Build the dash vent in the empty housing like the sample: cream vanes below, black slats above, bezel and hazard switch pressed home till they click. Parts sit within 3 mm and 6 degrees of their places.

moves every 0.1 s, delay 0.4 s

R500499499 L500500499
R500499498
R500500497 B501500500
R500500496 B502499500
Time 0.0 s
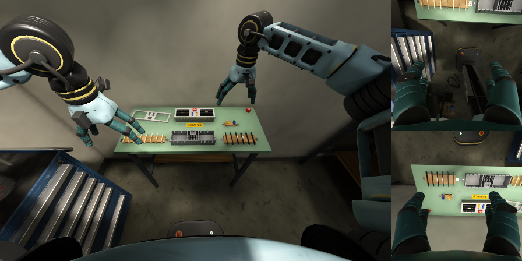C551 R540581356500600500400500497112t519434631i519566631m481566631r481434631e589536298 L445574305500600500600500504112t519566631i519434631m481434631r481566631e383531263

R500500495 L501499499 B504499500
R499500494 B505499499
R499499492 B506499499
R498499490 B507498499
R498499488 B508498499
R497499487 B509498499
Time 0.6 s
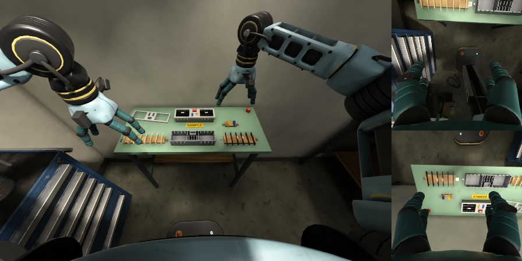C551 R539581355500600500400500497112t519434631i519566631m481566631r481434631e590536298 L445574305500600500600500504112t519566631i519434631m481434631r481566631e383531262

R497500487 B510498499
R496500485500499500500 B511497499
R496500484 B512497499
R496499483 B513497499
R496499482 B513497499
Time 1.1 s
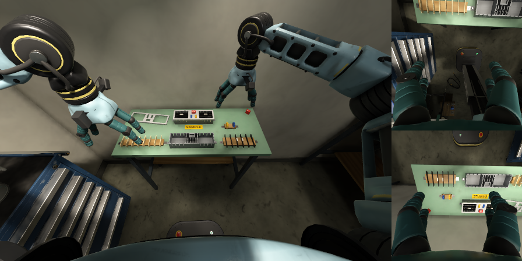C551 R538580351500600500400500497112t519434631i519566631m481566631r481434631e592536297 L445574305500600500600500504112t519566631i519434631m481434631r481566631e383531263

R495499481 B514497498
R495500479 B515497498
R495500478 B516496498
R495500478 B516496499
R495500478 B516496499
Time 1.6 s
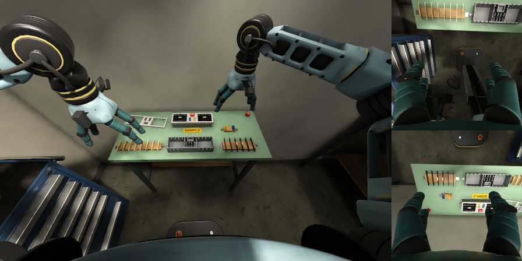C551 R536580344500600500400500496112t519434631i519566631m481566631r481434631e595536296 L445574305500600500600500504112t519566631i519434631m481434631r481566631e383531263

R495499477500499500500 B516496498
R494499477 B517496498
R494499476 B517496498
R494500477 B517496498
R494500477 B517496498
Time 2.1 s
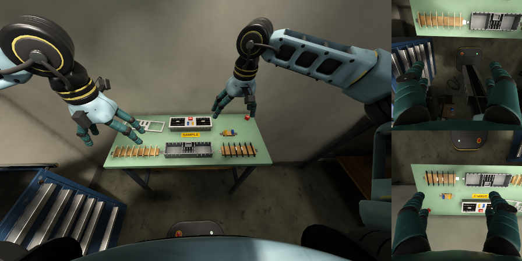C551 R534581336500600500400500496112t519434631i519566631m481566631r481434631e597536294 L445574305500600500600500504112t519566631i519434631m481434631r481566631e383531263

R495500476 B517496499
R495499476499499500500 B517496499
R495499476 B517496498
R495499477 B517496498
R495500478 B516496498
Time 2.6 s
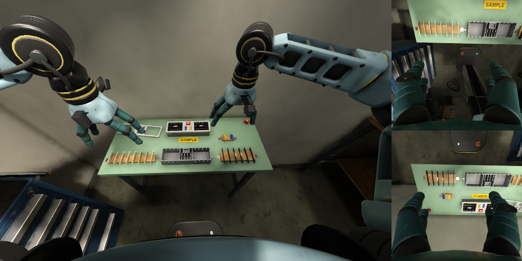C551 R531581326500600501400500495112t519434631i519566631m481566631r481434631e599536292 L445574305500600500600500504112t519566631i519434631m481434631r481566631e382531262

R495500478 B516496498
R495500479 B515497498
R495499480 B514497499
R495500480 B513497499
R495499481500499500500 B513497499
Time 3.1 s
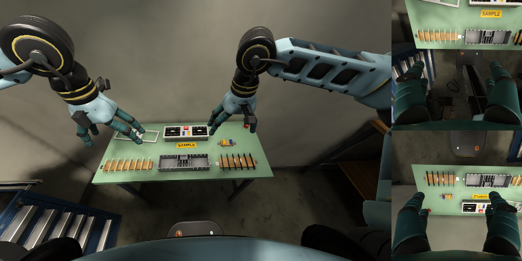C551 R529581318501600500400501494112t519434631i519566631m481566631r481434631e600535292 L445574305500600500600500504112t519566631i519434631m481434631r481566631e383531263

R497500482 B513497499
R497500484e501495498 B512497499
R497500485 B510498499
R497499486 B509498499
R497499486 B508498499
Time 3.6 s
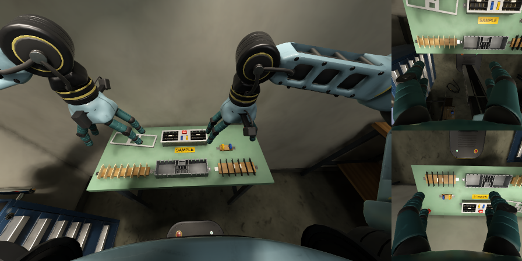C551 R527580311501600500400501493112t519434631i519566631m481566631r481434631e600534291 L445574305500600500600500504112t519566631i519434631m481434631r481566631e383531263

R497499488 B508498499
R499500490 B506499499
R499500492 B505499499
R499500493 B504499500
R499499494
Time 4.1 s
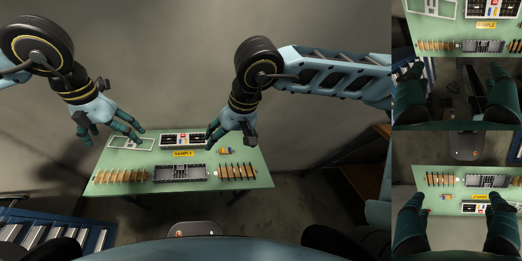C551 R526580305501600500400501493112t519434631i519566631m481566631r481434631e600533291 L445574305500600500600500504112t519566631i519434631m481434631r481566631e383531263

B502499500
hold
hold
R501500499
hold
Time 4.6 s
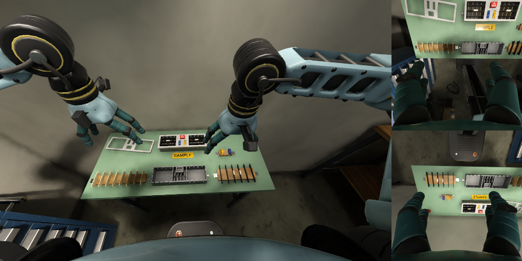C551 R525580303501600500400501493112t519434631i519566631m481566631r481434631e600532291 L445574305500600500600500504112t519566631i519434631m481434631r481566631e383531263

hold
hold
hold
R501498499 L501498499
R501492499e500493500 L501492499e500493501
R500484499e500485500 L500484499e500484501
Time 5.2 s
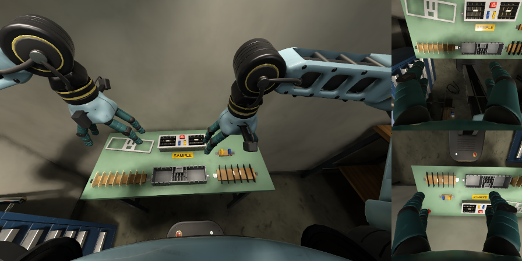C551 R525580303501600500400501493112t519434631i519566631m481566631r481434631e600532291 L445574305500600500600500504112t519566631i519434631m481434631r481566631e383531263

R500477499e500477501 L500477499e500477501
R500477498e500476501 L500476498e500476500
R500482498e500481500 L501481498e500481501
hold
L501496499
hold
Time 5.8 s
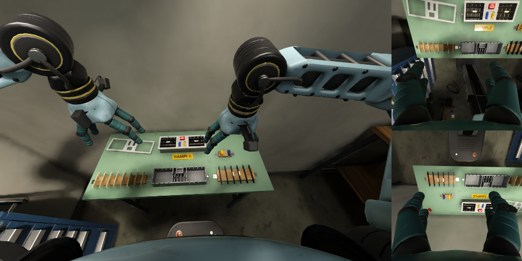C551 R525580303501600500400501493112t519434631i519566631m481566631r481434631e600533291 L445574305500600500600500504112t519566631i519434631m481434631r481566631e383531263

R501499499
R501499499
hold
R501499499500499500500t500504500i500496500m500496500r500504500 L500500498t500495500i500505500m500505500r500495500
R503502499500494500500t500512500i500488500m500488500r500512500 L500507498t500488500i500512500m500512500r500488500
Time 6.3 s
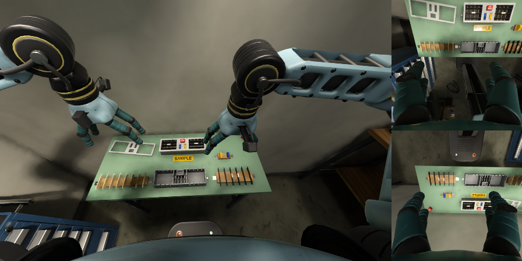C551 R525581303501600500400501493112t519434631i519566631m481566631r481434631e600532291 L445574305500600500600500504112t519566631i519434631m481434631r481566631e383531263

R506506500500488500500 L499517498t500488500i500512500m500512500r500488500
R511512501500476500500t500511500i500489500m500489500r500511500 L497532498t500489500i500511500m500511500r500489500
R515518502500465500500t500511499i500490499m500490499r500510499 L496546498t500489500i500511500m500511500r500489500
R520524503500454500500t500511500i500489500m500489500r500511500 L495557497t500489500i500511500m500511500r500489500
R523527504500446500500t500511500i500489500m500489500r500511500 L495563497t500489500i500511500m500511500r500489500
R525529504501442500500t500512500i500488500m500488500r500512500 L495566496t500489500i500511500m500511500r500489500e495520498
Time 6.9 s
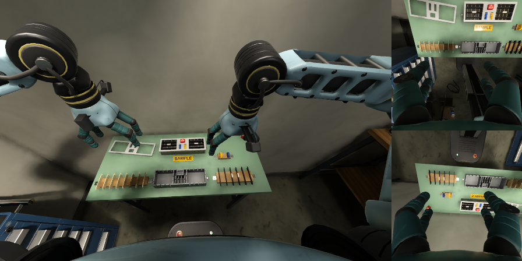C551 R527582303500600500402500482092t519446631i519554632m481554632r481446632e601534290 L445578305500600500600500504091t519553631i519446631m481446631r481554631e382533263

R525530504501440500500t500512500i500489500m500489500r500511500 L495567496t500489500i500511500m500511500r500489500e497518500
R526531503501439500500t500512500i500489500m500489500r500511500 L494568496t500488500i500511500m500511500r500489500e499518502
R525530504501439499500t500512500i500488500m500488500r500512500 L494568495t500488500i500512500m500512500r500488500e500519504
R525530504501439499500t500512500i500488500m500488500r500512500 L494568496t500488500i500512500m500512500r500488500e500518506
R525530504500439499500t500512500i500488500m500488500r500512500 L494566496t500487500i500512500m500512500r500488500
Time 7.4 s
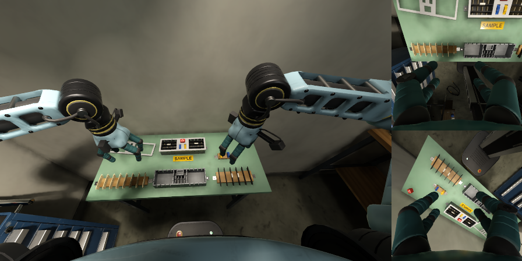C551 R536594306500600500445500416056t519466631i519537631m481537631r481463631e609543285 L442606305500600499600500504056t519535631i519462631m481462631r481538631e379542262

R525530504500439500500t500511500i500487500m500487500r500513500 L495564497t500488500i500513500m500513500r500487500
R526531504500439500500t500505500i500488500m500488500r500512500 L495560497t500494500i500512500m500512500r500488500
R526530504501439500500t500504500i500494500m500494500r500506500 L497555498t500496499i500506499m500506499r500494499
R526530504501439499500t500503499i500495498m500495498r500505498 L498549498t500497499i500504499m500504499r500496499e507522511
R525530504501439499500t500513495i500483493m500483493r500517493e509507484 L499539498t500490497i500513495m500513495r500487495
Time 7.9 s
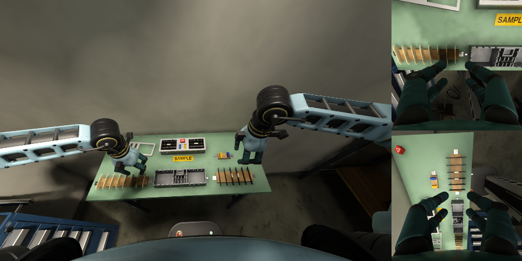C551 R546607308500600500527500404022t519483631i519521632m481521632r481479632e616550278 L440634304500600499600500504021t519517632i519479632m481479632r481521632e380549265

R525530504501439499500t500505498i500491497m500491497r500509497e508504485 L500528498t500497499i500505498m500505498r500495498
R523528503501443500500t500509496i500484493m500484493r500516493 L500516499t500492497i500514495m500514495r500486495
R521525503500449500500t500494503i500507503m500507503r500493503 L500508499t500505501i500495502m500495502r500505502
R517519502500460500500 Lt500505502
R513514501500470500500 Lm500493503r500507503
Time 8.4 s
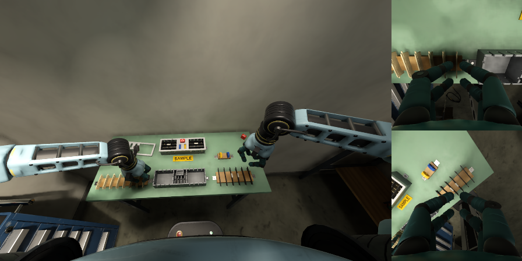C551 R556618310500600500586500449000t519492628i519507628m481507628r481493628e621553270 L439650303500600499600500504002t519509629i519491629m481491629r481510629e382557269

R507508501501482500500
hold
R501501499
hold
hold
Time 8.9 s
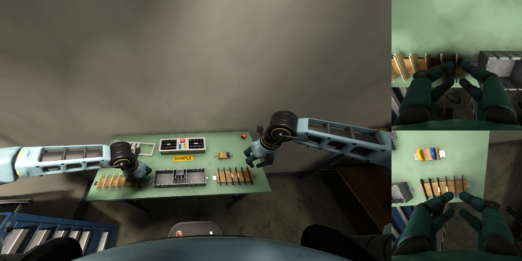C551 R562626311500600500600500501010t519487631i519513630m481513631r481487631e622554266 L439652303500600500600500504011t519514631i519486631m481487631r481513631e383557270

hold
hold
hold
L500499499
R500499498
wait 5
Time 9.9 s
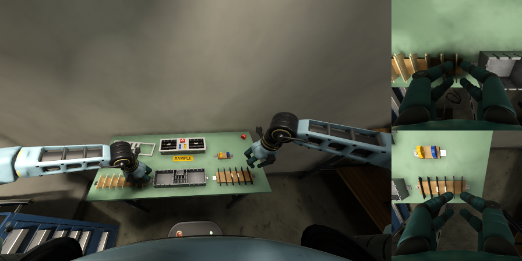C551 R562626311500600500600500504011t519486631i519514631m481514631r481486631e623555266 L439652303500600500600500504012t519514631i519486631m481486631r481514631e383557270

hold
L500505498
L499509498
L499512498500499500500
L500512498
L500508499
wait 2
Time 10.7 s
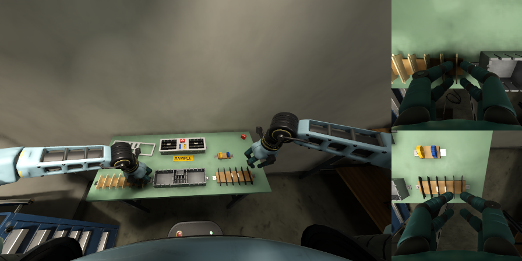C551 R562626311500600500600500504011t519486631i519514631m481514631r481486631e623555266 L439654303500600500600500504012t519514631i519486631m481486631r481514631e383558270

Lt500495500i500504500m500505500r500495500
hold
Lt500495500i500504500m500505500r500495500
Lt500495500i500504500m500505500r500495500
L500498499t500495500i500504500m500505500r500495500
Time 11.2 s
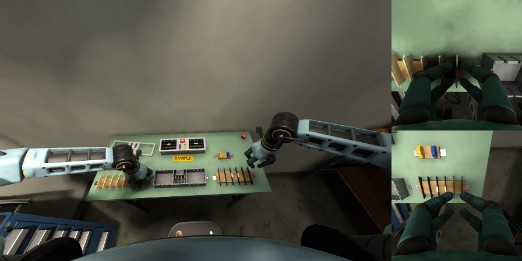C551 R562626311500600500600500504011t519486631i519514631m481514631r481486631e623555266 L439656303500600500600500505011t519513631i519486631m481487631r481513631e384559271

L500491499t500499500i500504500m500501500r500495500
L501482499t500498499i500501500m500503499r500498499
L507469499500502497500t500491495i500512494m500515493r500487493
L517460500500503494500t500483491i500523487m500526485r500477486
L534463501499505489500t500479488i500530481m500532479r500470480
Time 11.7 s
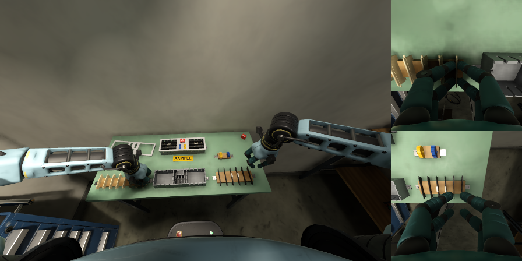C551 R562626311500600500600500504011t519486631i519514631m481514631r481486631e623555266 L439656303500600500600500505000t519507632i519491631m481491632r481508632e383559271

L550473503498507486500i500529481m500530479
L561485504498508483500t500481489m500530480e518500527
L567493505498509482500
L569497504498508482500
L570499504499508482500
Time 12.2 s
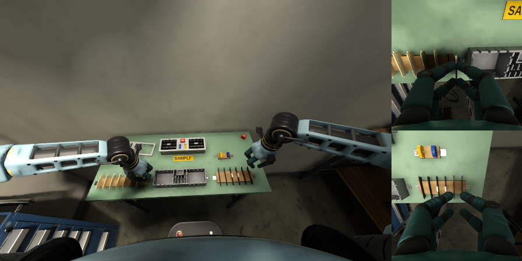C551 R563626311500600500600500504011t519486631i519514631m481514631r481486631e623555266 L448643304509600499600491500000t519505630i519492631m481493631r481506631e383556270

L570500503499508482500
L571501503499508481500
L570501504498508481500e534519526
L567501504498508482500
L556506504499507484500
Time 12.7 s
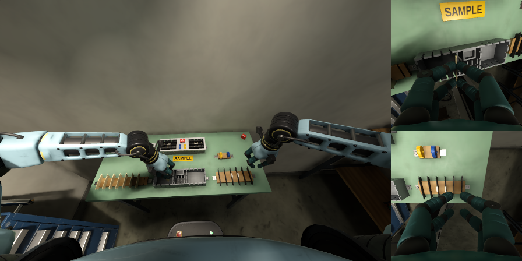C551 R562626311500600500600500504011t519486631i519514631m481514631r481486631e623555266 L479641305534594493593465488000t519505630i519493630m481494631r481506631e393559282

L542511502500506486500
L525514501500503490500
L511514500
R498499499 L503510499
L500506499
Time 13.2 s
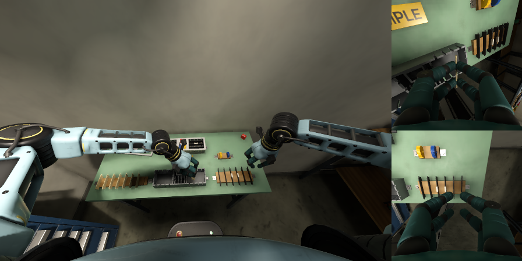C551 R562626311500600500600500504011t519486631i519514631m481514631r481486631e622555265 L501642307551585487583447480000t519505630i519493630m481494631r481506631e405567291

hold
hold
hold
hold
hold
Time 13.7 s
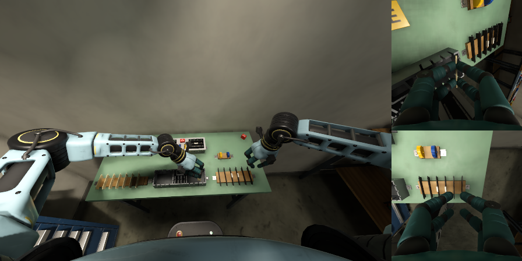C551 R562626311500600500600500504011t519486631i519514631m481514631r481486631e622555266 L504646307555582486580443480000t519505630i519492630m481494631r481506631e407571291

Lt500482490r500471480
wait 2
L499499498500502500500
L500499498500504499500
L501501498
L502503498
L502504498501497500500
L503504497501492500500
L503504497501488500500
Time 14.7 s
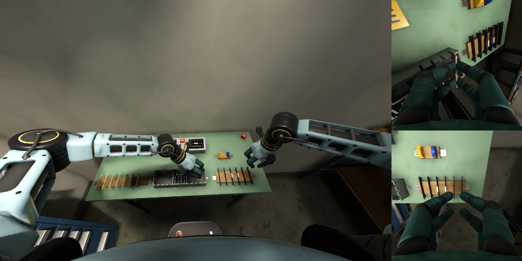C551 R562626311500600500600500504011t519486631i519514631m481514631r481486631e622555266 L504646307555582484579443478000t519505630i519493630m481493631r481506631e408571291

L504504496500485500500
L504503496500484500500
L505503496500484500500
L504504497500486499500
L502505497500490499500
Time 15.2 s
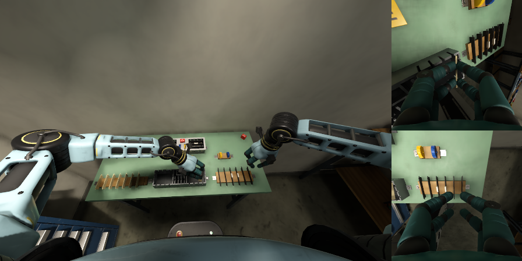C551 R562626311500600500600500504011t519486631i519514631m481514631r481486631e622555266 L505648306556582490580443484000t519505630i519493630m481493631r481506631e408572291

L501506498
L500506498
L500506499
L499506499e504500502
L499505499
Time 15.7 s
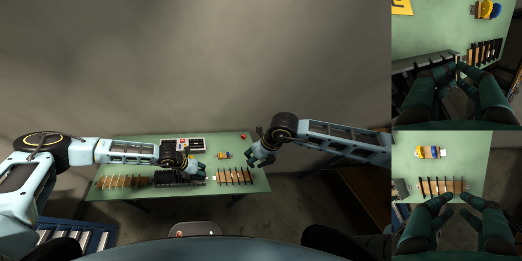C551 R562626311500600500600500504011t519486631i519514631m481514631r481486631e622555266 L507650306558582501582442500000t519505630i519493630m481493631r481506631e407574290

L499503499t500483490i500529480m500530479
hold
hold
hold
hold
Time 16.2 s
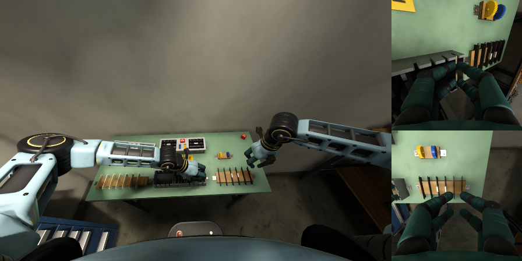C551 R562626311500600500600500504011t519486631i519514631m481514631r481486631e622555266 L507653306558582501582442500000t519505630i519493630m481494631r481506631e408574290

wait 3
Lt500491496i500516492m500516492r500484492
Lt500499500i500499500m500499500r500499500
Lt500502500i500498500m500498500r500502500
Lt500504500i500496500m500496500r500504500
Lt500505499i500497499m500497499r500504499
Lt500504500r500504500
Lt500504501i500500499r500504500
Lt500504501i500501500m500499500
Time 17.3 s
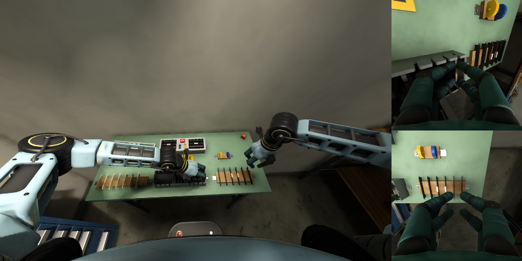C551 R562626311500600500600500504011t519486631i519514631m481514631r481486631e622555266 L507653306558582501582442500001t519507630i519490631m481491631r481508631e408574290

L500500498r500504500
Lt500504501r500504501
L500499498
L499499498t500504501
L499494499
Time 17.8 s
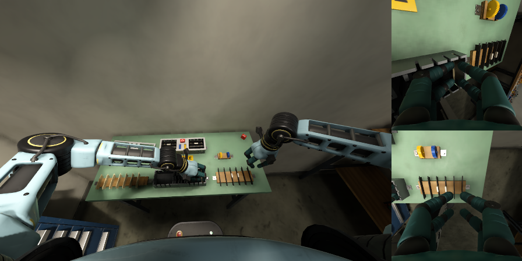C551 R562626311500600500600500504011t519486631i519514631m481514631r481486631e623555266 L507653306558582501582442500004t519509629i519488630m481488631r481511630e408574290

L500487499t500504502
L495477499500500502500r500502501
L485471498500500505500t500502501m500499500r500501500
L468473497500499508500t500499500i500499500r500499500
L452481496500499511500i500499501r500499500
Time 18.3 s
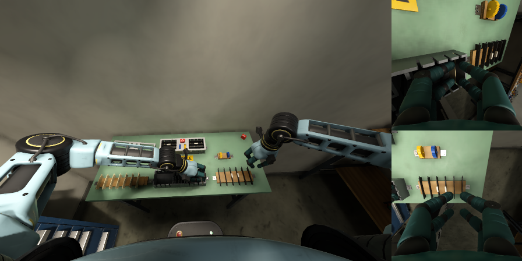C551 R562626311500600500600500504011t519486631i519514631m481514631r481486631e622555266 L507651306558582501582442500007t519512630i519489630m481488631r481513631e407573290

L439490496499499512500i500498501
L433496496499500514500e466478476
L431499496499500514500e467479473
L431500496499500515500e470480472
L431500495499499515500
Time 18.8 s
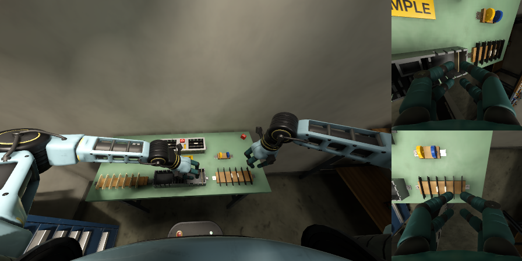C551 R562626311500600500600500504011t519486631i519514631m481514631r481486631e622555266 L491643305547588502588453501009t519513631i519488631m481487631r481513631e398565286

L430500495499499515500
L430500495499499515500
L430500495499499515500
L431502495499499516500
L433505496499499516500
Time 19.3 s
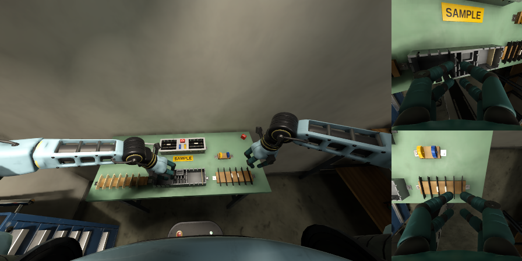C551 R562627311500600500600500504011t519486631i519514631m481514631r481486631e622555266 L466643304531595502595469502009t519513631i519487631m481487631r481513631e386558274

L442513497499499516500
L457524497499499515500e499502498
L473530497499500512500e506504512
L486529498499500508500
L494521499500500505500
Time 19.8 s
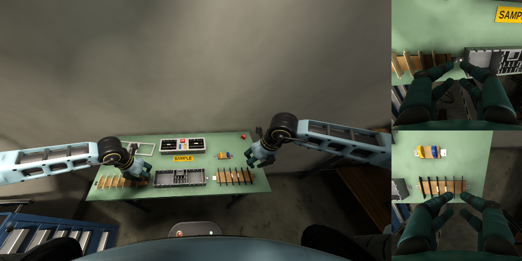C551 R562627311500600500600500504011t519486631i519514631m481514631r481486631e623555266 L439644303512599501599488504009t519513631i519487631m481487631r481513631e378556260

hold
hold
L500501498
hold
hold
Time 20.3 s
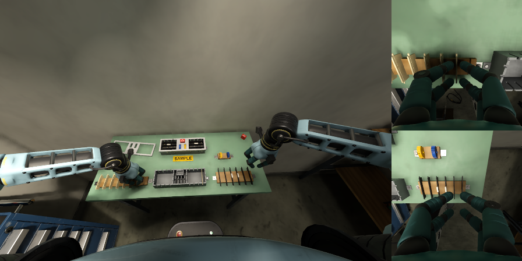C551 R562626311500600500600500504011t519486631i519514631m481514631r481486631e622555266 L431654303500600500600500504009t519513631i519487631m481487631r481513631e380557264

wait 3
L501500500
hold
hold
L500499499
hold
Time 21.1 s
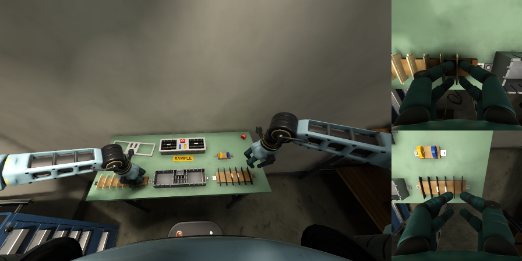C551 R562626311500600500600500504011t519486631i519514631m481514631r481486631e623555266 L432654303500600500600500504009t519513631i519487631m481487631r481513631e380558264

hold
hold
hold
hold
L500504500
L501507500499500500500t500495500i500505500m500504500r500495500
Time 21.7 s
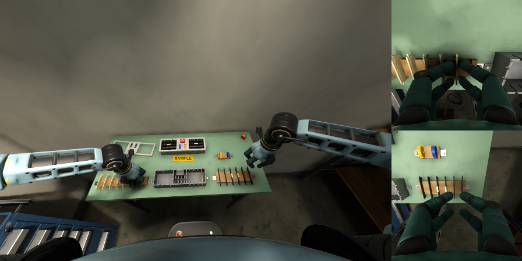C551 R562626311500600500600500504011t519486631i519514631m481514631r481486631e623555266 L432654303500600500600500504009t519513631i519487631m481487631r481513631e380558264

L501507499
Lt500495500i500505500m500504500r500495500
L500501499t500495500i500505500m500504500r500495500
L500499499t500499500i500501500m500504500r500495500
L500492499t500496498i500507497m500505498r500494497
L501482499501501501500t500489494i500519490m500517491r500483491
L508468500501502503500t500481489i500528482m500527483r500473482
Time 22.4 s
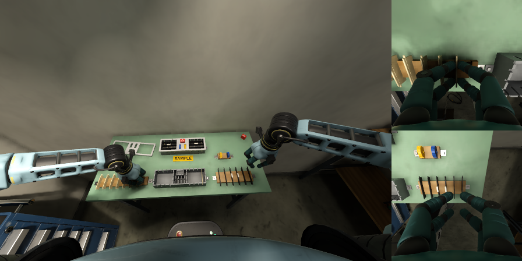C551 R562626311500600500600500504011t519486631i519514631m481514631r481486631e622555266 L432656303500600499600500504000t519508631i519491632m481491631r481508631e381558266

L518459499501503506500t500480488i500530480m500529480r500472480
L537463500501505511500t500481489m500528481r500472481
L553472500501507514500e539493559
L566485501501508517500r500473482
L571493501502508518500
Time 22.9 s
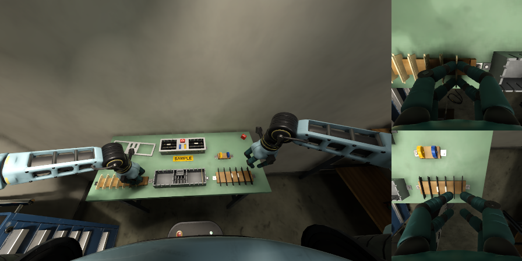C551 R562626311500600500600500504011t519486631i519514631m481514631r481486631e623555266 L433650303498600500600502503000t519506630i519493631m481493630r481506631e380556265

L573498501502508518500
L574499500502509517500
L575499499502509516500
L575500498502509516500
L574500499503508516500
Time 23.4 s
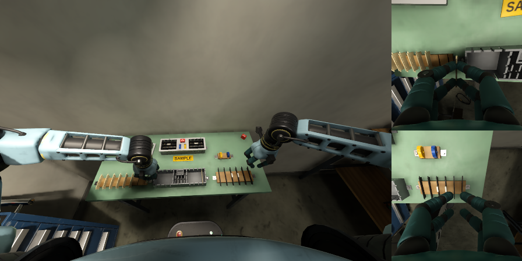C551 R562626311500600500600500504011t519486631i519514631m481514631r481486631e622555266 L457641304475597503596525493000t519506630i519493631m481493630r481506630e402556291

L570501499503508516500
L559505498502508514500
L544510498502507511500
L526514498501505507500
L512514499
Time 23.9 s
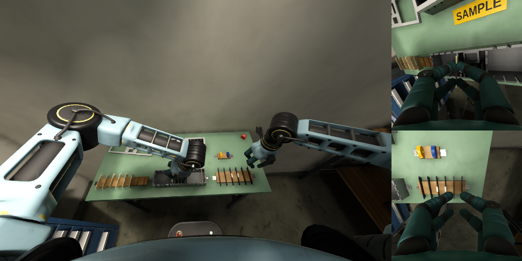C551 R562626311500600500600500504011t519486631i519514631m481514631r481486631e622555266 L483641304455589509587546485000t519506630i519493631m481493630r481506630e442562302

L502510499
hold
L499502499
hold
hold
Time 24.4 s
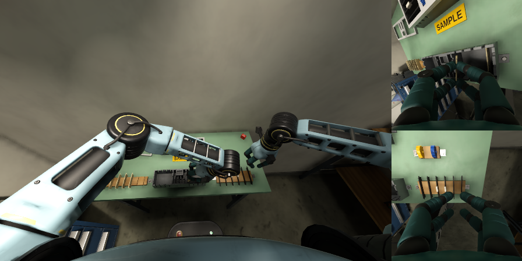C551 R562626311500600500600500504011t519486631i519514631m481514631r481486631e622555266 L498645304444582514579558479000t519506630i519493631m481493630r481506630e459567299

hold
hold
hold
L498499499
L498499499
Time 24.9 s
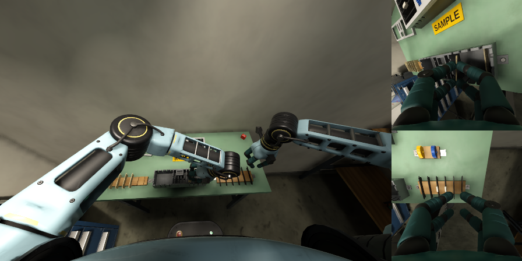C551 R562626311500600500600500504011t519486631i519514631m481514631r481486631e622555266 L498646304445582514579557479000t519506630i519493631m481493630r481506630e459567299

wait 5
L498501499
L497502499501499501500
L496504500501498501500
L496504500501496500500
L496504500500493500500
L496504501500490500500t500482490m500528481
L495504501500487500500
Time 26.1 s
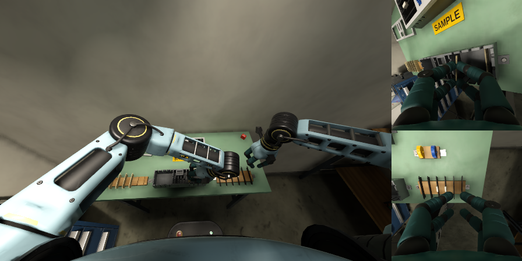C551 R562626311500600500600500504011t519486631i519514631m481514631r481486631e622555266 L497647304444582514579558480000t519506630i519493631m481493630r481506630e459568299

L494504502500485500500
L494504502501485500500
L494504502501485500500
L496504501500488500500
L497505500
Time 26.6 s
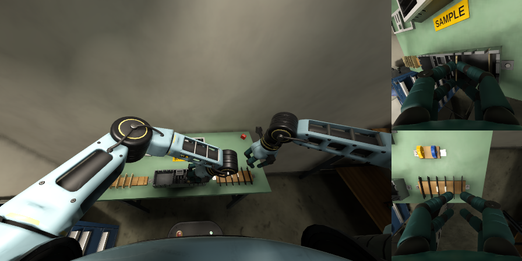C551 R562626311500600500600500504011t519486631i519514631m481514631r481486631e622555266 L496649305442581506581558491000t519506630i519493631m481493630r481506630e459570298

L498505499
L498506499
L499506499
L499506499
L499505499
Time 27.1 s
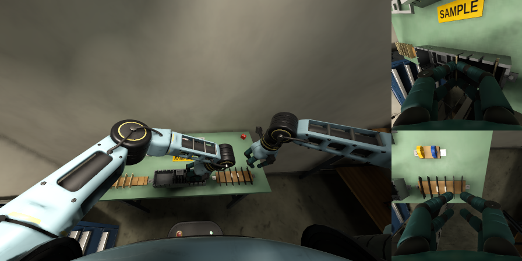C551 R562626311500600500600500504011t519486631i519514631m481514631r481486631e622555266 L494650305442581498581558503000t519506630i519493631m481493630r481506630e458572298

hold
hold
hold
hold
Lt500491496i500516492m500515492r500485492
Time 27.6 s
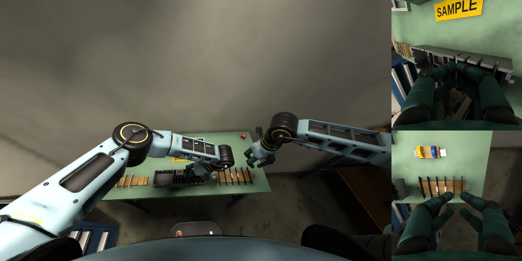C551 R562626311500600500600500504011t519486631i519514631m481514631r481486631e622555266 L494653305442581498581558504000t519506630i519493631m481493630r481506630e458573297

Lt500499500i500499500m500501500r500501500
Lt500502500i500498500m500498500r500502500
Lt500504500i500496500m500496500r500504500
L498499499501499500500i500496500m500496500
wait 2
Li500495501m500496501
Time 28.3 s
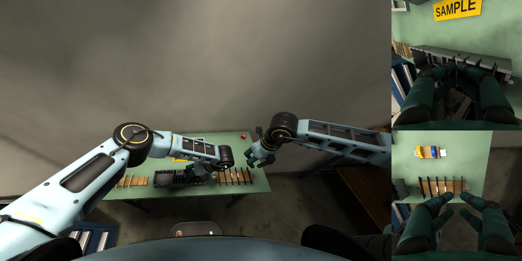C551 R562626311500600500600500504011t519486631i519514631m481514631r481486631e622555266 L494653305442581498581558503001t519509631i519492631m481492630r481509631e458573297

Lm500495501
L499500499i500494502
Lm500494501
L499500499i500494502
L499495499
L499487499i500494502m500495502
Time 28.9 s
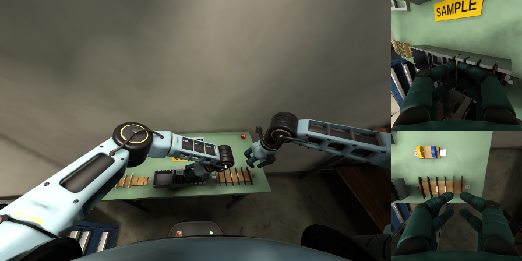C551 R562626311500600500600500504011t519486631i519514631m481514631r481486631e622555266 L494653305442581498581558505004t519510631i519490630m481490630r481510631e458573297

L494478499500500498500
L485470498500500496500i500495501
L470471498500500493500t500501500i500500499m500501500r500502500
L454480497500500490500t500502500i500502499m500502499
L441490497500500488500
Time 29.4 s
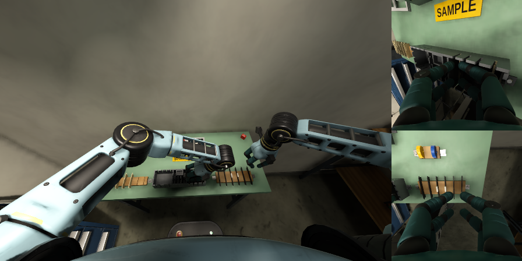C551 R562626311500600500600500504011t519486631i519514631m481514631r481486631e622555266 L494650306442582498581558505008t519510631i519486631m481485631r481510631e457571298

L433496496500500486500i500502500m500502500
L431498495500500486500
L430499494500500486500r500501500
L431499494500500486500t500501500
L431499494500500486500
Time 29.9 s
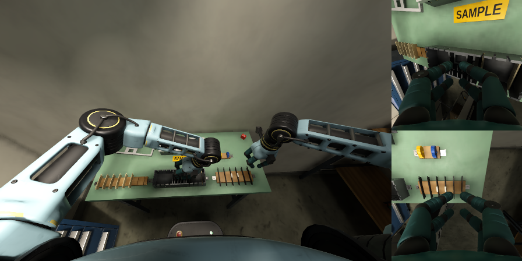C551 R562626311500600500600500504011t519486631i519514631m481514631r481486631e622555266 L477643305454589499589546504010t519512631i519486631m481486631r481512631e432563301

L432499495500500485500
L431499494500500486500
L433501495501500486500
L435506495501500486500
L445514496501500486500
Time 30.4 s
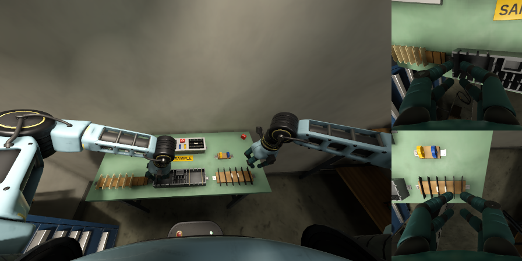C551 R562626311500600500600500504011t519486631i519514631m481514631r481486631e622555266 L453643304472596499596529504010t519513631i519487631m481487631r481513631e398557287

L459525497501499487500
L475529498501500490500
L487527499501500494500
L495519499500500497500
hold
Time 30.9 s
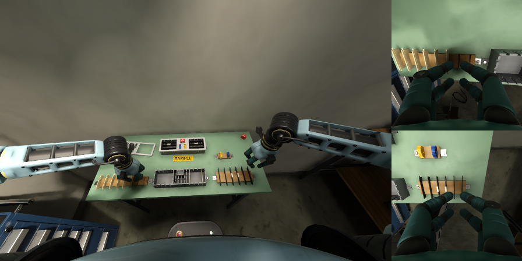C551 R562626311500600500600500504011t519486631i519514631m481514631r481486631e623555266 L427646303494600500600506504010t519513631i519487631m481487631r481513631e378556260

L500504499
hold
hold
hold
hold
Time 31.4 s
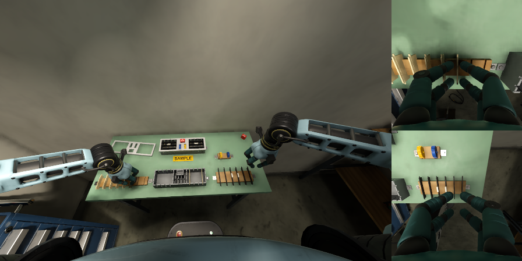C551 R562626311500600500600500504011t519486631i519514631m481514631r481486631e623555266 L424654302500600500600500504010t519513631i519487631m481487631r481513631e377558258

hold
L501499499
L502499499
hold
hold
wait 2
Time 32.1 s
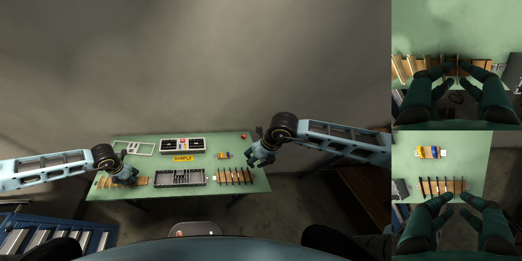C551 R562626311500600500600500504011t519486631i519514631m481514631r481486631e623555266 L424654302500600500600500504010t519513631i519487631m481487631r481513631e377558258

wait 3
L500504499
L500507499t500496500i500505500m500505500r500496500
L500507499
Lt500496500i500505500m500505500
Lt500496500i500505500m500505500r500496500
Lt500496500i500505500m500505500r500496500
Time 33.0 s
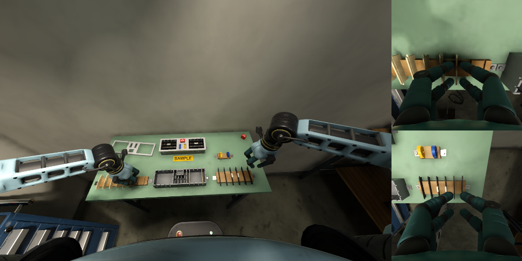C551 R562626311500600500600500504011t519486631i519514631m481514631r481486631e623555266 L424655303500600500600500504007t519512631i519489631m481489631r481512631e378558259

Lt500501500i500501500m500501500r500500501
Lt500493497i500512494m500512494r500489495
Lt500486492i500523486m500523486r500478487
L500499499t500480488i500529480m500530479r500470480
L501491499t500481489m500529480r500472481
L502481499500501499500t500482490m500528481
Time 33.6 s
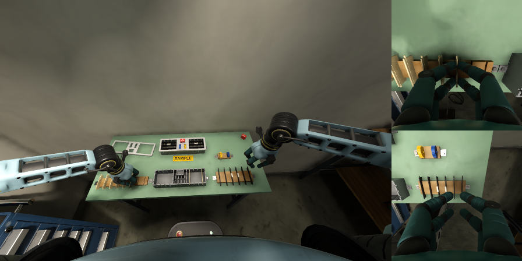C551 R562626311500600500600500504011t519486631i519514631m481514631r481486631e623555266 L424656303500600500600500504001t519509631i519492632m481492632r481509632e378558259

L509467499500502498500r500473482
L519459499500503497500
L537462501500504496500
L553472502499506495500
L565485503499507494500
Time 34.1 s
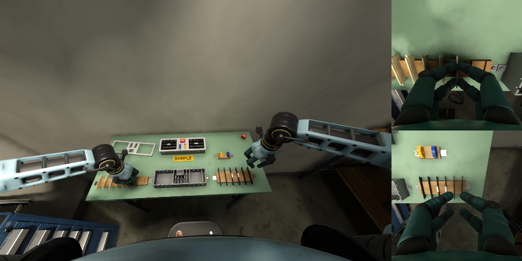C551 R562626311500600500600500504011t519486631i519514631m481514631r481486631e623555266 L425653302500600500600500504000t519507630i519494630m481495630r481507630e377557257

L571493503499507494500
L573498503499507493500e531504552
L574499503499507493500
L574500502499507493500
L574500502500507493500
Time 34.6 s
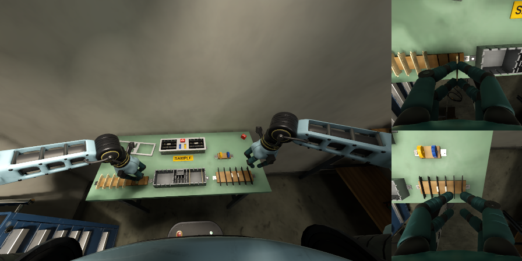C551 R562626311500600500600500504011t519486631i519514631m481514631r481486631e623555266 L442641304506600499600494497000t519507630i519494630m481495630r481507630e381556267

L574500502500507492500
L574499503500507492500
L573499503500507492500e551511532
L570500502500507493500e552510528
L561502502500506493500
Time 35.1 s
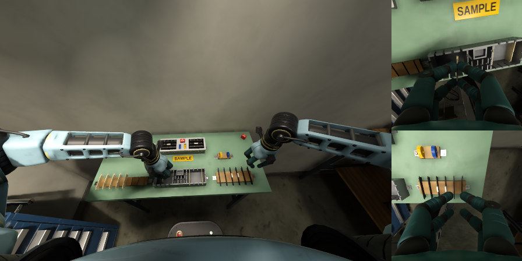C551 R562626311500600500600500504011t519486631i519514631m481514631r481486631e622555266 L472641305514599497598486487000t519507630i519494630m481495630r481507630e398560287

L548506501500505494500
L530510500
L514512500
L504509500
hold
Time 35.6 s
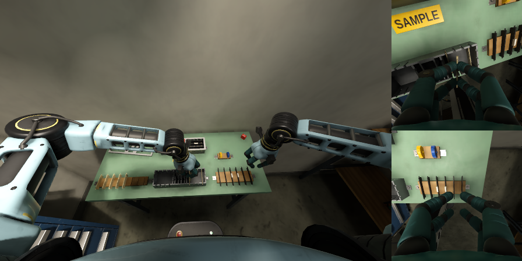C551 R562626311500600500600500504011t519486631i519514631m481514631r481486631e622555266 L501641306523597494595476478000t519507630i519494630m481495630r481507630e416564297

hold
hold
hold
L499500499
hold
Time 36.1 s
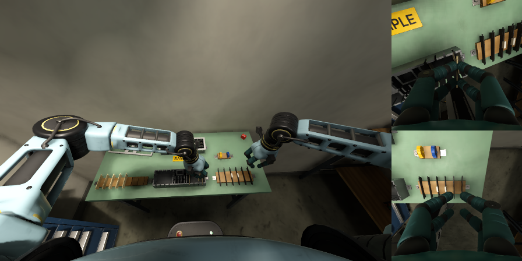C551 R562626311500600500600500504011t519486631i519514631m481514631r481486631e622555266 L505645306525597494594474476000t519507630i519494630m481495630r481507630e420567298

L498500499
L498500499
L498500499
hold
hold
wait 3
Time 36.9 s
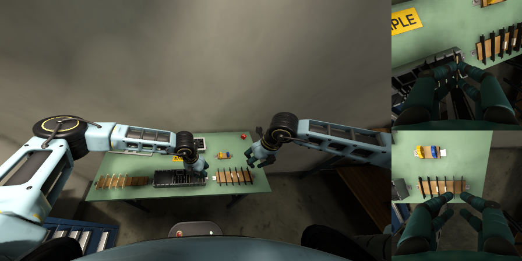C551 R562626311500600500600500504011t519486631i519514631m481514631r481486631e622555266 L505645306525597494594474476000t519507630i519494630m481495630r481507630e420567298

L499501499500501500500
L499503499
L499505499
L498505499500498500500
L497505498500495500500
L496505498500490500500
L495506497500487500500
L494506497500485500500
L494505497500484500500
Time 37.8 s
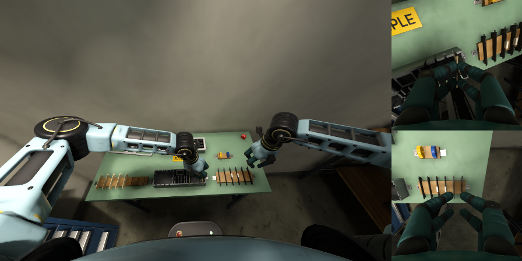C551 R562626311500600500600500504011t519486631i519514631m481514631r481486631e622555266 L505646306525597494594474477000t519507630i519494630m481495630r481507630e420567298

L495504497500485500500
L496505498500487500500
L497506498t500483491i500527482r500472481
L498507498
L499507499
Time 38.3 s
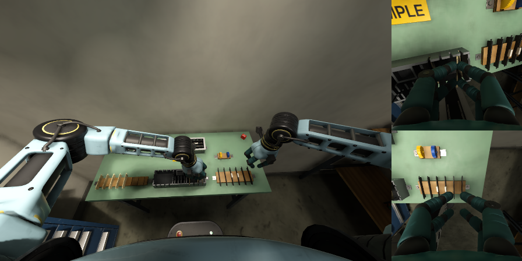C551 R562626311500600500600500504011t519486631i519514631m481514631r481486631e622555266 L503649306526597499597474497000t519507630i519494630m481495630r481507630e418569296

L499506499
L499507499
L499505499
hold
L499501499
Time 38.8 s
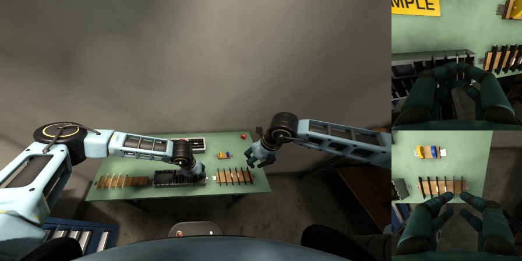C551 R562626311500600500600500504011t519486631i519514631m481514631r481486631e622555266 L502652306526597500597474503000t519507630i519494630m481495630r481507630e417571296

hold
hold
Lt500491496i500515492m500515492r500485492
Lt500499500i500499500m500501500r500501500
Lt500502500i500498500m500498500r500502500
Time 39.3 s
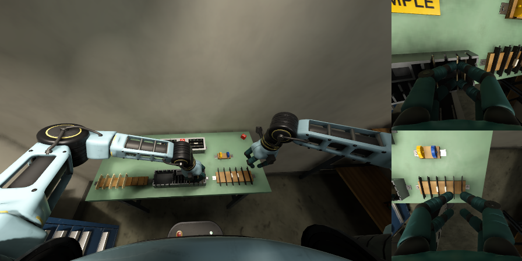C551 R562626311500600500600500504011t519486631i519514631m481514631r481486631e622555266 L502653306526597500597474503000t519507630i519494630m481494630r481507630e418572296

Lt500504500i500497500m500496500r500503500
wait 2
Li500497500m500497500r500501500
Li500497500m500497500r500502500
Lt500501500i500497500
hold
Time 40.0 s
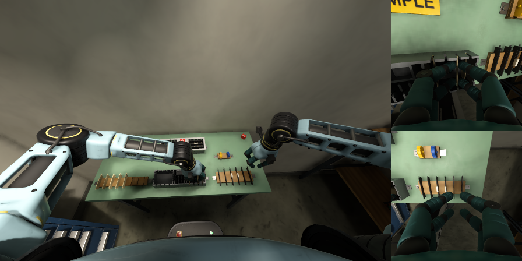C551 R562626311500600500600500504011t519486631i519514631m481514631r481486631e622555266 L502653306526597500597474503004t519511630i519491631m481490631r481511630e418572296

Lt500501501
Lt500501501
L499495499
L499487499
L494477499
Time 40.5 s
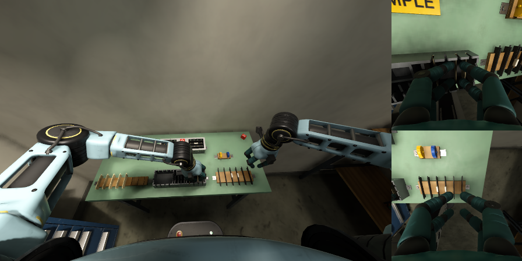C551 R562626311500600500600500504011t519486631i519514631m481514631r481486631e622555266 L502653306526597500597474503008t519512630i519488631m481488631r481512631e418572296

L484469498500500501500r500500501
L469471498500500503500
L452481497500500504500e463479486
L439491496500500505500e455481478
L432497496500500505500e453483472
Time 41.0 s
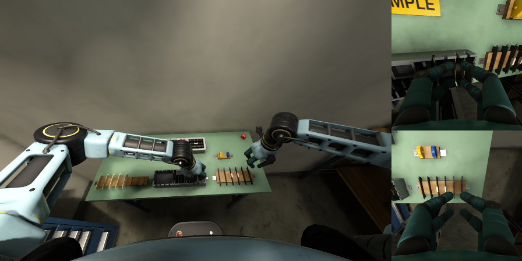C551 R562626311500600500600500504011t519486631i519514631m481514631r481486631e622555266 L502649306526597501597474503009t519513631i519488631m481488631r481513631e415569296

L430499495499500506500
L430500495499500506500
L430500495499500506500
L430501495500500506500
L429500495500500506500
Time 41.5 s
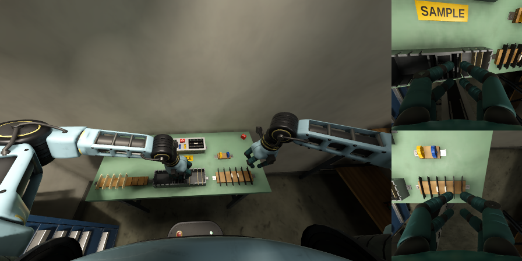C551 R562626311500600500600500504011t519486631i519514631m481514631r481486631e622555266 L481642305521598501598479503009t519513631i519487631m481488631r481513631e398561287

L429501495499499506500
L429500495499499506500
L429500495499500506500
L431502496500500507500
L433505496500500507500
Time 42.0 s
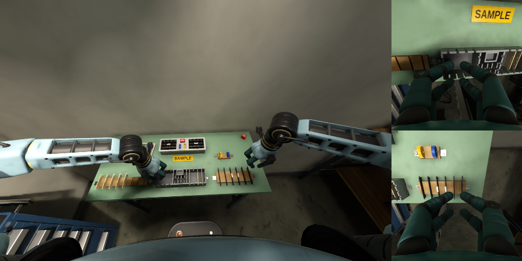C551 R562626311500600500600500504011t519486631i519514631m481514631r481486631e622555266 L453642304513599501599487503009t519513631i519487631m481488631r481513631e382557269

L442514496500500507500
L456524497499500506500e497501489
L472530498500500505500e501501504
L486528499e503502511
L494521499e503504509
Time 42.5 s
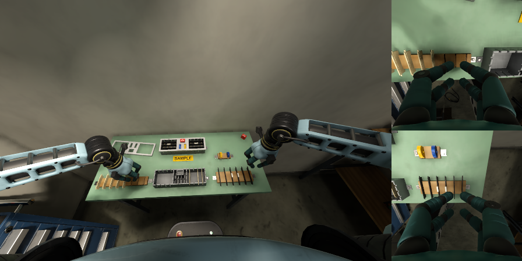C551 R562626311500600500600500504011t519486631i519514631m481514631r481486631e623555266 L426643303506600501600494504009t519513631i519487631m481488631r481513631e375556251

L499511498500500501500e502503506
hold
hold
L500500499
hold
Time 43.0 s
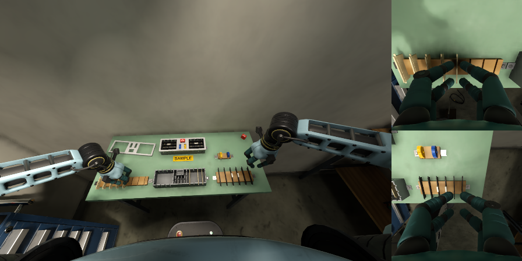C551 R562626311500600500600500504011t519486631i519514631m481514631r481486631e623555266 L416654302501600500600499504009t519513631i519487631m481488631r481513631e375557252

hold
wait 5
L501499499
hold
hold
hold
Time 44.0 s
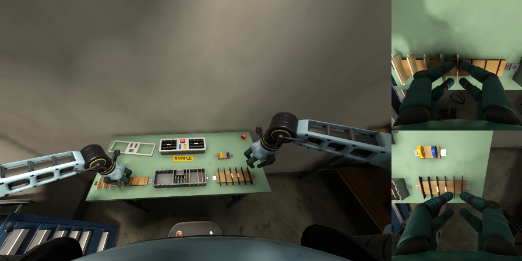C551 R562627311500600500600500504011t519486631i519514631m481514631r481486631e623555266 L416654302500600500600500504009t519513631i519487631m481488631r481513631e376558252

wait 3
L501503499
L501507499t500495500i500504501m500504501r500494500
hold
Lt500495500i500504500m500505500r500494500
L500501499t500495500i500506500m500506500r500495500
L500499499t500496498i500507497m500507497r500493497
L500492499500500501500t500489494i500518491m500518491r500482490
L502482499t500482489i500527482m500528482r500472481
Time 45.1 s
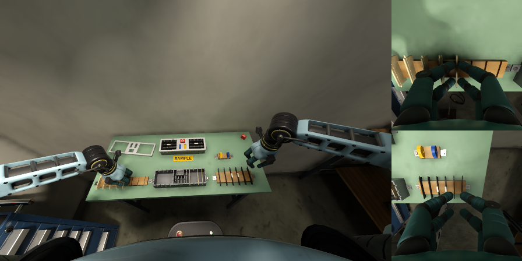C551 R562627311500600500600500504011t519486631i519514631m481514631r481486631e623555266 L417656302500600500600500504002t519509631i519491631m481491632r481508632e376558254

L509468500500501502500t500481489i500529481m500530480r500470480
L519459500501503502500m500529480r500471480
L537462500501505504500
L553472501501506505500e513496539
L566484502500507506500e524499560
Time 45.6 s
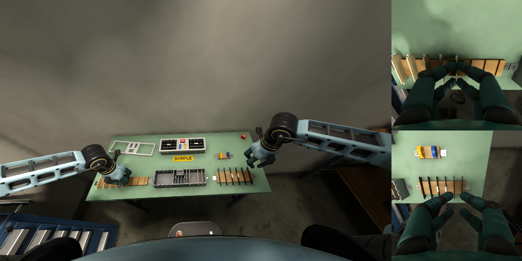C551 R562627311500600500600500504011t519486631i519514631m481514631r481486631e623555266 L417652302499600500600501504000t519506630i519493631m481493631r481506631e375557252

L571493502500507506500e536501571
L574497502500507506500
L574499501501507506500
L574499500501507506500
L574500500501507506500
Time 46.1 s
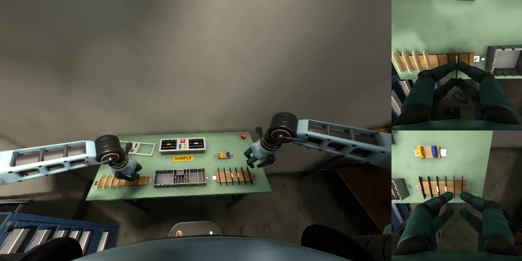C551 R562626311500600500600500504011t519486631i519514631m481514631r481486631e622555266 L440641303491600501599509495000t519506630i519493631m481493631r481506631e381556267

L574500500501508505500
L574500501501508505500
L573499501501508505500
L570500500501507505500
L561502500501506504500
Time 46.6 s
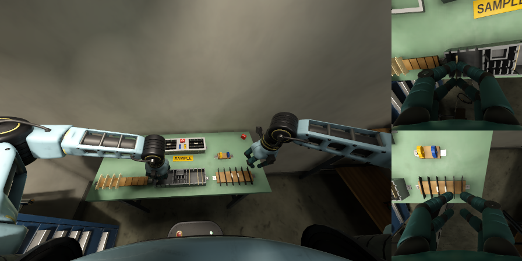C551 R562626311500600500600500504011t519486631i519514631m481514631r481486631e622555266 L467641304483598503598517486000t519506630i519493631m481493631r481506631e405559292

L547506499501505504500
L529509500501504502500
L513511500
L503509500
hold
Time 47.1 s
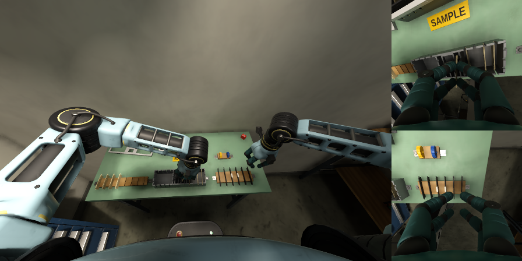C551 R562626311500600500600500504011t519486631i519514631m481514631r481486631e622555266 L494642305475597506594526477000t519506630i519493631m481493631r481506631e433564301

L499502499
hold
hold
hold
hold
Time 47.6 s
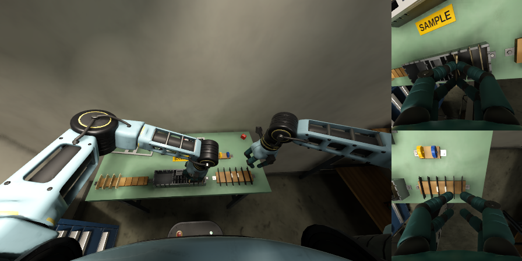C551 R562626311500600500600500504011t519486631i519514631m481514631r481486631e622555266 L497645305475597507594526476000t519506630i519493631m481493631r481506631e438566301

hold
L498500499
L498500499
hold
L498499499
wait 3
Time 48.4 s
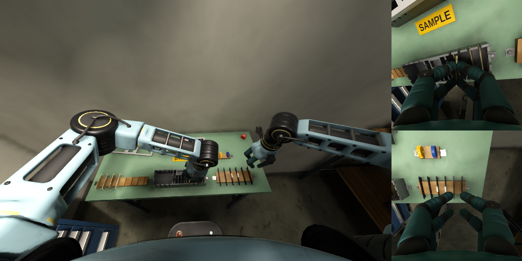C551 R562626311500600500600500504011t519486631i519514631m481514631r481486631e622555266 L496645305475597507594526476000t519506630i519493631m481493631r481506631e438566301

L499500499
hold
Lt500483490
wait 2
L499501499
L500503499499499501500
L500504499498498501500
L500505499499497501500
L501505499499494500500
L502506500500490500500
L503505501500486500500
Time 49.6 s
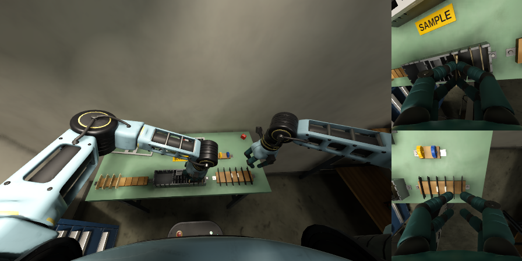C551 R562626311500600500600500504011t519486631i519514631m481514631r481486631e622555266 L496646305474596506594526476000t519506630i519493631m481493631r481506631e438566301

L503505501500484500500
L503505501500484500500
L503505500500485499500
L503505500501488499500
L502506500501492499500
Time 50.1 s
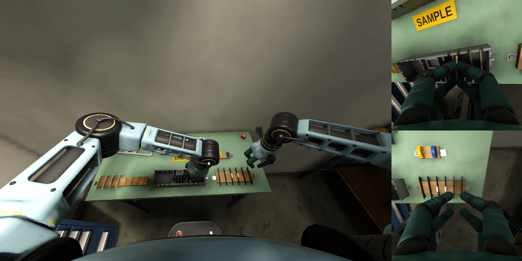C551 R562626311500600500600500504011t519486631i519514631m481514631r481486631e622555266 L497648305473596502596527487000t519506630i519493631m481493631r481506631e440569301

L500506499
L499507499
L499507499
L499507499
L499505499500500500500
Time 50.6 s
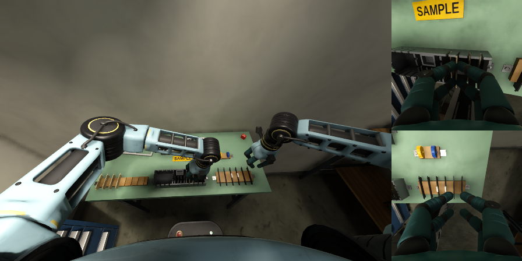C551 R562626311500600500600500504011t519486631i519514631m481514631r481486631e622555266 L499650306474597497596526505000t519506630i519493631m481493631r481506631e441571300

hold
L499501499
hold
Lt500484491m500529480
hold
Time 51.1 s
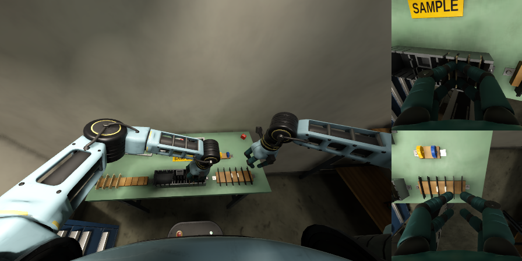C551 R562626311500600500600500504011t519486631i519514631m481514631r481486631e622555266 L499653306474597497596526505000t519506630i519493631m481493631r481506631e442572300

Lt500488494i500522487m500523486r500477486
Lt500496498i500508496m500508496r500492496
Lt500501500i500499500m500499500r500501500
Lt500503500i500497500m500497500r500503500
Lt500504500i500496500m500496500r500504500
hold
Lt500501500r500503500
Lt500501500i500498500m500498500r500503500
Lt500501501
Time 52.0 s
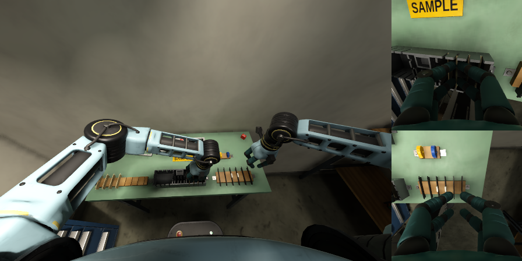C551 R562626311500600500600500504011t519486631i519514631m481514631r481486631e622555266 L499653306474597497596526505003t519509630i519491631m481490631r481509631e442572300

Lt500502501
Li500499500
hold
L499498499
L499490499
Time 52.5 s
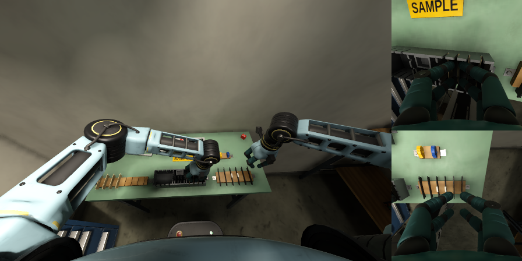C551 R562626311500600500600500504011t519486631i519514631m481514631r481486631e622555266 L499653306474597497596526505008t519512631i519488631m481487631r481513631e442572300

L497481499
L488473498500500499500
L475470498500500498500
L456477497500500497500
L441486497500500496500
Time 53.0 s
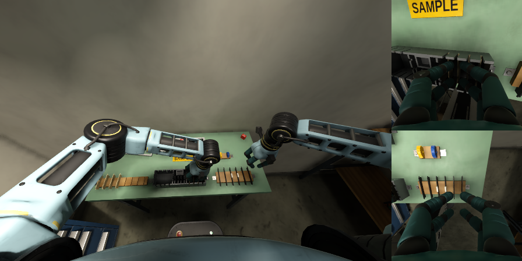C551 R562626311500600500600500504011t519486631i519514631m481514631r481486631e622555266 L499652306474597497596526505009t519513631i519487631m481487631r481513631e441571300

L431494496500500495500e431483485
L428498495500500495500
L427499495500500495500
L427500495500500495500
L427500494500500495500
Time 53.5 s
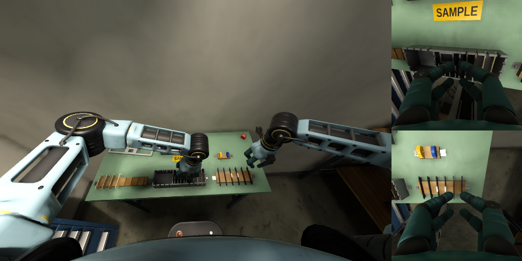C551 R562626311500600500600500504011t519486631i519514631m481514631r481486631e622555266 L485643305478598498597522505009t519513631i519487631m481487631r481513631e421564299

L427500494500500495500
L427500495501501495500
L427500495501500496500
L427500495501500496500
L428500495500500496500
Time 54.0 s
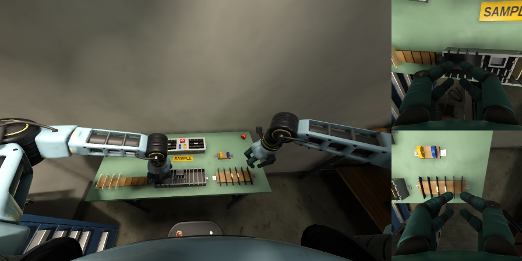C551 R562626311500600500600500504011t519486631i519514631m481514631r481486631e622555266 L453642304487599499599513505009t519513631i519487631m481487631r481513631e393559283

L429502496500500495500
L433506496500500495500
L446517496501500495500
L461527497501500496500
L478530498
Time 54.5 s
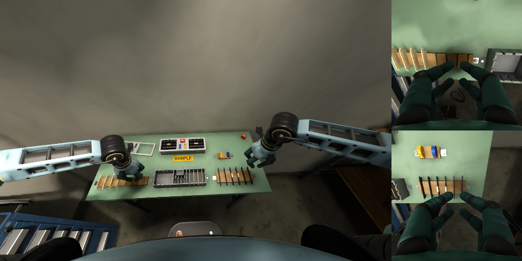C551 R562626311500600500600500504011t519486631i519514631m481514631r481486631e623555266 L427643303493600499600507505009t519513631i519487631m481487631r481513631e376556256

L490526499
L497516499
hold
hold
hold
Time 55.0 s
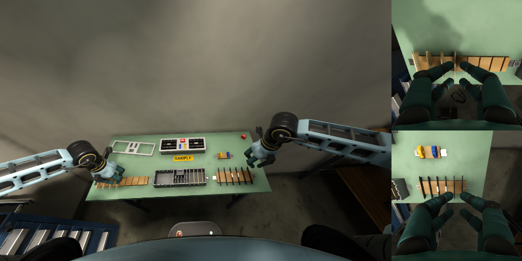C551 R562626311500600500600500504011t519486631i519514631m481514631r481486631e623555266 L409652302500600500600500505009t519513631i519487631m481487631r481513631e374557247

hold
hold
hold
L501500499
L502500499
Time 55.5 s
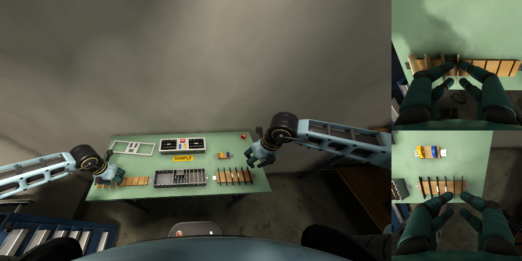C551 R562626311500600500600500504011t519486631i519514631m481514631r481486631e623555266 L409654302499600500600501505009t519513631i519487631m481487631r481513631e374557248

hold
hold
L501499499
hold
hold
L500499499500500499500
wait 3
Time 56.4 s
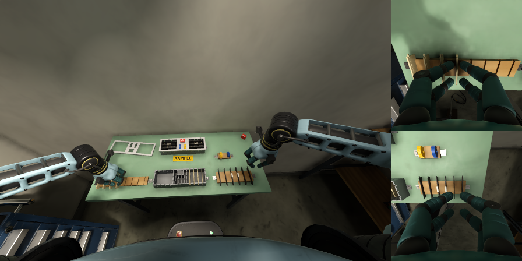C551 R562626311500600500600500504011t519486631i519514631m481514631r481486631e623555266 L409654302499600500600501505009t519513631i519487631m481487631r481513631e374557248

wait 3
L501502499
L501504499500501501500
L501506499
L500506499e501498507
hold
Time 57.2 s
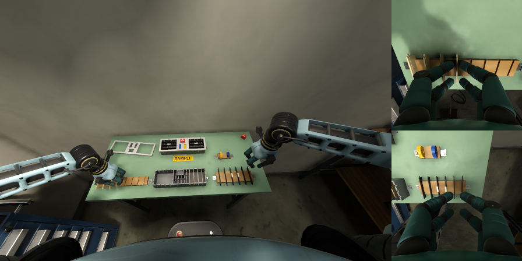C551 R562626311500600500600500504011t519486631i519514631m481514631r481486631e623555266 L409654302500600500600500505009t519513631i519487631m481487631r481513631e374557248

hold
hold
Lt500495500i500504500m500505500r500495500
hold
Lt500495500i500504500m500505500r500495500
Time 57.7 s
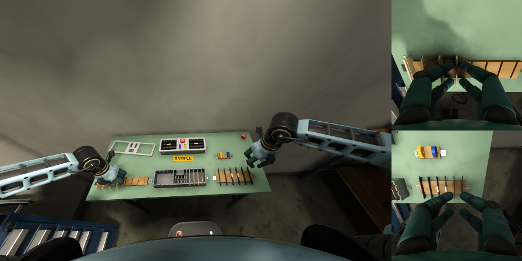C551 R562626311500600500600500504011t519486631i519514631m481514631r481486631e623555266 L409656302499600500600501504009t519513631i519487631m481487631r481513631e375557249

Lt500495500i500505500m500505500r500495500
Lt500498500m500503500r500497500
Lt500496498i500506498m500507497r500493497
Lt500488494i500517491m500518490r500482490
Lt500481489i500527483m500528482r500472482
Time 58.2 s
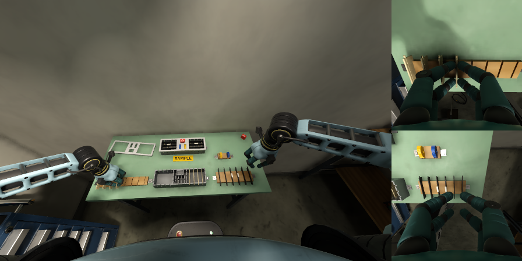C551 R562626311500600500600500504011t519486631i519514631m481514631r481486631e623555266 L409656302499600500600501504000t519507632i519491631m481492632r481508632e375557250

L501499500t500480488i500529481m500530480r500470480
L501492499
L501484499500500499500t500482489m500529481r500472481
L505471499500501497500
L512463500500502494500i500528481
L527463501499505490500
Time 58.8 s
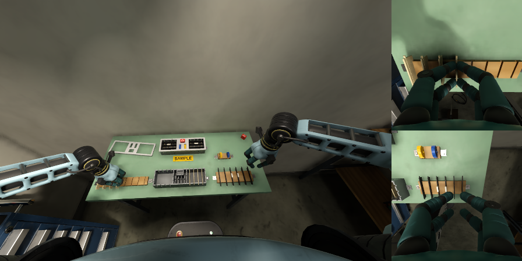C551 R562626311500600500600500504011t519486631i519514631m481514631r481486631e623555266 L409656302499600500600501504000t519505630i519493631m481493631r481506631e375557249

L542469502499507486500
L554481503498508483500
L561490504498508482500
L564496504498508481500
L565499504498509481500
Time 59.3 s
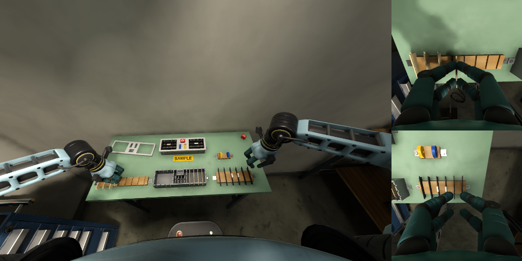C551 R562626311500600500600500504011t519486631i519514631m481514631r481486631e623555266 L416644302509600499600491500000t519505630i519493630m481493631r481506631e374555245

L566500503498509481500e512505537
L566500503498508481500e515505539
L564500503498508481500
L560501503498507482500
L548507503499507484500
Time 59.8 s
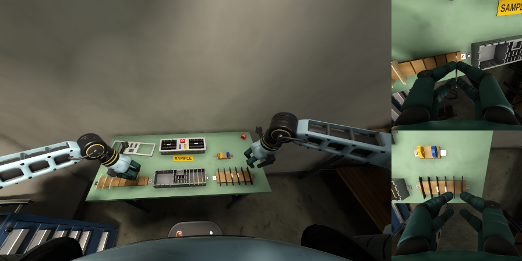C551 R562626311500600500600500504011t519486631i519514631m481514631r481486631e623555266 L439641304530595494595469490000t519505630i519493630m481493631r481506631e377557256

L535512502499505486500
L520514500
L510514499500502495500
hold
L501505499
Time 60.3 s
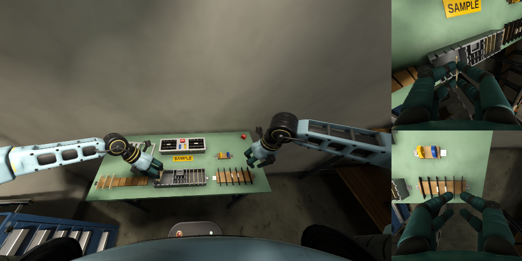C551 R562626311500600500600500504011t519486631i519514631m481514631r481486631e622555266 L463642305550585487583448481000t519505630i519493630m481493631r481506631e383561269

hold
hold
hold
hold
hold
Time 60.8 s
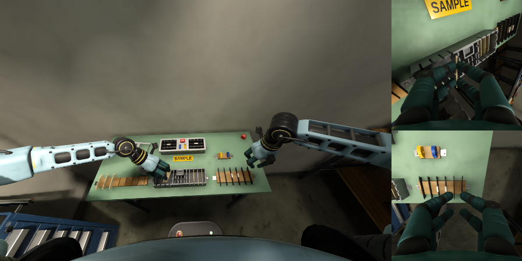C551 R562626311500600500600500504011t519486631i519514631m481514631r481486631e623555266 L467646305555582485579443479000t519505630i519493630m481493631r481506631e385563271

hold
L500501499t500483490m500529480
L501502499500501500500
L502504498500500500500
L502504498500498500500
L503504498501494500500
L503504497501490500500
L504504497501487499500
L504504496500485499500
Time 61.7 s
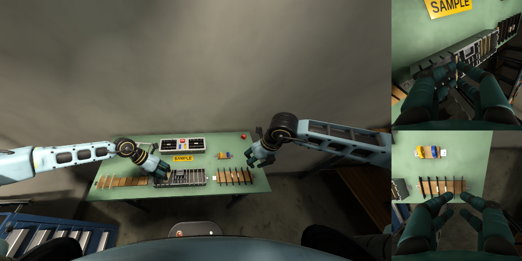C551 R562626311500600500600500504011t519486631i519514631m481514631r481486631e622555266 L467647305555582485579443479000t519506630i519493630m481494631r481506631e385564272

L505504496500485500500
L504504497500485500500
L504504497500488500500
L502504498500492500500e500498501
L501505498500496500500
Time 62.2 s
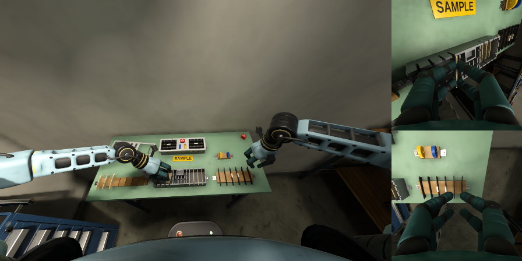C551 R562626311500600500600500504011t519486631i519514631m481514631r481486631e622555266 L469649305557582494581443491000t519506630i519493630m481494631r481506631e384564270

L501506499
L500506499
L500506499
L500505499
hold
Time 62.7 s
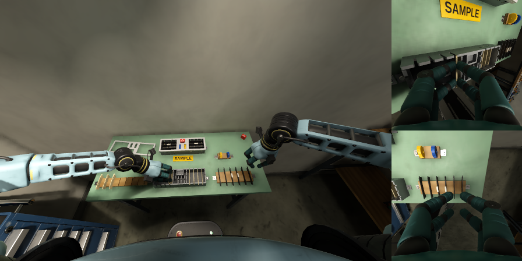C551 R562626311500600500600500504011t519486631i519514631m481514631r481486631e622555266 L470651304557582502582443502000t519506630i519493630m481494631r481506631e384564270

hold
hold
hold
Lt500491496i500515492m500516492r500485492
Lt500499500i500499500m500499500r500499500
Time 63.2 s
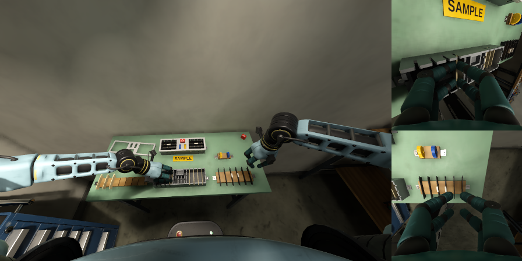C551 R562626311500600500600500504011t519486631i519514631m481514631r481486631e622555266 L470653304557582502582443502000t519506630i519493630m481494631r481506631e384565270

Lt500502500i500498500m500498500r500502500
Lt500504500i500496500m500496500r500504500
Lt500504500r500504500
hold
Lt500504500r500504500
hold
Lt500504501r500504501
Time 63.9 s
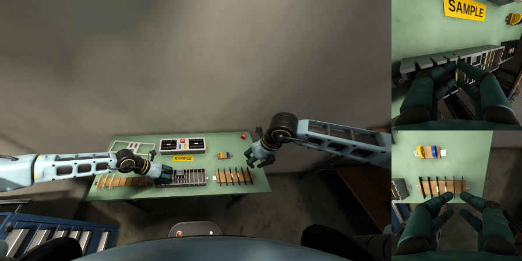C551 R562626311500600500600500504011t519486631i519514631m481514631r481486631e623555266 L470653304557582502582443502003t519508630i519489631m481489631r481509630e385565270

L500499499r500504501
Lt500504502
L500499499r500504502
L500494499t500504501r500504501
L501486498r500504501
L495476498500500502500t500503501
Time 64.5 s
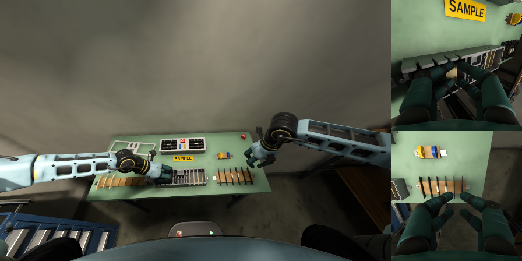C551 R562626311500600500600500504011t519486631i519514631m481514631r481486631e623555266 L470653304557582502582443502005t519510630i519488631m481489631r481510630e384565270

L483470498500500505500r500502501
L466472498500500509500t500499500m500499500r500499500
L449482497499500512500i500499500r500499500
L437491496499500514500t500499500m500498500
L431497496499500516500
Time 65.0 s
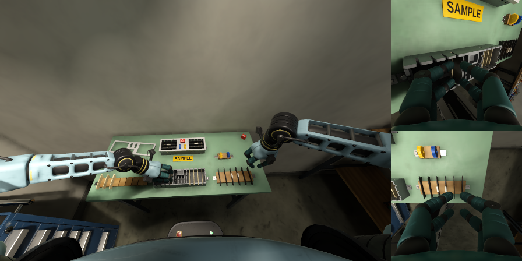C551 R562626311500600500600500504011t519486631i519514631m481514631r481486631e622555266 L469648304556583502583444502009t519514631i519488631m481489631r481514631e382562267

L429499496499499517500
L428500496499499517500
L428500496499500517500
L428500495499500517500
L429501495499500517500
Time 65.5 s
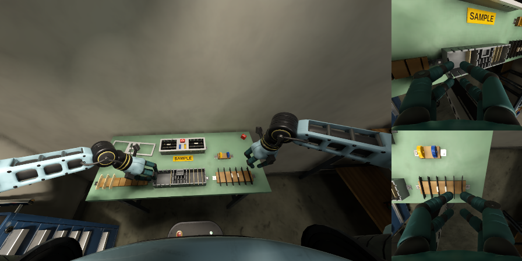C551 R562626311500600500600500504011t519486631i519514631m481514631r481486631e623555266 L447643303542591502591458503009t519513631i519487631m481487631r481513631e376557253

L430503495499500518500
L439512496498500517500
L453523497499500517500
L470530498499499514500
L484530499500500510500
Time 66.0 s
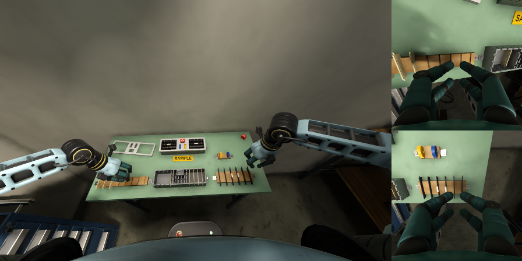C551 R562626311500600500600500504011t519486631i519514631m481514631r481486631e623555266 L415643302518598501598482504009t519513631i519487631m481487631r481513631e373555240

L493522499500500506500
L498513498
hold
hold
hold
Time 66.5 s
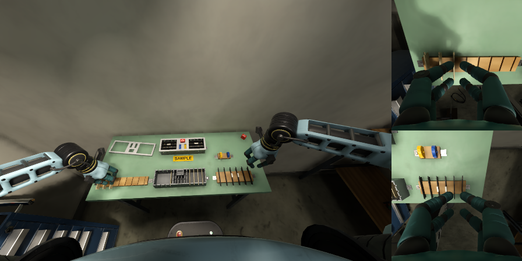C551 R562626311500600500600500504011t519486631i519514631m481514631r481486631e623555266 L402653302501600500600499504009t519513631i519487631m481487631r481513631e374557243

hold
hold
hold
hold
hold
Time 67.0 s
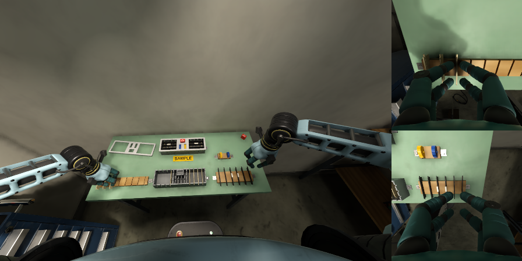C551 R562626311500600500600500504011t519486631i519514631m481514631r481486631e623555266 L402654302500600500600500504009t519513631i519487631m481487631r481513631e374557244

L500503499
L500506499t500495500i500504500m500505500r500495500
L500506499
Lt500495500m500505500r500495500
Lt500495500i500504500m500505500r500495500
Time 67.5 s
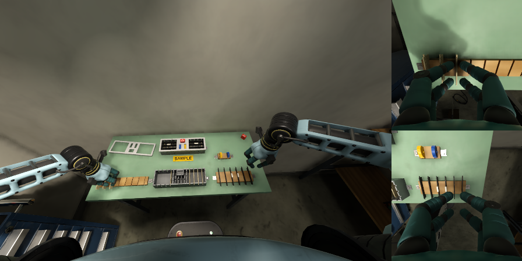C551 R562626311500600500600500504011t519486631i519514631m481514631r481486631e623555266 L402654302500600500600500504009t519513631i519487631m481487631r481513631e374557244

L500499499t500498500i500504500m500505500r500495500
L500492499t500497498i500505498m500506497r500494497
L501484499500500501500t500489494i500516492m500517491r500483491
L506471499500501503500t500482489i500526483m500527482r500473482
L515463499500503506500t500481488i500528481m500529480r500471480
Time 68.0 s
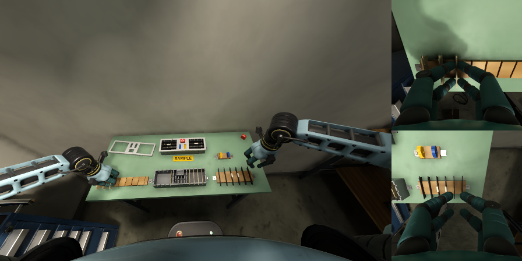C551 R562626311500600500600500504011t519486631i519514631m481514631r481486631e623555266 L402656301500600500600500504000t519507632i519491631m481492632r481508632e374557245

L531463500501505510500t500482489r500472481
L546470501501507514500t500482490i500527482m500528481e505496533
L559481501502508517500e512498556
L564490502502508518500e523499575
L567496501502508518500
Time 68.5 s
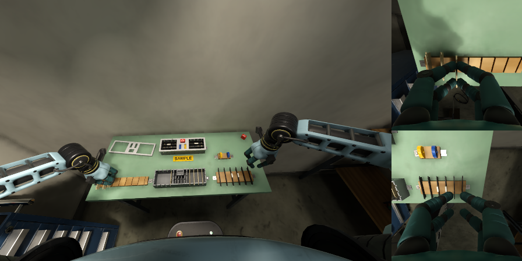C551 R562626311500600500600500504011t519486631i519514631m481514631r481486631e623555266 L406646302495600501600505502000t519506630i519493630m481494630r481506630e374556243

L568499500502508518500
L569500500502509518500
L569500499502509517500
L568500500502509517500
L564501499502508516500
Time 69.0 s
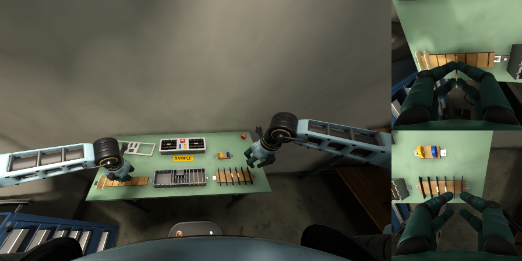C551 R562626311500600500600500504011t519486631i519514631m481514631r481486631e623555266 L427641302473596504596527492000t519506630i519493630m481494630r481506630e383556270

L553506499502507514500
L538511498502506511500
L522514499501505507500
L509514498
L502509499
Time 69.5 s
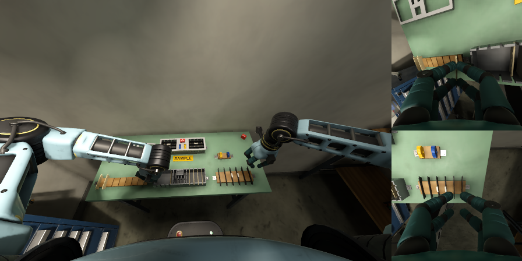C551 R562626311500600500600500504011t519486631i519514631m481514631r481486631e622555266 L453641303451586511585550483000t519506630i519493630m481494630r481506630e413563296

L499505499
hold
hold
hold
hold
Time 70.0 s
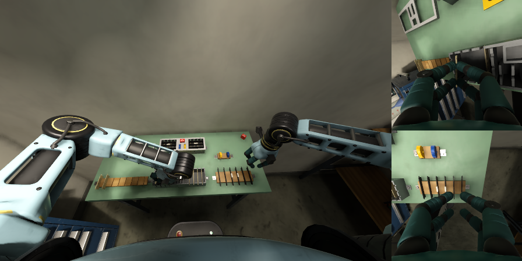C551 R562626311500600500600500504011t519486631i519514631m481514631r481486631e622555266 L461646303444582514579557479000t519506630i519493630m481494630r481506630e422568298

hold
hold
L498500499
hold
Lt500483491
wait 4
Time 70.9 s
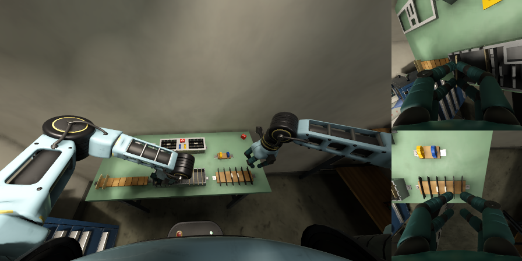C551 R562626311500600500600500504011t519486631i519514631m481514631r481486631e622555266 L460646303445582514579557479000t519506630i519493630m481494630r481506630e422568298

hold
L498501498
L498502498500500501500
L497504498500498501500
L497504499500496501500
L496505500500493500500
L495504501500490500500
L495504502500487500500
L494504502500485500500
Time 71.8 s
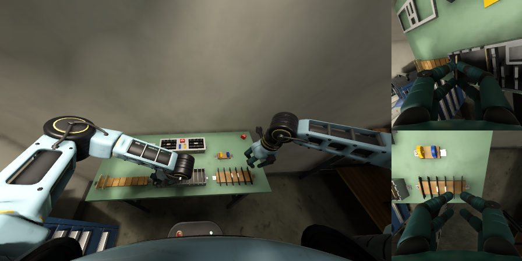C551 R562626311500600500600500504011t519486631i519514631m481514631r481486631e622555266 L460647303444582513579558480000t519506630i519493630m481494630r481506630e422568298

L495504501500485500500
L495504501500486500500
L496504501500488500500
L497505500
L498506500
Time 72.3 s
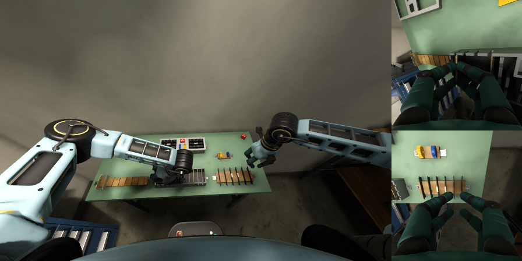C551 R562626311500600500600500504011t519486631i519514631m481514631r481486631e622555266 L458649303442581503581558494000t519506630i519493630m481494630r481506630e421570297

L498506499
L499506499
L499506499
L499505499
hold
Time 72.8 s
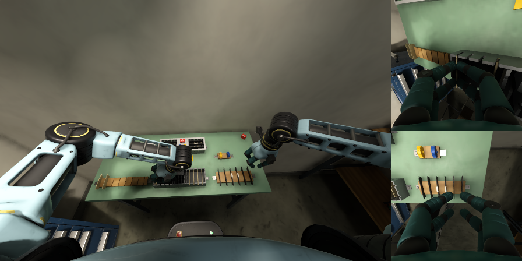C551 R562626311500600500600500504011t519486631i519514631m481514631r481486631e622555266 L457651304442581497581558502000t519506630i519493630m481494630r481506630e421572297

hold
hold
hold
Lt500491496i500515492m500516492r500485492
Lt500501500i500501500m500499500r500499500
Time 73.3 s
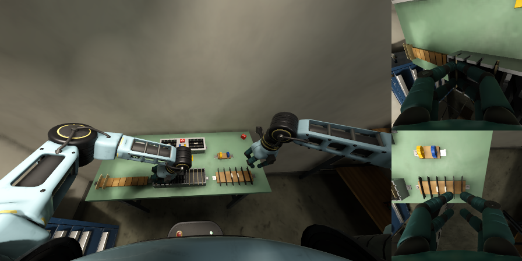C551 R562626311500600500600500504011t519486631i519514631m481514631r481486631e622555266 L457653304442581497581558502000t519506630i519493630m481494630r481506630e421573297

Lt500502500i500498500m500498500r500502500
Lt500504500i500496500m500496500r500504500
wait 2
Lm500497501
Li500496501m500496501
hold
L499500499i500495501m500495501
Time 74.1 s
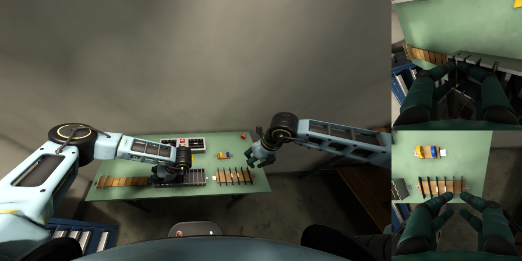C551 R562626311500600500600500504011t519486631i519514631m481514631r481486631e622555266 L457653304442581497581558502003t519510630i519491629m481492630r481511631e421573297

Lm500495501
L500500499i500495501m500495501
L499495499m500495502
L499487499i500495502
L493477499500499498500m500495502
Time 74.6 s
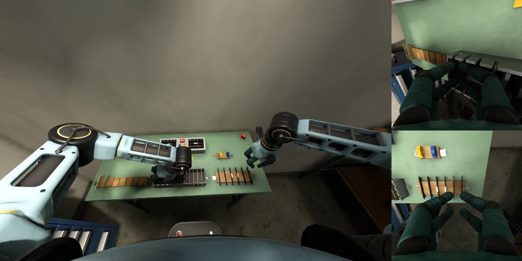C551 R562626311500600500600500504011t519486631i519514631m481514631r481486631e622555266 L457653304442581497581558502004t519511630i519490629m481491630r481511631e421573297

L484470498501499495500m500496501
L468471498501499491500t500501500i500501500m500499500r500501500
L450481497501500488500i500502500m500501499
L437490496500500486500t500502501r500502501
L431496495500500484500m500501500r500501500
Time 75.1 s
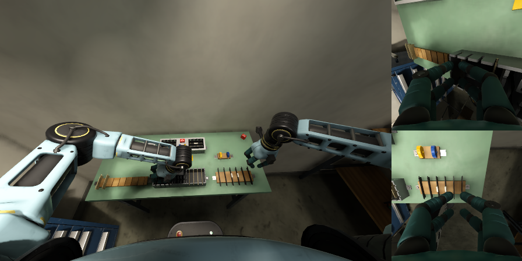C551 R562626311500600500600500504011t519486631i519514631m481514631r481486631e622555266 L456647304444583497582556503009t519511630i519485631m481486632r481511631e418569296

L430498495501500484500r500501500
L430499495501500484500
L429499495501500484500
L429499495501499484500
L430501495502499484500
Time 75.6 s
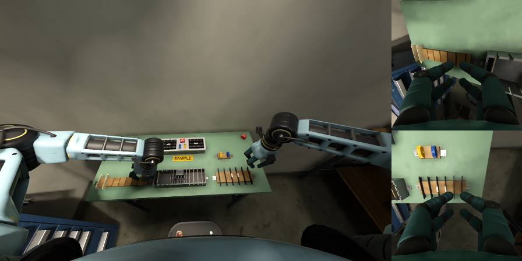C551 R562626311500600500600500504011t519486631i519514631m481514631r481486631e623555266 L436642303459591498591541503009t519512631i519487631m481487631r481512631e390560279

L432504495502499484500
L440512496502500484500
L455523497501500485500
L471529498501500488500
L486528498
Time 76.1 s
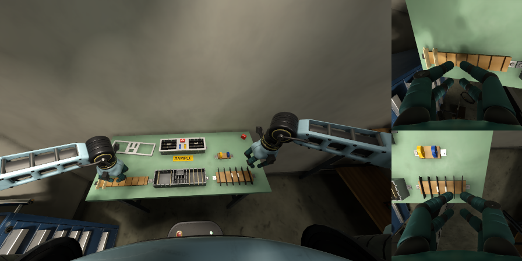C551 R562626311500600500600500504011t519486631i519514631m481514631r481486631e623555266 L409643302481598498598519504009t519513631i519487631m481487631r481513631e374556247

L494520499501500496500
L499511499
hold
hold
hold
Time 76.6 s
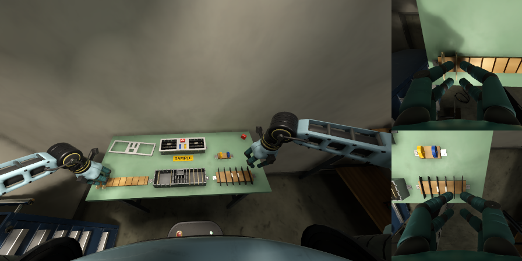C551 R562626311500600500600500504011t519486631i519514631m481514631r481486631e623555266 L394653301499600499600501504009t519513631i519487631m481487631r481513631e373556240

hold
hold
hold
L501499499
L502499499
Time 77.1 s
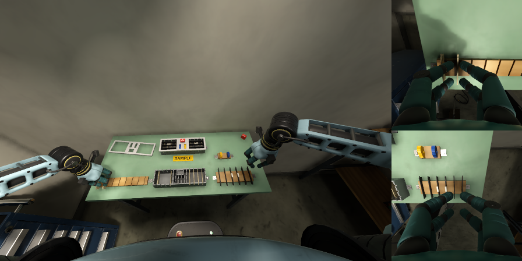C551 R562626311500600500600500504011t519486631i519514631m481514631r481486631e623555266 L394654301500600500600500504009t519513631i519487631m481487631r481513631e373556241

hold
hold
hold
hold
hold
hold
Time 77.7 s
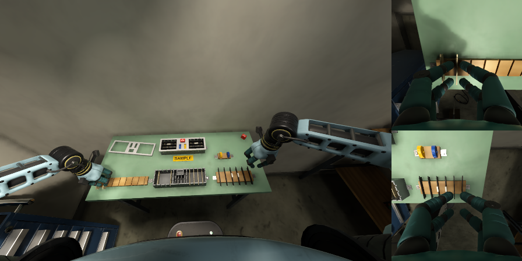C551 R562626311500600500600500504011t519486631i519514631m481514631r481486631e623555266 L394654301500600500600500504009t519513631i519487631m481487631r481513631e373556241

L500503499
L500507499t500495500i500505500m500505500r500495500
L501507499
Lt500495500i500505500m500506500
Lt500495500i500505500m500506500r500495500
Lt500499500i500501500m500502500r500499500
Lt500492496i500512494m500512494r500488494
L500500499t500485491i500523486m500523486r500478487
Lt500480488i500530480m500530480r500471481
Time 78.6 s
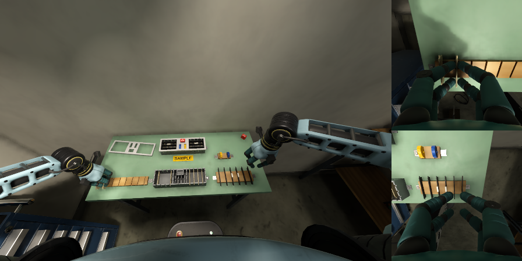C551 R562626311500600500600500504011t519486631i519514631m481514631r481486631e623555266 L394656301500600500600500505001t519508631i519491631m481491631r481509631e374557242

L500498499
L501491499t500482489m500528481
L502482499500501500500
L507470500
L515461500500503498500
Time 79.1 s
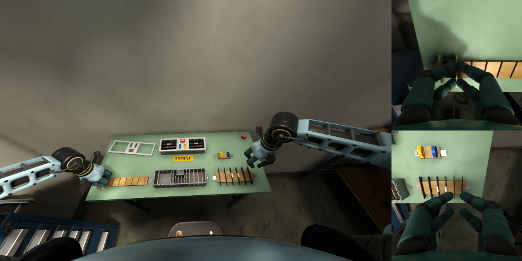C551 R562626311500600500600500504011t519486631i519514631m481514631r481486631e623555266 L394656301500600500600500504000t519506630i519493630m481494631r481506630e374557242

L531463501499504496500
L547470502499506495500
L559482503499507494500
L566491503499507493500e502500531
L568497503499507493500e506500539
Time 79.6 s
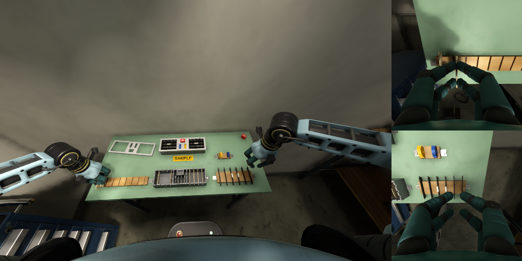C551 R562626311500600500600500504011t519486631i519514631m481514631r481486631e623555266 L400644302502600500600498501000t519506630i519493630m481494631r481506630e373555238

L568499502499507493500e508499542
L568500502499508493500
L568500502500508493500
L569499502500508492500
L569499502500507492500
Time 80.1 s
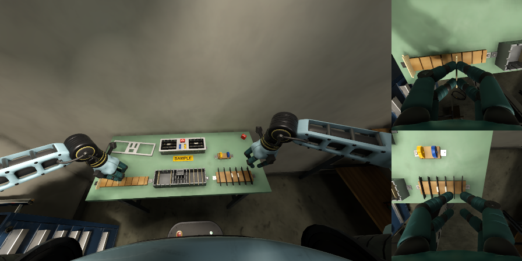C551 R562626311500600500600500504011t519486631i519514631m481514631r481486631e623555266 L427641303511599498599489491000t519506630i519493630m481494631r481506630e375555249

L568499502499507492500e526505548
L565500502499506493500
L554503502499506494500
L542507501500505495500
L525510500500503496500
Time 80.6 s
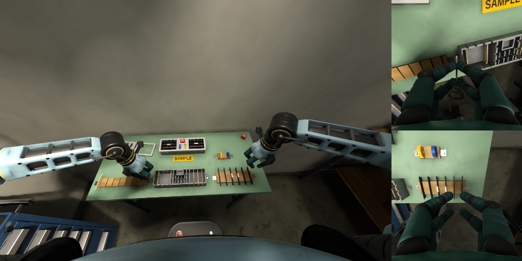C551 R562626311500600500600500504011t519486631i519514631m481514631r481486631e622555266 L452641304519598496596481482000t519506630i519493630m481494631r481506630e382557268

L512511500
L503509500
L500505499
hold
hold
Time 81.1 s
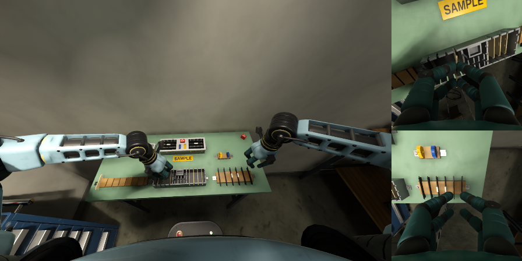C551 R562626311500600500600500504011t519486631i519514631m481514631r481486631e622555266 L467643305524597493594475476000t519506630i519493630m481494631r481506630e390560279

Lt500483490
hold
hold
hold
L499500499
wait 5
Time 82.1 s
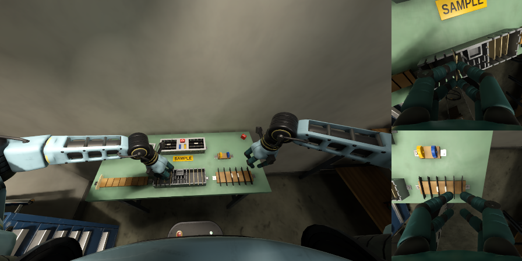C551 R562626311500600500600500504011t519486631i519514631m481514631r481486631e622555266 L468645305525597493594474476000t519506630i519493630m481494631r481506630e390561279

L500500499
L500502499501502500500
L500504499501501500500
L499506498500499500500
L498506498500495500500
L497506498500490500500
L496505498500486500500
L496505497500484500500
L495505497500484500500
L496505497500485500500
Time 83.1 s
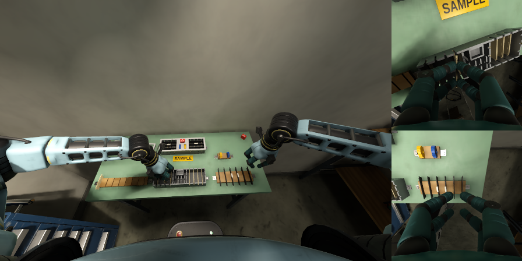C551 R562626311500600500600500504011t519486631i519514631m481514631r481486631e622555266 L467647305525597494594474478000t519506630i519493630m481494631r481506630e390562279

L496505498500488500500
L498506499
L499506499501496500500
L500507499
L500507499
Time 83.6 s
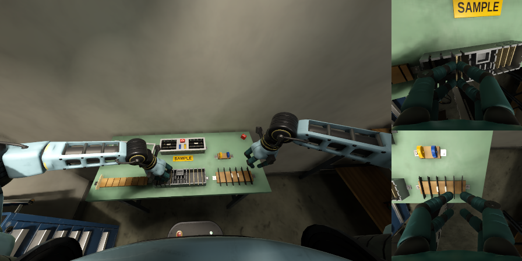C551 R562626311500600500600500504011t519486631i519514631m481514631r481486631e622555266 L466649304525597499597474498000t519506630i519493630m481494631r481506630e388563276

L499507499
L499505499t500483491r500472481
hold
hold
hold
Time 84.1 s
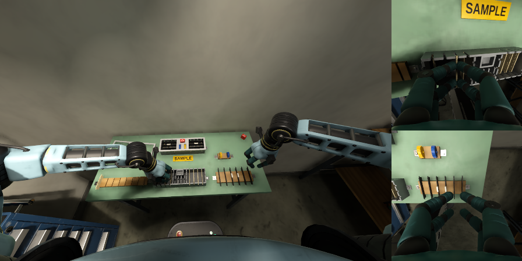C551 R562626311500600500600500504011t519486631i519514631m481514631r481486631e622555266 L465652304525597501597475503000t519506630i519493630m481494631r481506630e389565276

Lt500487494i500522487m500522487r500478487
Lt500496498i500508496m500508496r500492496
Lt500501500i500499500m500499500r500501500
L500500499t500503500i500497500m500497500r500503500
Lt500504500i500496500m500496500r500504500
hold
Lm500497500
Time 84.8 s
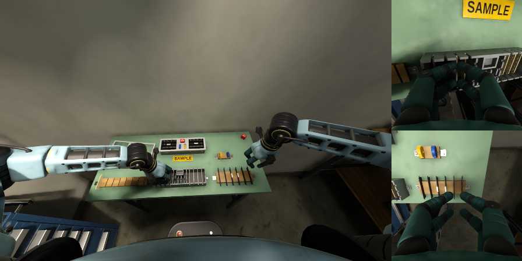C551 R562626311500600500600500504011t519486631i519514631m481514631r481486631e622555266 L465653304525597501597474503000t519508631i519492631m481492631r481508631e389565276

Lt500501500
Lt500501500i500499500m500498500r500501500
Lt500502500i500499500r500501500
Lr500501500
Li500499500
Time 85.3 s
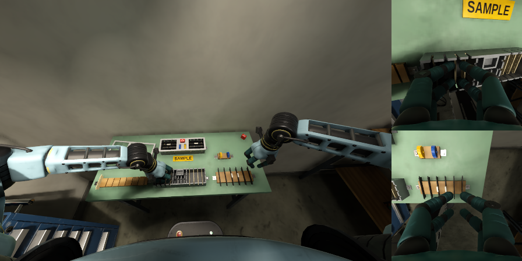C551 R562626311500600500600500504011t519486631i519514631m481514631r481486631e622555266 L465653304525597501597474503006t519511630i519489631m481488631r481511631e389565276

L499498499
L500490499
L498481499r500501500e496489498
L488472498500500501500
L475470497500500502500
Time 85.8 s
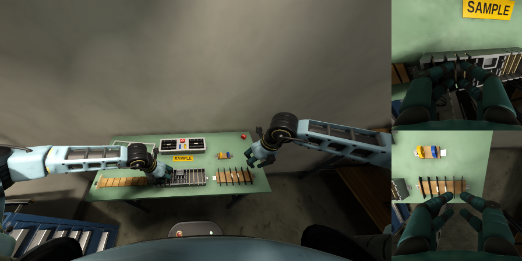C551 R562626311500600500600500504011t519486631i519514631m481514631r481486631e622555266 L465653304525597501597475503009t519513631i519487631m481487631r481512631e389565276

L457477497499500504500
L443487496499500505500
L433495496499500506500
L429499495499500506500
L428500496500500507500
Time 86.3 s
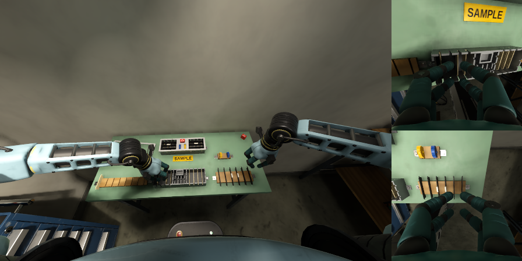C551 R562626311500600500600500504011t519486631i519514631m481514631r481486631e622555266 L457643304523597501597477503009t519513631i519487631m481487631r481513631e383560271

L428500496500500507500
L428500496500500507500
L428500495499500507500
L428500495499500507500
L428500495499500507500
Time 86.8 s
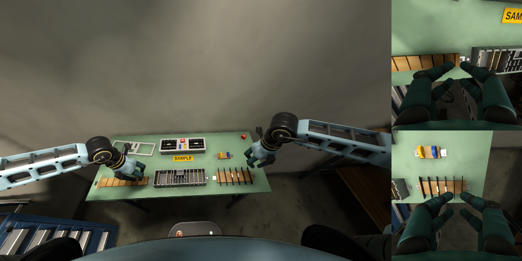C551 R562626311500600500600500504011t519486631i519514631m481514631r481486631e623555266 L429642303515599501599485503009t519513631i519487631m481487631r481513631e375556251

L429502496500499507500
L433506496500499507500
L446518497500499507500
L462528497500500506500
L478531498500500505500
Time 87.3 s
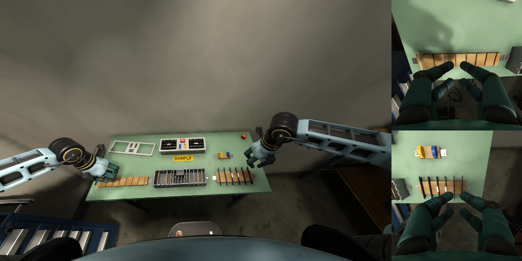C551 R562626311500600500600500504011t519486631i519514631m481514631r481486631e623555266 L402643302508600500600492504009t519513631i519487631m481487631r481513631e373555237

L490526499
L497516499
hold
hold
hold
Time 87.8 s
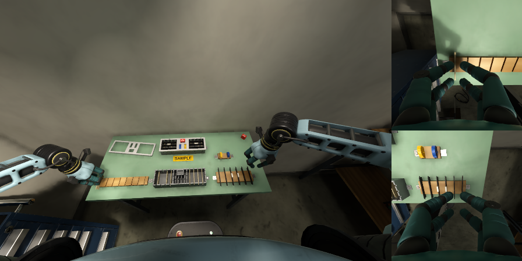C551 R562626311500600500600500504011t519486631i519514631m481514631r481486631e623555266 L387652301501600500600499504009t519513631i519487631m481487631r481513631e373556238

hold
hold
hold
hold
hold
L501499499
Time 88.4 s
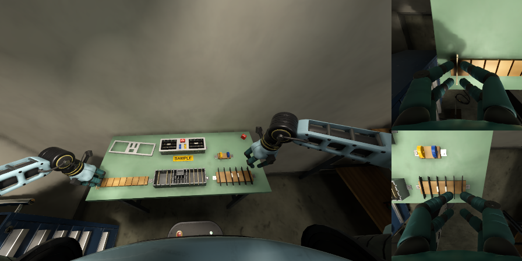C551 R562626311500600500600500504011t519486631i519514631m481514631r481486631e623555266 L387654301500600500600500504009t519513631i519487631m481487631r481513631e373556239

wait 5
L501504499
L501507499500500501500t500496500i500504500m500505500r500496500
L500507499
L500504499
Lt500496500i500504500m500505500r500496500
Li500504500m500505500r500496500
Lt500496500i500504500m500500501r500496500
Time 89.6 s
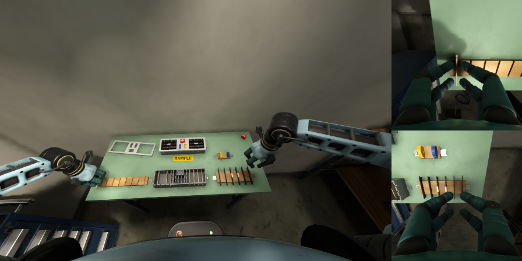C551 R562626311500600500600500504011t519486631i519514631m481514631r481486631e623555266 L387655301500600500600500505007t519511631i519489631m481489631r481512631e373556240

Lt500497498i500506497m500507496r500494497
Lt500490494i500517490m500519489r500483490
Lt500483490i500527482m500529481r500473483
Lt500482490i500528482m500529481r500472482
L501498499i500527483
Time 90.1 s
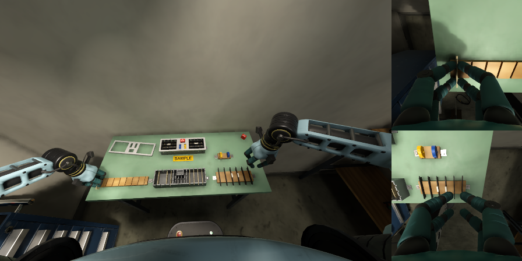C551 R562626311500600500600500504011t519486631i519514631m481514631r481486631e623555266 L387656301499600500600501504000t519508631i519492631m481492632r481508631e373556240

L501492499i500526483
L502483499500501500500
L507470499500502501500
L515461500500503502500
L531462500500504504500
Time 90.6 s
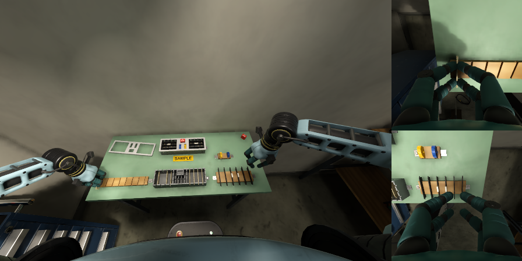C551 R562626311500600500600500504011t519486631i519514631m481514631r481486631e623555266 L387656301499600500600501504000t519507630i519494630m481494630r481507630e373556240

L547470501500506505500
L560482502500507506500
L566491502501507506500
L569496502501507506500
L570499501501507506500e510507553
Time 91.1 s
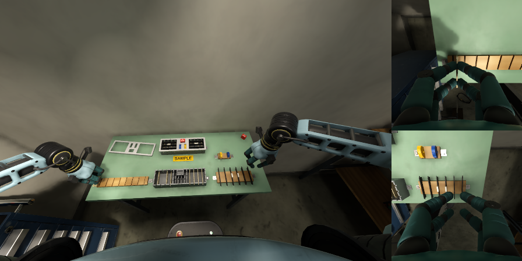C551 R562626311500600500600500504011t519486631i519514631m481514631r481486631e623555266 L393644301497600500600503501000t519507630i519494630m481494630r481507630e373555236

L569499501501507506500e517509560
L569499501501507506500
L569499501501508506500
L569500501501508506500
L568500501501508506500
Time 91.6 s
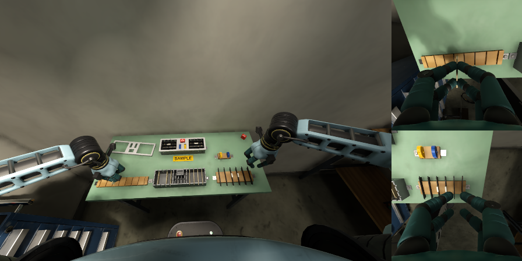C551 R562626311500600500600500504011t519486631i519514631m481514631r481486631e623555266 L419641302488599502599512491000t519507630i519494630m481494630r481507630e376558254

L565500501500507506500
L554503500500506505500e547511547
L541507500501505503500
L525510499501503502500
L512511499
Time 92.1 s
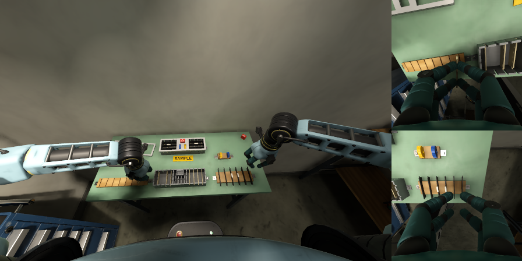C551 R562626311500600500600500504011t519486631i519514631m481514631r481486631e622555266 L449641303478597505595523480000t519507630i519494630m481494630r481507630e391564280

L503509499
hold
hold
hold
hold
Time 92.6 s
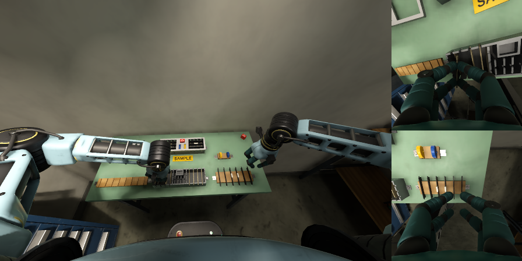C551 R562626311500600500600500504011t519486631i519514631m481514631r481486631e622555266 L459644303474596506593527476000t519507630i519494630m481494630r481507630e402567289

hold
hold
hold
L498500499
hold
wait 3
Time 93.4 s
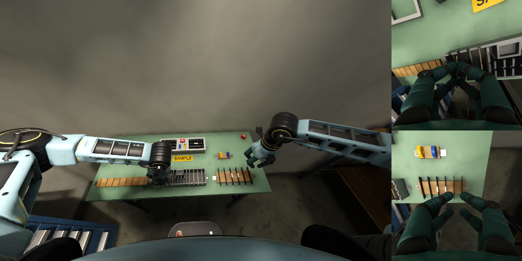C551 R562626311500600500600500504011t519486631i519514631m481514631r481486631e622555266 L459645303475597507594526476000t519507630i519494630m481494630r481507630e402567288

L500499499
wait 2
L499501499
L499503499499501500500
L499505499499500500500
L500505499499498500500
L501505500500494500500
L502505500500490500500
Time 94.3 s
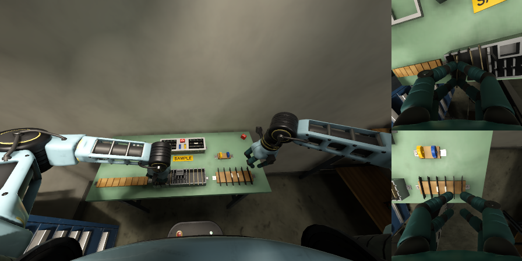C551 R562626311500600500600500504011t519486631i519514631m481514631r481486631e622555266 L459645303475597506593526476000t519507630i519494630m481494630r481507630e402567288

L503505500500486500500
L504505500500484500500
L504505500500484500500
L503505500500485500500
L502505500501488500500
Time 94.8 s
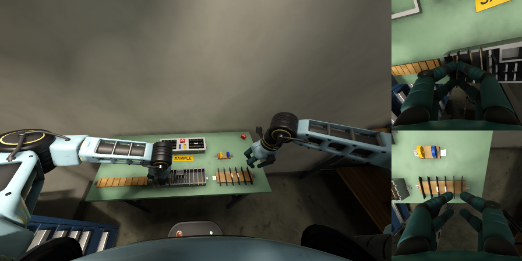C551 R562626311500600500600500504011t519486631i519514631m481514631r481486631e622555266 L460647304474597503595526484000t519507630i519494630m481494630r481507630e403569289

L501506500
L500506499
L500507499
L499507499
L499507499
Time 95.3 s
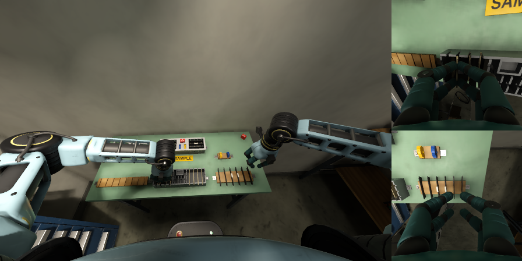C551 R562626311500600500600500504011t519486631i519514631m481514631r481486631e622555266 L461650304474596498596526503000t519507630i519494630m481494630r481507630e405571289

L500505499
L500503499500500499500
hold
hold
hold
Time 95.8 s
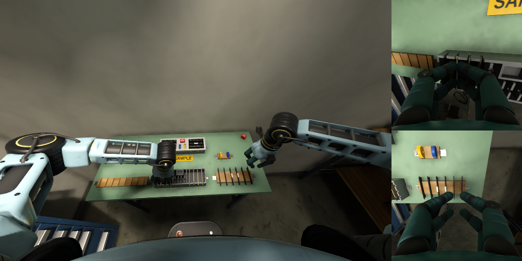C551 R562626311500600500600500504011t519486631i519514631m481514631r481486631e622555266 L461652304474596498596526503000t519507630i519494630m481494630r481507630e406573289

R492503498 Lt500491496i500514493m500515492r500485492
R482507496 Lt500499500i500499500m500501500r500501500
R467513495 Lt500502500i500498500m500498500r500502500
R454518493 Lt500503500i500497500m500497500r500503500
R444522492
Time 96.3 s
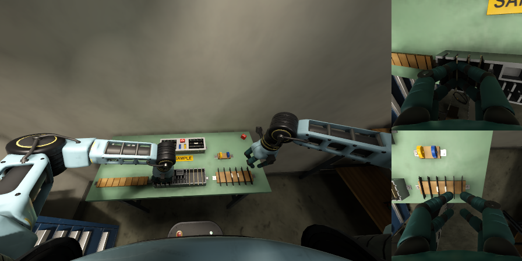C551 R561627311500600500600500504011t519486631i519514631m481514631r481486631e622555266 L461653304474597498597526504000t519507630i519494630m481494630r481507630e405573289

R440525491 L499498499
R443530492 L499490499i500499500m500497500r500501500
R450534493e460520537 L499480499500499500500t500502500i500498500m500497500r500502500
R463539494 L498466499501495500500t500502501i500497501m500497500
R477540495 L495456499501490499500t500502501r500502501
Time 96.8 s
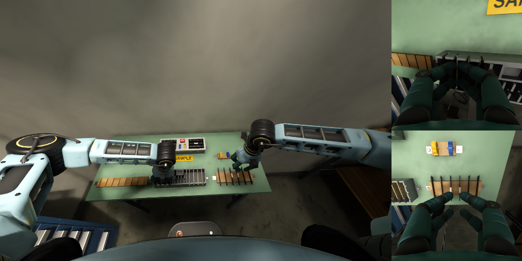C551 R545634309500600500600500504011t519486631i519514631m481514631r481486631e613559281 L461653304474597498597526503003t519510630i519490630m481491631r481510630e406573289

R488535497 L488455499502484498500
R496527498 L480460499502480497500t500501500
R499516499 L473470499503477497500
L468479499503476497500t500506500i500494500m500494500r500506500
L464486499503475497500t500518500i500482500m500482500r500518500
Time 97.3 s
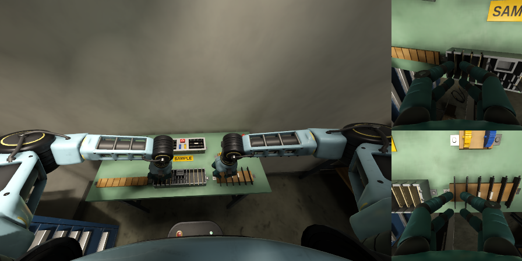C551 R530650307500600500600500504011t519486631i519514631m481514631r481486631e600567291 L459639304476597497596524515008t519512631i519488631m481488631r481513631e401568288

L462491499503475497500t500529500i500471500m500471500r500529500
R500500499 L461494499503475497500t500536500i500463500m500463500r500537500
L461495498503475497500t500530500i500468499m500468500r500532499
L461495499503475497500r500521499
L461495499504475497500
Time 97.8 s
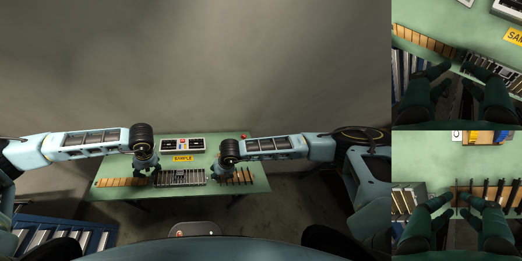C551 R530653307500600500600500504011t519486631i519514631m481514631r481486631e600569292 L446631304483598495586518547048t519534631i519469632m481469631r481532632e389563277

L461496499504475497500
L461495499504476498500i500498500
L461495498503476498500
L462495498503476497500
L462496498503475497500
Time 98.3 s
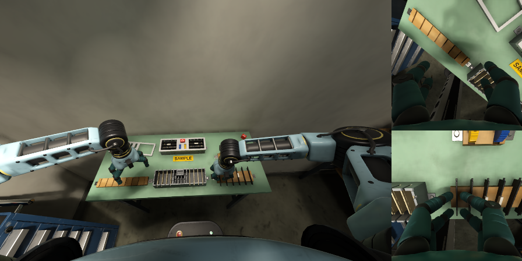C551 R530653307500600500600500504011t519486631i519514631m481514631r481486631e600570292 L430629304490599495565511575099t519558631i519443631m481443631r481557631e379559261

L462496499504475497500
L461495499504475497500
L462495499504476497500
L466495499503478497500
L471496499502481498500
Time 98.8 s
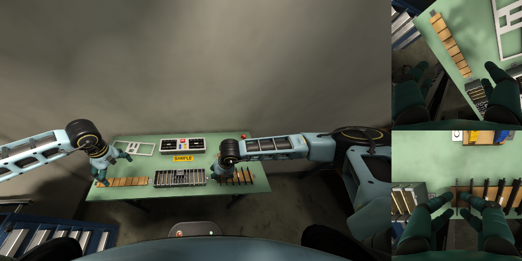C551 R530653307500600500600500504011t519486631i519514631m481514631r481486631e600570292 L415628304496600497536505593100t519558631i519442631m481442631r481558631e374556246

L481497499502488499500
hold
hold
hold
hold
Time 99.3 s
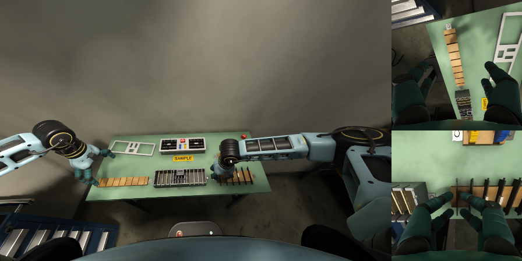C551 R530653307500600500600500504011t519486631i519514631m481514631r481486631e600570292 L403626304500600500511500599100t519558631i519442631m481442631r481558631e373553236

hold
hold
L502499499
R502500499 L503499499
hold
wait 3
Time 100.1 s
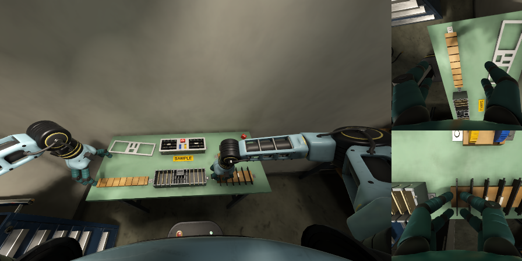C551 R530653307500600500600500504011t519486631i519514631m481514631r481486631e600570292 L403626304500600500510500599100t519558631i519442631m481442631r481558631e373553236

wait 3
R500504499
R500509499499500500500
R500512499
R500511499
R500508499
hold
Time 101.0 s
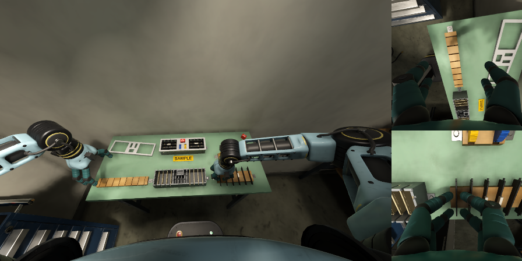C551 R530655307500600500600500504011t519486631i519514631m481514631r481486631e600570292 L403626304500600500510500599100t519558631i519442631m481442631r481558631e373553236

R501501499
Rt500505499i500496500m500496500r500504500
Rt500505499
Rt500505500m500496500r500504500
Rt500504500i500496500m500496500r500504500
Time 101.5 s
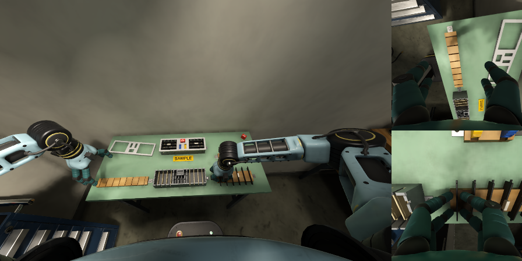C551 R530657307500600499600500504011t519486631i519514631m481514631r481486631e599572292 L403626304500600500510500599100t519558631i519442631m481442631r481558631e373553236

Rt500504500i500496500m500496500r500504500
Rt500504500i500496500m500496500r500504500
Rt500499500i500501500m500501500r500505500
Rt500507497i500489495m500489495r500511495
Rt500515491i500478487m500478487r500521487
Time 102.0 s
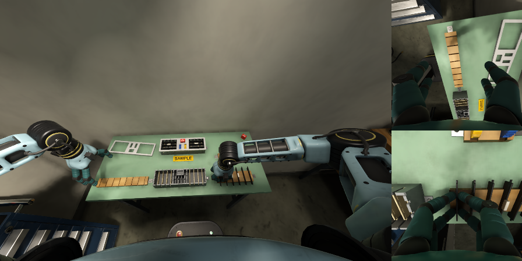C551 R530657307500600499600500504000t519493631i519509631m481509631r481492631e599572292 L403626304500600500510500599100t519558631i519442631m481442631r481558631e373553236

Rt500520488i500470480m500469480r500528481
R501498499i500471481m500471481
R501491499501499500500r500526482
R500482499501498499500t500518490
R495469499501494498500
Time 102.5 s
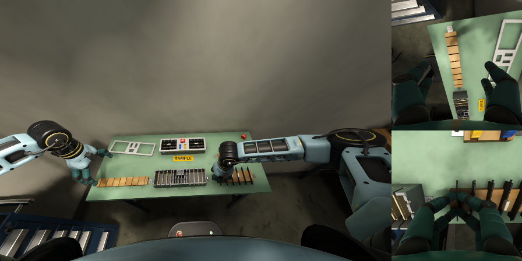C551 R530657307500600499600500504000t519495630i519507630m481507630r481494630e599572292 L403626304500600500510500599100t519558631i519442631m481442631r481558631e373553236

R488461499502489497500
R477461499503483497500
R467469499504479496500 L500500499
R460480498504477495500e459491525
R456489498504476495500
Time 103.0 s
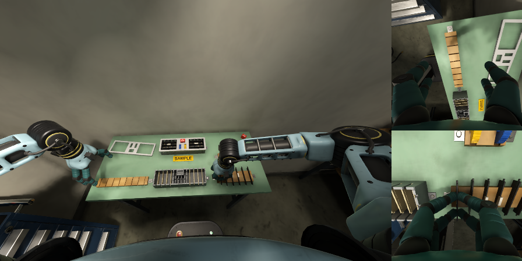C551 R529649307501600501600498509000t519495630i519507630m481507630r481495630e598568293 L403626304500600500510500599100t519558631i519442631m481442631r481558631e373553236

R454495498504476495500
R454498498504476495500
R453499497505476495500
R454500497505476495500
R453500498505476496500
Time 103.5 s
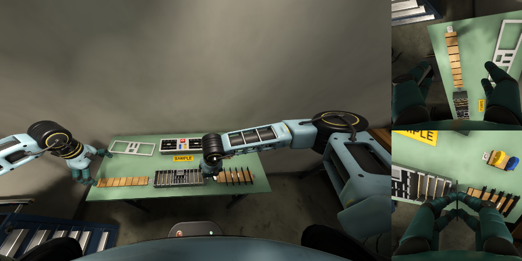C551 R512641307507599508590490542000t519495630i519507630m481507630r481495630e583565302 L403627304500600500510500599100t519558631i519442631m481442631r481558631e373553236

R454500498505476496500
R454499498505476496500
R454499498505475496500
R453499498505475496500
R453499498505475496500
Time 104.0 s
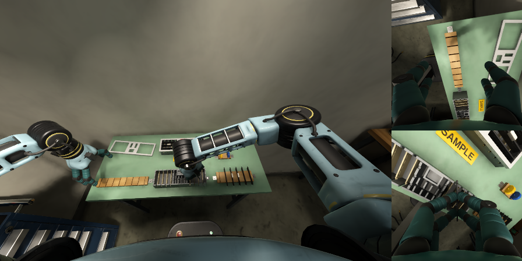C551 R494641307510598516573481566000t519495630i519507630m481507630r481495630e562565306 L403627304500600500510500599100t519558631i519442631m481442631r481558631e373553236

R454500497505476495500
R456501497505476495500
R462506498504477496500
R470511498504479497500
R482515499503485498500
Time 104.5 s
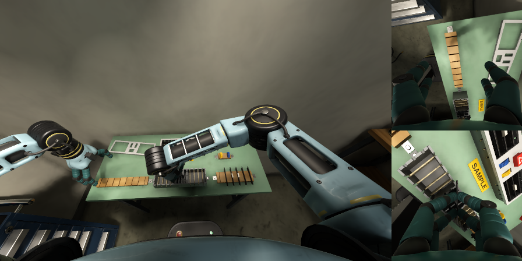C551 R475641307510596526544472585000t519495630i519507630m481507630r481495630e542565304 L403627304500600500510500599100t519558631i519442631m481442631r481558631e374553236

R492515499502491499500
hold
R501505499
hold
hold
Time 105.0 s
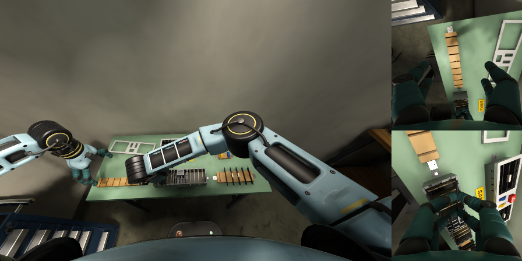C551 R464645307508594533520466592000t519495630i519507630m481507630r481495630e531566299 L403627304500600500510500599100t519558631i519442631m481442631r481558631e374553236

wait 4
R501500499
R502502498
R502503498501499500500
R503504499501497500500
R503504500501492500500t500517490m500471480
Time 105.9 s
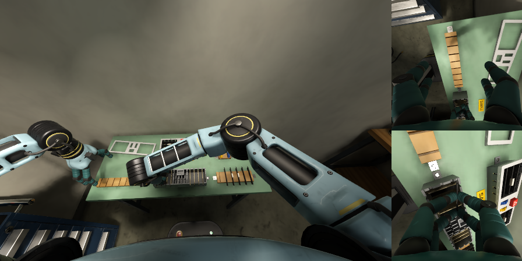C551 R463647307507594533519466592000t519495630i519507630m481507630r481495630e530567299 L403627304500600500510500599100t519558631i519442631m481442631r481558631e374553236

R503504502500488500500
R502504502500485500500
R503504503500484500500
R502504502500486500500
R502505501
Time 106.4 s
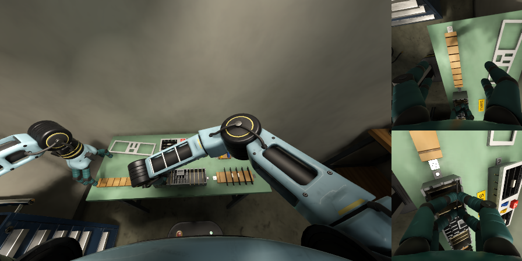C551 R464648307505594534512465593000t519495630i519507630m481507630r481494630e531567299 L403627304500600500510500599100t519558631i519442631m481442631r481558631e374553236

R502504500500495500500
hold
hold
hold
Rt500513494i500478487m500477487r500521488
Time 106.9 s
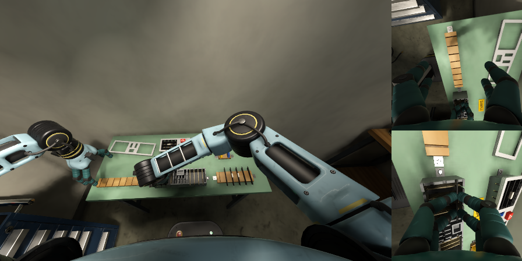C551 R464650308499594535496465594000t519495630i519507630m481507630r481494630e533566300 L403627304500600500510500599100t519558631i519442631m481442631r481558631e374553236

Rt500504498i500492496m500492496r500507496
Rt500499500i500501500m500501500r500499500
Rt500497500i500503500m500503500r500497500
Rt500497500i500504500m500504500r500497500
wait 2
Rm500501500
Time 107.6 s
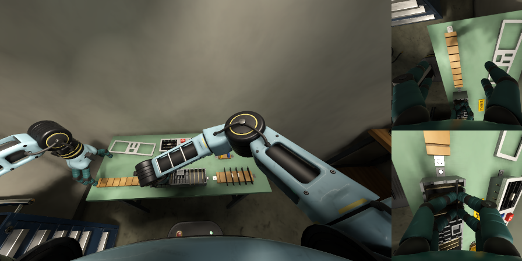C551 R464651308499594535496465594001t519492630i519509631m481509631r481492631e533566300 L403627304500600500510500599100t519558631i519442631m481442631r481558631e374553236

hold
Ri500502500
hold
R501499498
R501498498
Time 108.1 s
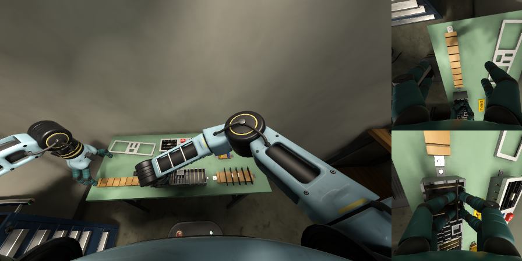C551 R464651308499594535496465594005t519490630i519511630m481511630r481490630e533566300 L403627304500600500510500599100t519558631i519442631m481442631r481558631e374553236

R501490498
R503481498499502500500t500499500i500500501r500499500
R513477499498508501500t500498500r500498500
R525478499497515503500t500497501i500500501m500501501
R537485499497521504500r500498501
R544492499496524504500
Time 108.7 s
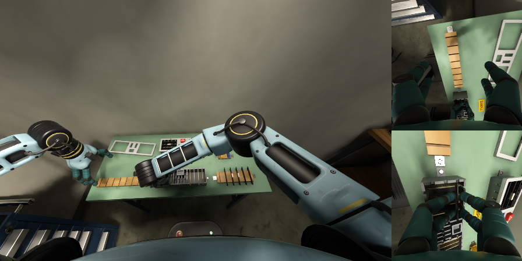C551 R464649308499594535496465594006t519490630i519513630m481511630r481490630e534565301 L403627304500600500510500599100t519558631i519442631m481442631r481558631e374553236

R547497499496525504500m500501500
R548499499495525504500r500499500
R548500499495525504500
R549500500495525503500
R549500500495525503500
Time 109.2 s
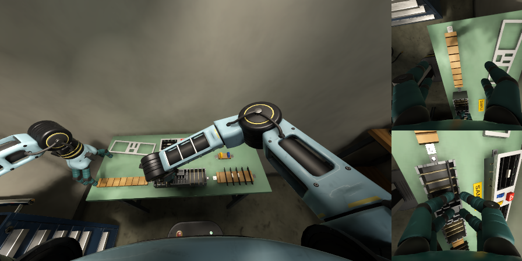C551 R478643308503595530523470593009t519487631i519513631m481512631r481488631e546562305 L403626304500600500510500599100t519558631i519442631m481442631r481558631e373553236

R549500500495525503500
R548500499495525504500
R548500499495525504500
R548499499496525504500
R549499499496525504500
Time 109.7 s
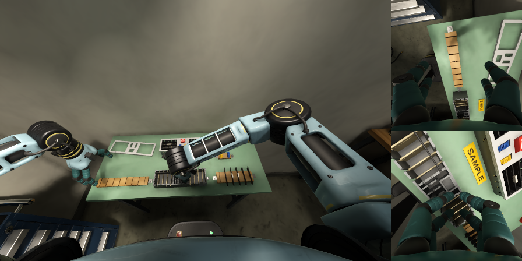C551 R497643308506597522555479581009t519487631i519513631m481513631r481487631e564562307 L403627304500600500510500599100t519558631i519442631m481442631r481558631e373553236

R549500499495525504500
R548500499495525504500
R547501499495525503500
R545503499495524503500
R540508499495524503500
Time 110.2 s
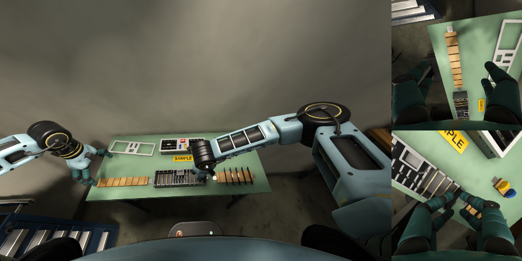C551 R514642307506599514578487561009t519487631i519513631m481513631r481487631e585562302 L403627304500600500510500599100t519558631i519442631m481442631r481558631e373553236

R534514499496525504500
R526522500496524504500
R519528500496523504500
R511528500497518503500
R506524499498512502500
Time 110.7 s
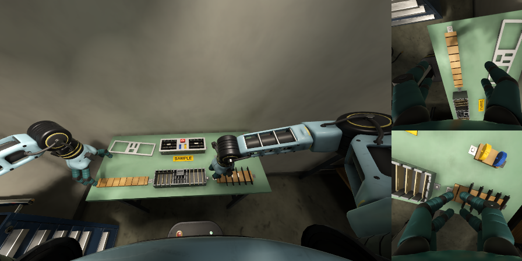C551 R532644307504600505595495531009t519487631i519513631m481513631r481487631e601562293 L403626304500600500510500599100t519558631i519442631m481442631r481558631e373553236

R502516499
R501508499
hold
hold
hold
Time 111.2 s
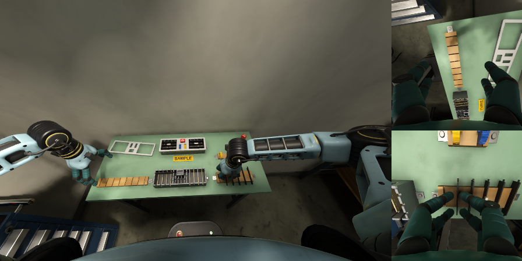C551 R537654307500600500600500505009t519487631i519513631m481513631r481487631e604567289 L403626304500600500510500599100t519558631i519442631m481442631r481558631e373553236

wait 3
R501503499
R500507499500500499500t500506500i500495500m500495500r500505500
R500507499
Rt500506500i500495500r500505500
Rt500505500i500495500m500495500r500505500
R501500499t500502499i500498499m500499499r500502499
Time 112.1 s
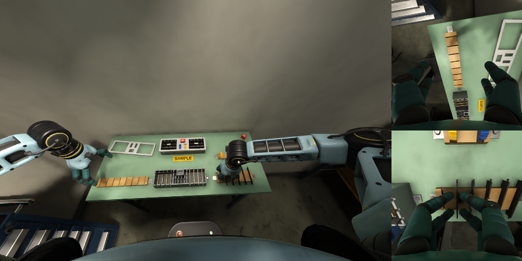C551 R538656307500600500600500504009t519487631i519513631m481513631r481487631e604567289 L403626304500600500510500599100t519558631i519442631m481442631r481558631e373553236

Rt500509495i500487493m500487494r500512494
Rt500516490i500476485m500477486r500522486
Rt500520488i500469480m500471481r500528481
R501498499i500471481r500527482
R500491499
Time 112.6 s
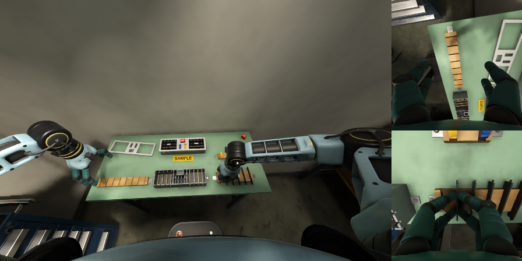C551 R537657307501600500600499504000t519493632i519509632m481509631r481492631e603568290 L403627304500600500510500599100t519558631i519442631m481442631r481558631e373553236

R499482499500499501500
R494469499499494502500
R488460499498489503500
R477461497497484504500
R466468496496480504500
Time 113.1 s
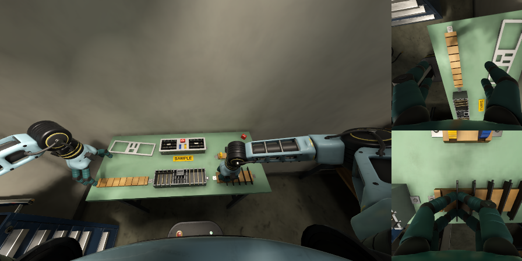C551 R537655307501600500600499505000t519495630i519507630m481507630r481494630e604567289 L403626304500600500510500599100t519558631i519442631m481442631r481558631e373553236

R457480496495477505500
R452489496495476505500
R450495496495476505500e461503524
R450499495495476506500e459504522
R450499495496476506500
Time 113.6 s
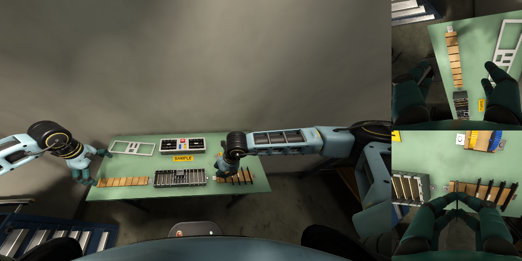C551 R527642307496600496596505526000t519495630i519507630m481507630r481494630e600563293 L403626304500600500510500599100t519558631i519442631m481442631r481558631e373553236

R450500494496476506500
R450499494496476506500
R450500495496476506500
R450500495495476506500
R449500495495476507500
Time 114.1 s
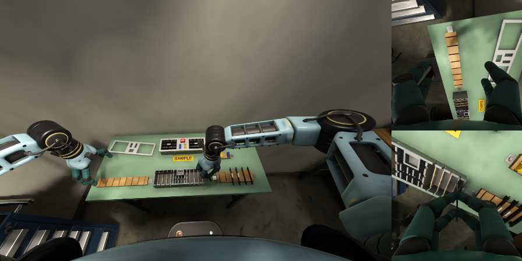C551 R509641305493599487584513553000t519495630i519507630m481507630r481494630e584564302 L403626304500600500510500599100t519558631i519442631m481442631r481558631e373553236

R449499495496476507500
R449499495496476507500
R450499495496476506500
R451501495496476506500
R458506495496477506500
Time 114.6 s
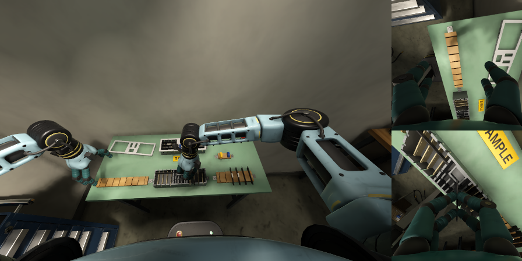C551 R486641303491597477557524578000t519495630i519507630m481507630r481494630e565568305 L403626304500600500510500599100t519558631i519442631m481442631r481558631e373553236

R467511496497479505500
R480515497498485504500
R491515499
hold
hold
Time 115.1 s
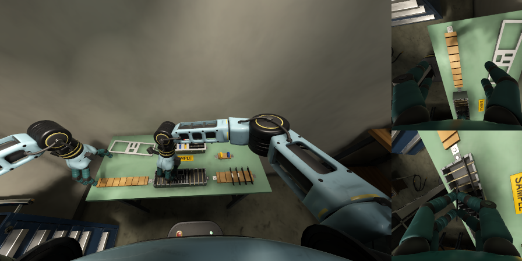C551 R467642301493594467526533591000t519495630i519507630m481507630r481494630e544572302 L403626304500600500510500599100t519558631i519442631m481442631r481558631e374553236

hold
Ri500470480r500526483
R501500499
hold
hold
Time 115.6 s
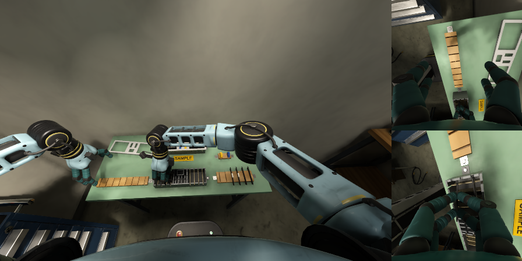C551 R465646301493594466519534592000t519495630i519507630m481507630r481494630e540575300 L403626304500600500510500599100t519558631i519442631m481442631r481558631e373553236

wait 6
R502500499500499501500
R502502498501499502500
R502503498501497502500
R501504498501496501500
R501504497500492501500
R500505496500488500500
R500505495500485500500
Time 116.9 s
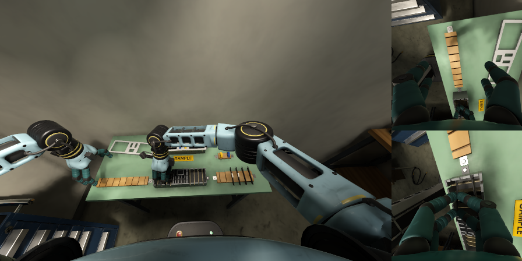C551 R465647301492594467518534592000t519495630i519507630m481507630r481494630e541575300 L403626304500600500510500599100t519558631i519442631m481442631r481558631e374553236

R500504495500484500500
R500504496500486500500
R501504497501490500500
R501504498
hold
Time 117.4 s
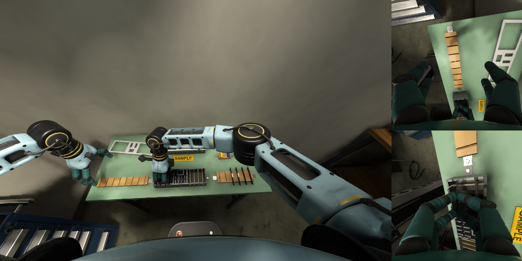C551 R465649300497594466505534594000t519495630i519507630m481507630r481494630e537576299 L403626304500600500510500599100t519558631i519442631m481442631r481558631e374553236

hold
hold
hold
Rt500509495i500484491m500485492r500514493
Rt500501500i500501500m500501500r500501500
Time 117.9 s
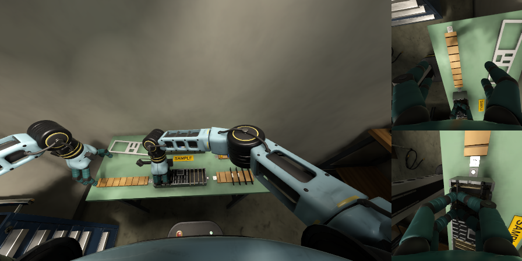C551 R465650300501594466495534594000t519495630i519507630m481507630r481494630e535576298 L403626304500600500510500599100t519558631i519442631m481442631r481558631e374553236

Rt500498500i500502500m500502500r500498500
Rt500496500i500504500m500504500r500496500
hold
Rr500497500
Rt500498500m500500499r500497500
Rt500498500m500499500
Rr500497500
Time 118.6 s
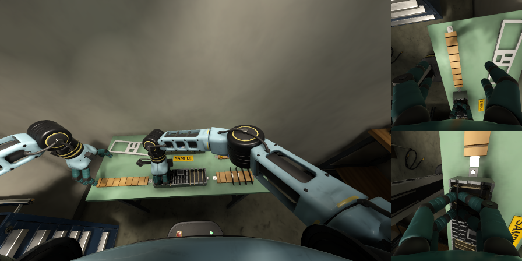C551 R465650300501594466495533594003t519492630i519511631m481510630r481492630e535576298 L403626304500600500510500599100t519558631i519442631m481442631r481558631e374553236

R501499499t500498501
Rt500498501r500497501
R501499500t500497501
R501494500
R502485499
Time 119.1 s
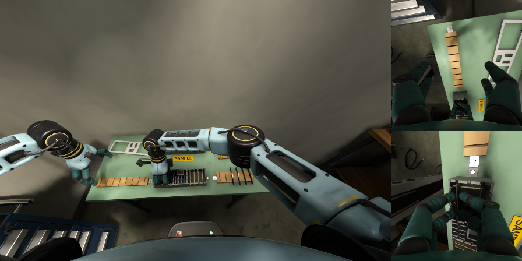C551 R465650300501594466495533594005t519491630i519512631m481510630r481490629e535576298 L403626304500600500510500599100t519558631i519442631m481442631r481558631e374553236

R509479500501505499500r500500501
R522477501502512498500m500501500
R536482502503519497500i500501500m500502500r500500501
R546489503503523497500
R551495503503524496500m500502501r500499500
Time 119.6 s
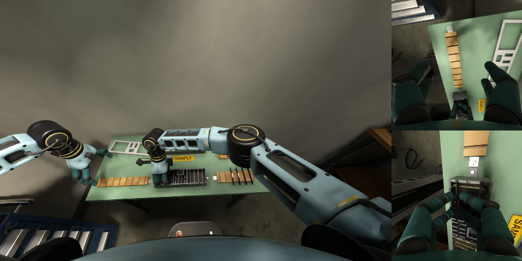C551 R465648300501594467495533594008t519488631i519512631m481510630r481488630e537574299 L403626304500600500510500599100t519558631i519442631m481442631r481558631e374553236

R553498503503525496500
R553499503504525495500
R553499503504525495500
R553500503504525495500
R553500503504525495500
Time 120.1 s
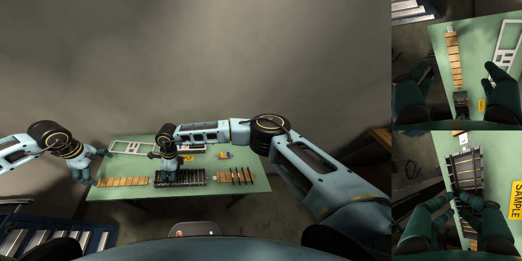C551 R481642302495596472525528593009t519488631i519513631m481513631r481487631e557570305 L403626304500600500510500599100t519558631i519442631m481442631r481558631e373553236

R553500503504525495500
R552500503504525495500
R552499503504525495500
R552500503504525495500
R552500503504525496500
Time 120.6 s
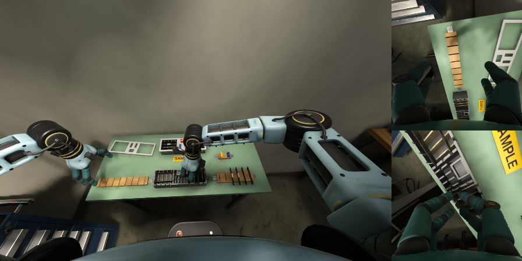C551 R500642303493598480554521582009t519488631i519513631m481513631r481487631e579567303 L403626304500600500510500599100t519558631i519442631m481442631r481558631e373553236

R552500504504525496500e541488477
R552500503504525495500e539489475
R551500503504525495500
R547504503504525495500
R542509502504525495500
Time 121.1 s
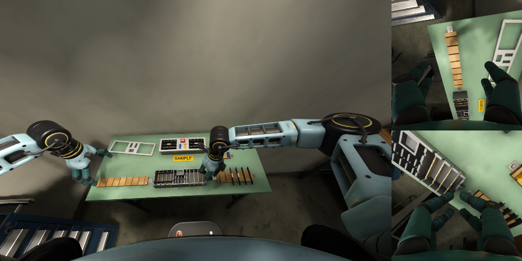C551 R521642305493599488580513558009t519488631i519513631m481513631r481487631e598564295 L403626304500600500510500599100t519558631i519442631m481442631r481558631e373553236

R534517502504524495500
R525525501504524496500
R516529500504520496500
R509528499503515497500
R504521499
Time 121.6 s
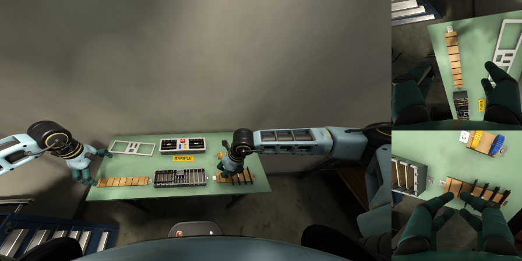C551 R541645307497600496597504524009t519488631i519513631m481513631r481487631e610562285 L403626304500600500510500599100t519558631i519442631m481442631r481558631e373553236

hold
R501505499
hold
R500500499
hold
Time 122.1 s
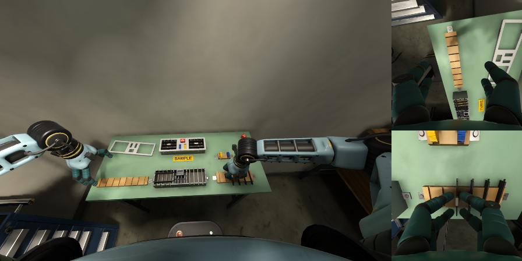C551 R545655307500600500600500505009t519488631i519513631m481513631r481487631e610566284 L403626304500600500510500599100t519558631i519442631m481442631r481558631e373553236

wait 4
R501502499
R501504499500501500500
R500506499
R500506500
hold
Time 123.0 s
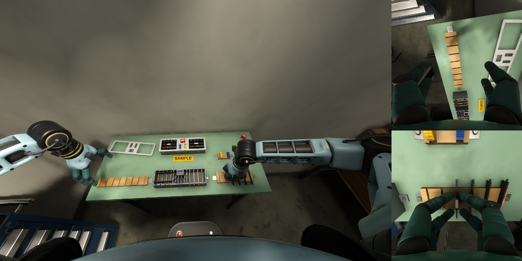C551 R545655308500600500600500505009t519488631i519513631m481513631r481487631e610566284 L403626304500600500510500599100t519558631i519442631m481442631r481558631e373553236

hold
hold
Rt500504500i500496500m500495500r500505500
hold
Rt500504500m500495500
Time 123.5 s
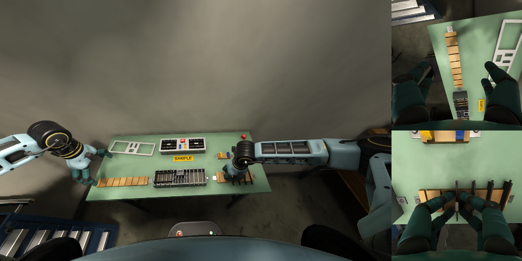C551 R545657308500600500600500504009t519488631i519513631m481513631r481487631e609567284 L403626304500600500510500599100t519558631i519442631m481442631r481558631e373553236

Rt500504500i500496500m500495500r500505500
R501499499t500504500i500496500m500495500r500505500
R501492499t500499500i500498500m500499499r500500499
R499482499500498500500t500507497i500489495m500487494r500511495
R494469498500494500500t500514492i500478488m500476486r500522487
R486459498500490500500t500520488i500471481m500470480r500530480e498482507
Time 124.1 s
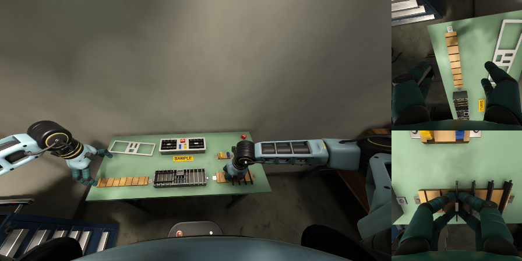C551 R545657308500600500600500504000t519492631i519509631m481508632r481492632e609567284 L403626304500600500510500599100t519558631i519442631m481442631r481558631e373553236

R473460497500484500500
R461468497500480500500t500518490
R452480496499477500500i500473482
R447490497499475500500
R444496496500475500500
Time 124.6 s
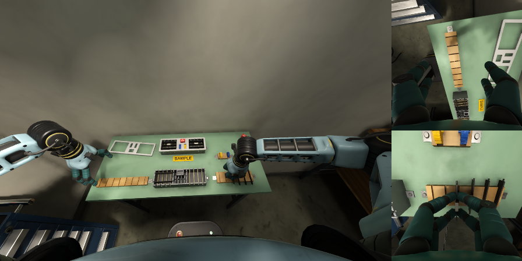C551 R542648308500600500599500511000t519494630i519507630m481506631r481493630e609562286 L403626304500600500510500599100t519558631i519442631m481442631r481558631e373553236

R443499496500475500500
R443499495500475501500
R443499496500475501500
R444499496500475501500
R444499496501475501500
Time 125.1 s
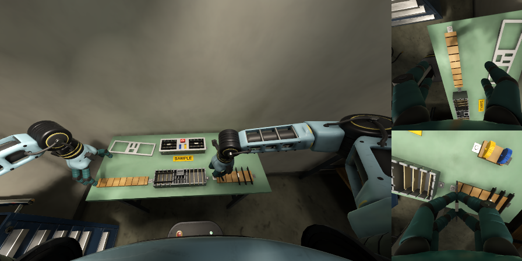C551 R520641306501600500589499545000t519494630i519507630m481506631r481493630e592563298 L403627304500600500510500599100t519558631i519442631m481442631r481558631e373553236

R443499496501475501500
R443499496501475501500
R443499496500475501500
R444500495500475501500
R444500496500475501500
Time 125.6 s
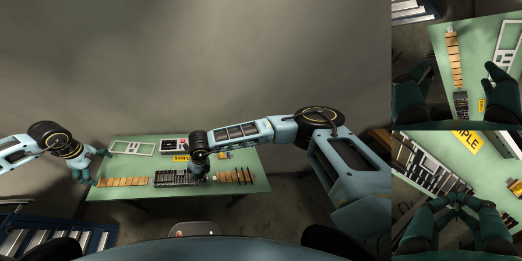C551 R497641305501600500568499573000t519494630i519507630m481506631r481493630e571565305 L403627304500600500510500599100t519558631i519442631m481442631r481558631e373553236

R446501496500475501500
R453505497501477501500
R464510497501479502500
R478514498501486501500
R491514499501492501500
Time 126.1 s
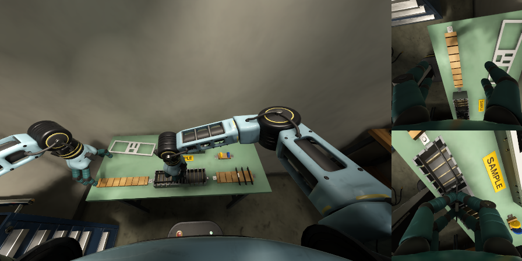C551 R474641304501600499539500592000t519494630i519507630m481506631r481493630e548567305 L403627304500600500510500599100t519558631i519442631m481442631r481558631e373553236

R498510500
hold
R501502499500500501500
hold
hold
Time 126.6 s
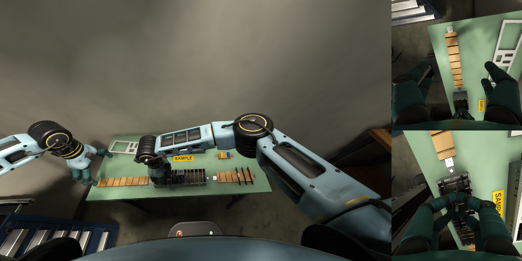C551 R464646304501600500520500598000t519494630i519507630m481506631r481493630e538570301 L403627304500600500510500599100t519558631i519442631m481442631r481558631e374553236

hold
hold
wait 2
R501500500
R501501501500499499500
R501503501500497499500
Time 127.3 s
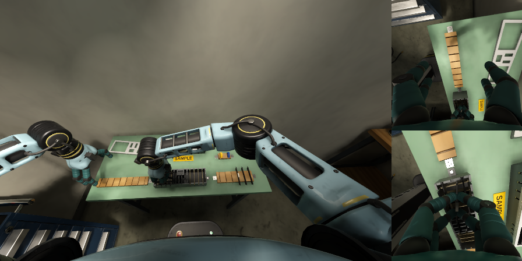C551 R464647304500600500520500598000t519494630i519507630m481506631r481493630e538570301 L403627304500600500510500599100t519558631i519442631m481442631r481558631e374553236

R501504500500495499500
R502504499500491499500t500517491i500472481
R502504499500487500500
R502505499500484500500
R501505499500483500500
R501505499500486500500
R501504499
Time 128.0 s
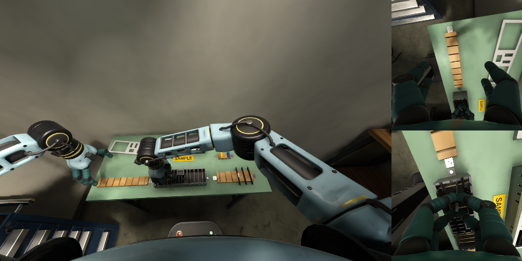C551 R464648304501600500511500599000t519494630i519506630m481506631r481493630e537570301 L403627304500600500510500599100t519558631i519442631m481442631r481558631e374553236

R501503499
R501502499
hold
hold
hold
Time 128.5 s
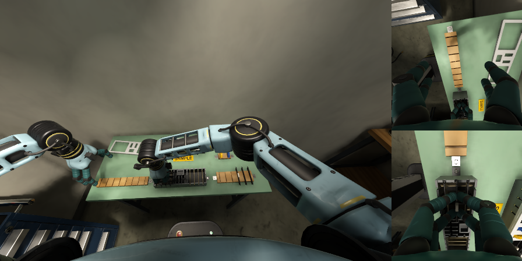C551 R464650304501600500495500600000t519494630i519506630m481506631r481493630e537571300 L403627304500600500510500599100t519558631i519442631m481442631r481558631e374553236

Rt500513493i500478487m500478487r500522487
Rt500505498i500492496m500492496r500508496
Rt500499500i500501500m500501500r500499500
Rt500497500i500503500m500503500r500497500
Rt500496500i500504500m500504500r500496500
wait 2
Rm500502500
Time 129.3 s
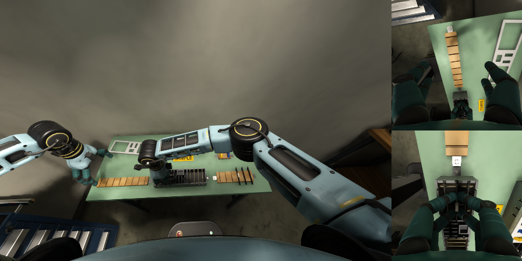C551 R464651304501600500494500600001t519492630i519509631m481508631r481491631e536571300 L403627304500600500510500599100t519558631i519442631m481442631r481558631e374553236

Rt500499500i500501500m500502500r500499500
Rr500499500
hold
Rm500502500
R501498499
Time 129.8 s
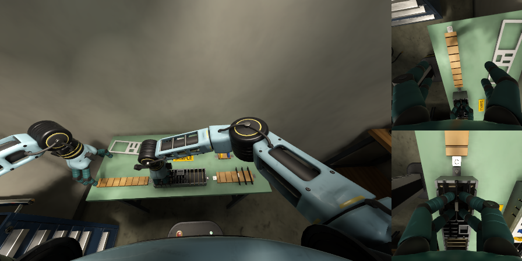C551 R464651304501600500494500600007t519489630i519512631m481511631r481488631e536571300 L403627304500600500510500599100t519558631i519442631m481442631r481558631e374553236

R501490499
R504481499501501500500
R517477500501508500500t500499500i500501500
R533478500500515500500
R548485501500521500500r500499500
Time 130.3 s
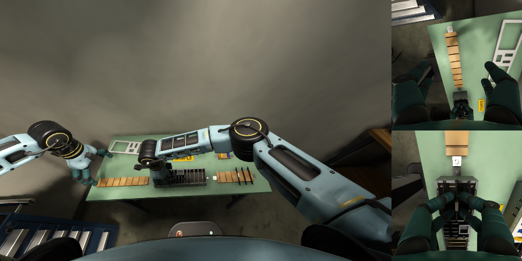C551 R464650304501600500494500600008t519488630i519512631m481513631r481488631e537571300 L403627304500600500510500599100t519558631i519442631m481442631r481558631e374553236

R557492501500524500500t500499500
R561497502500525500500t500500501
R562499502500526500500
R562500501499526500500
R563500501499526500500
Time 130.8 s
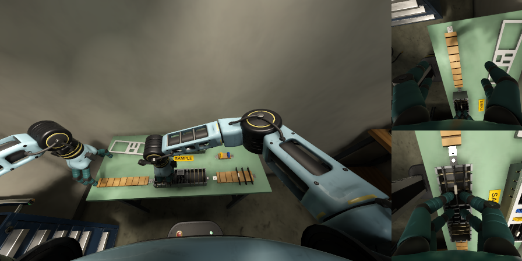C551 R474643305501600501510499599009t519487630i519513631m481513631r481487631e550566305 L403627304500600500510500599100t519558631i519442631m481442631r481558631e374553236

R563500501499526500500
R563500502500526499500
R563500502500526499500
R563501501500526499500
R562501501500526500500
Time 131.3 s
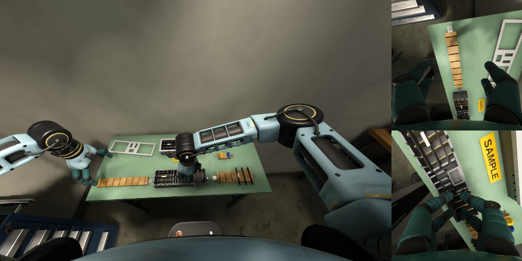C551 R498642306500600500544500590009t519487631i519513631m481513631r481487631e574564305 L403627304500600500510500599100t519558631i519442631m481442631r481558631e373553236

R562500501499526500500
R562500502500526500500
R562500502500526499500e547492463
R562500501500526499500e544490460
R560501501500526499500
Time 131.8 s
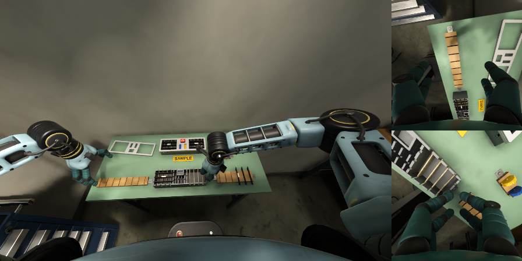C551 R526643307500600500576500565009t519487631i519513631m481513631r481487631e597562295 L403627304500600500510500599100t519558631i519442631m481442631r481558631e373553236

R555506501500526500500
R548512501500525500500
R537522501500524500500
R526530500500523499500
R515531500500517499500
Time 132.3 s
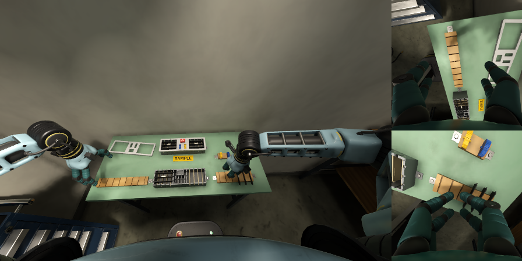C551 R548643308500600500593500537009t519487631i519513631m481513631r481487631e615559279 L403626304500600500510500599100t519558631i519442631m481442631r481558631e373553236

R507526499500511499500
R503517499500505500500
hold
hold
hold
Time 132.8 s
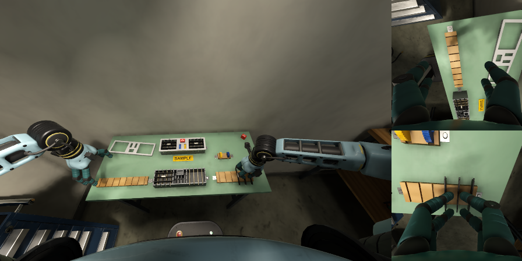C551 R560653308500600500600500506009t519487631i519513631m481513631r481487631e618562274 L403626304500600500510500599100t519558631i519442631m481442631r481558631e373553236

hold
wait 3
R500503499
R499506499t500506499i500496500m500496500r500504500
R499507499t500506499
Rt500505500m500496500r500504500
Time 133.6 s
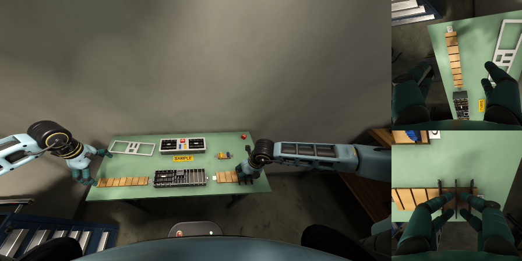C551 R560656308500600500600500504009t519487631i519513631m481513631r481487631e618563274 L403626304500600500510500599100t519558631i519442631m481442631r481558631e373553236

Rt500504500i500496500m500495500r500504500
Rt500499500i500496500r500504500
Ri500501500m500498500r500504500
Rt500504498i500495498m500495498r500504498
Rt500513495i500484492m500484492r500515492
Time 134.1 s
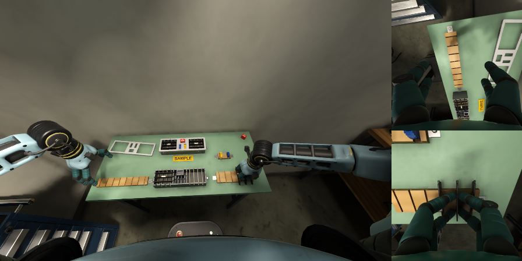C551 R560657308500600500600500504001t519493631i519510631m481509631r481491631e617563275 L403626304500600500510500599100t519558631i519442631m481442631r481558631e373553236

Rt500519490i500473484m500473483r500526483
Rt500520489i500471481m500470480r500528481
R501498499
R500491499r500527482
R499482499500499499500
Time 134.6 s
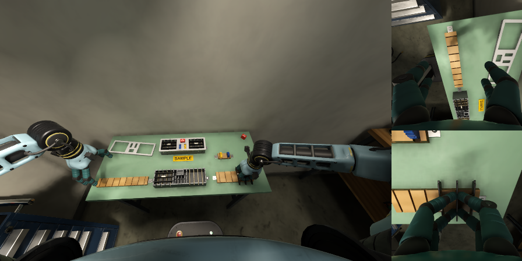C551 R560658308500600500600500504000t519494630i519508630m481507631r481494630e617563275 L403626304500600500510500599100t519558631i519442631m481442631r481558631e373553236

R495469499501494498500
R489461499502488497500e500487503
R480462499503483496500e495488511
R472469499504480496500e488490520
R465480499504478495500
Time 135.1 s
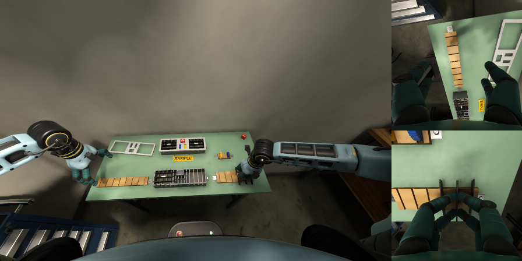C551 R559653308501600500600499506000t519495630i519507630m481507630r481494630e618562274 L403626304500600500510500599100t519558631i519442631m481442631r481558631e373553236

R462488499504476495500
R460494498504476495500
R459497498505476495500
R458499498505476495500
R458500498505476495500
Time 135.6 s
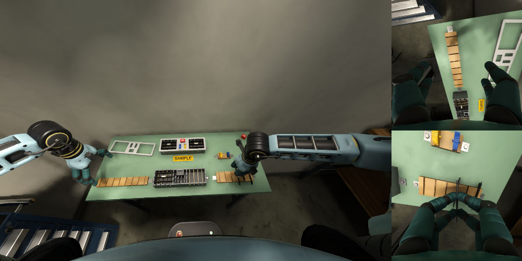C551 R547641308506600507593491536000t519495630i519507630m481507630r481494630e613559282 L403626304500600500510500599100t519558631i519442631m481442631r481558631e373553236

R458500498504476495500
R459500498504476496500
R459500499505476496500
R459500498505476496500
R459499498505476495500
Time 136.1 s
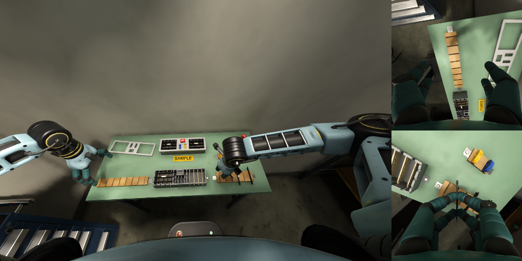C551 R532641308510598515577483561000t519495630i519507630m481507630r481494630e598561295 L403626304500600500510500599100t519558631i519442631m481442631r481558631e373553236

R459499498505476495500r500526483
R459499498505476495500
R460501498504476496500
R466506498504476496500
R474512498504478496500
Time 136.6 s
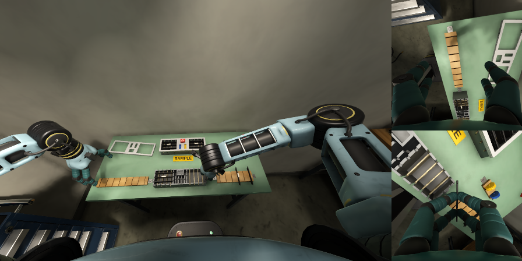C551 R513641308510596526548472583000t519495630i519507630m481507630r481494630e580562304 L403627304500600500510500599100t519558631i519442631m481442631r481558631e373553236

R485515499503484497500
R494515499
R499510499
hold
hold
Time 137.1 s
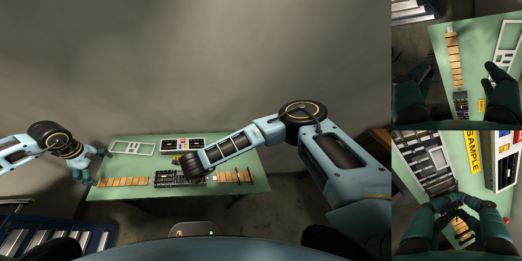C551 R501645308508594533520466592000t519495630i519507630m481507630r481494630e566563306 L403627304500600500510500599100t519558631i519442631m481442631r481558631e373553236

hold
hold
hold
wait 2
R501501499500499500500
R501503499501498500500
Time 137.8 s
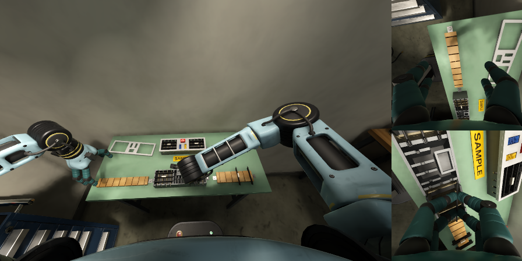C551 R501647308507594533519466592000t519495630i519507630m481507630r481494630e565564306 L403627304500600500510500599100t519558631i519442631m481442631r481558631e373553236

R501504499501497500500
R502505500501495500500
R502505501500492500500
R503504502500488500500
R502504502500485500500
R502504502500484500500
R502504502500486500500
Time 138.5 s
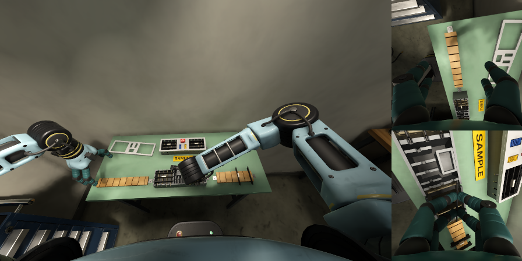C551 R501648309506594534514465593000t519495630i519507630m481507630r481494630e566564306 L403627304500600500510500599100t519558631i519442631m481442631r481558631e373553236

R502504502500490500500m500472481r500526484
R502504501
hold
R501501499
hold
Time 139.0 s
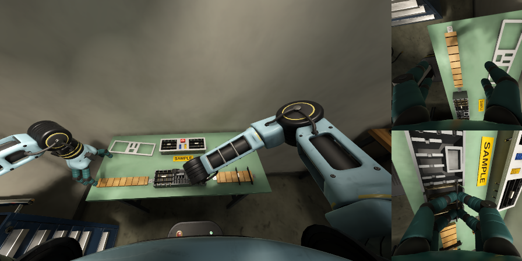C551 R501650310499594535495465594000t519495630i519507630m481507630r481494630e568563306 L403627304500600500510500599100t519558631i519442631m481442631r481558631e373553236

hold
Rt500510495i500484492m500485492r500514493
Rt500499500i500500501m500501500r500501500
Rt500498500i500502500m500502500r500498500
Rt500496500i500504500m500504500r500496500
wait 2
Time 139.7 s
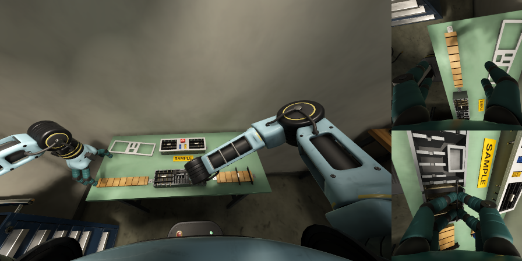C551 R502651310498594535494465594000t519494630i519508631m481507631r481493630e568563306 L403627304500600500510500599100t519558631i519442631m481442631r481558631e373553236

Ri500503500m500503500
hold
Ri500504500m500503501
R501500499m500503501
Rm500503501
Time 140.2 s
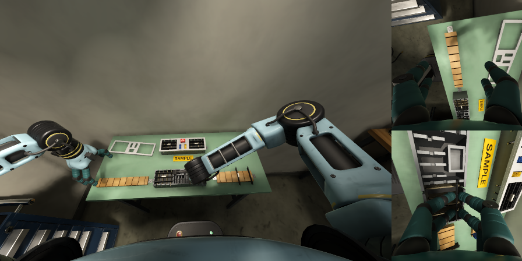C551 R502651310498594535494465594004t519490630i519510630m481510630r481490630e568563306 L403627304500600500510500599100t519558631i519442631m481442631r481558631e373553236

R501500498m500504501
R501495498i500503501
R501486498500501501500
R507478499499505501500i500501501m500503501
R518476499498512502500t500498500i500499500m500500501r500499500
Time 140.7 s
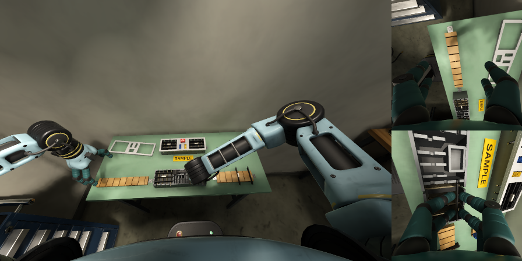C551 R502651310499594535494465594006t519490630i519512630m481511630r481490630e568563306 L403627304500600500510500599100t519558631i519442631m481442631r481558631e373553236

R529481499497518503500i500499500r500498500
R537489499496522504500m500499500e535493493
R541495499495524504500t500498501i500499501r500498501e538496490
R543498499495525504500i500500501e537496488
R543499499495525504500
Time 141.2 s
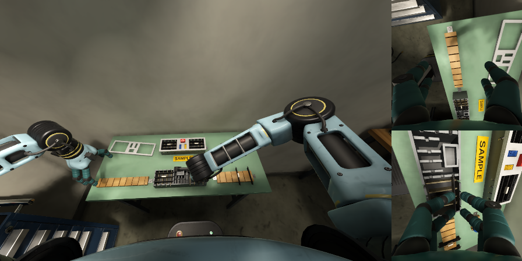C551 R507643309500595533507467594009t519488630i519513630m481513631r481488630e574559306 L403627304500600500510500599100t519558631i519442631m481442631r481558631e373553236

R544500499496525504500
R544500499495525504500
R544500498495525504500
R544500499495525504500
R544500499496525503500
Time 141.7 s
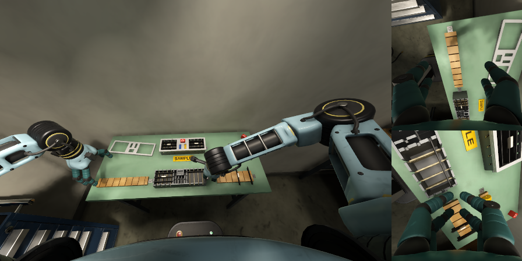C551 R524643309504597525541475588010t519487631i519513631m481513631r481487631e590557300 L403627304500600500510500599100t519558631i519442631m481442631r481558631e373553236

R544500499496525503500
R543499499495525504500
R543499499495525504500
R544499499495525504500
R543501499496525503500
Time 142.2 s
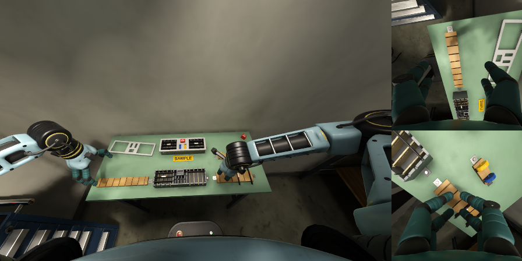C551 R542643309506598517570484569010t519487631i519513631m481513631r481487631e606557290 L403627304500600500510500599100t519558631i519442631m481442631r481558631e373553236

R541503499496525503500
R537507499496525504500
R533511499495525504500
R526518499495525504500
R520524500495525504500
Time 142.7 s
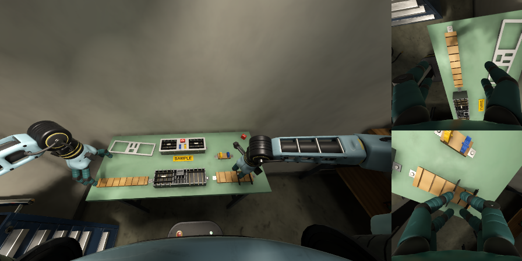C551 R558643309505600509591492541010t519487631i519513631m481513631r481487631e618556275 L403626304500600500510500599100t519558631i519442631m481442631r481558631e373553236

R513527499496521503500
R507526500498515502500e496505507
R503520499499509501500
hold
hold
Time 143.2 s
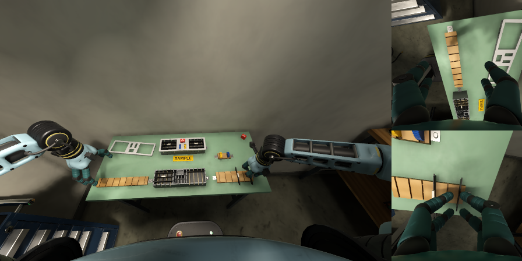C551 R567652309501600501600499510010t519487631i519513631m481513631r481487631e621558269 L403626304500600500510500599100t519558631i519442631m481442631r481558631e373553236

hold
hold
hold
hold
hold
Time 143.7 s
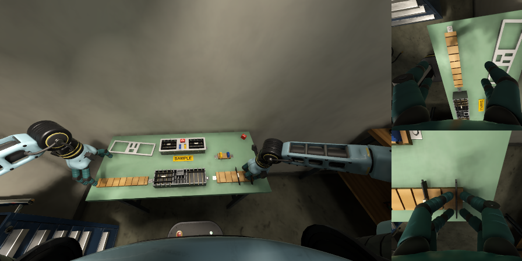C551 R568655309500600500600500504010t519487631i519513631m481513631r481487631e620559271 L403626304500600500510500599100t519558631i519442631m481442631r481558631e373553236

R500502499
R500504499
R500506499
R500506499
hold
R500502499
hold
Rt500505500i500494500m500495500r500506500
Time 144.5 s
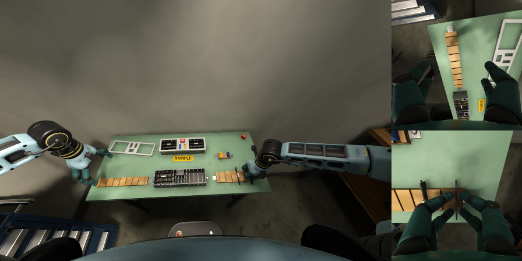C551 R568657309500600500600500504010t519487631i519513631m481513631r481487631e620559272 L403626304500600500510500599100t519558631i519442631m481442631r481558631e373553236

hold
Rt500506500i500499500
Rt500506500m500495500r500506500
R500499500m500495500
R501492500t500507496i500486494m500488494r500512494
R500483499499498500500t500514491i500475487m500477486r500522486
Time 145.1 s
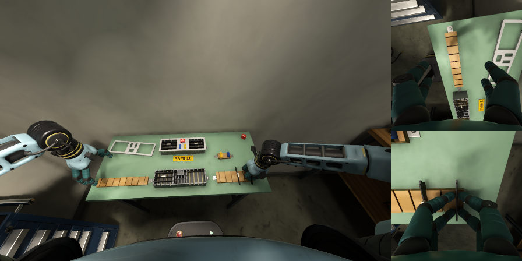C551 R568657309500600500600500504002t519492631i519510631m481509631r481491631e620560272 L403626304500600500510500599100t519558631i519442631m481442631r481558631e373553236

R495469499499494501500t500519487i500468481m500469478r500529479
R488461498498489503500i500471482m500471480
R478461497497484504500i500472483r500528481
R469468496496479505500t500518490
R462479496495477505500
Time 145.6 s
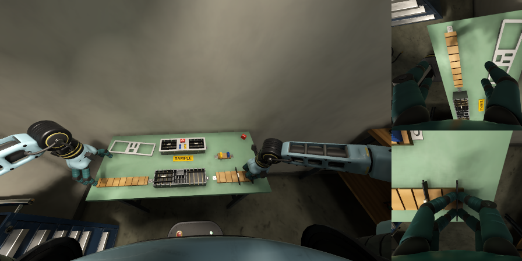C551 R567651309499600500600501508000t519494630i519507630m481507631r481494631e620558270 L403626304500600500510500599100t519558631i519442631m481442631r481558631e373553236

R458488496495476505500
R456495496495476505500e477497535
R455498495495476506500e474500535
R454500495496476506500
R454500495496476506500
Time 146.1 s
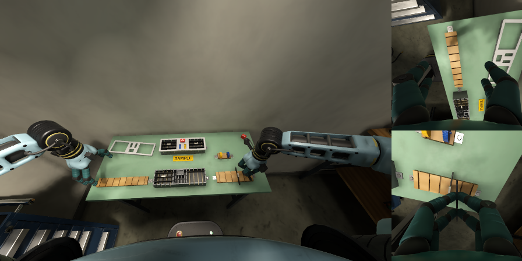C551 R555641308495600494594507533000t519494630i519507630m481507631r481494631e618556275 L403626304500600500510500599100t519558631i519442631m481442631r481558631e373553236

R454500495496476506500
R454500495495476506500
R454499496495476506500
R454499495496476506500
R454499495496476506500
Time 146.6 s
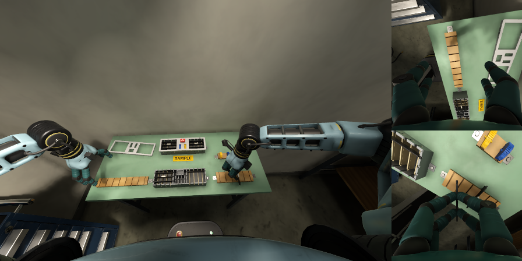C551 R536641306491598485577516561000t519494630i519507630m481507631r481494631e607556289 L403626304500600500510500599100t519558631i519442631m481442631r481558631e373553236

R454500495496476506500
R454500495496476506500
R456501495496476506500e456508517
R462506496496477506500
R470511497496479505500
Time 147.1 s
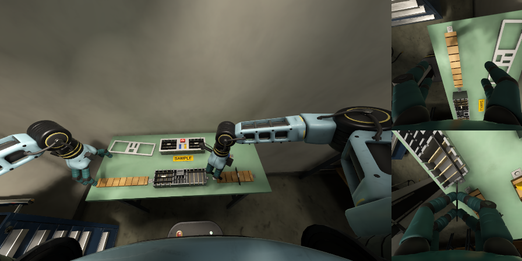C551 R516641304491596474548527584000t519494630i519507630m481507631r481494631e592560299 L403626304500600500510500599100t519558631i519442631m481442631r481558631e373553236

R482515498498485504500
R492514498
R499510499
hold
R502502499
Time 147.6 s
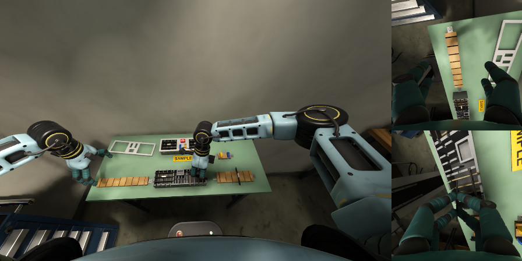C551 R503644303493594467522534592000t519494630i519507630m481507631r481494631e576565304 L403627304500600500510500599100t519558631i519442631m481442631r481558631e373553236

R501501499500500500500
hold
hold
R501499499
hold
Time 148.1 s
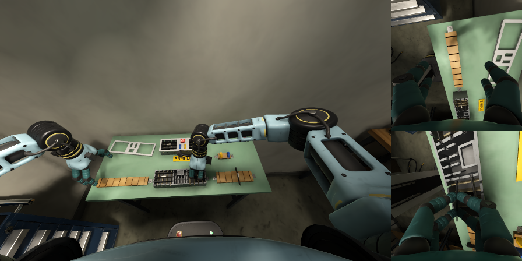C551 R502647303493594467519534592000t519494630i519507630m481507631r481494631e575566304 L403626304500600500510500599100t519558631i519442631m481442631r481558631e373553236

hold
Rt500517490m500471479
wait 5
R501501499
R501503499
R501504498500498500500
R501504498500496500500
R501504497500492500500
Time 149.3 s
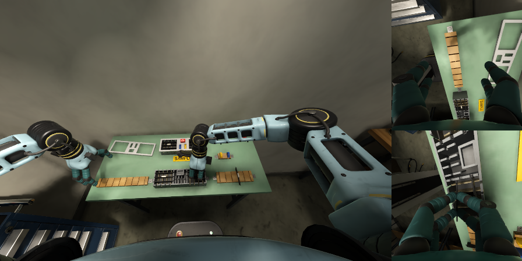C551 R502647303493594467519534592000t519494630i519507630m481507630r481494631e575566304 L403626304500600500510500599100t519558631i519442631m481442631r481558631e373553236

R500504496500487501500
R500504495500484500500
R500504495500484500500
R500504496500487500500
R500505497500491500500
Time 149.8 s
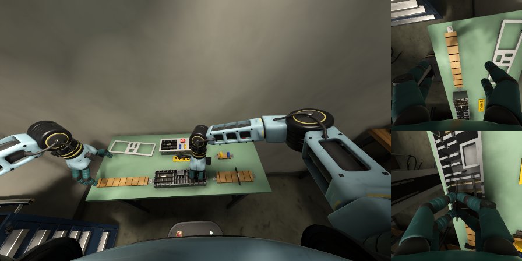C551 R502648302496594466512534593000t519494630i519507630m481507630r481494631e573567304 L403626304500600500510500599100t519558631i519442631m481442631r481558631e373553236

hold
hold
hold
hold
R501500499t500513494i500479489m500477486r500522487
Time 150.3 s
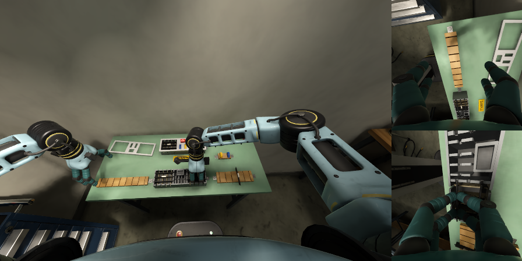C551 R502650301502594466496534594000t519494630i519507630m481507630r481494631e570568305 L403627304500600500510500599100t519558631i519442631m481442631r481558631e373553236

Rt500505498i500493497m500492496r500508496
Rt500499500i500501500m500501500r500499500
Rt500497500i500503500m500503500r500497500
Rt500496500i500504500m500504500r500496500
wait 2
Rt500498500i500500499
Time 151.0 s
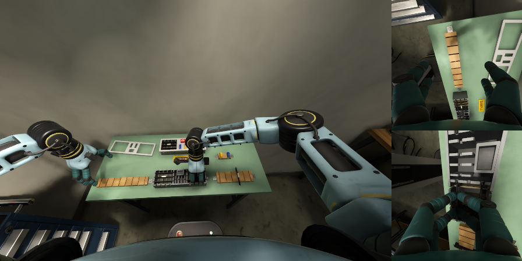C551 R502651301502594466496534594001t519492631i519509631m481509631r481492631e570569305 L403627304500600500510500599100t519558631i519442631m481442631r481558631e373553236

Rt500498500r500497500
hold
R501500499t500498500
Rr500497501
R501498500t500498501
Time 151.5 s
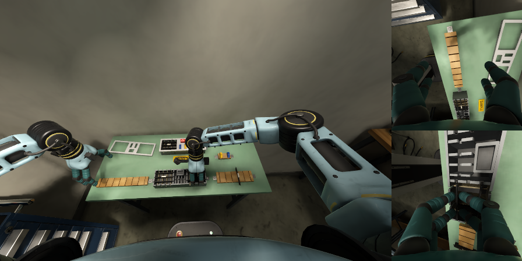C551 R502651301502594466496534594005t519490630i519511630m481512631r481491630e570568304 L403627304500600500510500599100t519558631i519442631m481442631r481558631e373553236

R501490499
R503482500501502500500t500498501
R510477500502508499500t500499500i500500501
R518478502503515498500i500501501
R527485502504521497500i500502501m500501500
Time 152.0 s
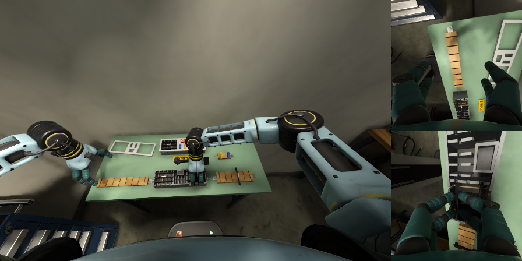C551 R502650302502594466496534594006t519488630i519511630m481512631r481489630e570568305 L403627304500600500510500599100t519558631i519442631m481442631r481558631e373553236

R532492503504524496500
R535497502504525496500
R536499503504525496500t500499500
R535499503504524496500
R535500502504524495500t500500501
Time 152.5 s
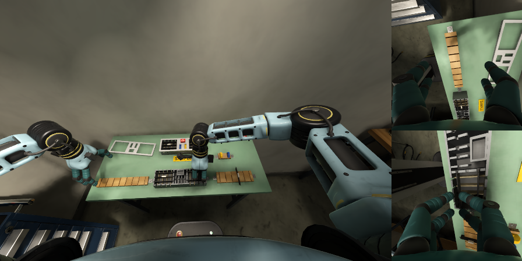C551 R509643302498595470516530594008t519488630i519512631m481512631r481488631e580563303 L403627304500600500510500599100t519558631i519442631m481442631r481558631e373553236

R535500502504524495500e530491485
R535500502504525495500e529490484
R536500503504525496500
R535499503505524496500
R535499503505524496500
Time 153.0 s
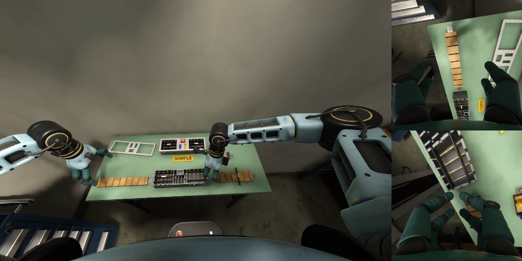C551 R521643304494597476545524586010t519487631i519513631m481513631r481488631e594560298 L403626304500600500510500599100t519558631i519442631m481442631r481558631e373553236

R535500503505524495500
R535500503504525495500
R534501502504525496500
R531503502504525496500
R528507502504524496500
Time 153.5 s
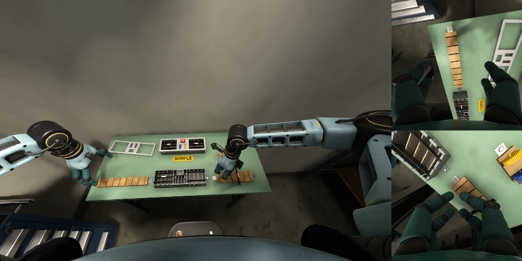C551 R535643306493599485573515566009t519487631i519513631m481513631r481488631e606557290 L403627304500600500510500599100t519558631i519442631m481442631r481558631e373553236

R523511501504524495500
R519516501505524495500
R514521500505524495500
R510524500505523496500
R506524499504518497500
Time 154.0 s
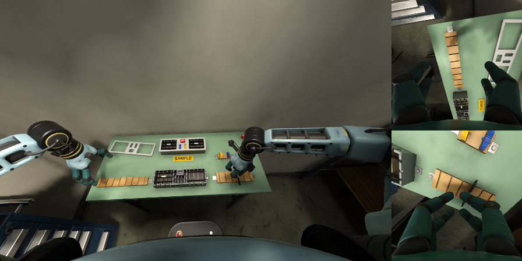C551 R548644307495600492592508538009t519487631i519513631m481513631r481488631e613557281 L403627304500600500510500599100t519558631i519442631m481442631r481558631e373553236

R503521499503512498500e494507506
R502515499
R501507499501503500500
R501502499500501500500
hold
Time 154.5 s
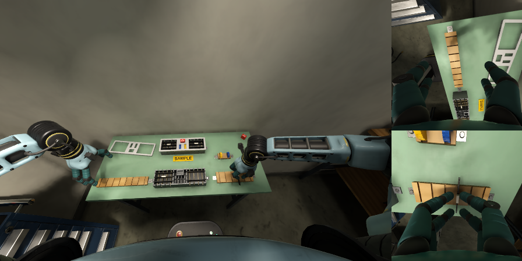C551 R552653308499600499600501508009t519487631i519513631m481513631r481488631e613561281 L403627304500600500510500599100t519558631i519442631m481442631r481558631e373553236

hold
hold
hold
hold
hold
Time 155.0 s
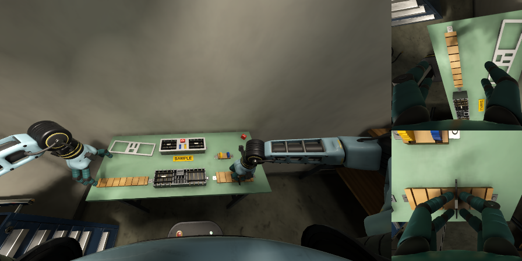C551 R553656308500600500600500504009t519487631i519513631m481513631r481488631e613561281 L403627304500600500510500599100t519558631i519442631m481442631r481558631e373553236

R500503499
R499506500t500506500i500496500m500496500r500504500
R499507500
Ri500496500m500496500r500505500
Rt500505499i500496500m500496500r500505500
Rt500501499i500501500m500496500r500504500
Rt500504498i500495498m500496498r500504498
Rt500511495i500483492m500484492r500515492
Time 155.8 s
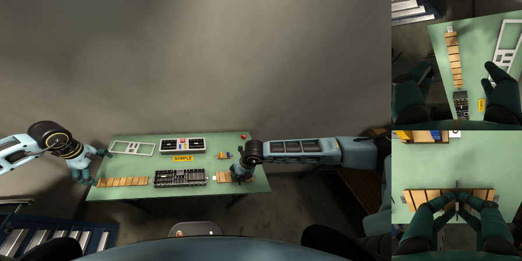C551 R552657308500600500600500504001t519492631i519510631m481509631r481491631e612562282 L403627304500600500510500599100t519558631i519442631m481442631r481558631e373553236

Rt500518490i500473484m500474484r500525484
R501498499t500520488i500471481m500471481r500528481
R501491499
R500482499501498500500t500519489i500472482r500527482
R496471499501494500500
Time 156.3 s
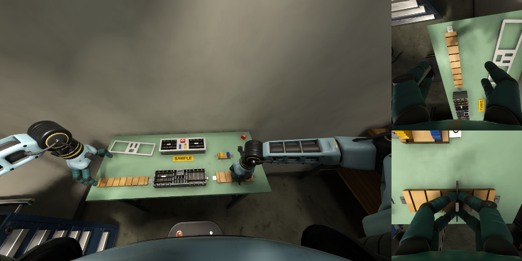C551 R552658308500600500600500504000t519494631i519508630m481507630r481494630e612562282 L403627304500600500510500599100t519558631i519442631m481442631r481558631e373553236

R491463499500488500500
R483464498500483500500
R477470497500479500500
R471479497500477500500
R468487498500476500500
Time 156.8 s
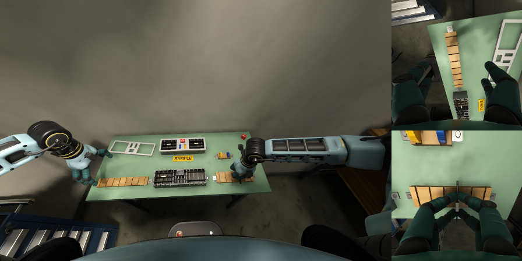C551 R551650308500600501600500510000t519495630i519507630m481507630r481494630e613559281 L403626304500600500510500599100t519558631i519442631m481442631r481558631e373553236

R465492498500476500500e475496526
R464496498500476500500e471498527
R464498497500476500500e469499526
R464500497500476500500e470499524
R464500497500476501500
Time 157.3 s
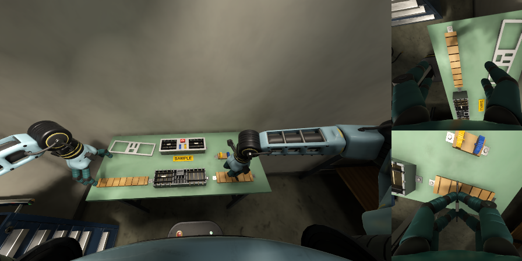C551 R539641307500600501590500543000t519495630i519507630m481507630r481494630e608556288 L403627304500600500510500599100t519558631i519442631m481442631r481558631e373553236

R464500497500476501500
R464499497500476501500
R464499497500475500500
R464499497500475500500
R464500497500476500500
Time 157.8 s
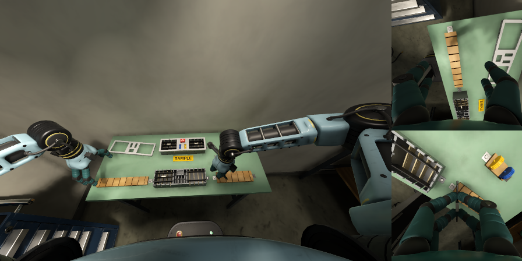C551 R525641307500600500573500568000t519495630i519507630m481507630r481494630e595556298 L403626304500600500510500599100t519558631i519442631m481442631r481558631e373553236

R465500497500476501500
R466501497500476501500
R472506497500476501500
R478511497500478501500
R487514498500485501500
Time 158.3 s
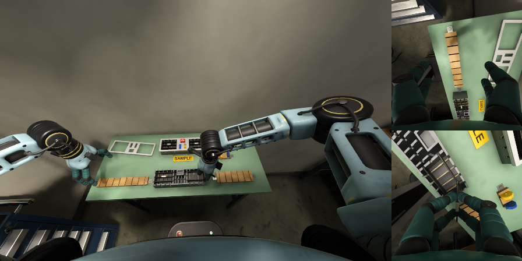C551 R509641306501600500543500590000t519495630i519507630m481507630r481494630e581557304 L403626304500600500510500599100t519558631i519442631m481442631r481558631e373553236

R494514499
R499510499501497500500t500518490i500472481
hold
hold
hold
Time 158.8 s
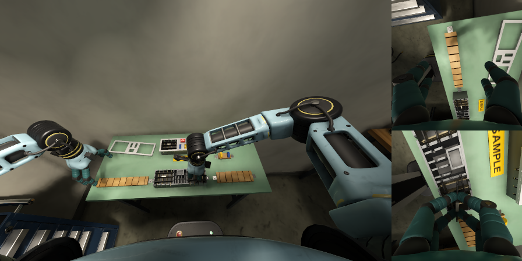C551 R502645306500600500521500598000t519495630i519507630m481507630r481494630e572560306 L403626304500600500510500599100t519558631i519442631m481442631r481558631e373553236

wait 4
R501500499500499500500
R501502499
R501504499499497500500
R501504499500495501500
R501504499500491501500
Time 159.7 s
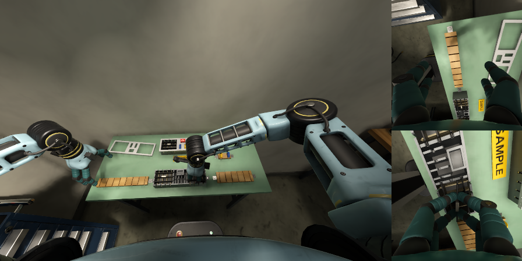C551 R502646306500600500520500598000t519495630i519507630m481507630r481494630e572560306 L403626304500600500510500599100t519558631i519442631m481442631r481558631e373553236

R501504500500486501500
R501505499500484500500
R501505499500484500500
R501505499500487500500
R501505499
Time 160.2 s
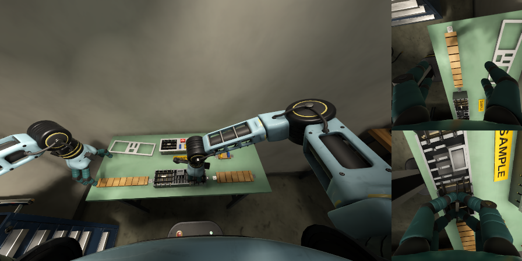C551 R502648306500600500511500599000t519495630i519507630m481507630r481494630e571561306 L403626304500600500510500599100t519558631i519442631m481442631r481558631e373553236

R501504499500496500500
hold
hold
hold
Rt500513493i500478487m500478487r500521488
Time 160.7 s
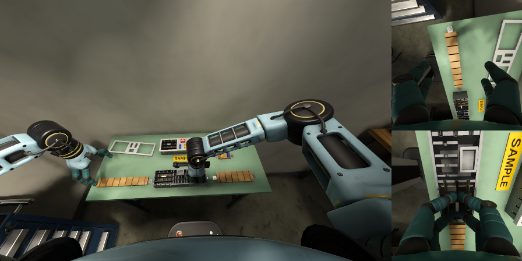C551 R502650306500600500495500600000t519495630i519507630m481507630r481494630e571562306 L403626304500600500510500599100t519558631i519442631m481442631r481558631e373553236

Rt500505498i500492496m500492496r500507496
Rt500499500i500501500m500501500r500499500
Rt500497500i500503500m500503500r500497500
Rt500496500i500504500m500504500r500496500
hold
Rr500498500
Rt500498500r500498500
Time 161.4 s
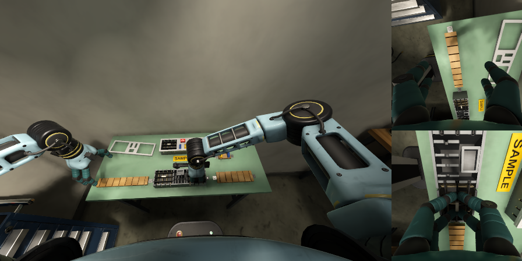C551 R502651306500600500494500600001t519493631i519510631m481509631r481492630e570562306 L403626304500600500510500599100t519558631i519442631m481442631r481558631e373553236

Rt500498500m500501500
Rt500498500
Rr500499501
Rt500499501m500501501
R501498499t500498501
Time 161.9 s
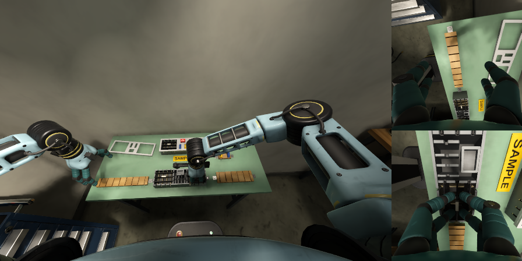C551 R502651306500600500494500600007t519489631i519512630m481512630r481489630e571562306 L403626304500600500510500599100t519558631i519442631m481442631r481558631e373553236

R501490499
R502482499500502500500r500499500
R506476503500508500500
R512475507499515499500i500501501
R517481511499521499500
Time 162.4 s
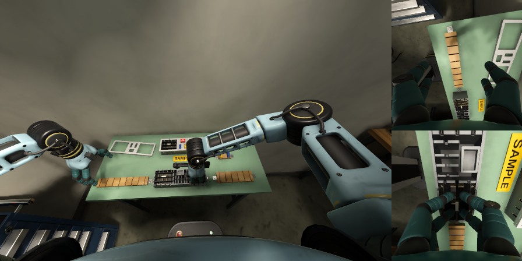C551 R502650306500600500495500600009t519487631i519512630m481513631r481488631e571561306 L403626304500600500510500599100t519558631i519442631m481442631r481558631e373553236

R521489514499524499500
R523495516499525499500
R523498517499525499500t500496500i500504500m500505500r500495500
R523499517499525498500e514497496
R524500517499525498500r500496500e513496496
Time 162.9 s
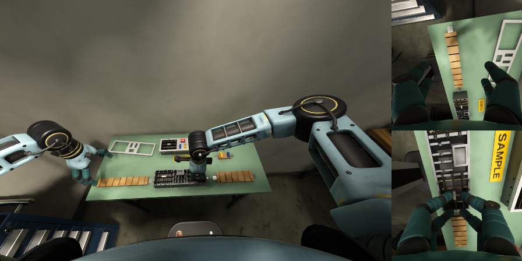C551 R506642309501600499514501599011t519487631i519513631m481513631r481487631e576557305 L403626304500600500510500599100t519558631i519442631m481442631r481558631e373553236

R524500517499525498500
R524500516499525499500
R524500516499525499500
R524499516500525499500
R524499517500525499500
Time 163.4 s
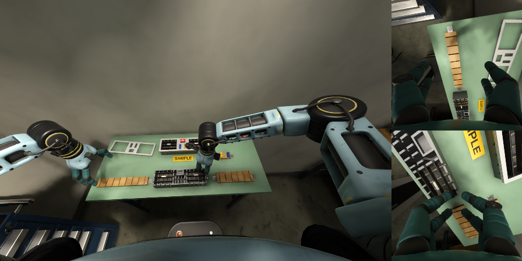C551 R515641316502600497548502588018t519483631i519517631m481518631r481483631e583556303 L403626304500600500510500599100t519558631i519442631m481442631r481558631e373553236

R523500517499525499500
R524500517499525499500
R523501516499525498500
R522503515499525498500
R520505513499525498500
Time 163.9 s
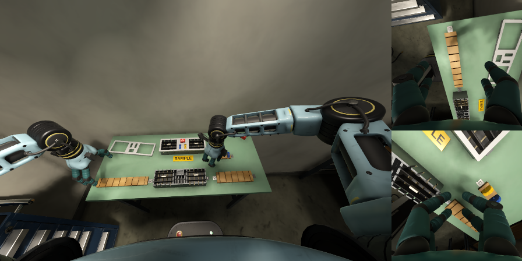C551 R523641322502600495573502568019t519483631i519517631m481518631r481483631e589556301 L403626304500600500510500599100t519558631i519442631m481442631r481558631e373553236

R517509511499525499500
R514512509500525499500
R511517507500525499500
R508520505500524499500
R505521502499519499500
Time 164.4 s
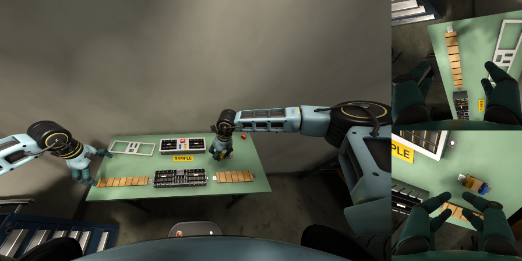C551 R532643329501600492593501535019t519483631i519517631m481518631r481483631e593557299 L403626304500600500510500599100t519558631i519442631m481442631r481558631e373553236

R503520500499512499500
R502513499500506499500
R501507499
R501502499501501500500
hold
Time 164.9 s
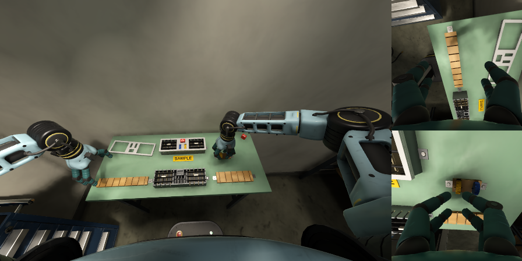C551 R535650331500600491600500507019t519483631i519517631m481518631r481483631e592562298 L403626304500600500510500599100t519558631i519442631m481442631r481558631e373553236

hold
hold
hold
hold
hold
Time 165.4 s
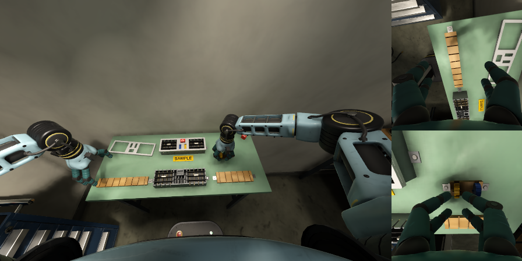C551 R535653331501600491600500504019t519483631i519517631m481518631r481483631e592562298 L403626304500600500510500599100t519558631i519442631m481442631r481558631e373553236

R501502499
R501504499
R501506499
R501507499
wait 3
Rt500506500i500494500m500494500r500505500
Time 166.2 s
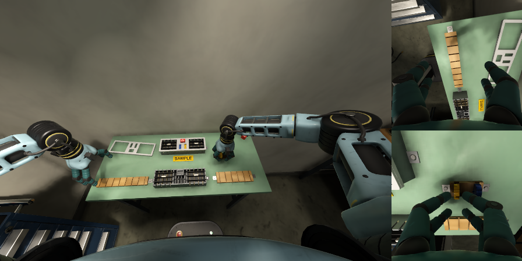C551 R535654331501600491600500504019t519483631i519517631m481518631r481483631e592563298 L403626304500600500510500599100t519558631i519442631m481442631r481558631e373553236

hold
Rt500506500i500494500m500494500r500505500
Rt500506500i500494500m500494500r500505500
Rt500502500i500499500m500494500r500505500
Rt500500499m500494499r500505500
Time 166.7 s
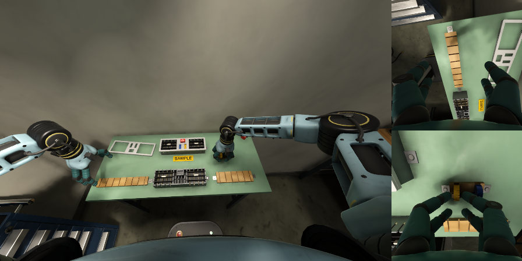C551 R535655331501600491600500504011t519487631i519514631m481514631r481485631e592564298 L403626304500600500510500599100t519558631i519442631m481442631r481558631e373553236

Rt500500499i500499499m500494500r500505500
Rr500505500
Rt500505498i500493497m500496498r500504498
Rt500508497i500488495m500492495r500508495
R500498499t500511496i500485494m500488493r500512493
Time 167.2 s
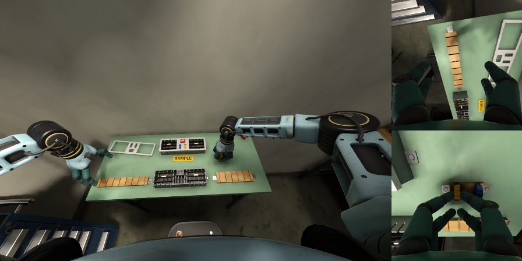C551 R535655331501600491600500504008t519488631i519513632m481507631r481492631e592564298 L403626304500600500510500599100t519558631i519442631m481442631r481558631e373553236

R500492499
R500483499
R497469496t500508497i500485494
R491459492e504478501
R479458483
R466464474
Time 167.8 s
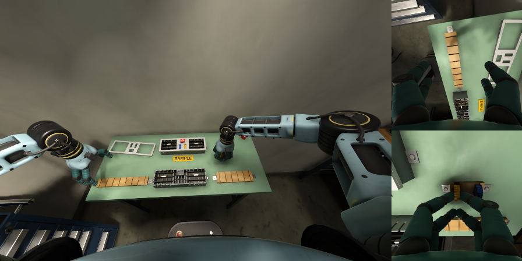C551 R535652331500600491600500504005t519491631i519512631m481505630r481494630e592563298 L403626304500600500510500599100t519558631i519442631m481442631r481558631e373553236

R455477466499500500500
R448488462
R445495460
R445499459
R445500458
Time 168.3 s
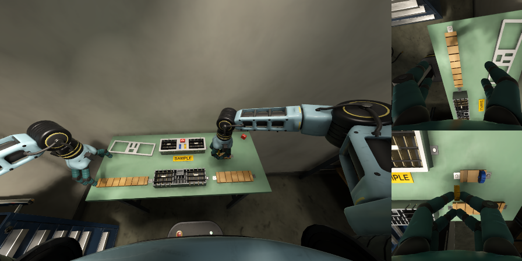C551 R526638325501600492600500504005t519490631i519511631m481505630r481494630e591556300 L403626304500600500510500599100t519558631i519442631m481442631r481558631e373553236

R446500459
R446499459
R449500461
R459506468
R471512477
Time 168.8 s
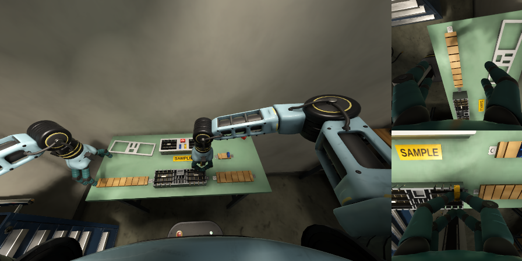C551 R501638307501600491600499504005t519490631i519511631m481505630r481494630e575558305 L403626304500600500510500599100t519558631i519442631m481442631r481558631e373553236

R484516487
R493515493
R499510497
hold
hold
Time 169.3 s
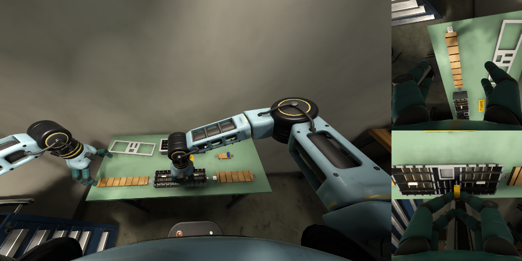C551 R488641297501600491600499504005t519490631i519511631m481505630r481494630e560562307 L403626304500600500510500599100t519558631i519442631m481442631r481558631e374553236

hold
hold
hold
hold
hold
R501500499
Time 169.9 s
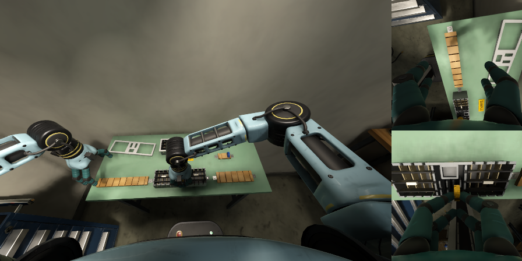C551 R487643297500600491600500504005t519490631i519511631m481505630r481494630e559563306 L403626304500600500510500599100t519558631i519442631m481442631r481558631e373553236

R501501500500500498500
R501503500
R501505499
R501507499
R501507499
R501507499
R501507499
R501507499
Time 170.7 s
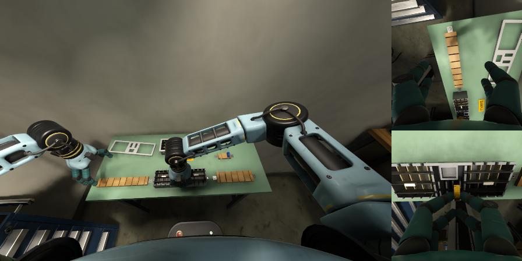C551 R487645297502600491600498504005t519490631i519511631m481505630r481494630e558564306 L403626304500600500510500599100t519558631i519442631m481442631r481558631e373553236

R501507499
R501505499501500500500
hold
hold
hold
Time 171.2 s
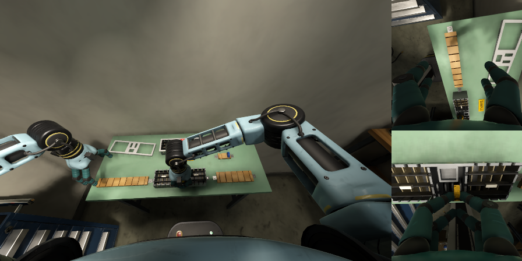C551 R487648297502600491600498504005t519490631i519511631m481505630r481494630e557565306 L403626304500600500510500599100t519558631i519442631m481442631r481558631e373553236

Rt500507497i500489495m500492496r500508496
Rt500502499i500496499m500497499r500503499
Rt500499500i500501500m500501500r500499500
Rt500497500i500503500m500503500r500497500
Rt500495500i500505500m500505500r500495500
hold
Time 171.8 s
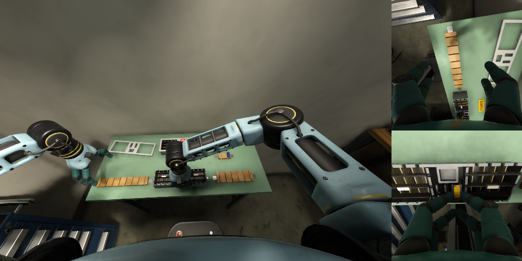C551 R487649297502600492600498504006t519490631i519512632m481505631r481493630e557566306 L403626304500600500510500599100t519558631i519442631m481442631r481558631e373553236

Rt500498500i500505500
hold
Ri500505501
Ri500505501
Ri500506501
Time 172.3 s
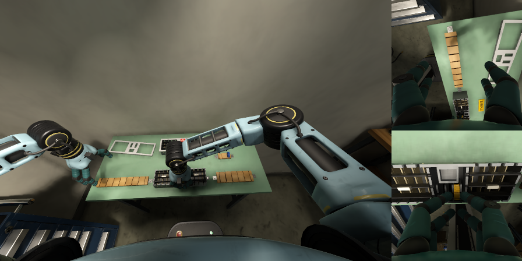C551 R487648297502600492600498504013t519485631i519514631m481510631r481488631e557566306 L403626304500600500510500599100t519558631i519442631m481442631r481558631e374553236

R502499499
R502498499i500507502
R502490499
R504483500e503489502
R516479508e516484503
R531481516i500497500m500504500r500498500
R546487526i500495499
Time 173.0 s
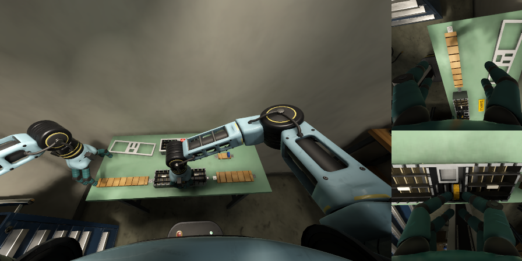C551 R487648297502600492600498504017t519485631i519518631m481511631r481488631e557565306 L403626304500600500510500599100t519558631i519442631m481442631r481558631e373553236

R555493531i500495499
R560498534499500500500r500498500
R561499534t500498500i500500499m500504500r500496500
R561500534500500501500
R560500534t500498500
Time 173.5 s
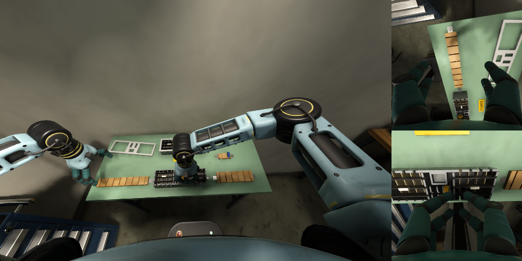C551 R499641304502600492600498504016t519485631i519517632m481514631r481486631e570559306 L403626304500600500510500599100t519558631i519442631m481442631r481558631e373553236

R561500535i500501500
R561500535
R560502534e531495483
R557506532500500500500e526497484
R546516525e515503490
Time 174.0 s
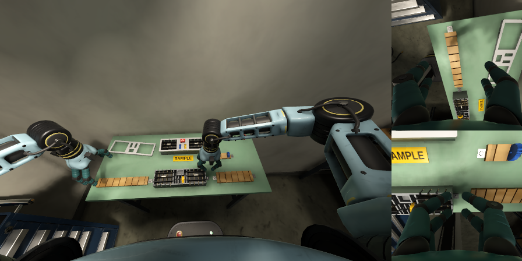C551 R520641317501600491600500504018t519483631i519517631m481517631r481483631e590557300 L403626304500600500510500599100t519558631i519442631m481442631r481558631e373553236

R533526518
R519529509
R509525504
R503516500
hold
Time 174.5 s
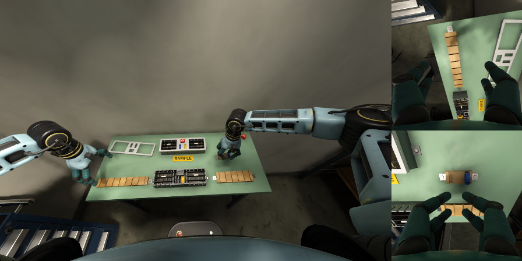C551 R542645330500600491600500504018t519483631i519517631m481518631r481482631e599557295 L403627304500600500510500599100t519558631i519442631m481442631r481558631e373553236

hold
hold
hold
hold
hold
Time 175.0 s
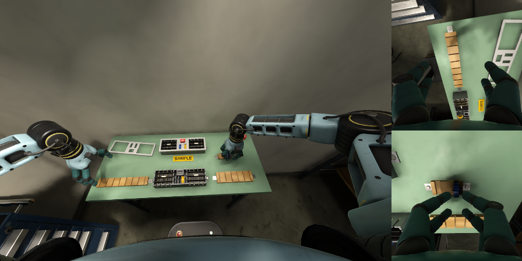C551 R546652331501600491600500504018t519483631i519517631m481518631r481482631e598560295 L403626304500600500510500599100t519558631i519442631m481442631r481558631e373553236

hold
R500502500
R500505500
R500507500
R501507499
R501505499
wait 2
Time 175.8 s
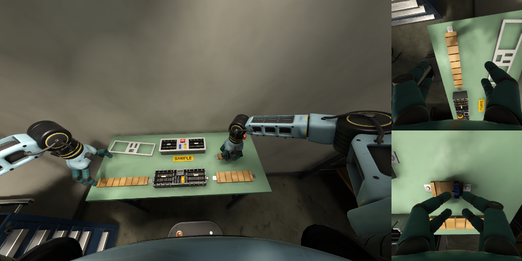C551 R545654332501600491600500504018t519483631i519517631m481518631r481482631e597561295 L403626304500600500510500599100t519558631i519442631m481442631r481558631e373553236

Rt500505500i500496500m500496500r500504500
hold
Rt500505500i500495500m500496500
Rt500505500i500495500m500496500r500504500
Rt500505500i500495500m500496500r500504500
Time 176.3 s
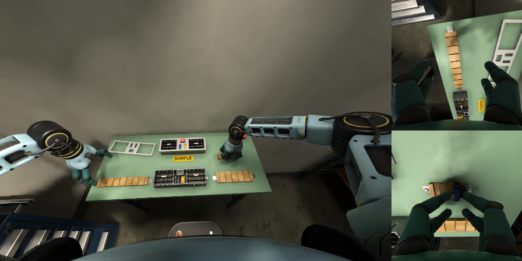C551 R545655332501600491600500504015t519485631i519516631m481516631r481484631e597562295 L403626304500600500510500599100t519558631i519442631m481442631r481558631e373553236

Rt500501500i500500501m500496500
Ri500500499m500496500r500504500
Ri500500499m500496500r500504500
Rm500496500r500504500
Rm500496500r500504500
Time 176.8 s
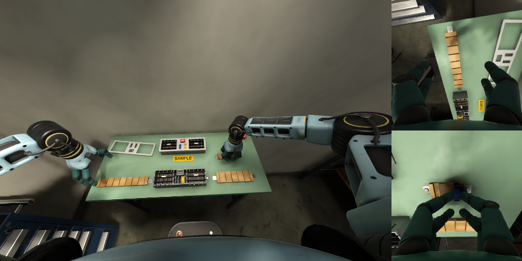C551 R545655332501600491600500504007t519489632i519513632m481511631r481489631e597562295 L403626304500600500510500599100t519558631i519442631m481442631r481558631e373553236

Rm500496500r500504500
Rt500504499i500496499m500497499r500503499
Rt500507497i500491496m500493496r500507496
Rt500510496i500486495m500488494r500511494
R500498499i500487494
R500491499i500487495r500511495
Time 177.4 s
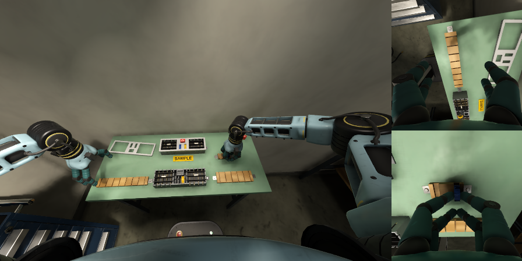C551 R545655332501600491600500504008t519489631i519513631m481507631r481493631e597562295 L403626304500600500510500599100t519558631i519442631m481442631r481558631e373553236

R500481498
R496468496
R489458493
R474458485
R460465477
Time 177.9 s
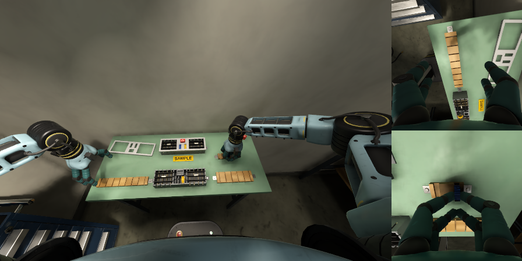C551 R545654332501600491600500504005t519491631i519512631m481506630r481494630e598561295 L403626304500600500510500599100t519558631i519442631m481442631r481558631e373553236

R448478470e477492515
R441489467e468495519
R439496466
R438499465
R439500464
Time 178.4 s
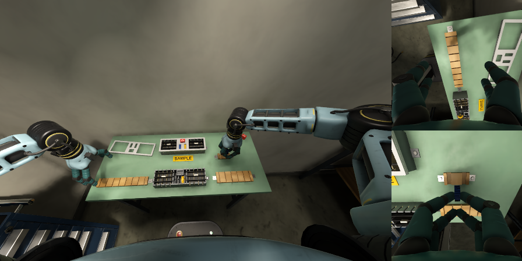C551 R534639326501600492600500504005t519491631i519512631m481506630r481494630e596555297 L403626304500600500510500599100t519558631i519442631m481442631r481558631e373553236

R439500464
R439499465
R438499465
R439500465
R442501467
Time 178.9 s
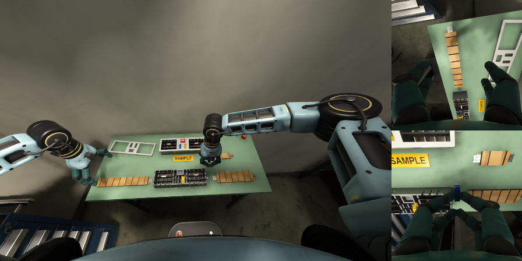C551 R509638312501600491600499504005t519491631i519512631m481506630r481494630e579555305 L403626304500600500510500599100t519558631i519442631m481442631r481558631e373553236

R453506472
R466512479
R481515488
R492515494
R498510497
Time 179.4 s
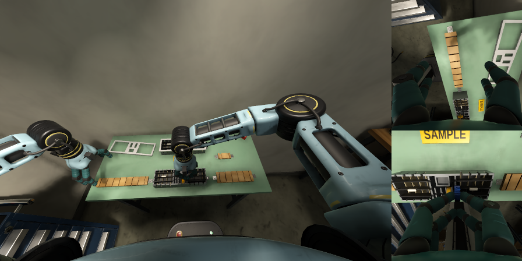C551 R487638300501600491600499504005t519491631i519512631m481506630r481494630e557559307 L403626304500600500510500599100t519558631i519442631m481442631r481558631e373553236

hold
hold
R501500499
hold
hold
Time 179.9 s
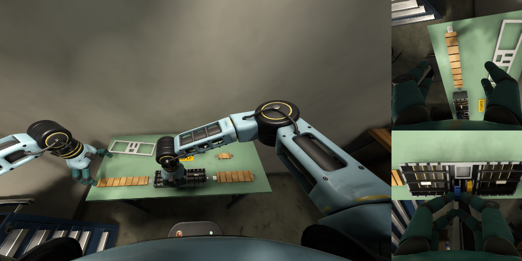C551 R480643296501600491600499504005t519491631i519512631m481506630r481494630e552563306 L403626304500600500510500599100t519558631i519442631m481442631r481558631e373553236

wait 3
R501500500
R500501500500500499500
R500502500500500498500
R500504500
R500506500
R501507499
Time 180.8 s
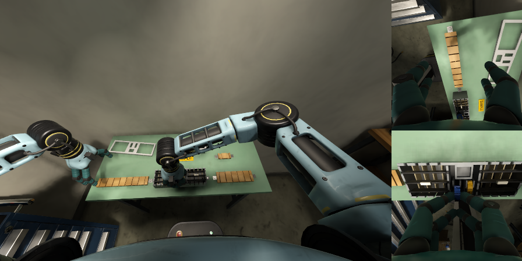C551 R480643297501600491600499504005t519491631i519512631m481506630r481494630e552563306 L403626304500600500510500599100t519558631i519442631m481442631r481558631e373553236

R501507499
R501507499
R501507499
R501507499
R501505499
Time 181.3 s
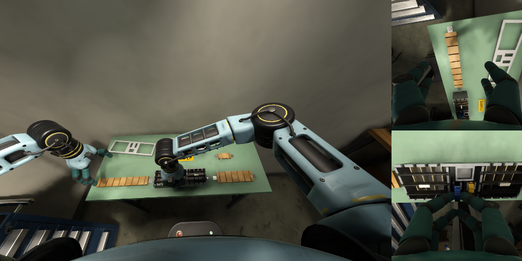C551 R480646297503600491600498504005t519491631i519512631m481506630r481494630e550564306 L403626304500600500510500599100t519558631i519442631m481442631r481558631e374553236

hold
hold
hold
Rt500506498i500490496m500492496r500508496 L503501506i500501500r500499500
Rt500502499i500496499m500497499r500503499 L504504515t500494501i500511502m500510502r500490502
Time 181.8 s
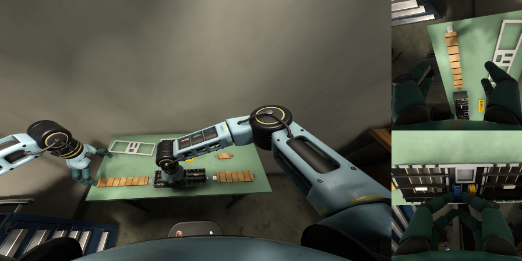C551 R480648297503600491600498504005t519491631i519512631m481506630r481494630e550566305 L403626304500600500510500599100t519558631i519442631m481442631r481558631e373553236

Rt500499500i500501500m500501500r500499500 L507508528t500499500i500502500m500501500r500499500
Rt500497500i500503500m500503500r500497500 L508512539t500491501i500515502m500514502r500486502e505508542
R501499499t500496500i500504500m500504500r500496500 L510514546t500501499i500497499m500497499r500503499
R501497499 L510514550
R501490499500501500500i500501500 L510514551
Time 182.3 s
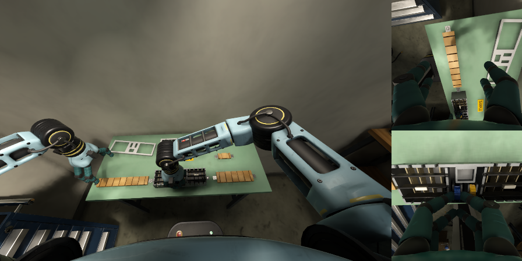C551 R480648297503600491600498504008t519489631i519513631m481507631r481493631e550566305 L404628310500600500510500599092t519555632i519447632m481446632r481553632e374554241

R502481499500502500500i500498500 L510514551
R506469499500508500500m500503500r500497500 L511515551
R512462500501514500500m500504500 L511515550
R522463502501519499500r500497500 L511517547
R530469504501522499500 L509520542
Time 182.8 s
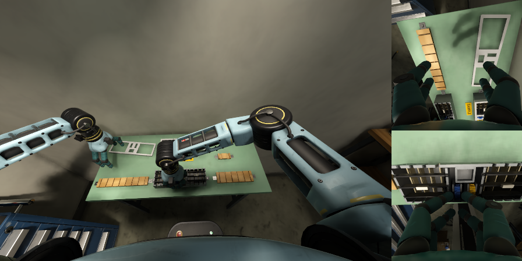C551 R480646297502600491600498503014t519486631i519516631m481510631r481490631e550564305 L407634328500600499510501599094t519555631i519445631m481445632r481555632e379559260

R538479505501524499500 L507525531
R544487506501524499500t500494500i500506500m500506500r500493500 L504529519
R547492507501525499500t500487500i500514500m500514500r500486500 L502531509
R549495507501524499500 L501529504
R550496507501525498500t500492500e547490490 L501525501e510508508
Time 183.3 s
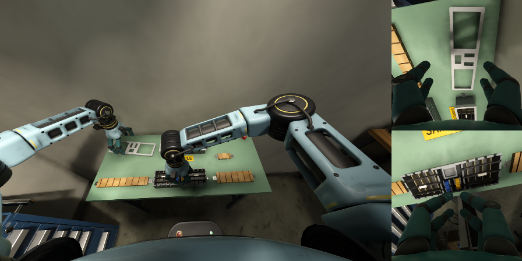C551 R489633298500600493597498475012t519486631i519514631m481514631r481486631e561557307 L411643347500600499510501599095t519556631i519444631m481444631r481556631e389564276

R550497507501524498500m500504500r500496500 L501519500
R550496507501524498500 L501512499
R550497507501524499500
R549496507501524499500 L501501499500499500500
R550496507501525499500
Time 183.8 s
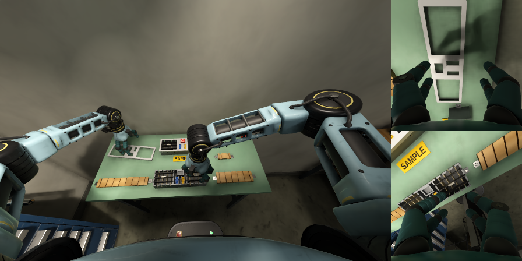C551 R509631301499600495583497444038t519473631i519527631m481527631r481473631e580553304 L411654349500600500510500599095t519556631i519444631m481444631r481556631e394569280

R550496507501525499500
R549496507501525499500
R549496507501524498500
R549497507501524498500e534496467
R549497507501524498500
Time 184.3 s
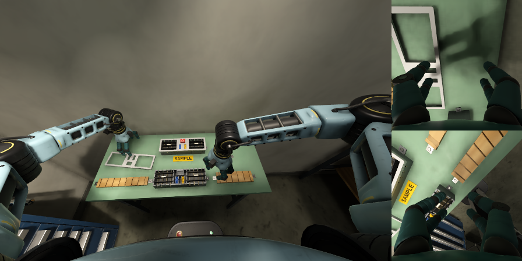C551 R526629304498600496561498421039t519473631i519528631m481527631r481473631e599551295 L411655349500600500509500600095t519556631i519444631m481444631r481556631e394569280

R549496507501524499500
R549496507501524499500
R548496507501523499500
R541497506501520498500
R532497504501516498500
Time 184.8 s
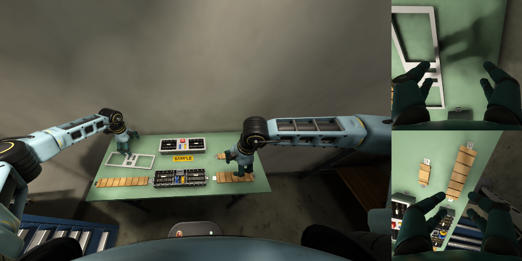C551 R548628308499600498528499404039t519473631i519528631m481527631r481473631e614550280 L411655349500600500509500600095t519556631i519444631m481444631r481556631e394569281

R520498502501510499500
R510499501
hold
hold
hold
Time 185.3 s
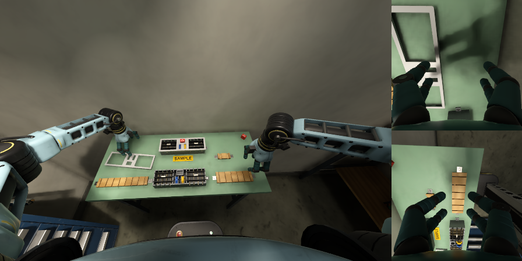C551 R561627310499600500505500400039t519473631i519528631m481527631r481473631e622551268 L411654349500600500509500600095t519556631i519444631m481444631r481556631e394569281

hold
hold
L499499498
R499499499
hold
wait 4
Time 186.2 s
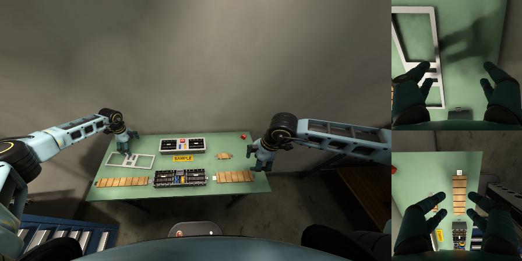C551 R562627311500600500504500400039t519473631i519528631m481527631r481473631e622551267 L410654349500600500509500600095t519556631i519444631m481444631r481556631e394569280

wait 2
L501500492
L502500484
R500500498 L504499474
L505499467
L506499462
L506499462
L506499466
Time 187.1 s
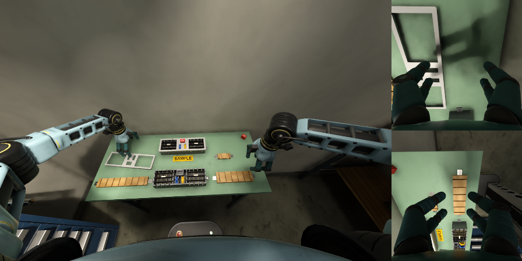C551 R562627311500600500504500400039t519473631i519528631m481527631r481473631e622551267 L411655345500600500509500600095t519556631i519444631m481444631r481556631e391568278

L505499473
L503500483
hold
L501500496
hold
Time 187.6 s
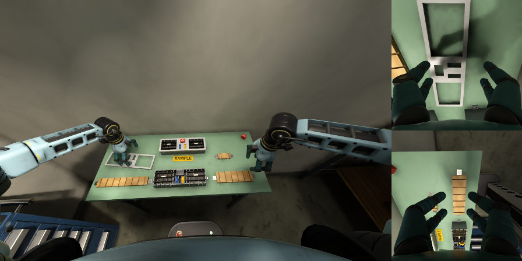C551 R562627311500600500504500400039t519473631i519528631m481527631r481473631e622551267 L413654333500600500509500600095t519556631i519444631m481444631r481556631e384566269

hold
hold
hold
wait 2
L500504500
L500509500
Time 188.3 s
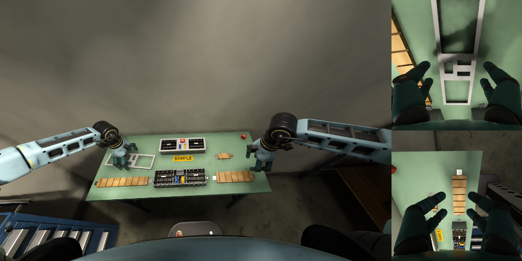C551 R562627311500600500504500400039t519473631i519528631m481527631r481473631e622551267 L414655330500600500509500600095t519556631i519444631m481444631r481556631e383566268

L500512500
L500513499
L500511499
L500509499t500494500i500505500m500504500r500496500
L500506499
Li500505500
Lt500494500i500505500m500504500r500496500
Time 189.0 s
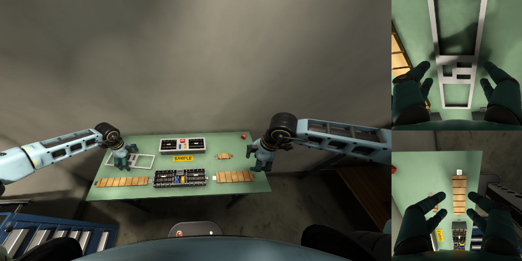C551 R562627311500600500504500400039t519473631i519528631m481527631r481473631e622551267 L413658330500600500509500600095t519556631i519444631m481444631r481556631e384568269

Lt500494500i500505500m500504500r500496500
Lt500494500i500505500r500496500
Lt500494500i500505500m500504500r500496500
Lt500500501i500501500m500504500r500495500
Lm500504500
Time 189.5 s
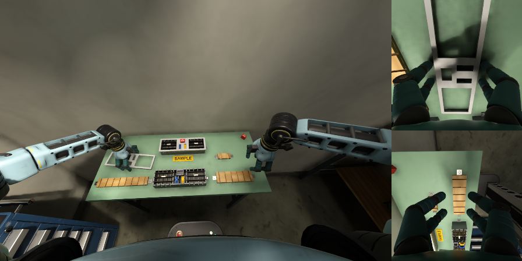C551 R562627311500600500504500400039t519473631i519528631m481527631r481473631e622551267 L413660330500600500509500600081t519548631i519450631m481448631r481552631e385569269

Lm500499500r500495500
Lt500501500r500495500
Lt500493499i500512500m500511500r500489500
Lt500485499i500525499m500525499r500477499
Lt500478498i500535496m500535496r500468496
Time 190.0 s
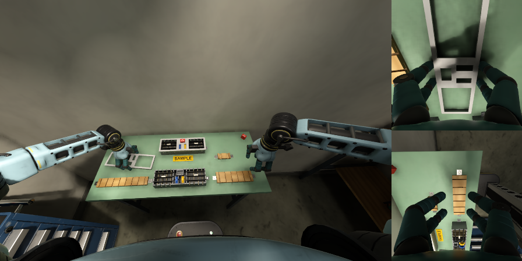C551 R562627311500600500504500400039t519473631i519528631m481527631r481473631e622551267 L413660330500600500509500600078t519546632i519452631m481452631r481546631e385569269

L500498499m500533496r500467495
L500492498m500532496
L501482499
L502468498500502500500
L505456497500506500500
L516454493500519500500
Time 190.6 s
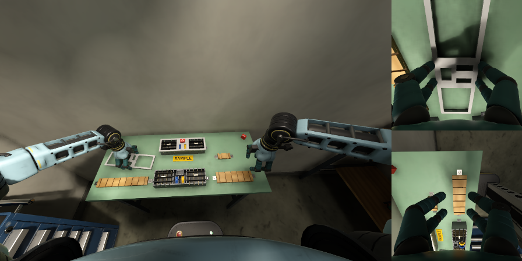C551 R562627311500600500504500400039t519473631i519528631m481527631r481473631e622551267 L413660330500600500509500600074t519544631i519454631m481454631r481544631e385568269

L527459489500534500500
L538472486500547500500e500489504
L543484484500554500500
L546493483499557500500
L547498482499558500500
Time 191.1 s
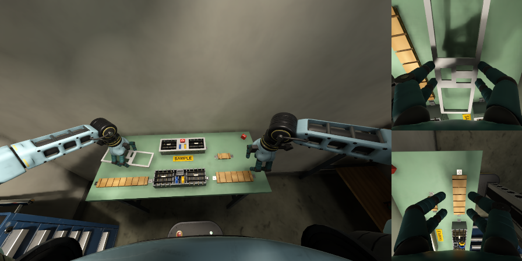C551 R562627311500600500504500400039t519473631i519528631m481527631r481473631e622551267 L418645329500600500526500597074t519544631i519454631m481454631r481544631e382563266

L547499482499558500500
L547500482500558499500
L547500482500558499500
L547500482500558499500
L547499481500558500500e519500524
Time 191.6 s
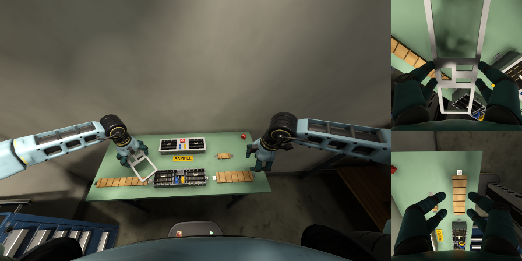C551 R562627311500600500504500400039t519473631i519528631m481527631r481473631e622551267 L435641322499600500586501550074t519544631i519454631m481454631r481544631e384562271

L547499482500558500500
L547499482500558500500
L547499482499558499500
L547499481499558499500
L547499482500558499500
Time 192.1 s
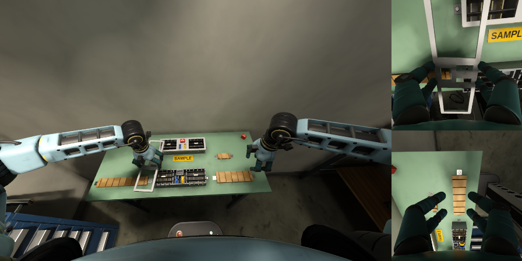C551 R562627311500600500504500400039t519473631i519528631m481527631r481473631e622551267 L453641316499600500598501479074t519544631i519454631m481454631r481544631e391563279

L544500483500555500500
L539502484500550500500
L531505487500540500500
L522509491500531499500
L512513494500519499500
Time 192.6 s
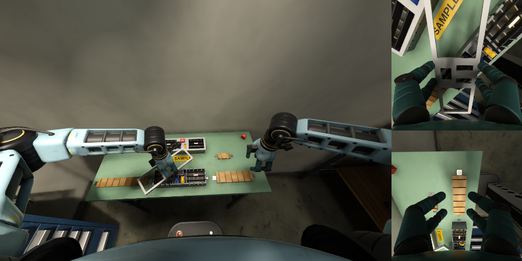C551 R562627311500600500504500400039t519473631i519528631m481527631r481473631e622551267 L474641308500600500545500411074t519544631i519454631m481454631r481544631e403565290

L505515497
L501511498
hold
L499502499
hold
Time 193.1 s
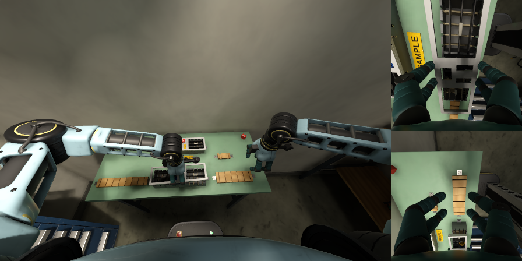C551 R562627311500600500504500400039t519473631i519528631m481527631r481473631e622551267 L482645305499600500505500400074t519544631i519454631m481454631r481544631e411567294

hold
hold
hold
hold
hold
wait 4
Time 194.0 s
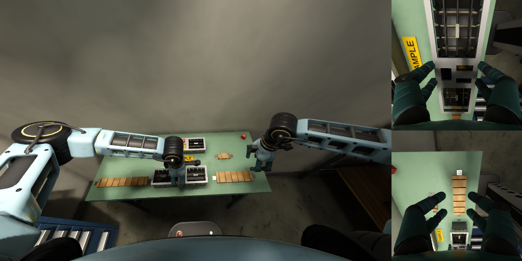C551 R562627311500600500504500400039t519473631i519528631m481527631r481473631e622551267 L483647305500600500504500400074t519544631i519454631m481454631r481544631e411567294

L498501499
L498502498
L498504498
L498505498
L499507498
L499507498
L499506499
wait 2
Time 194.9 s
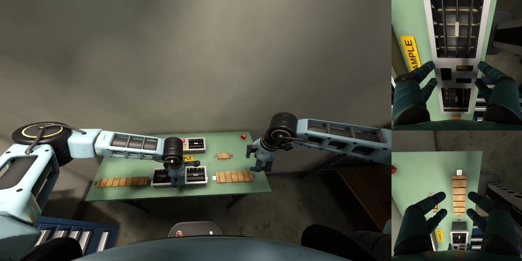C551 R562627311500600500504500400039t519473631i519528631m481527631r481473631e622551267 L482649305500600500504500400074t519544631i519454631m481454631r481544631e411568294

hold
Lt500487500i500521499m500521499r500479499
Lt500497500i500505500m500505500r500495500
Lt500502500i500498500m500498500r500502500
Lt500503500i500496500m500496500r500503500
Lt500506500i500495500m500495500r500505500
Lt500506500i500495500m500494500r500506500
Lt500504500i500498500m500498500r500504500
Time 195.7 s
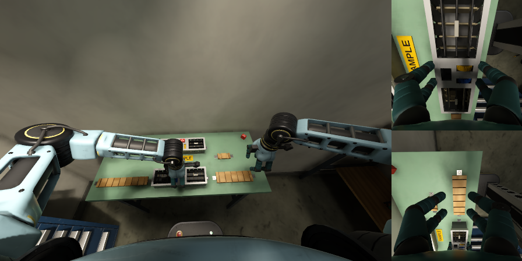C551 R562627311500600500504500400039t519473631i519528631m481527631r481473631e622551267 L482650305500600500504500400078t519547631i519452631m481452631r481547631e411569294

Lt500501500r500502500
hold
L500499499
L500497499
L500492499
L499488499
hold
L499494499
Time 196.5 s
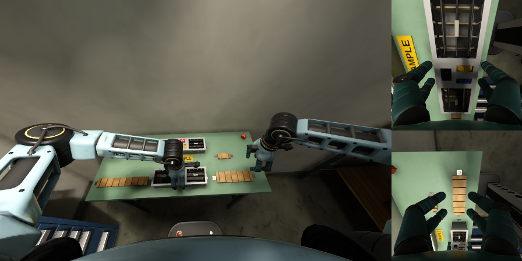C551 R562627311500600500504500400039t519473631i519528631m481527631r481473631e622551267 L482650305500600500504500400087t519552631i519448631m481448631r481551631e411569294

hold
Lt500491500i500508500m500507500r500492500
Lt500488500i500512500m500511500r500488500
Lt500488500i500512500m500511500
Lt500489500i500512500m500511500r500489500
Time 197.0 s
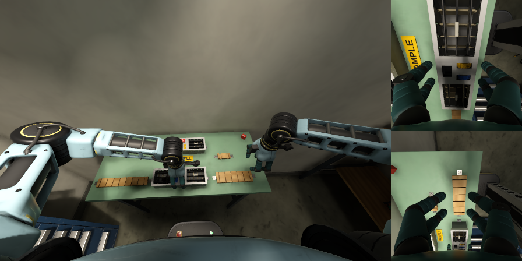C551 R562627311500600500504500400039t519473631i519528631m481527631r481473631e622551267 L482647305500600500504500400087t519552631i519448631m481448631r481551631e410567294

Lt500495500i500505500m500509500r500495500
Lt500496500i500505500m500504500r500495500
Lt500499500i500501500m500500499r500499500
Lt500496499i500507499m500505499r500494499
Lt500499500i500501500m500501500r500499500
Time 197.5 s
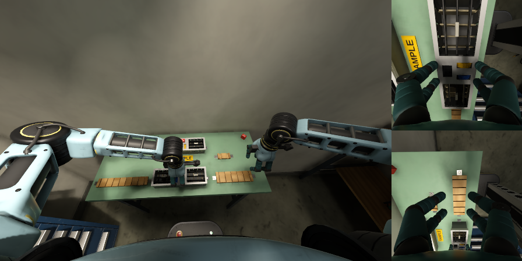C551 R562627311500600500504500400039t519473631i519528631m481527631r481473631e622551267 L482647305500600500504500400057t519536631i519463631m481462632r481538631e410567294

Lt500495499i500508499m500508499r500492499
L499501499t500501500i500499500m500501500r500500501
L499503499i500499500r500501500
L499506499
L500508499t500501501r500502500
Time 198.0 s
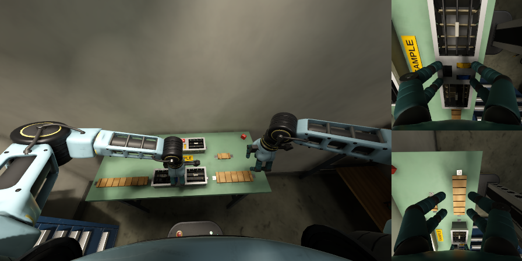C551 R562627311500600500504500400039t519473631i519528631m481527631r481473631e622551267 L482647305500600500504500400048t519532630i519468631m481467631r481532631e410567294

L500511499
L499513499i500497501
L499514499m500499501r500503501
hold
L499514500t500501501
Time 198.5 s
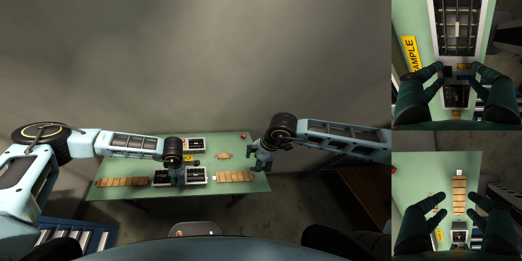C551 R562627311500600500504500400039t519473631i519528631m481527631r481473631e622551268 L482648305500600500504500400050t519534631i519467631m481467631r481532631e411568294

Li500497501r500504501
Lm500498501
hold
Rt500502500i500498500m500498500r500502500 Li500496501r500505501
R501501507500503500500i500496500m500497500r500503500 L499507499t500501501
R503503515500508500500t500501500i500499500m500499500r500501500 L499499499
R506506526500514500500t500502500i500497500m500497500r500502500 L498485500
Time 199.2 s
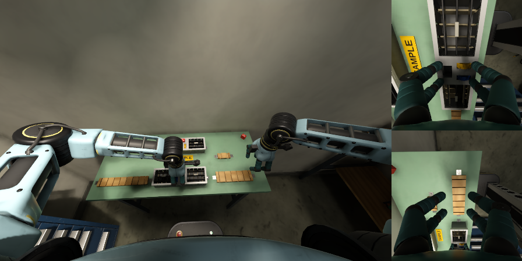C551 R562627311500600500504500400038t519473631i519528631m481527631r481473631e622551269 L482648306500600500504500400050t519534631i519467631m481467631r481533631e411568295

R509508534500519500500t500501500i500499500m500499500r500500501 L496469500t500502501i500496501m500498501r500505501
R510509538500522500500t500502499i500496499m500497499r500503499 L484457499500500500500t500501500i500499500r500499500
R511509539501523500500t500501500i500499500m500499500r500501500e488498523 L468455497t500500499i500501500m500501500
R511509540501524499500t500503499i500496499m500496499r500504499 L451465497t500499499i500502499r500497499
R511510542501524499500t500505499i500492498m500492498r500508498 L439477497t500503499i500498499m500498499r500501499
R511510543501524499500t500500501i500500501m500500501r500500501 L432487498t500515500i500486500m500485500r500514500
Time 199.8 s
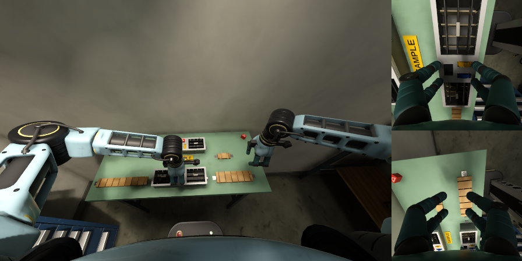C551 R565629320499600499485499401032t519476631i519524631m481524631r481475631e619552271 L481640305500600500504500400055t519535632i519464632m481465632r481537632e408564293

R511511544501524500500t500499501i500502501m500502501 L430492498t500527500i500474500m500473500r500526500
R512511545501524500500 L429494498t500526500i500472500m500472500r500528500
R514512546501523500500t500499500 L430494497t500518499m500480499
R515513548501520500500 L429494497
R516515550501517500500 L429494498t500503500
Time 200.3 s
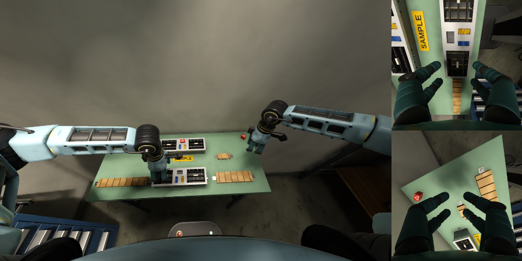C551 R570634338500600499454499411027t519478631i519521631m481521631r481479631e614553281 L458631305501600500504500400077t519548632i519454632m481454632r481546632e389557278

R514520544501511499500 L429495498
R510526535501506499500 L429495498
R506530523 L431495498
R503531514 L434495498
R501527507 L445495497
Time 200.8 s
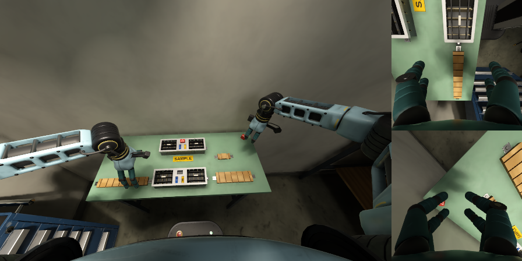C551 R576640357499600499432499427030t519477631i519523631m481523631r481477631e603557291 L430629305501600500504500400112t519566631i519434631m481434631r481566631e376555254

R500523503 L458496498
R500515500 L473497498
R501509499
L495499499
hold
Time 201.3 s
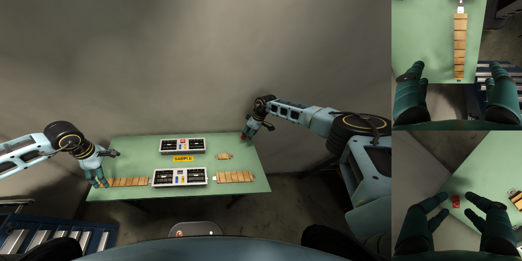C551 R577650364500600499430499428030t519477631i519523631m481523631r481477631e595565296 L407627304501600500504500400112t519566631i519434631m481434631r481566631e373554237

hold
hold
hold
hold
L502499499
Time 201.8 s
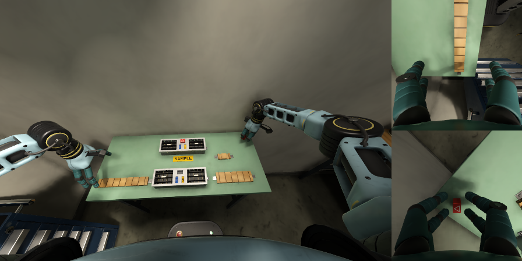C551 R577654364500600500430500428030t519477631i519523631m481523631r481477631e594566296 L402627304500600500504500400112t519566631i519434631m481434631r481566631e373553236

hold
hold
L501500499
hold
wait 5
R500504499500501500500
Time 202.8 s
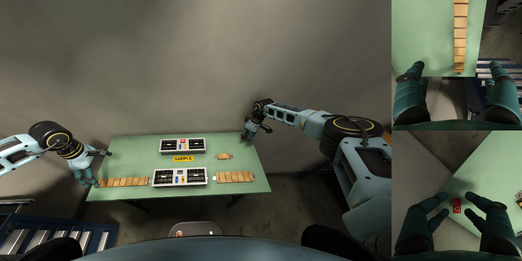C551 R577654364500600500430500428030t519477631i519523631m481523631r481477631e594566296 L403627304500600500504500400112t519566631i519434631m481434631r481566631e373553236

R501508499501502500500
R501511498
R501511498501502500500
R500508498
hold
R500501499500501500500
Rt500505500i500495500m500495500r500506500
hold
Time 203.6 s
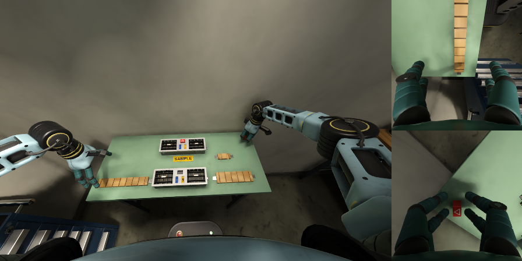C551 R577657364500600500429500430030t519477631i519523631m481523631r481477631e593568296 L403627304500600500504500400112t519566631i519434631m481434631r481566631e373553236

Rt500505500i500495500m500495500r500506500
Rt500505500i500495500m500495500r500506500
Rt500505500i500495500m500495500r500506500
Rt500505500i500495500m500495500r500506500
Rt500505500i500495500m500500499r500501499
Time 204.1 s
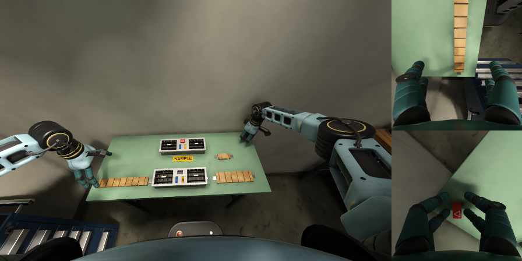C551 R577658364500600500428500430021t519481631i519519631m481519631r481482631e592568297 L403627304500600500504500400112t519566631i519434631m481434631r481566631e373553236

Rt500505500i500495500m500501500
Rt500505500i500495500
Rt500505500i500495500
Rt500505500i500495500m500499500
Rt500504500i500495500
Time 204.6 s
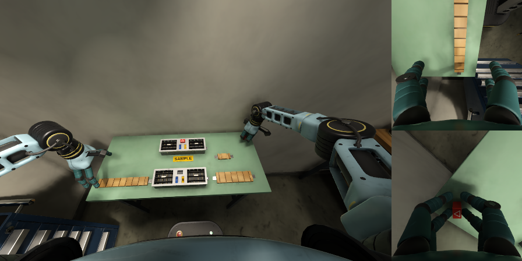C551 R577658364500600500428500430007t519489631i519512631m481517631r481485632e592568297 L403627304500600500504500400112t519566631i519434631m481434631r481566631e373553236

Rt500503498i500495497m500493497r500506498
Rt500507495i500488493m500485494r500514494
R501498498t500501498i500496497m500494498r500505498
R501492498r500504499
R500482497i500498499
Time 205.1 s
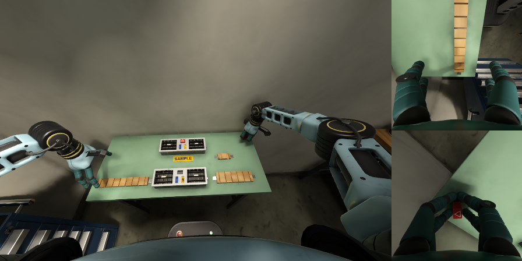C551 R577658364500600500428500430000t519494632i519507632m481517631r481485631e592568297 L403627304500600500504500400112t519566631i519434631m481434631r481566631e373553236

R499468494e514479498
R494458490
R481457483
R466463476500499501500i500497499
R453475471499497501500
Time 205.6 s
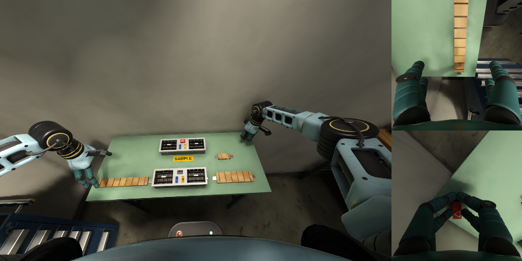C551 R577653363500600500428501430000t519493630i519507630m481516631r481485631e595565296 L403627304500600500504500400112t519566631i519434631m481434631r481566631e373553236

R445487469499496501500
R444495468499493500500
R444499468499491500500
R447499468500488500500
R449499469500486501500
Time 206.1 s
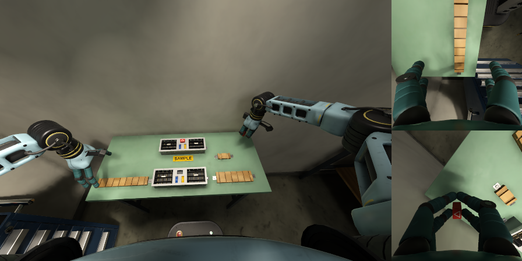C551 R564640355500600501430501429000t519493630i519507630m481516631r481485631e601556294 L403626304500600500504500400112t519566631i519434631m481434631r481566631e373553236

R450499469500484501500e483497511
R450500469499483501500
R451500469499483500500
R451500469499483500500
R452499469500483500500
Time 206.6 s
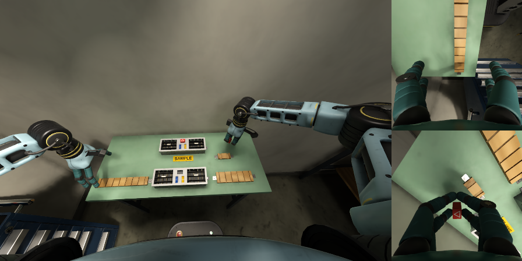C551 R544639344500600501440501420000t519493630i519507630m481516631r481485631e596555297 L403627304500600500504500400112t519566631i519434631m481434631r481566631e373553236

R451499468500483501500
R452499468500483501500
R452500469500483501500
R452500469500484500500
R451500469500484500500
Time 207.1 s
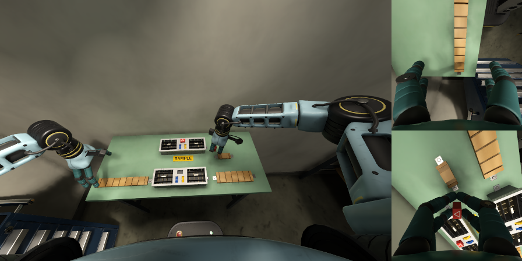C551 R524639332501600500461501408000t519493630i519507630m481516631r481485631e587555302 L403626304500600500504500400112t519566631i519434631m481434631r481566631e373553236

R451499469500483500500
R452499469500483501500e458503506
R456502471500484501500e459502504
R462505475500486501500e462504502
R474510482500490501500e473508500
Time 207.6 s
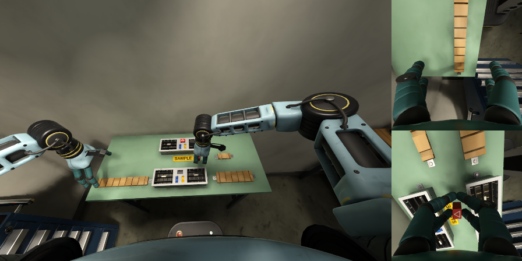C551 R504640320501600500483501401000t519493630i519507630m481516631r481485631e572556306 L403626304500600500504500400112t519566631i519434631m481434631r481566631e373553236

R486512490
R495510495
hold
hold
R501500499500500500500
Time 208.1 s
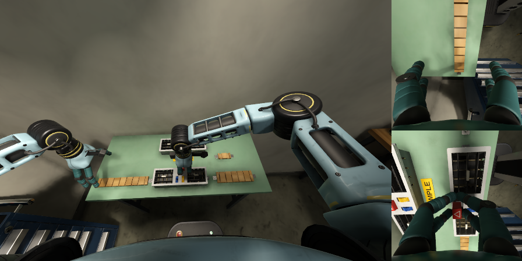C551 R488642310500600500503500400000t519493630i519507630m481516631r481485631e559558307 L403626304500600500504500400112t519566631i519434631m481434631r481566631e374553236

hold
hold
hold
hold
hold
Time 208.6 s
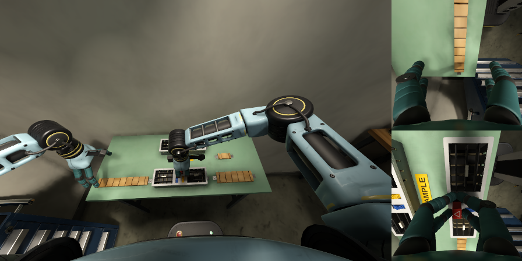C551 R487644310500600500504500400000t519493630i519507630m481516631r481485631e558560307 L403627304500600500504500400112t519566631i519434631m481434631r481566631e373553236

hold
hold
R502499499
hold
hold
R502500500
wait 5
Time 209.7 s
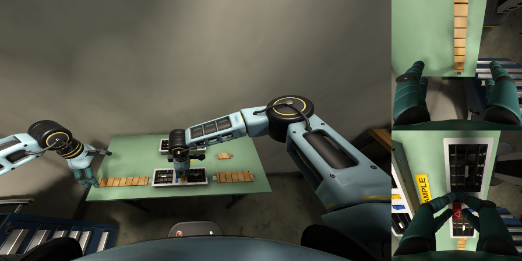C551 R487644310500600500504500400000t519493630i519507630m481516631r481485631e558559307 L403627304500600500504500400112t519566631i519434631m481434631r481566631e373553236

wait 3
R501500498
R501501498
R501503497
R501505498
R501506499
R501507499
R501507499
R501506499
R501503499
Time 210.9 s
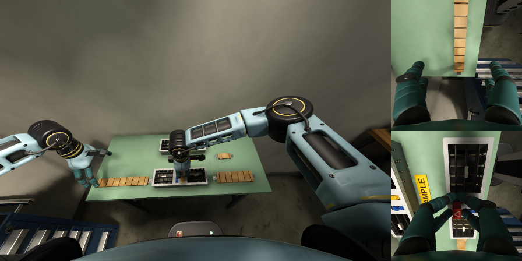C551 R488645310500600500504500400000t519493630i519507630m481516631r481485631e558560307 L403627304500600500504500400112t519566631i519434631m481434631r481566631e373553236

hold
hold
hold
Rt500499500i500499499m500497499r500504499
Rt500494501i500506501m500500499r500500499
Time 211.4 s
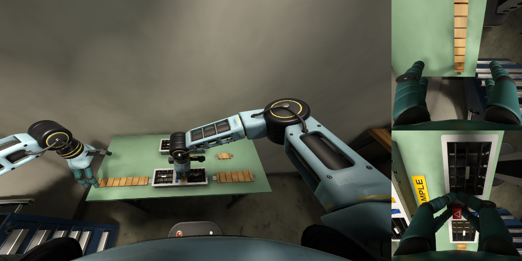C551 R488647310500600500504500400000t519493630i519507630m481516631r481485631e558562307 L403627304500600500504500400112t519566631i519434631m481434631r481566631e373553236

Rt500489501i500511501m500503500r500497500
Rt500489501i500512501m500503500r500496500
Rm500503500r500496500
hold
Rr500499500
hold
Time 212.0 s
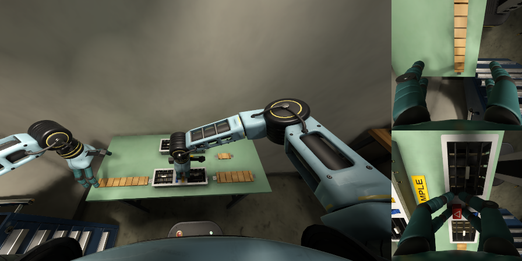C551 R488647310500600500504500400015t519484631i519515631m481518631r481483631e558561307 L403627304500600500504500400112t519566631i519434631m481434631r481566631e373553236

R501497499500500497500
R500493499500500493500
R499490499500500490500
R499489499501500489500
R500491499501500491500
hold
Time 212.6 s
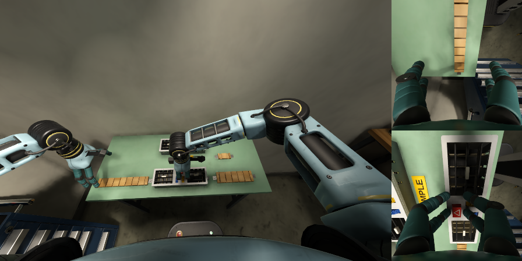C551 R488647310503600500504500400022t519481631i519519631m481520631r481480631e556561307 L403627304500600500504500400112t519566631i519434631m481434631r481566631e373553236

hold
Rt500503500i500497500m500499501r500502500
Rt500506500i500494500m500496501r500505500
hold
Rt500506500i500494500m500495500r500505500
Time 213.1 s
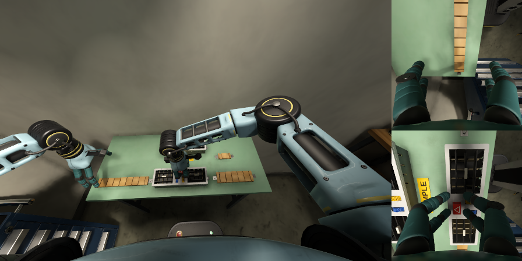C551 R488644310513599501504500400022t519481631i519519631m481520631r481481631e551559306 L403627304500600500504500400112t519566631i519434631m481434631r481566631e374553236

Rt500506500i500494500m500494500r500505500
Rt500506500i500494500m500494500r500505500
Rt500506500i500494500m500494500r500505500
Rt500506500i500494500m500494500r500505500
Rm500494500r500505500
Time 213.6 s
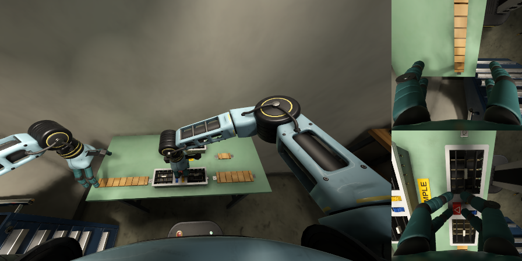C551 R488644310514599501504500400006t519489632i519511631m481514631r481487631e551559306 L403627304500600500504500400112t519566631i519434631m481434631r481566631e374553236

R501501499m500494499r500505500
R501504499t500503498i500496498m500497499r500502499
R501507499t500504498i500493497m500496498r500503498
R501508499r500503498
R501508499t500505498i500492497m500495498r500505498
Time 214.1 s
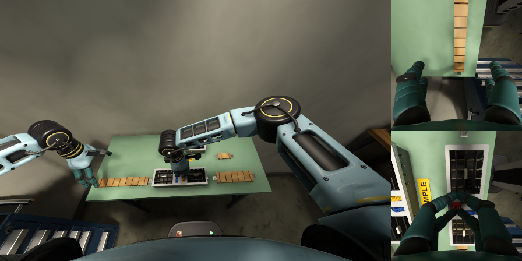C551 R488644310514599501504500400000t519494632i519508632m481507632r481493631e551559306 L403627304500600500504500400112t519566631i519434631m481434631r481566631e373553236

hold
hold
Rt500504498i500493497
hold
hold
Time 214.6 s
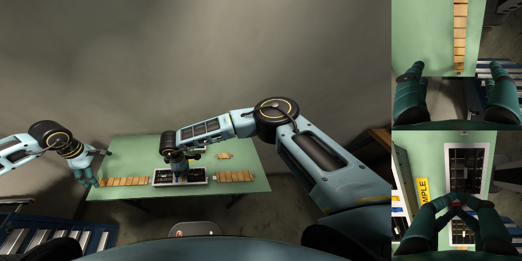C551 R487645310513599501504501400000t519495632i519507632m481505630r481493630e551560307 L403627305500600500504500400112t519566631i519434631m481434631r481566631e373554237

R501497500
R502487500t500503498i500494497
R509473500
R519461499500500501500
R538463498500500502500
R554472499499500503500
R566483500499500503500i500495497
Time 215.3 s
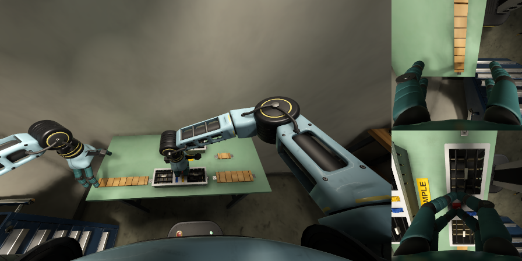C551 R488643310513599501504500400000t519494631i519506632m481506631r481493631e552558307 L403627304500600500504500400112t519566631i519434631m481434631r481566631e374553236

R570489501499500503500t500502499i500496498m500497499r500503499
R572493500499500503500t500487504i500511504m500511504r500489504
R572494499499500503500t500459506i500540506m500539506r500462506
R572494499499500503500t500442500i500559500m500557500r500444500e571491466
R573494499500500503500t500451496i500552497m500551497r500450497e567492459
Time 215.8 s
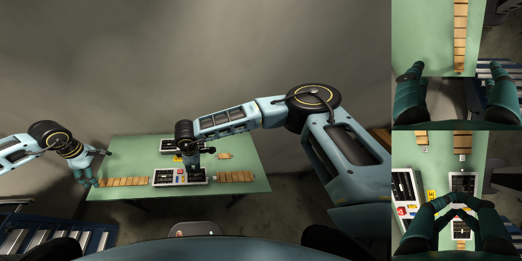C551 R505631310509600501504501400000t519494631i519506631m481506631r481493631e575550306 L403626304500600500504500400112t519566631i519434631m481434631r481566631e373553236

R573494499500500503500t500473493i500532493m500532494
R572494499500500503500
R570495500t500498499r500495498
R566495500499500502500i500501499
R554496500499500502500
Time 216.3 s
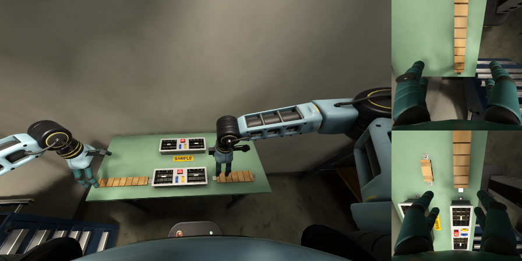C551 R536629311504600501504500400112t519435632i519563634m481561633r481439633e603547292 L403627304500600500504500400112t519566631i519434631m481434631r481566631e373553236

R540497499t500501500i500499500
R524499499
hold
hold
hold
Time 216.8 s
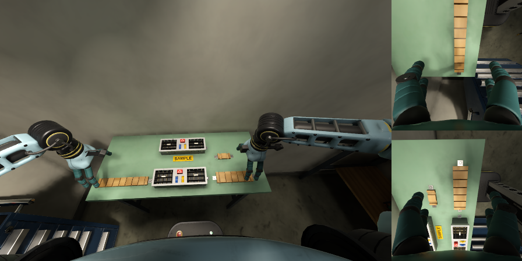C551 R558627311500600500504500400112t519433631i519567631m481566631r481434631e620549271 L403627304500600500504500400112t519566631i519434631m481434631r481566631e373553236

hold
hold
hold
hold
hold
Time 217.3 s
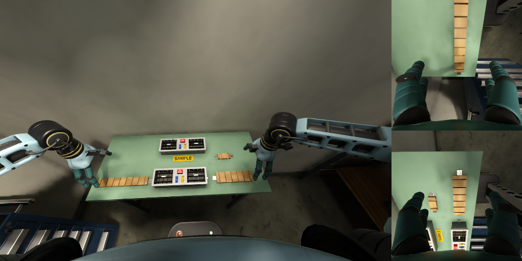C551 R562627311500600500504500400112t519434631i519566631m481566631r481434631e622550268 L403627304500600500504500400112t519566631i519434631m481434631r481566631e373553236

hold
hold
hold
hold
hold
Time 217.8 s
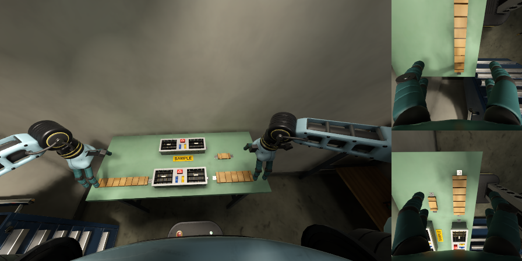C551 R562627311500600500504500400112t519434631i519566631m481566631r481434631e622550268 L403627304500600500504500400112t519566631i519434631m481434631r481566631e373553236

hold
hold
hold
hold
hold
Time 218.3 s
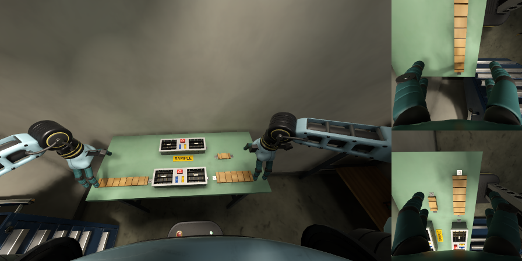C551 R562627311500600500504500400112t519434631i519566631m481566631r481434631e622550268 L403627304500600500504500400112t519566631i519434631m481434631r481566631e373553236

done
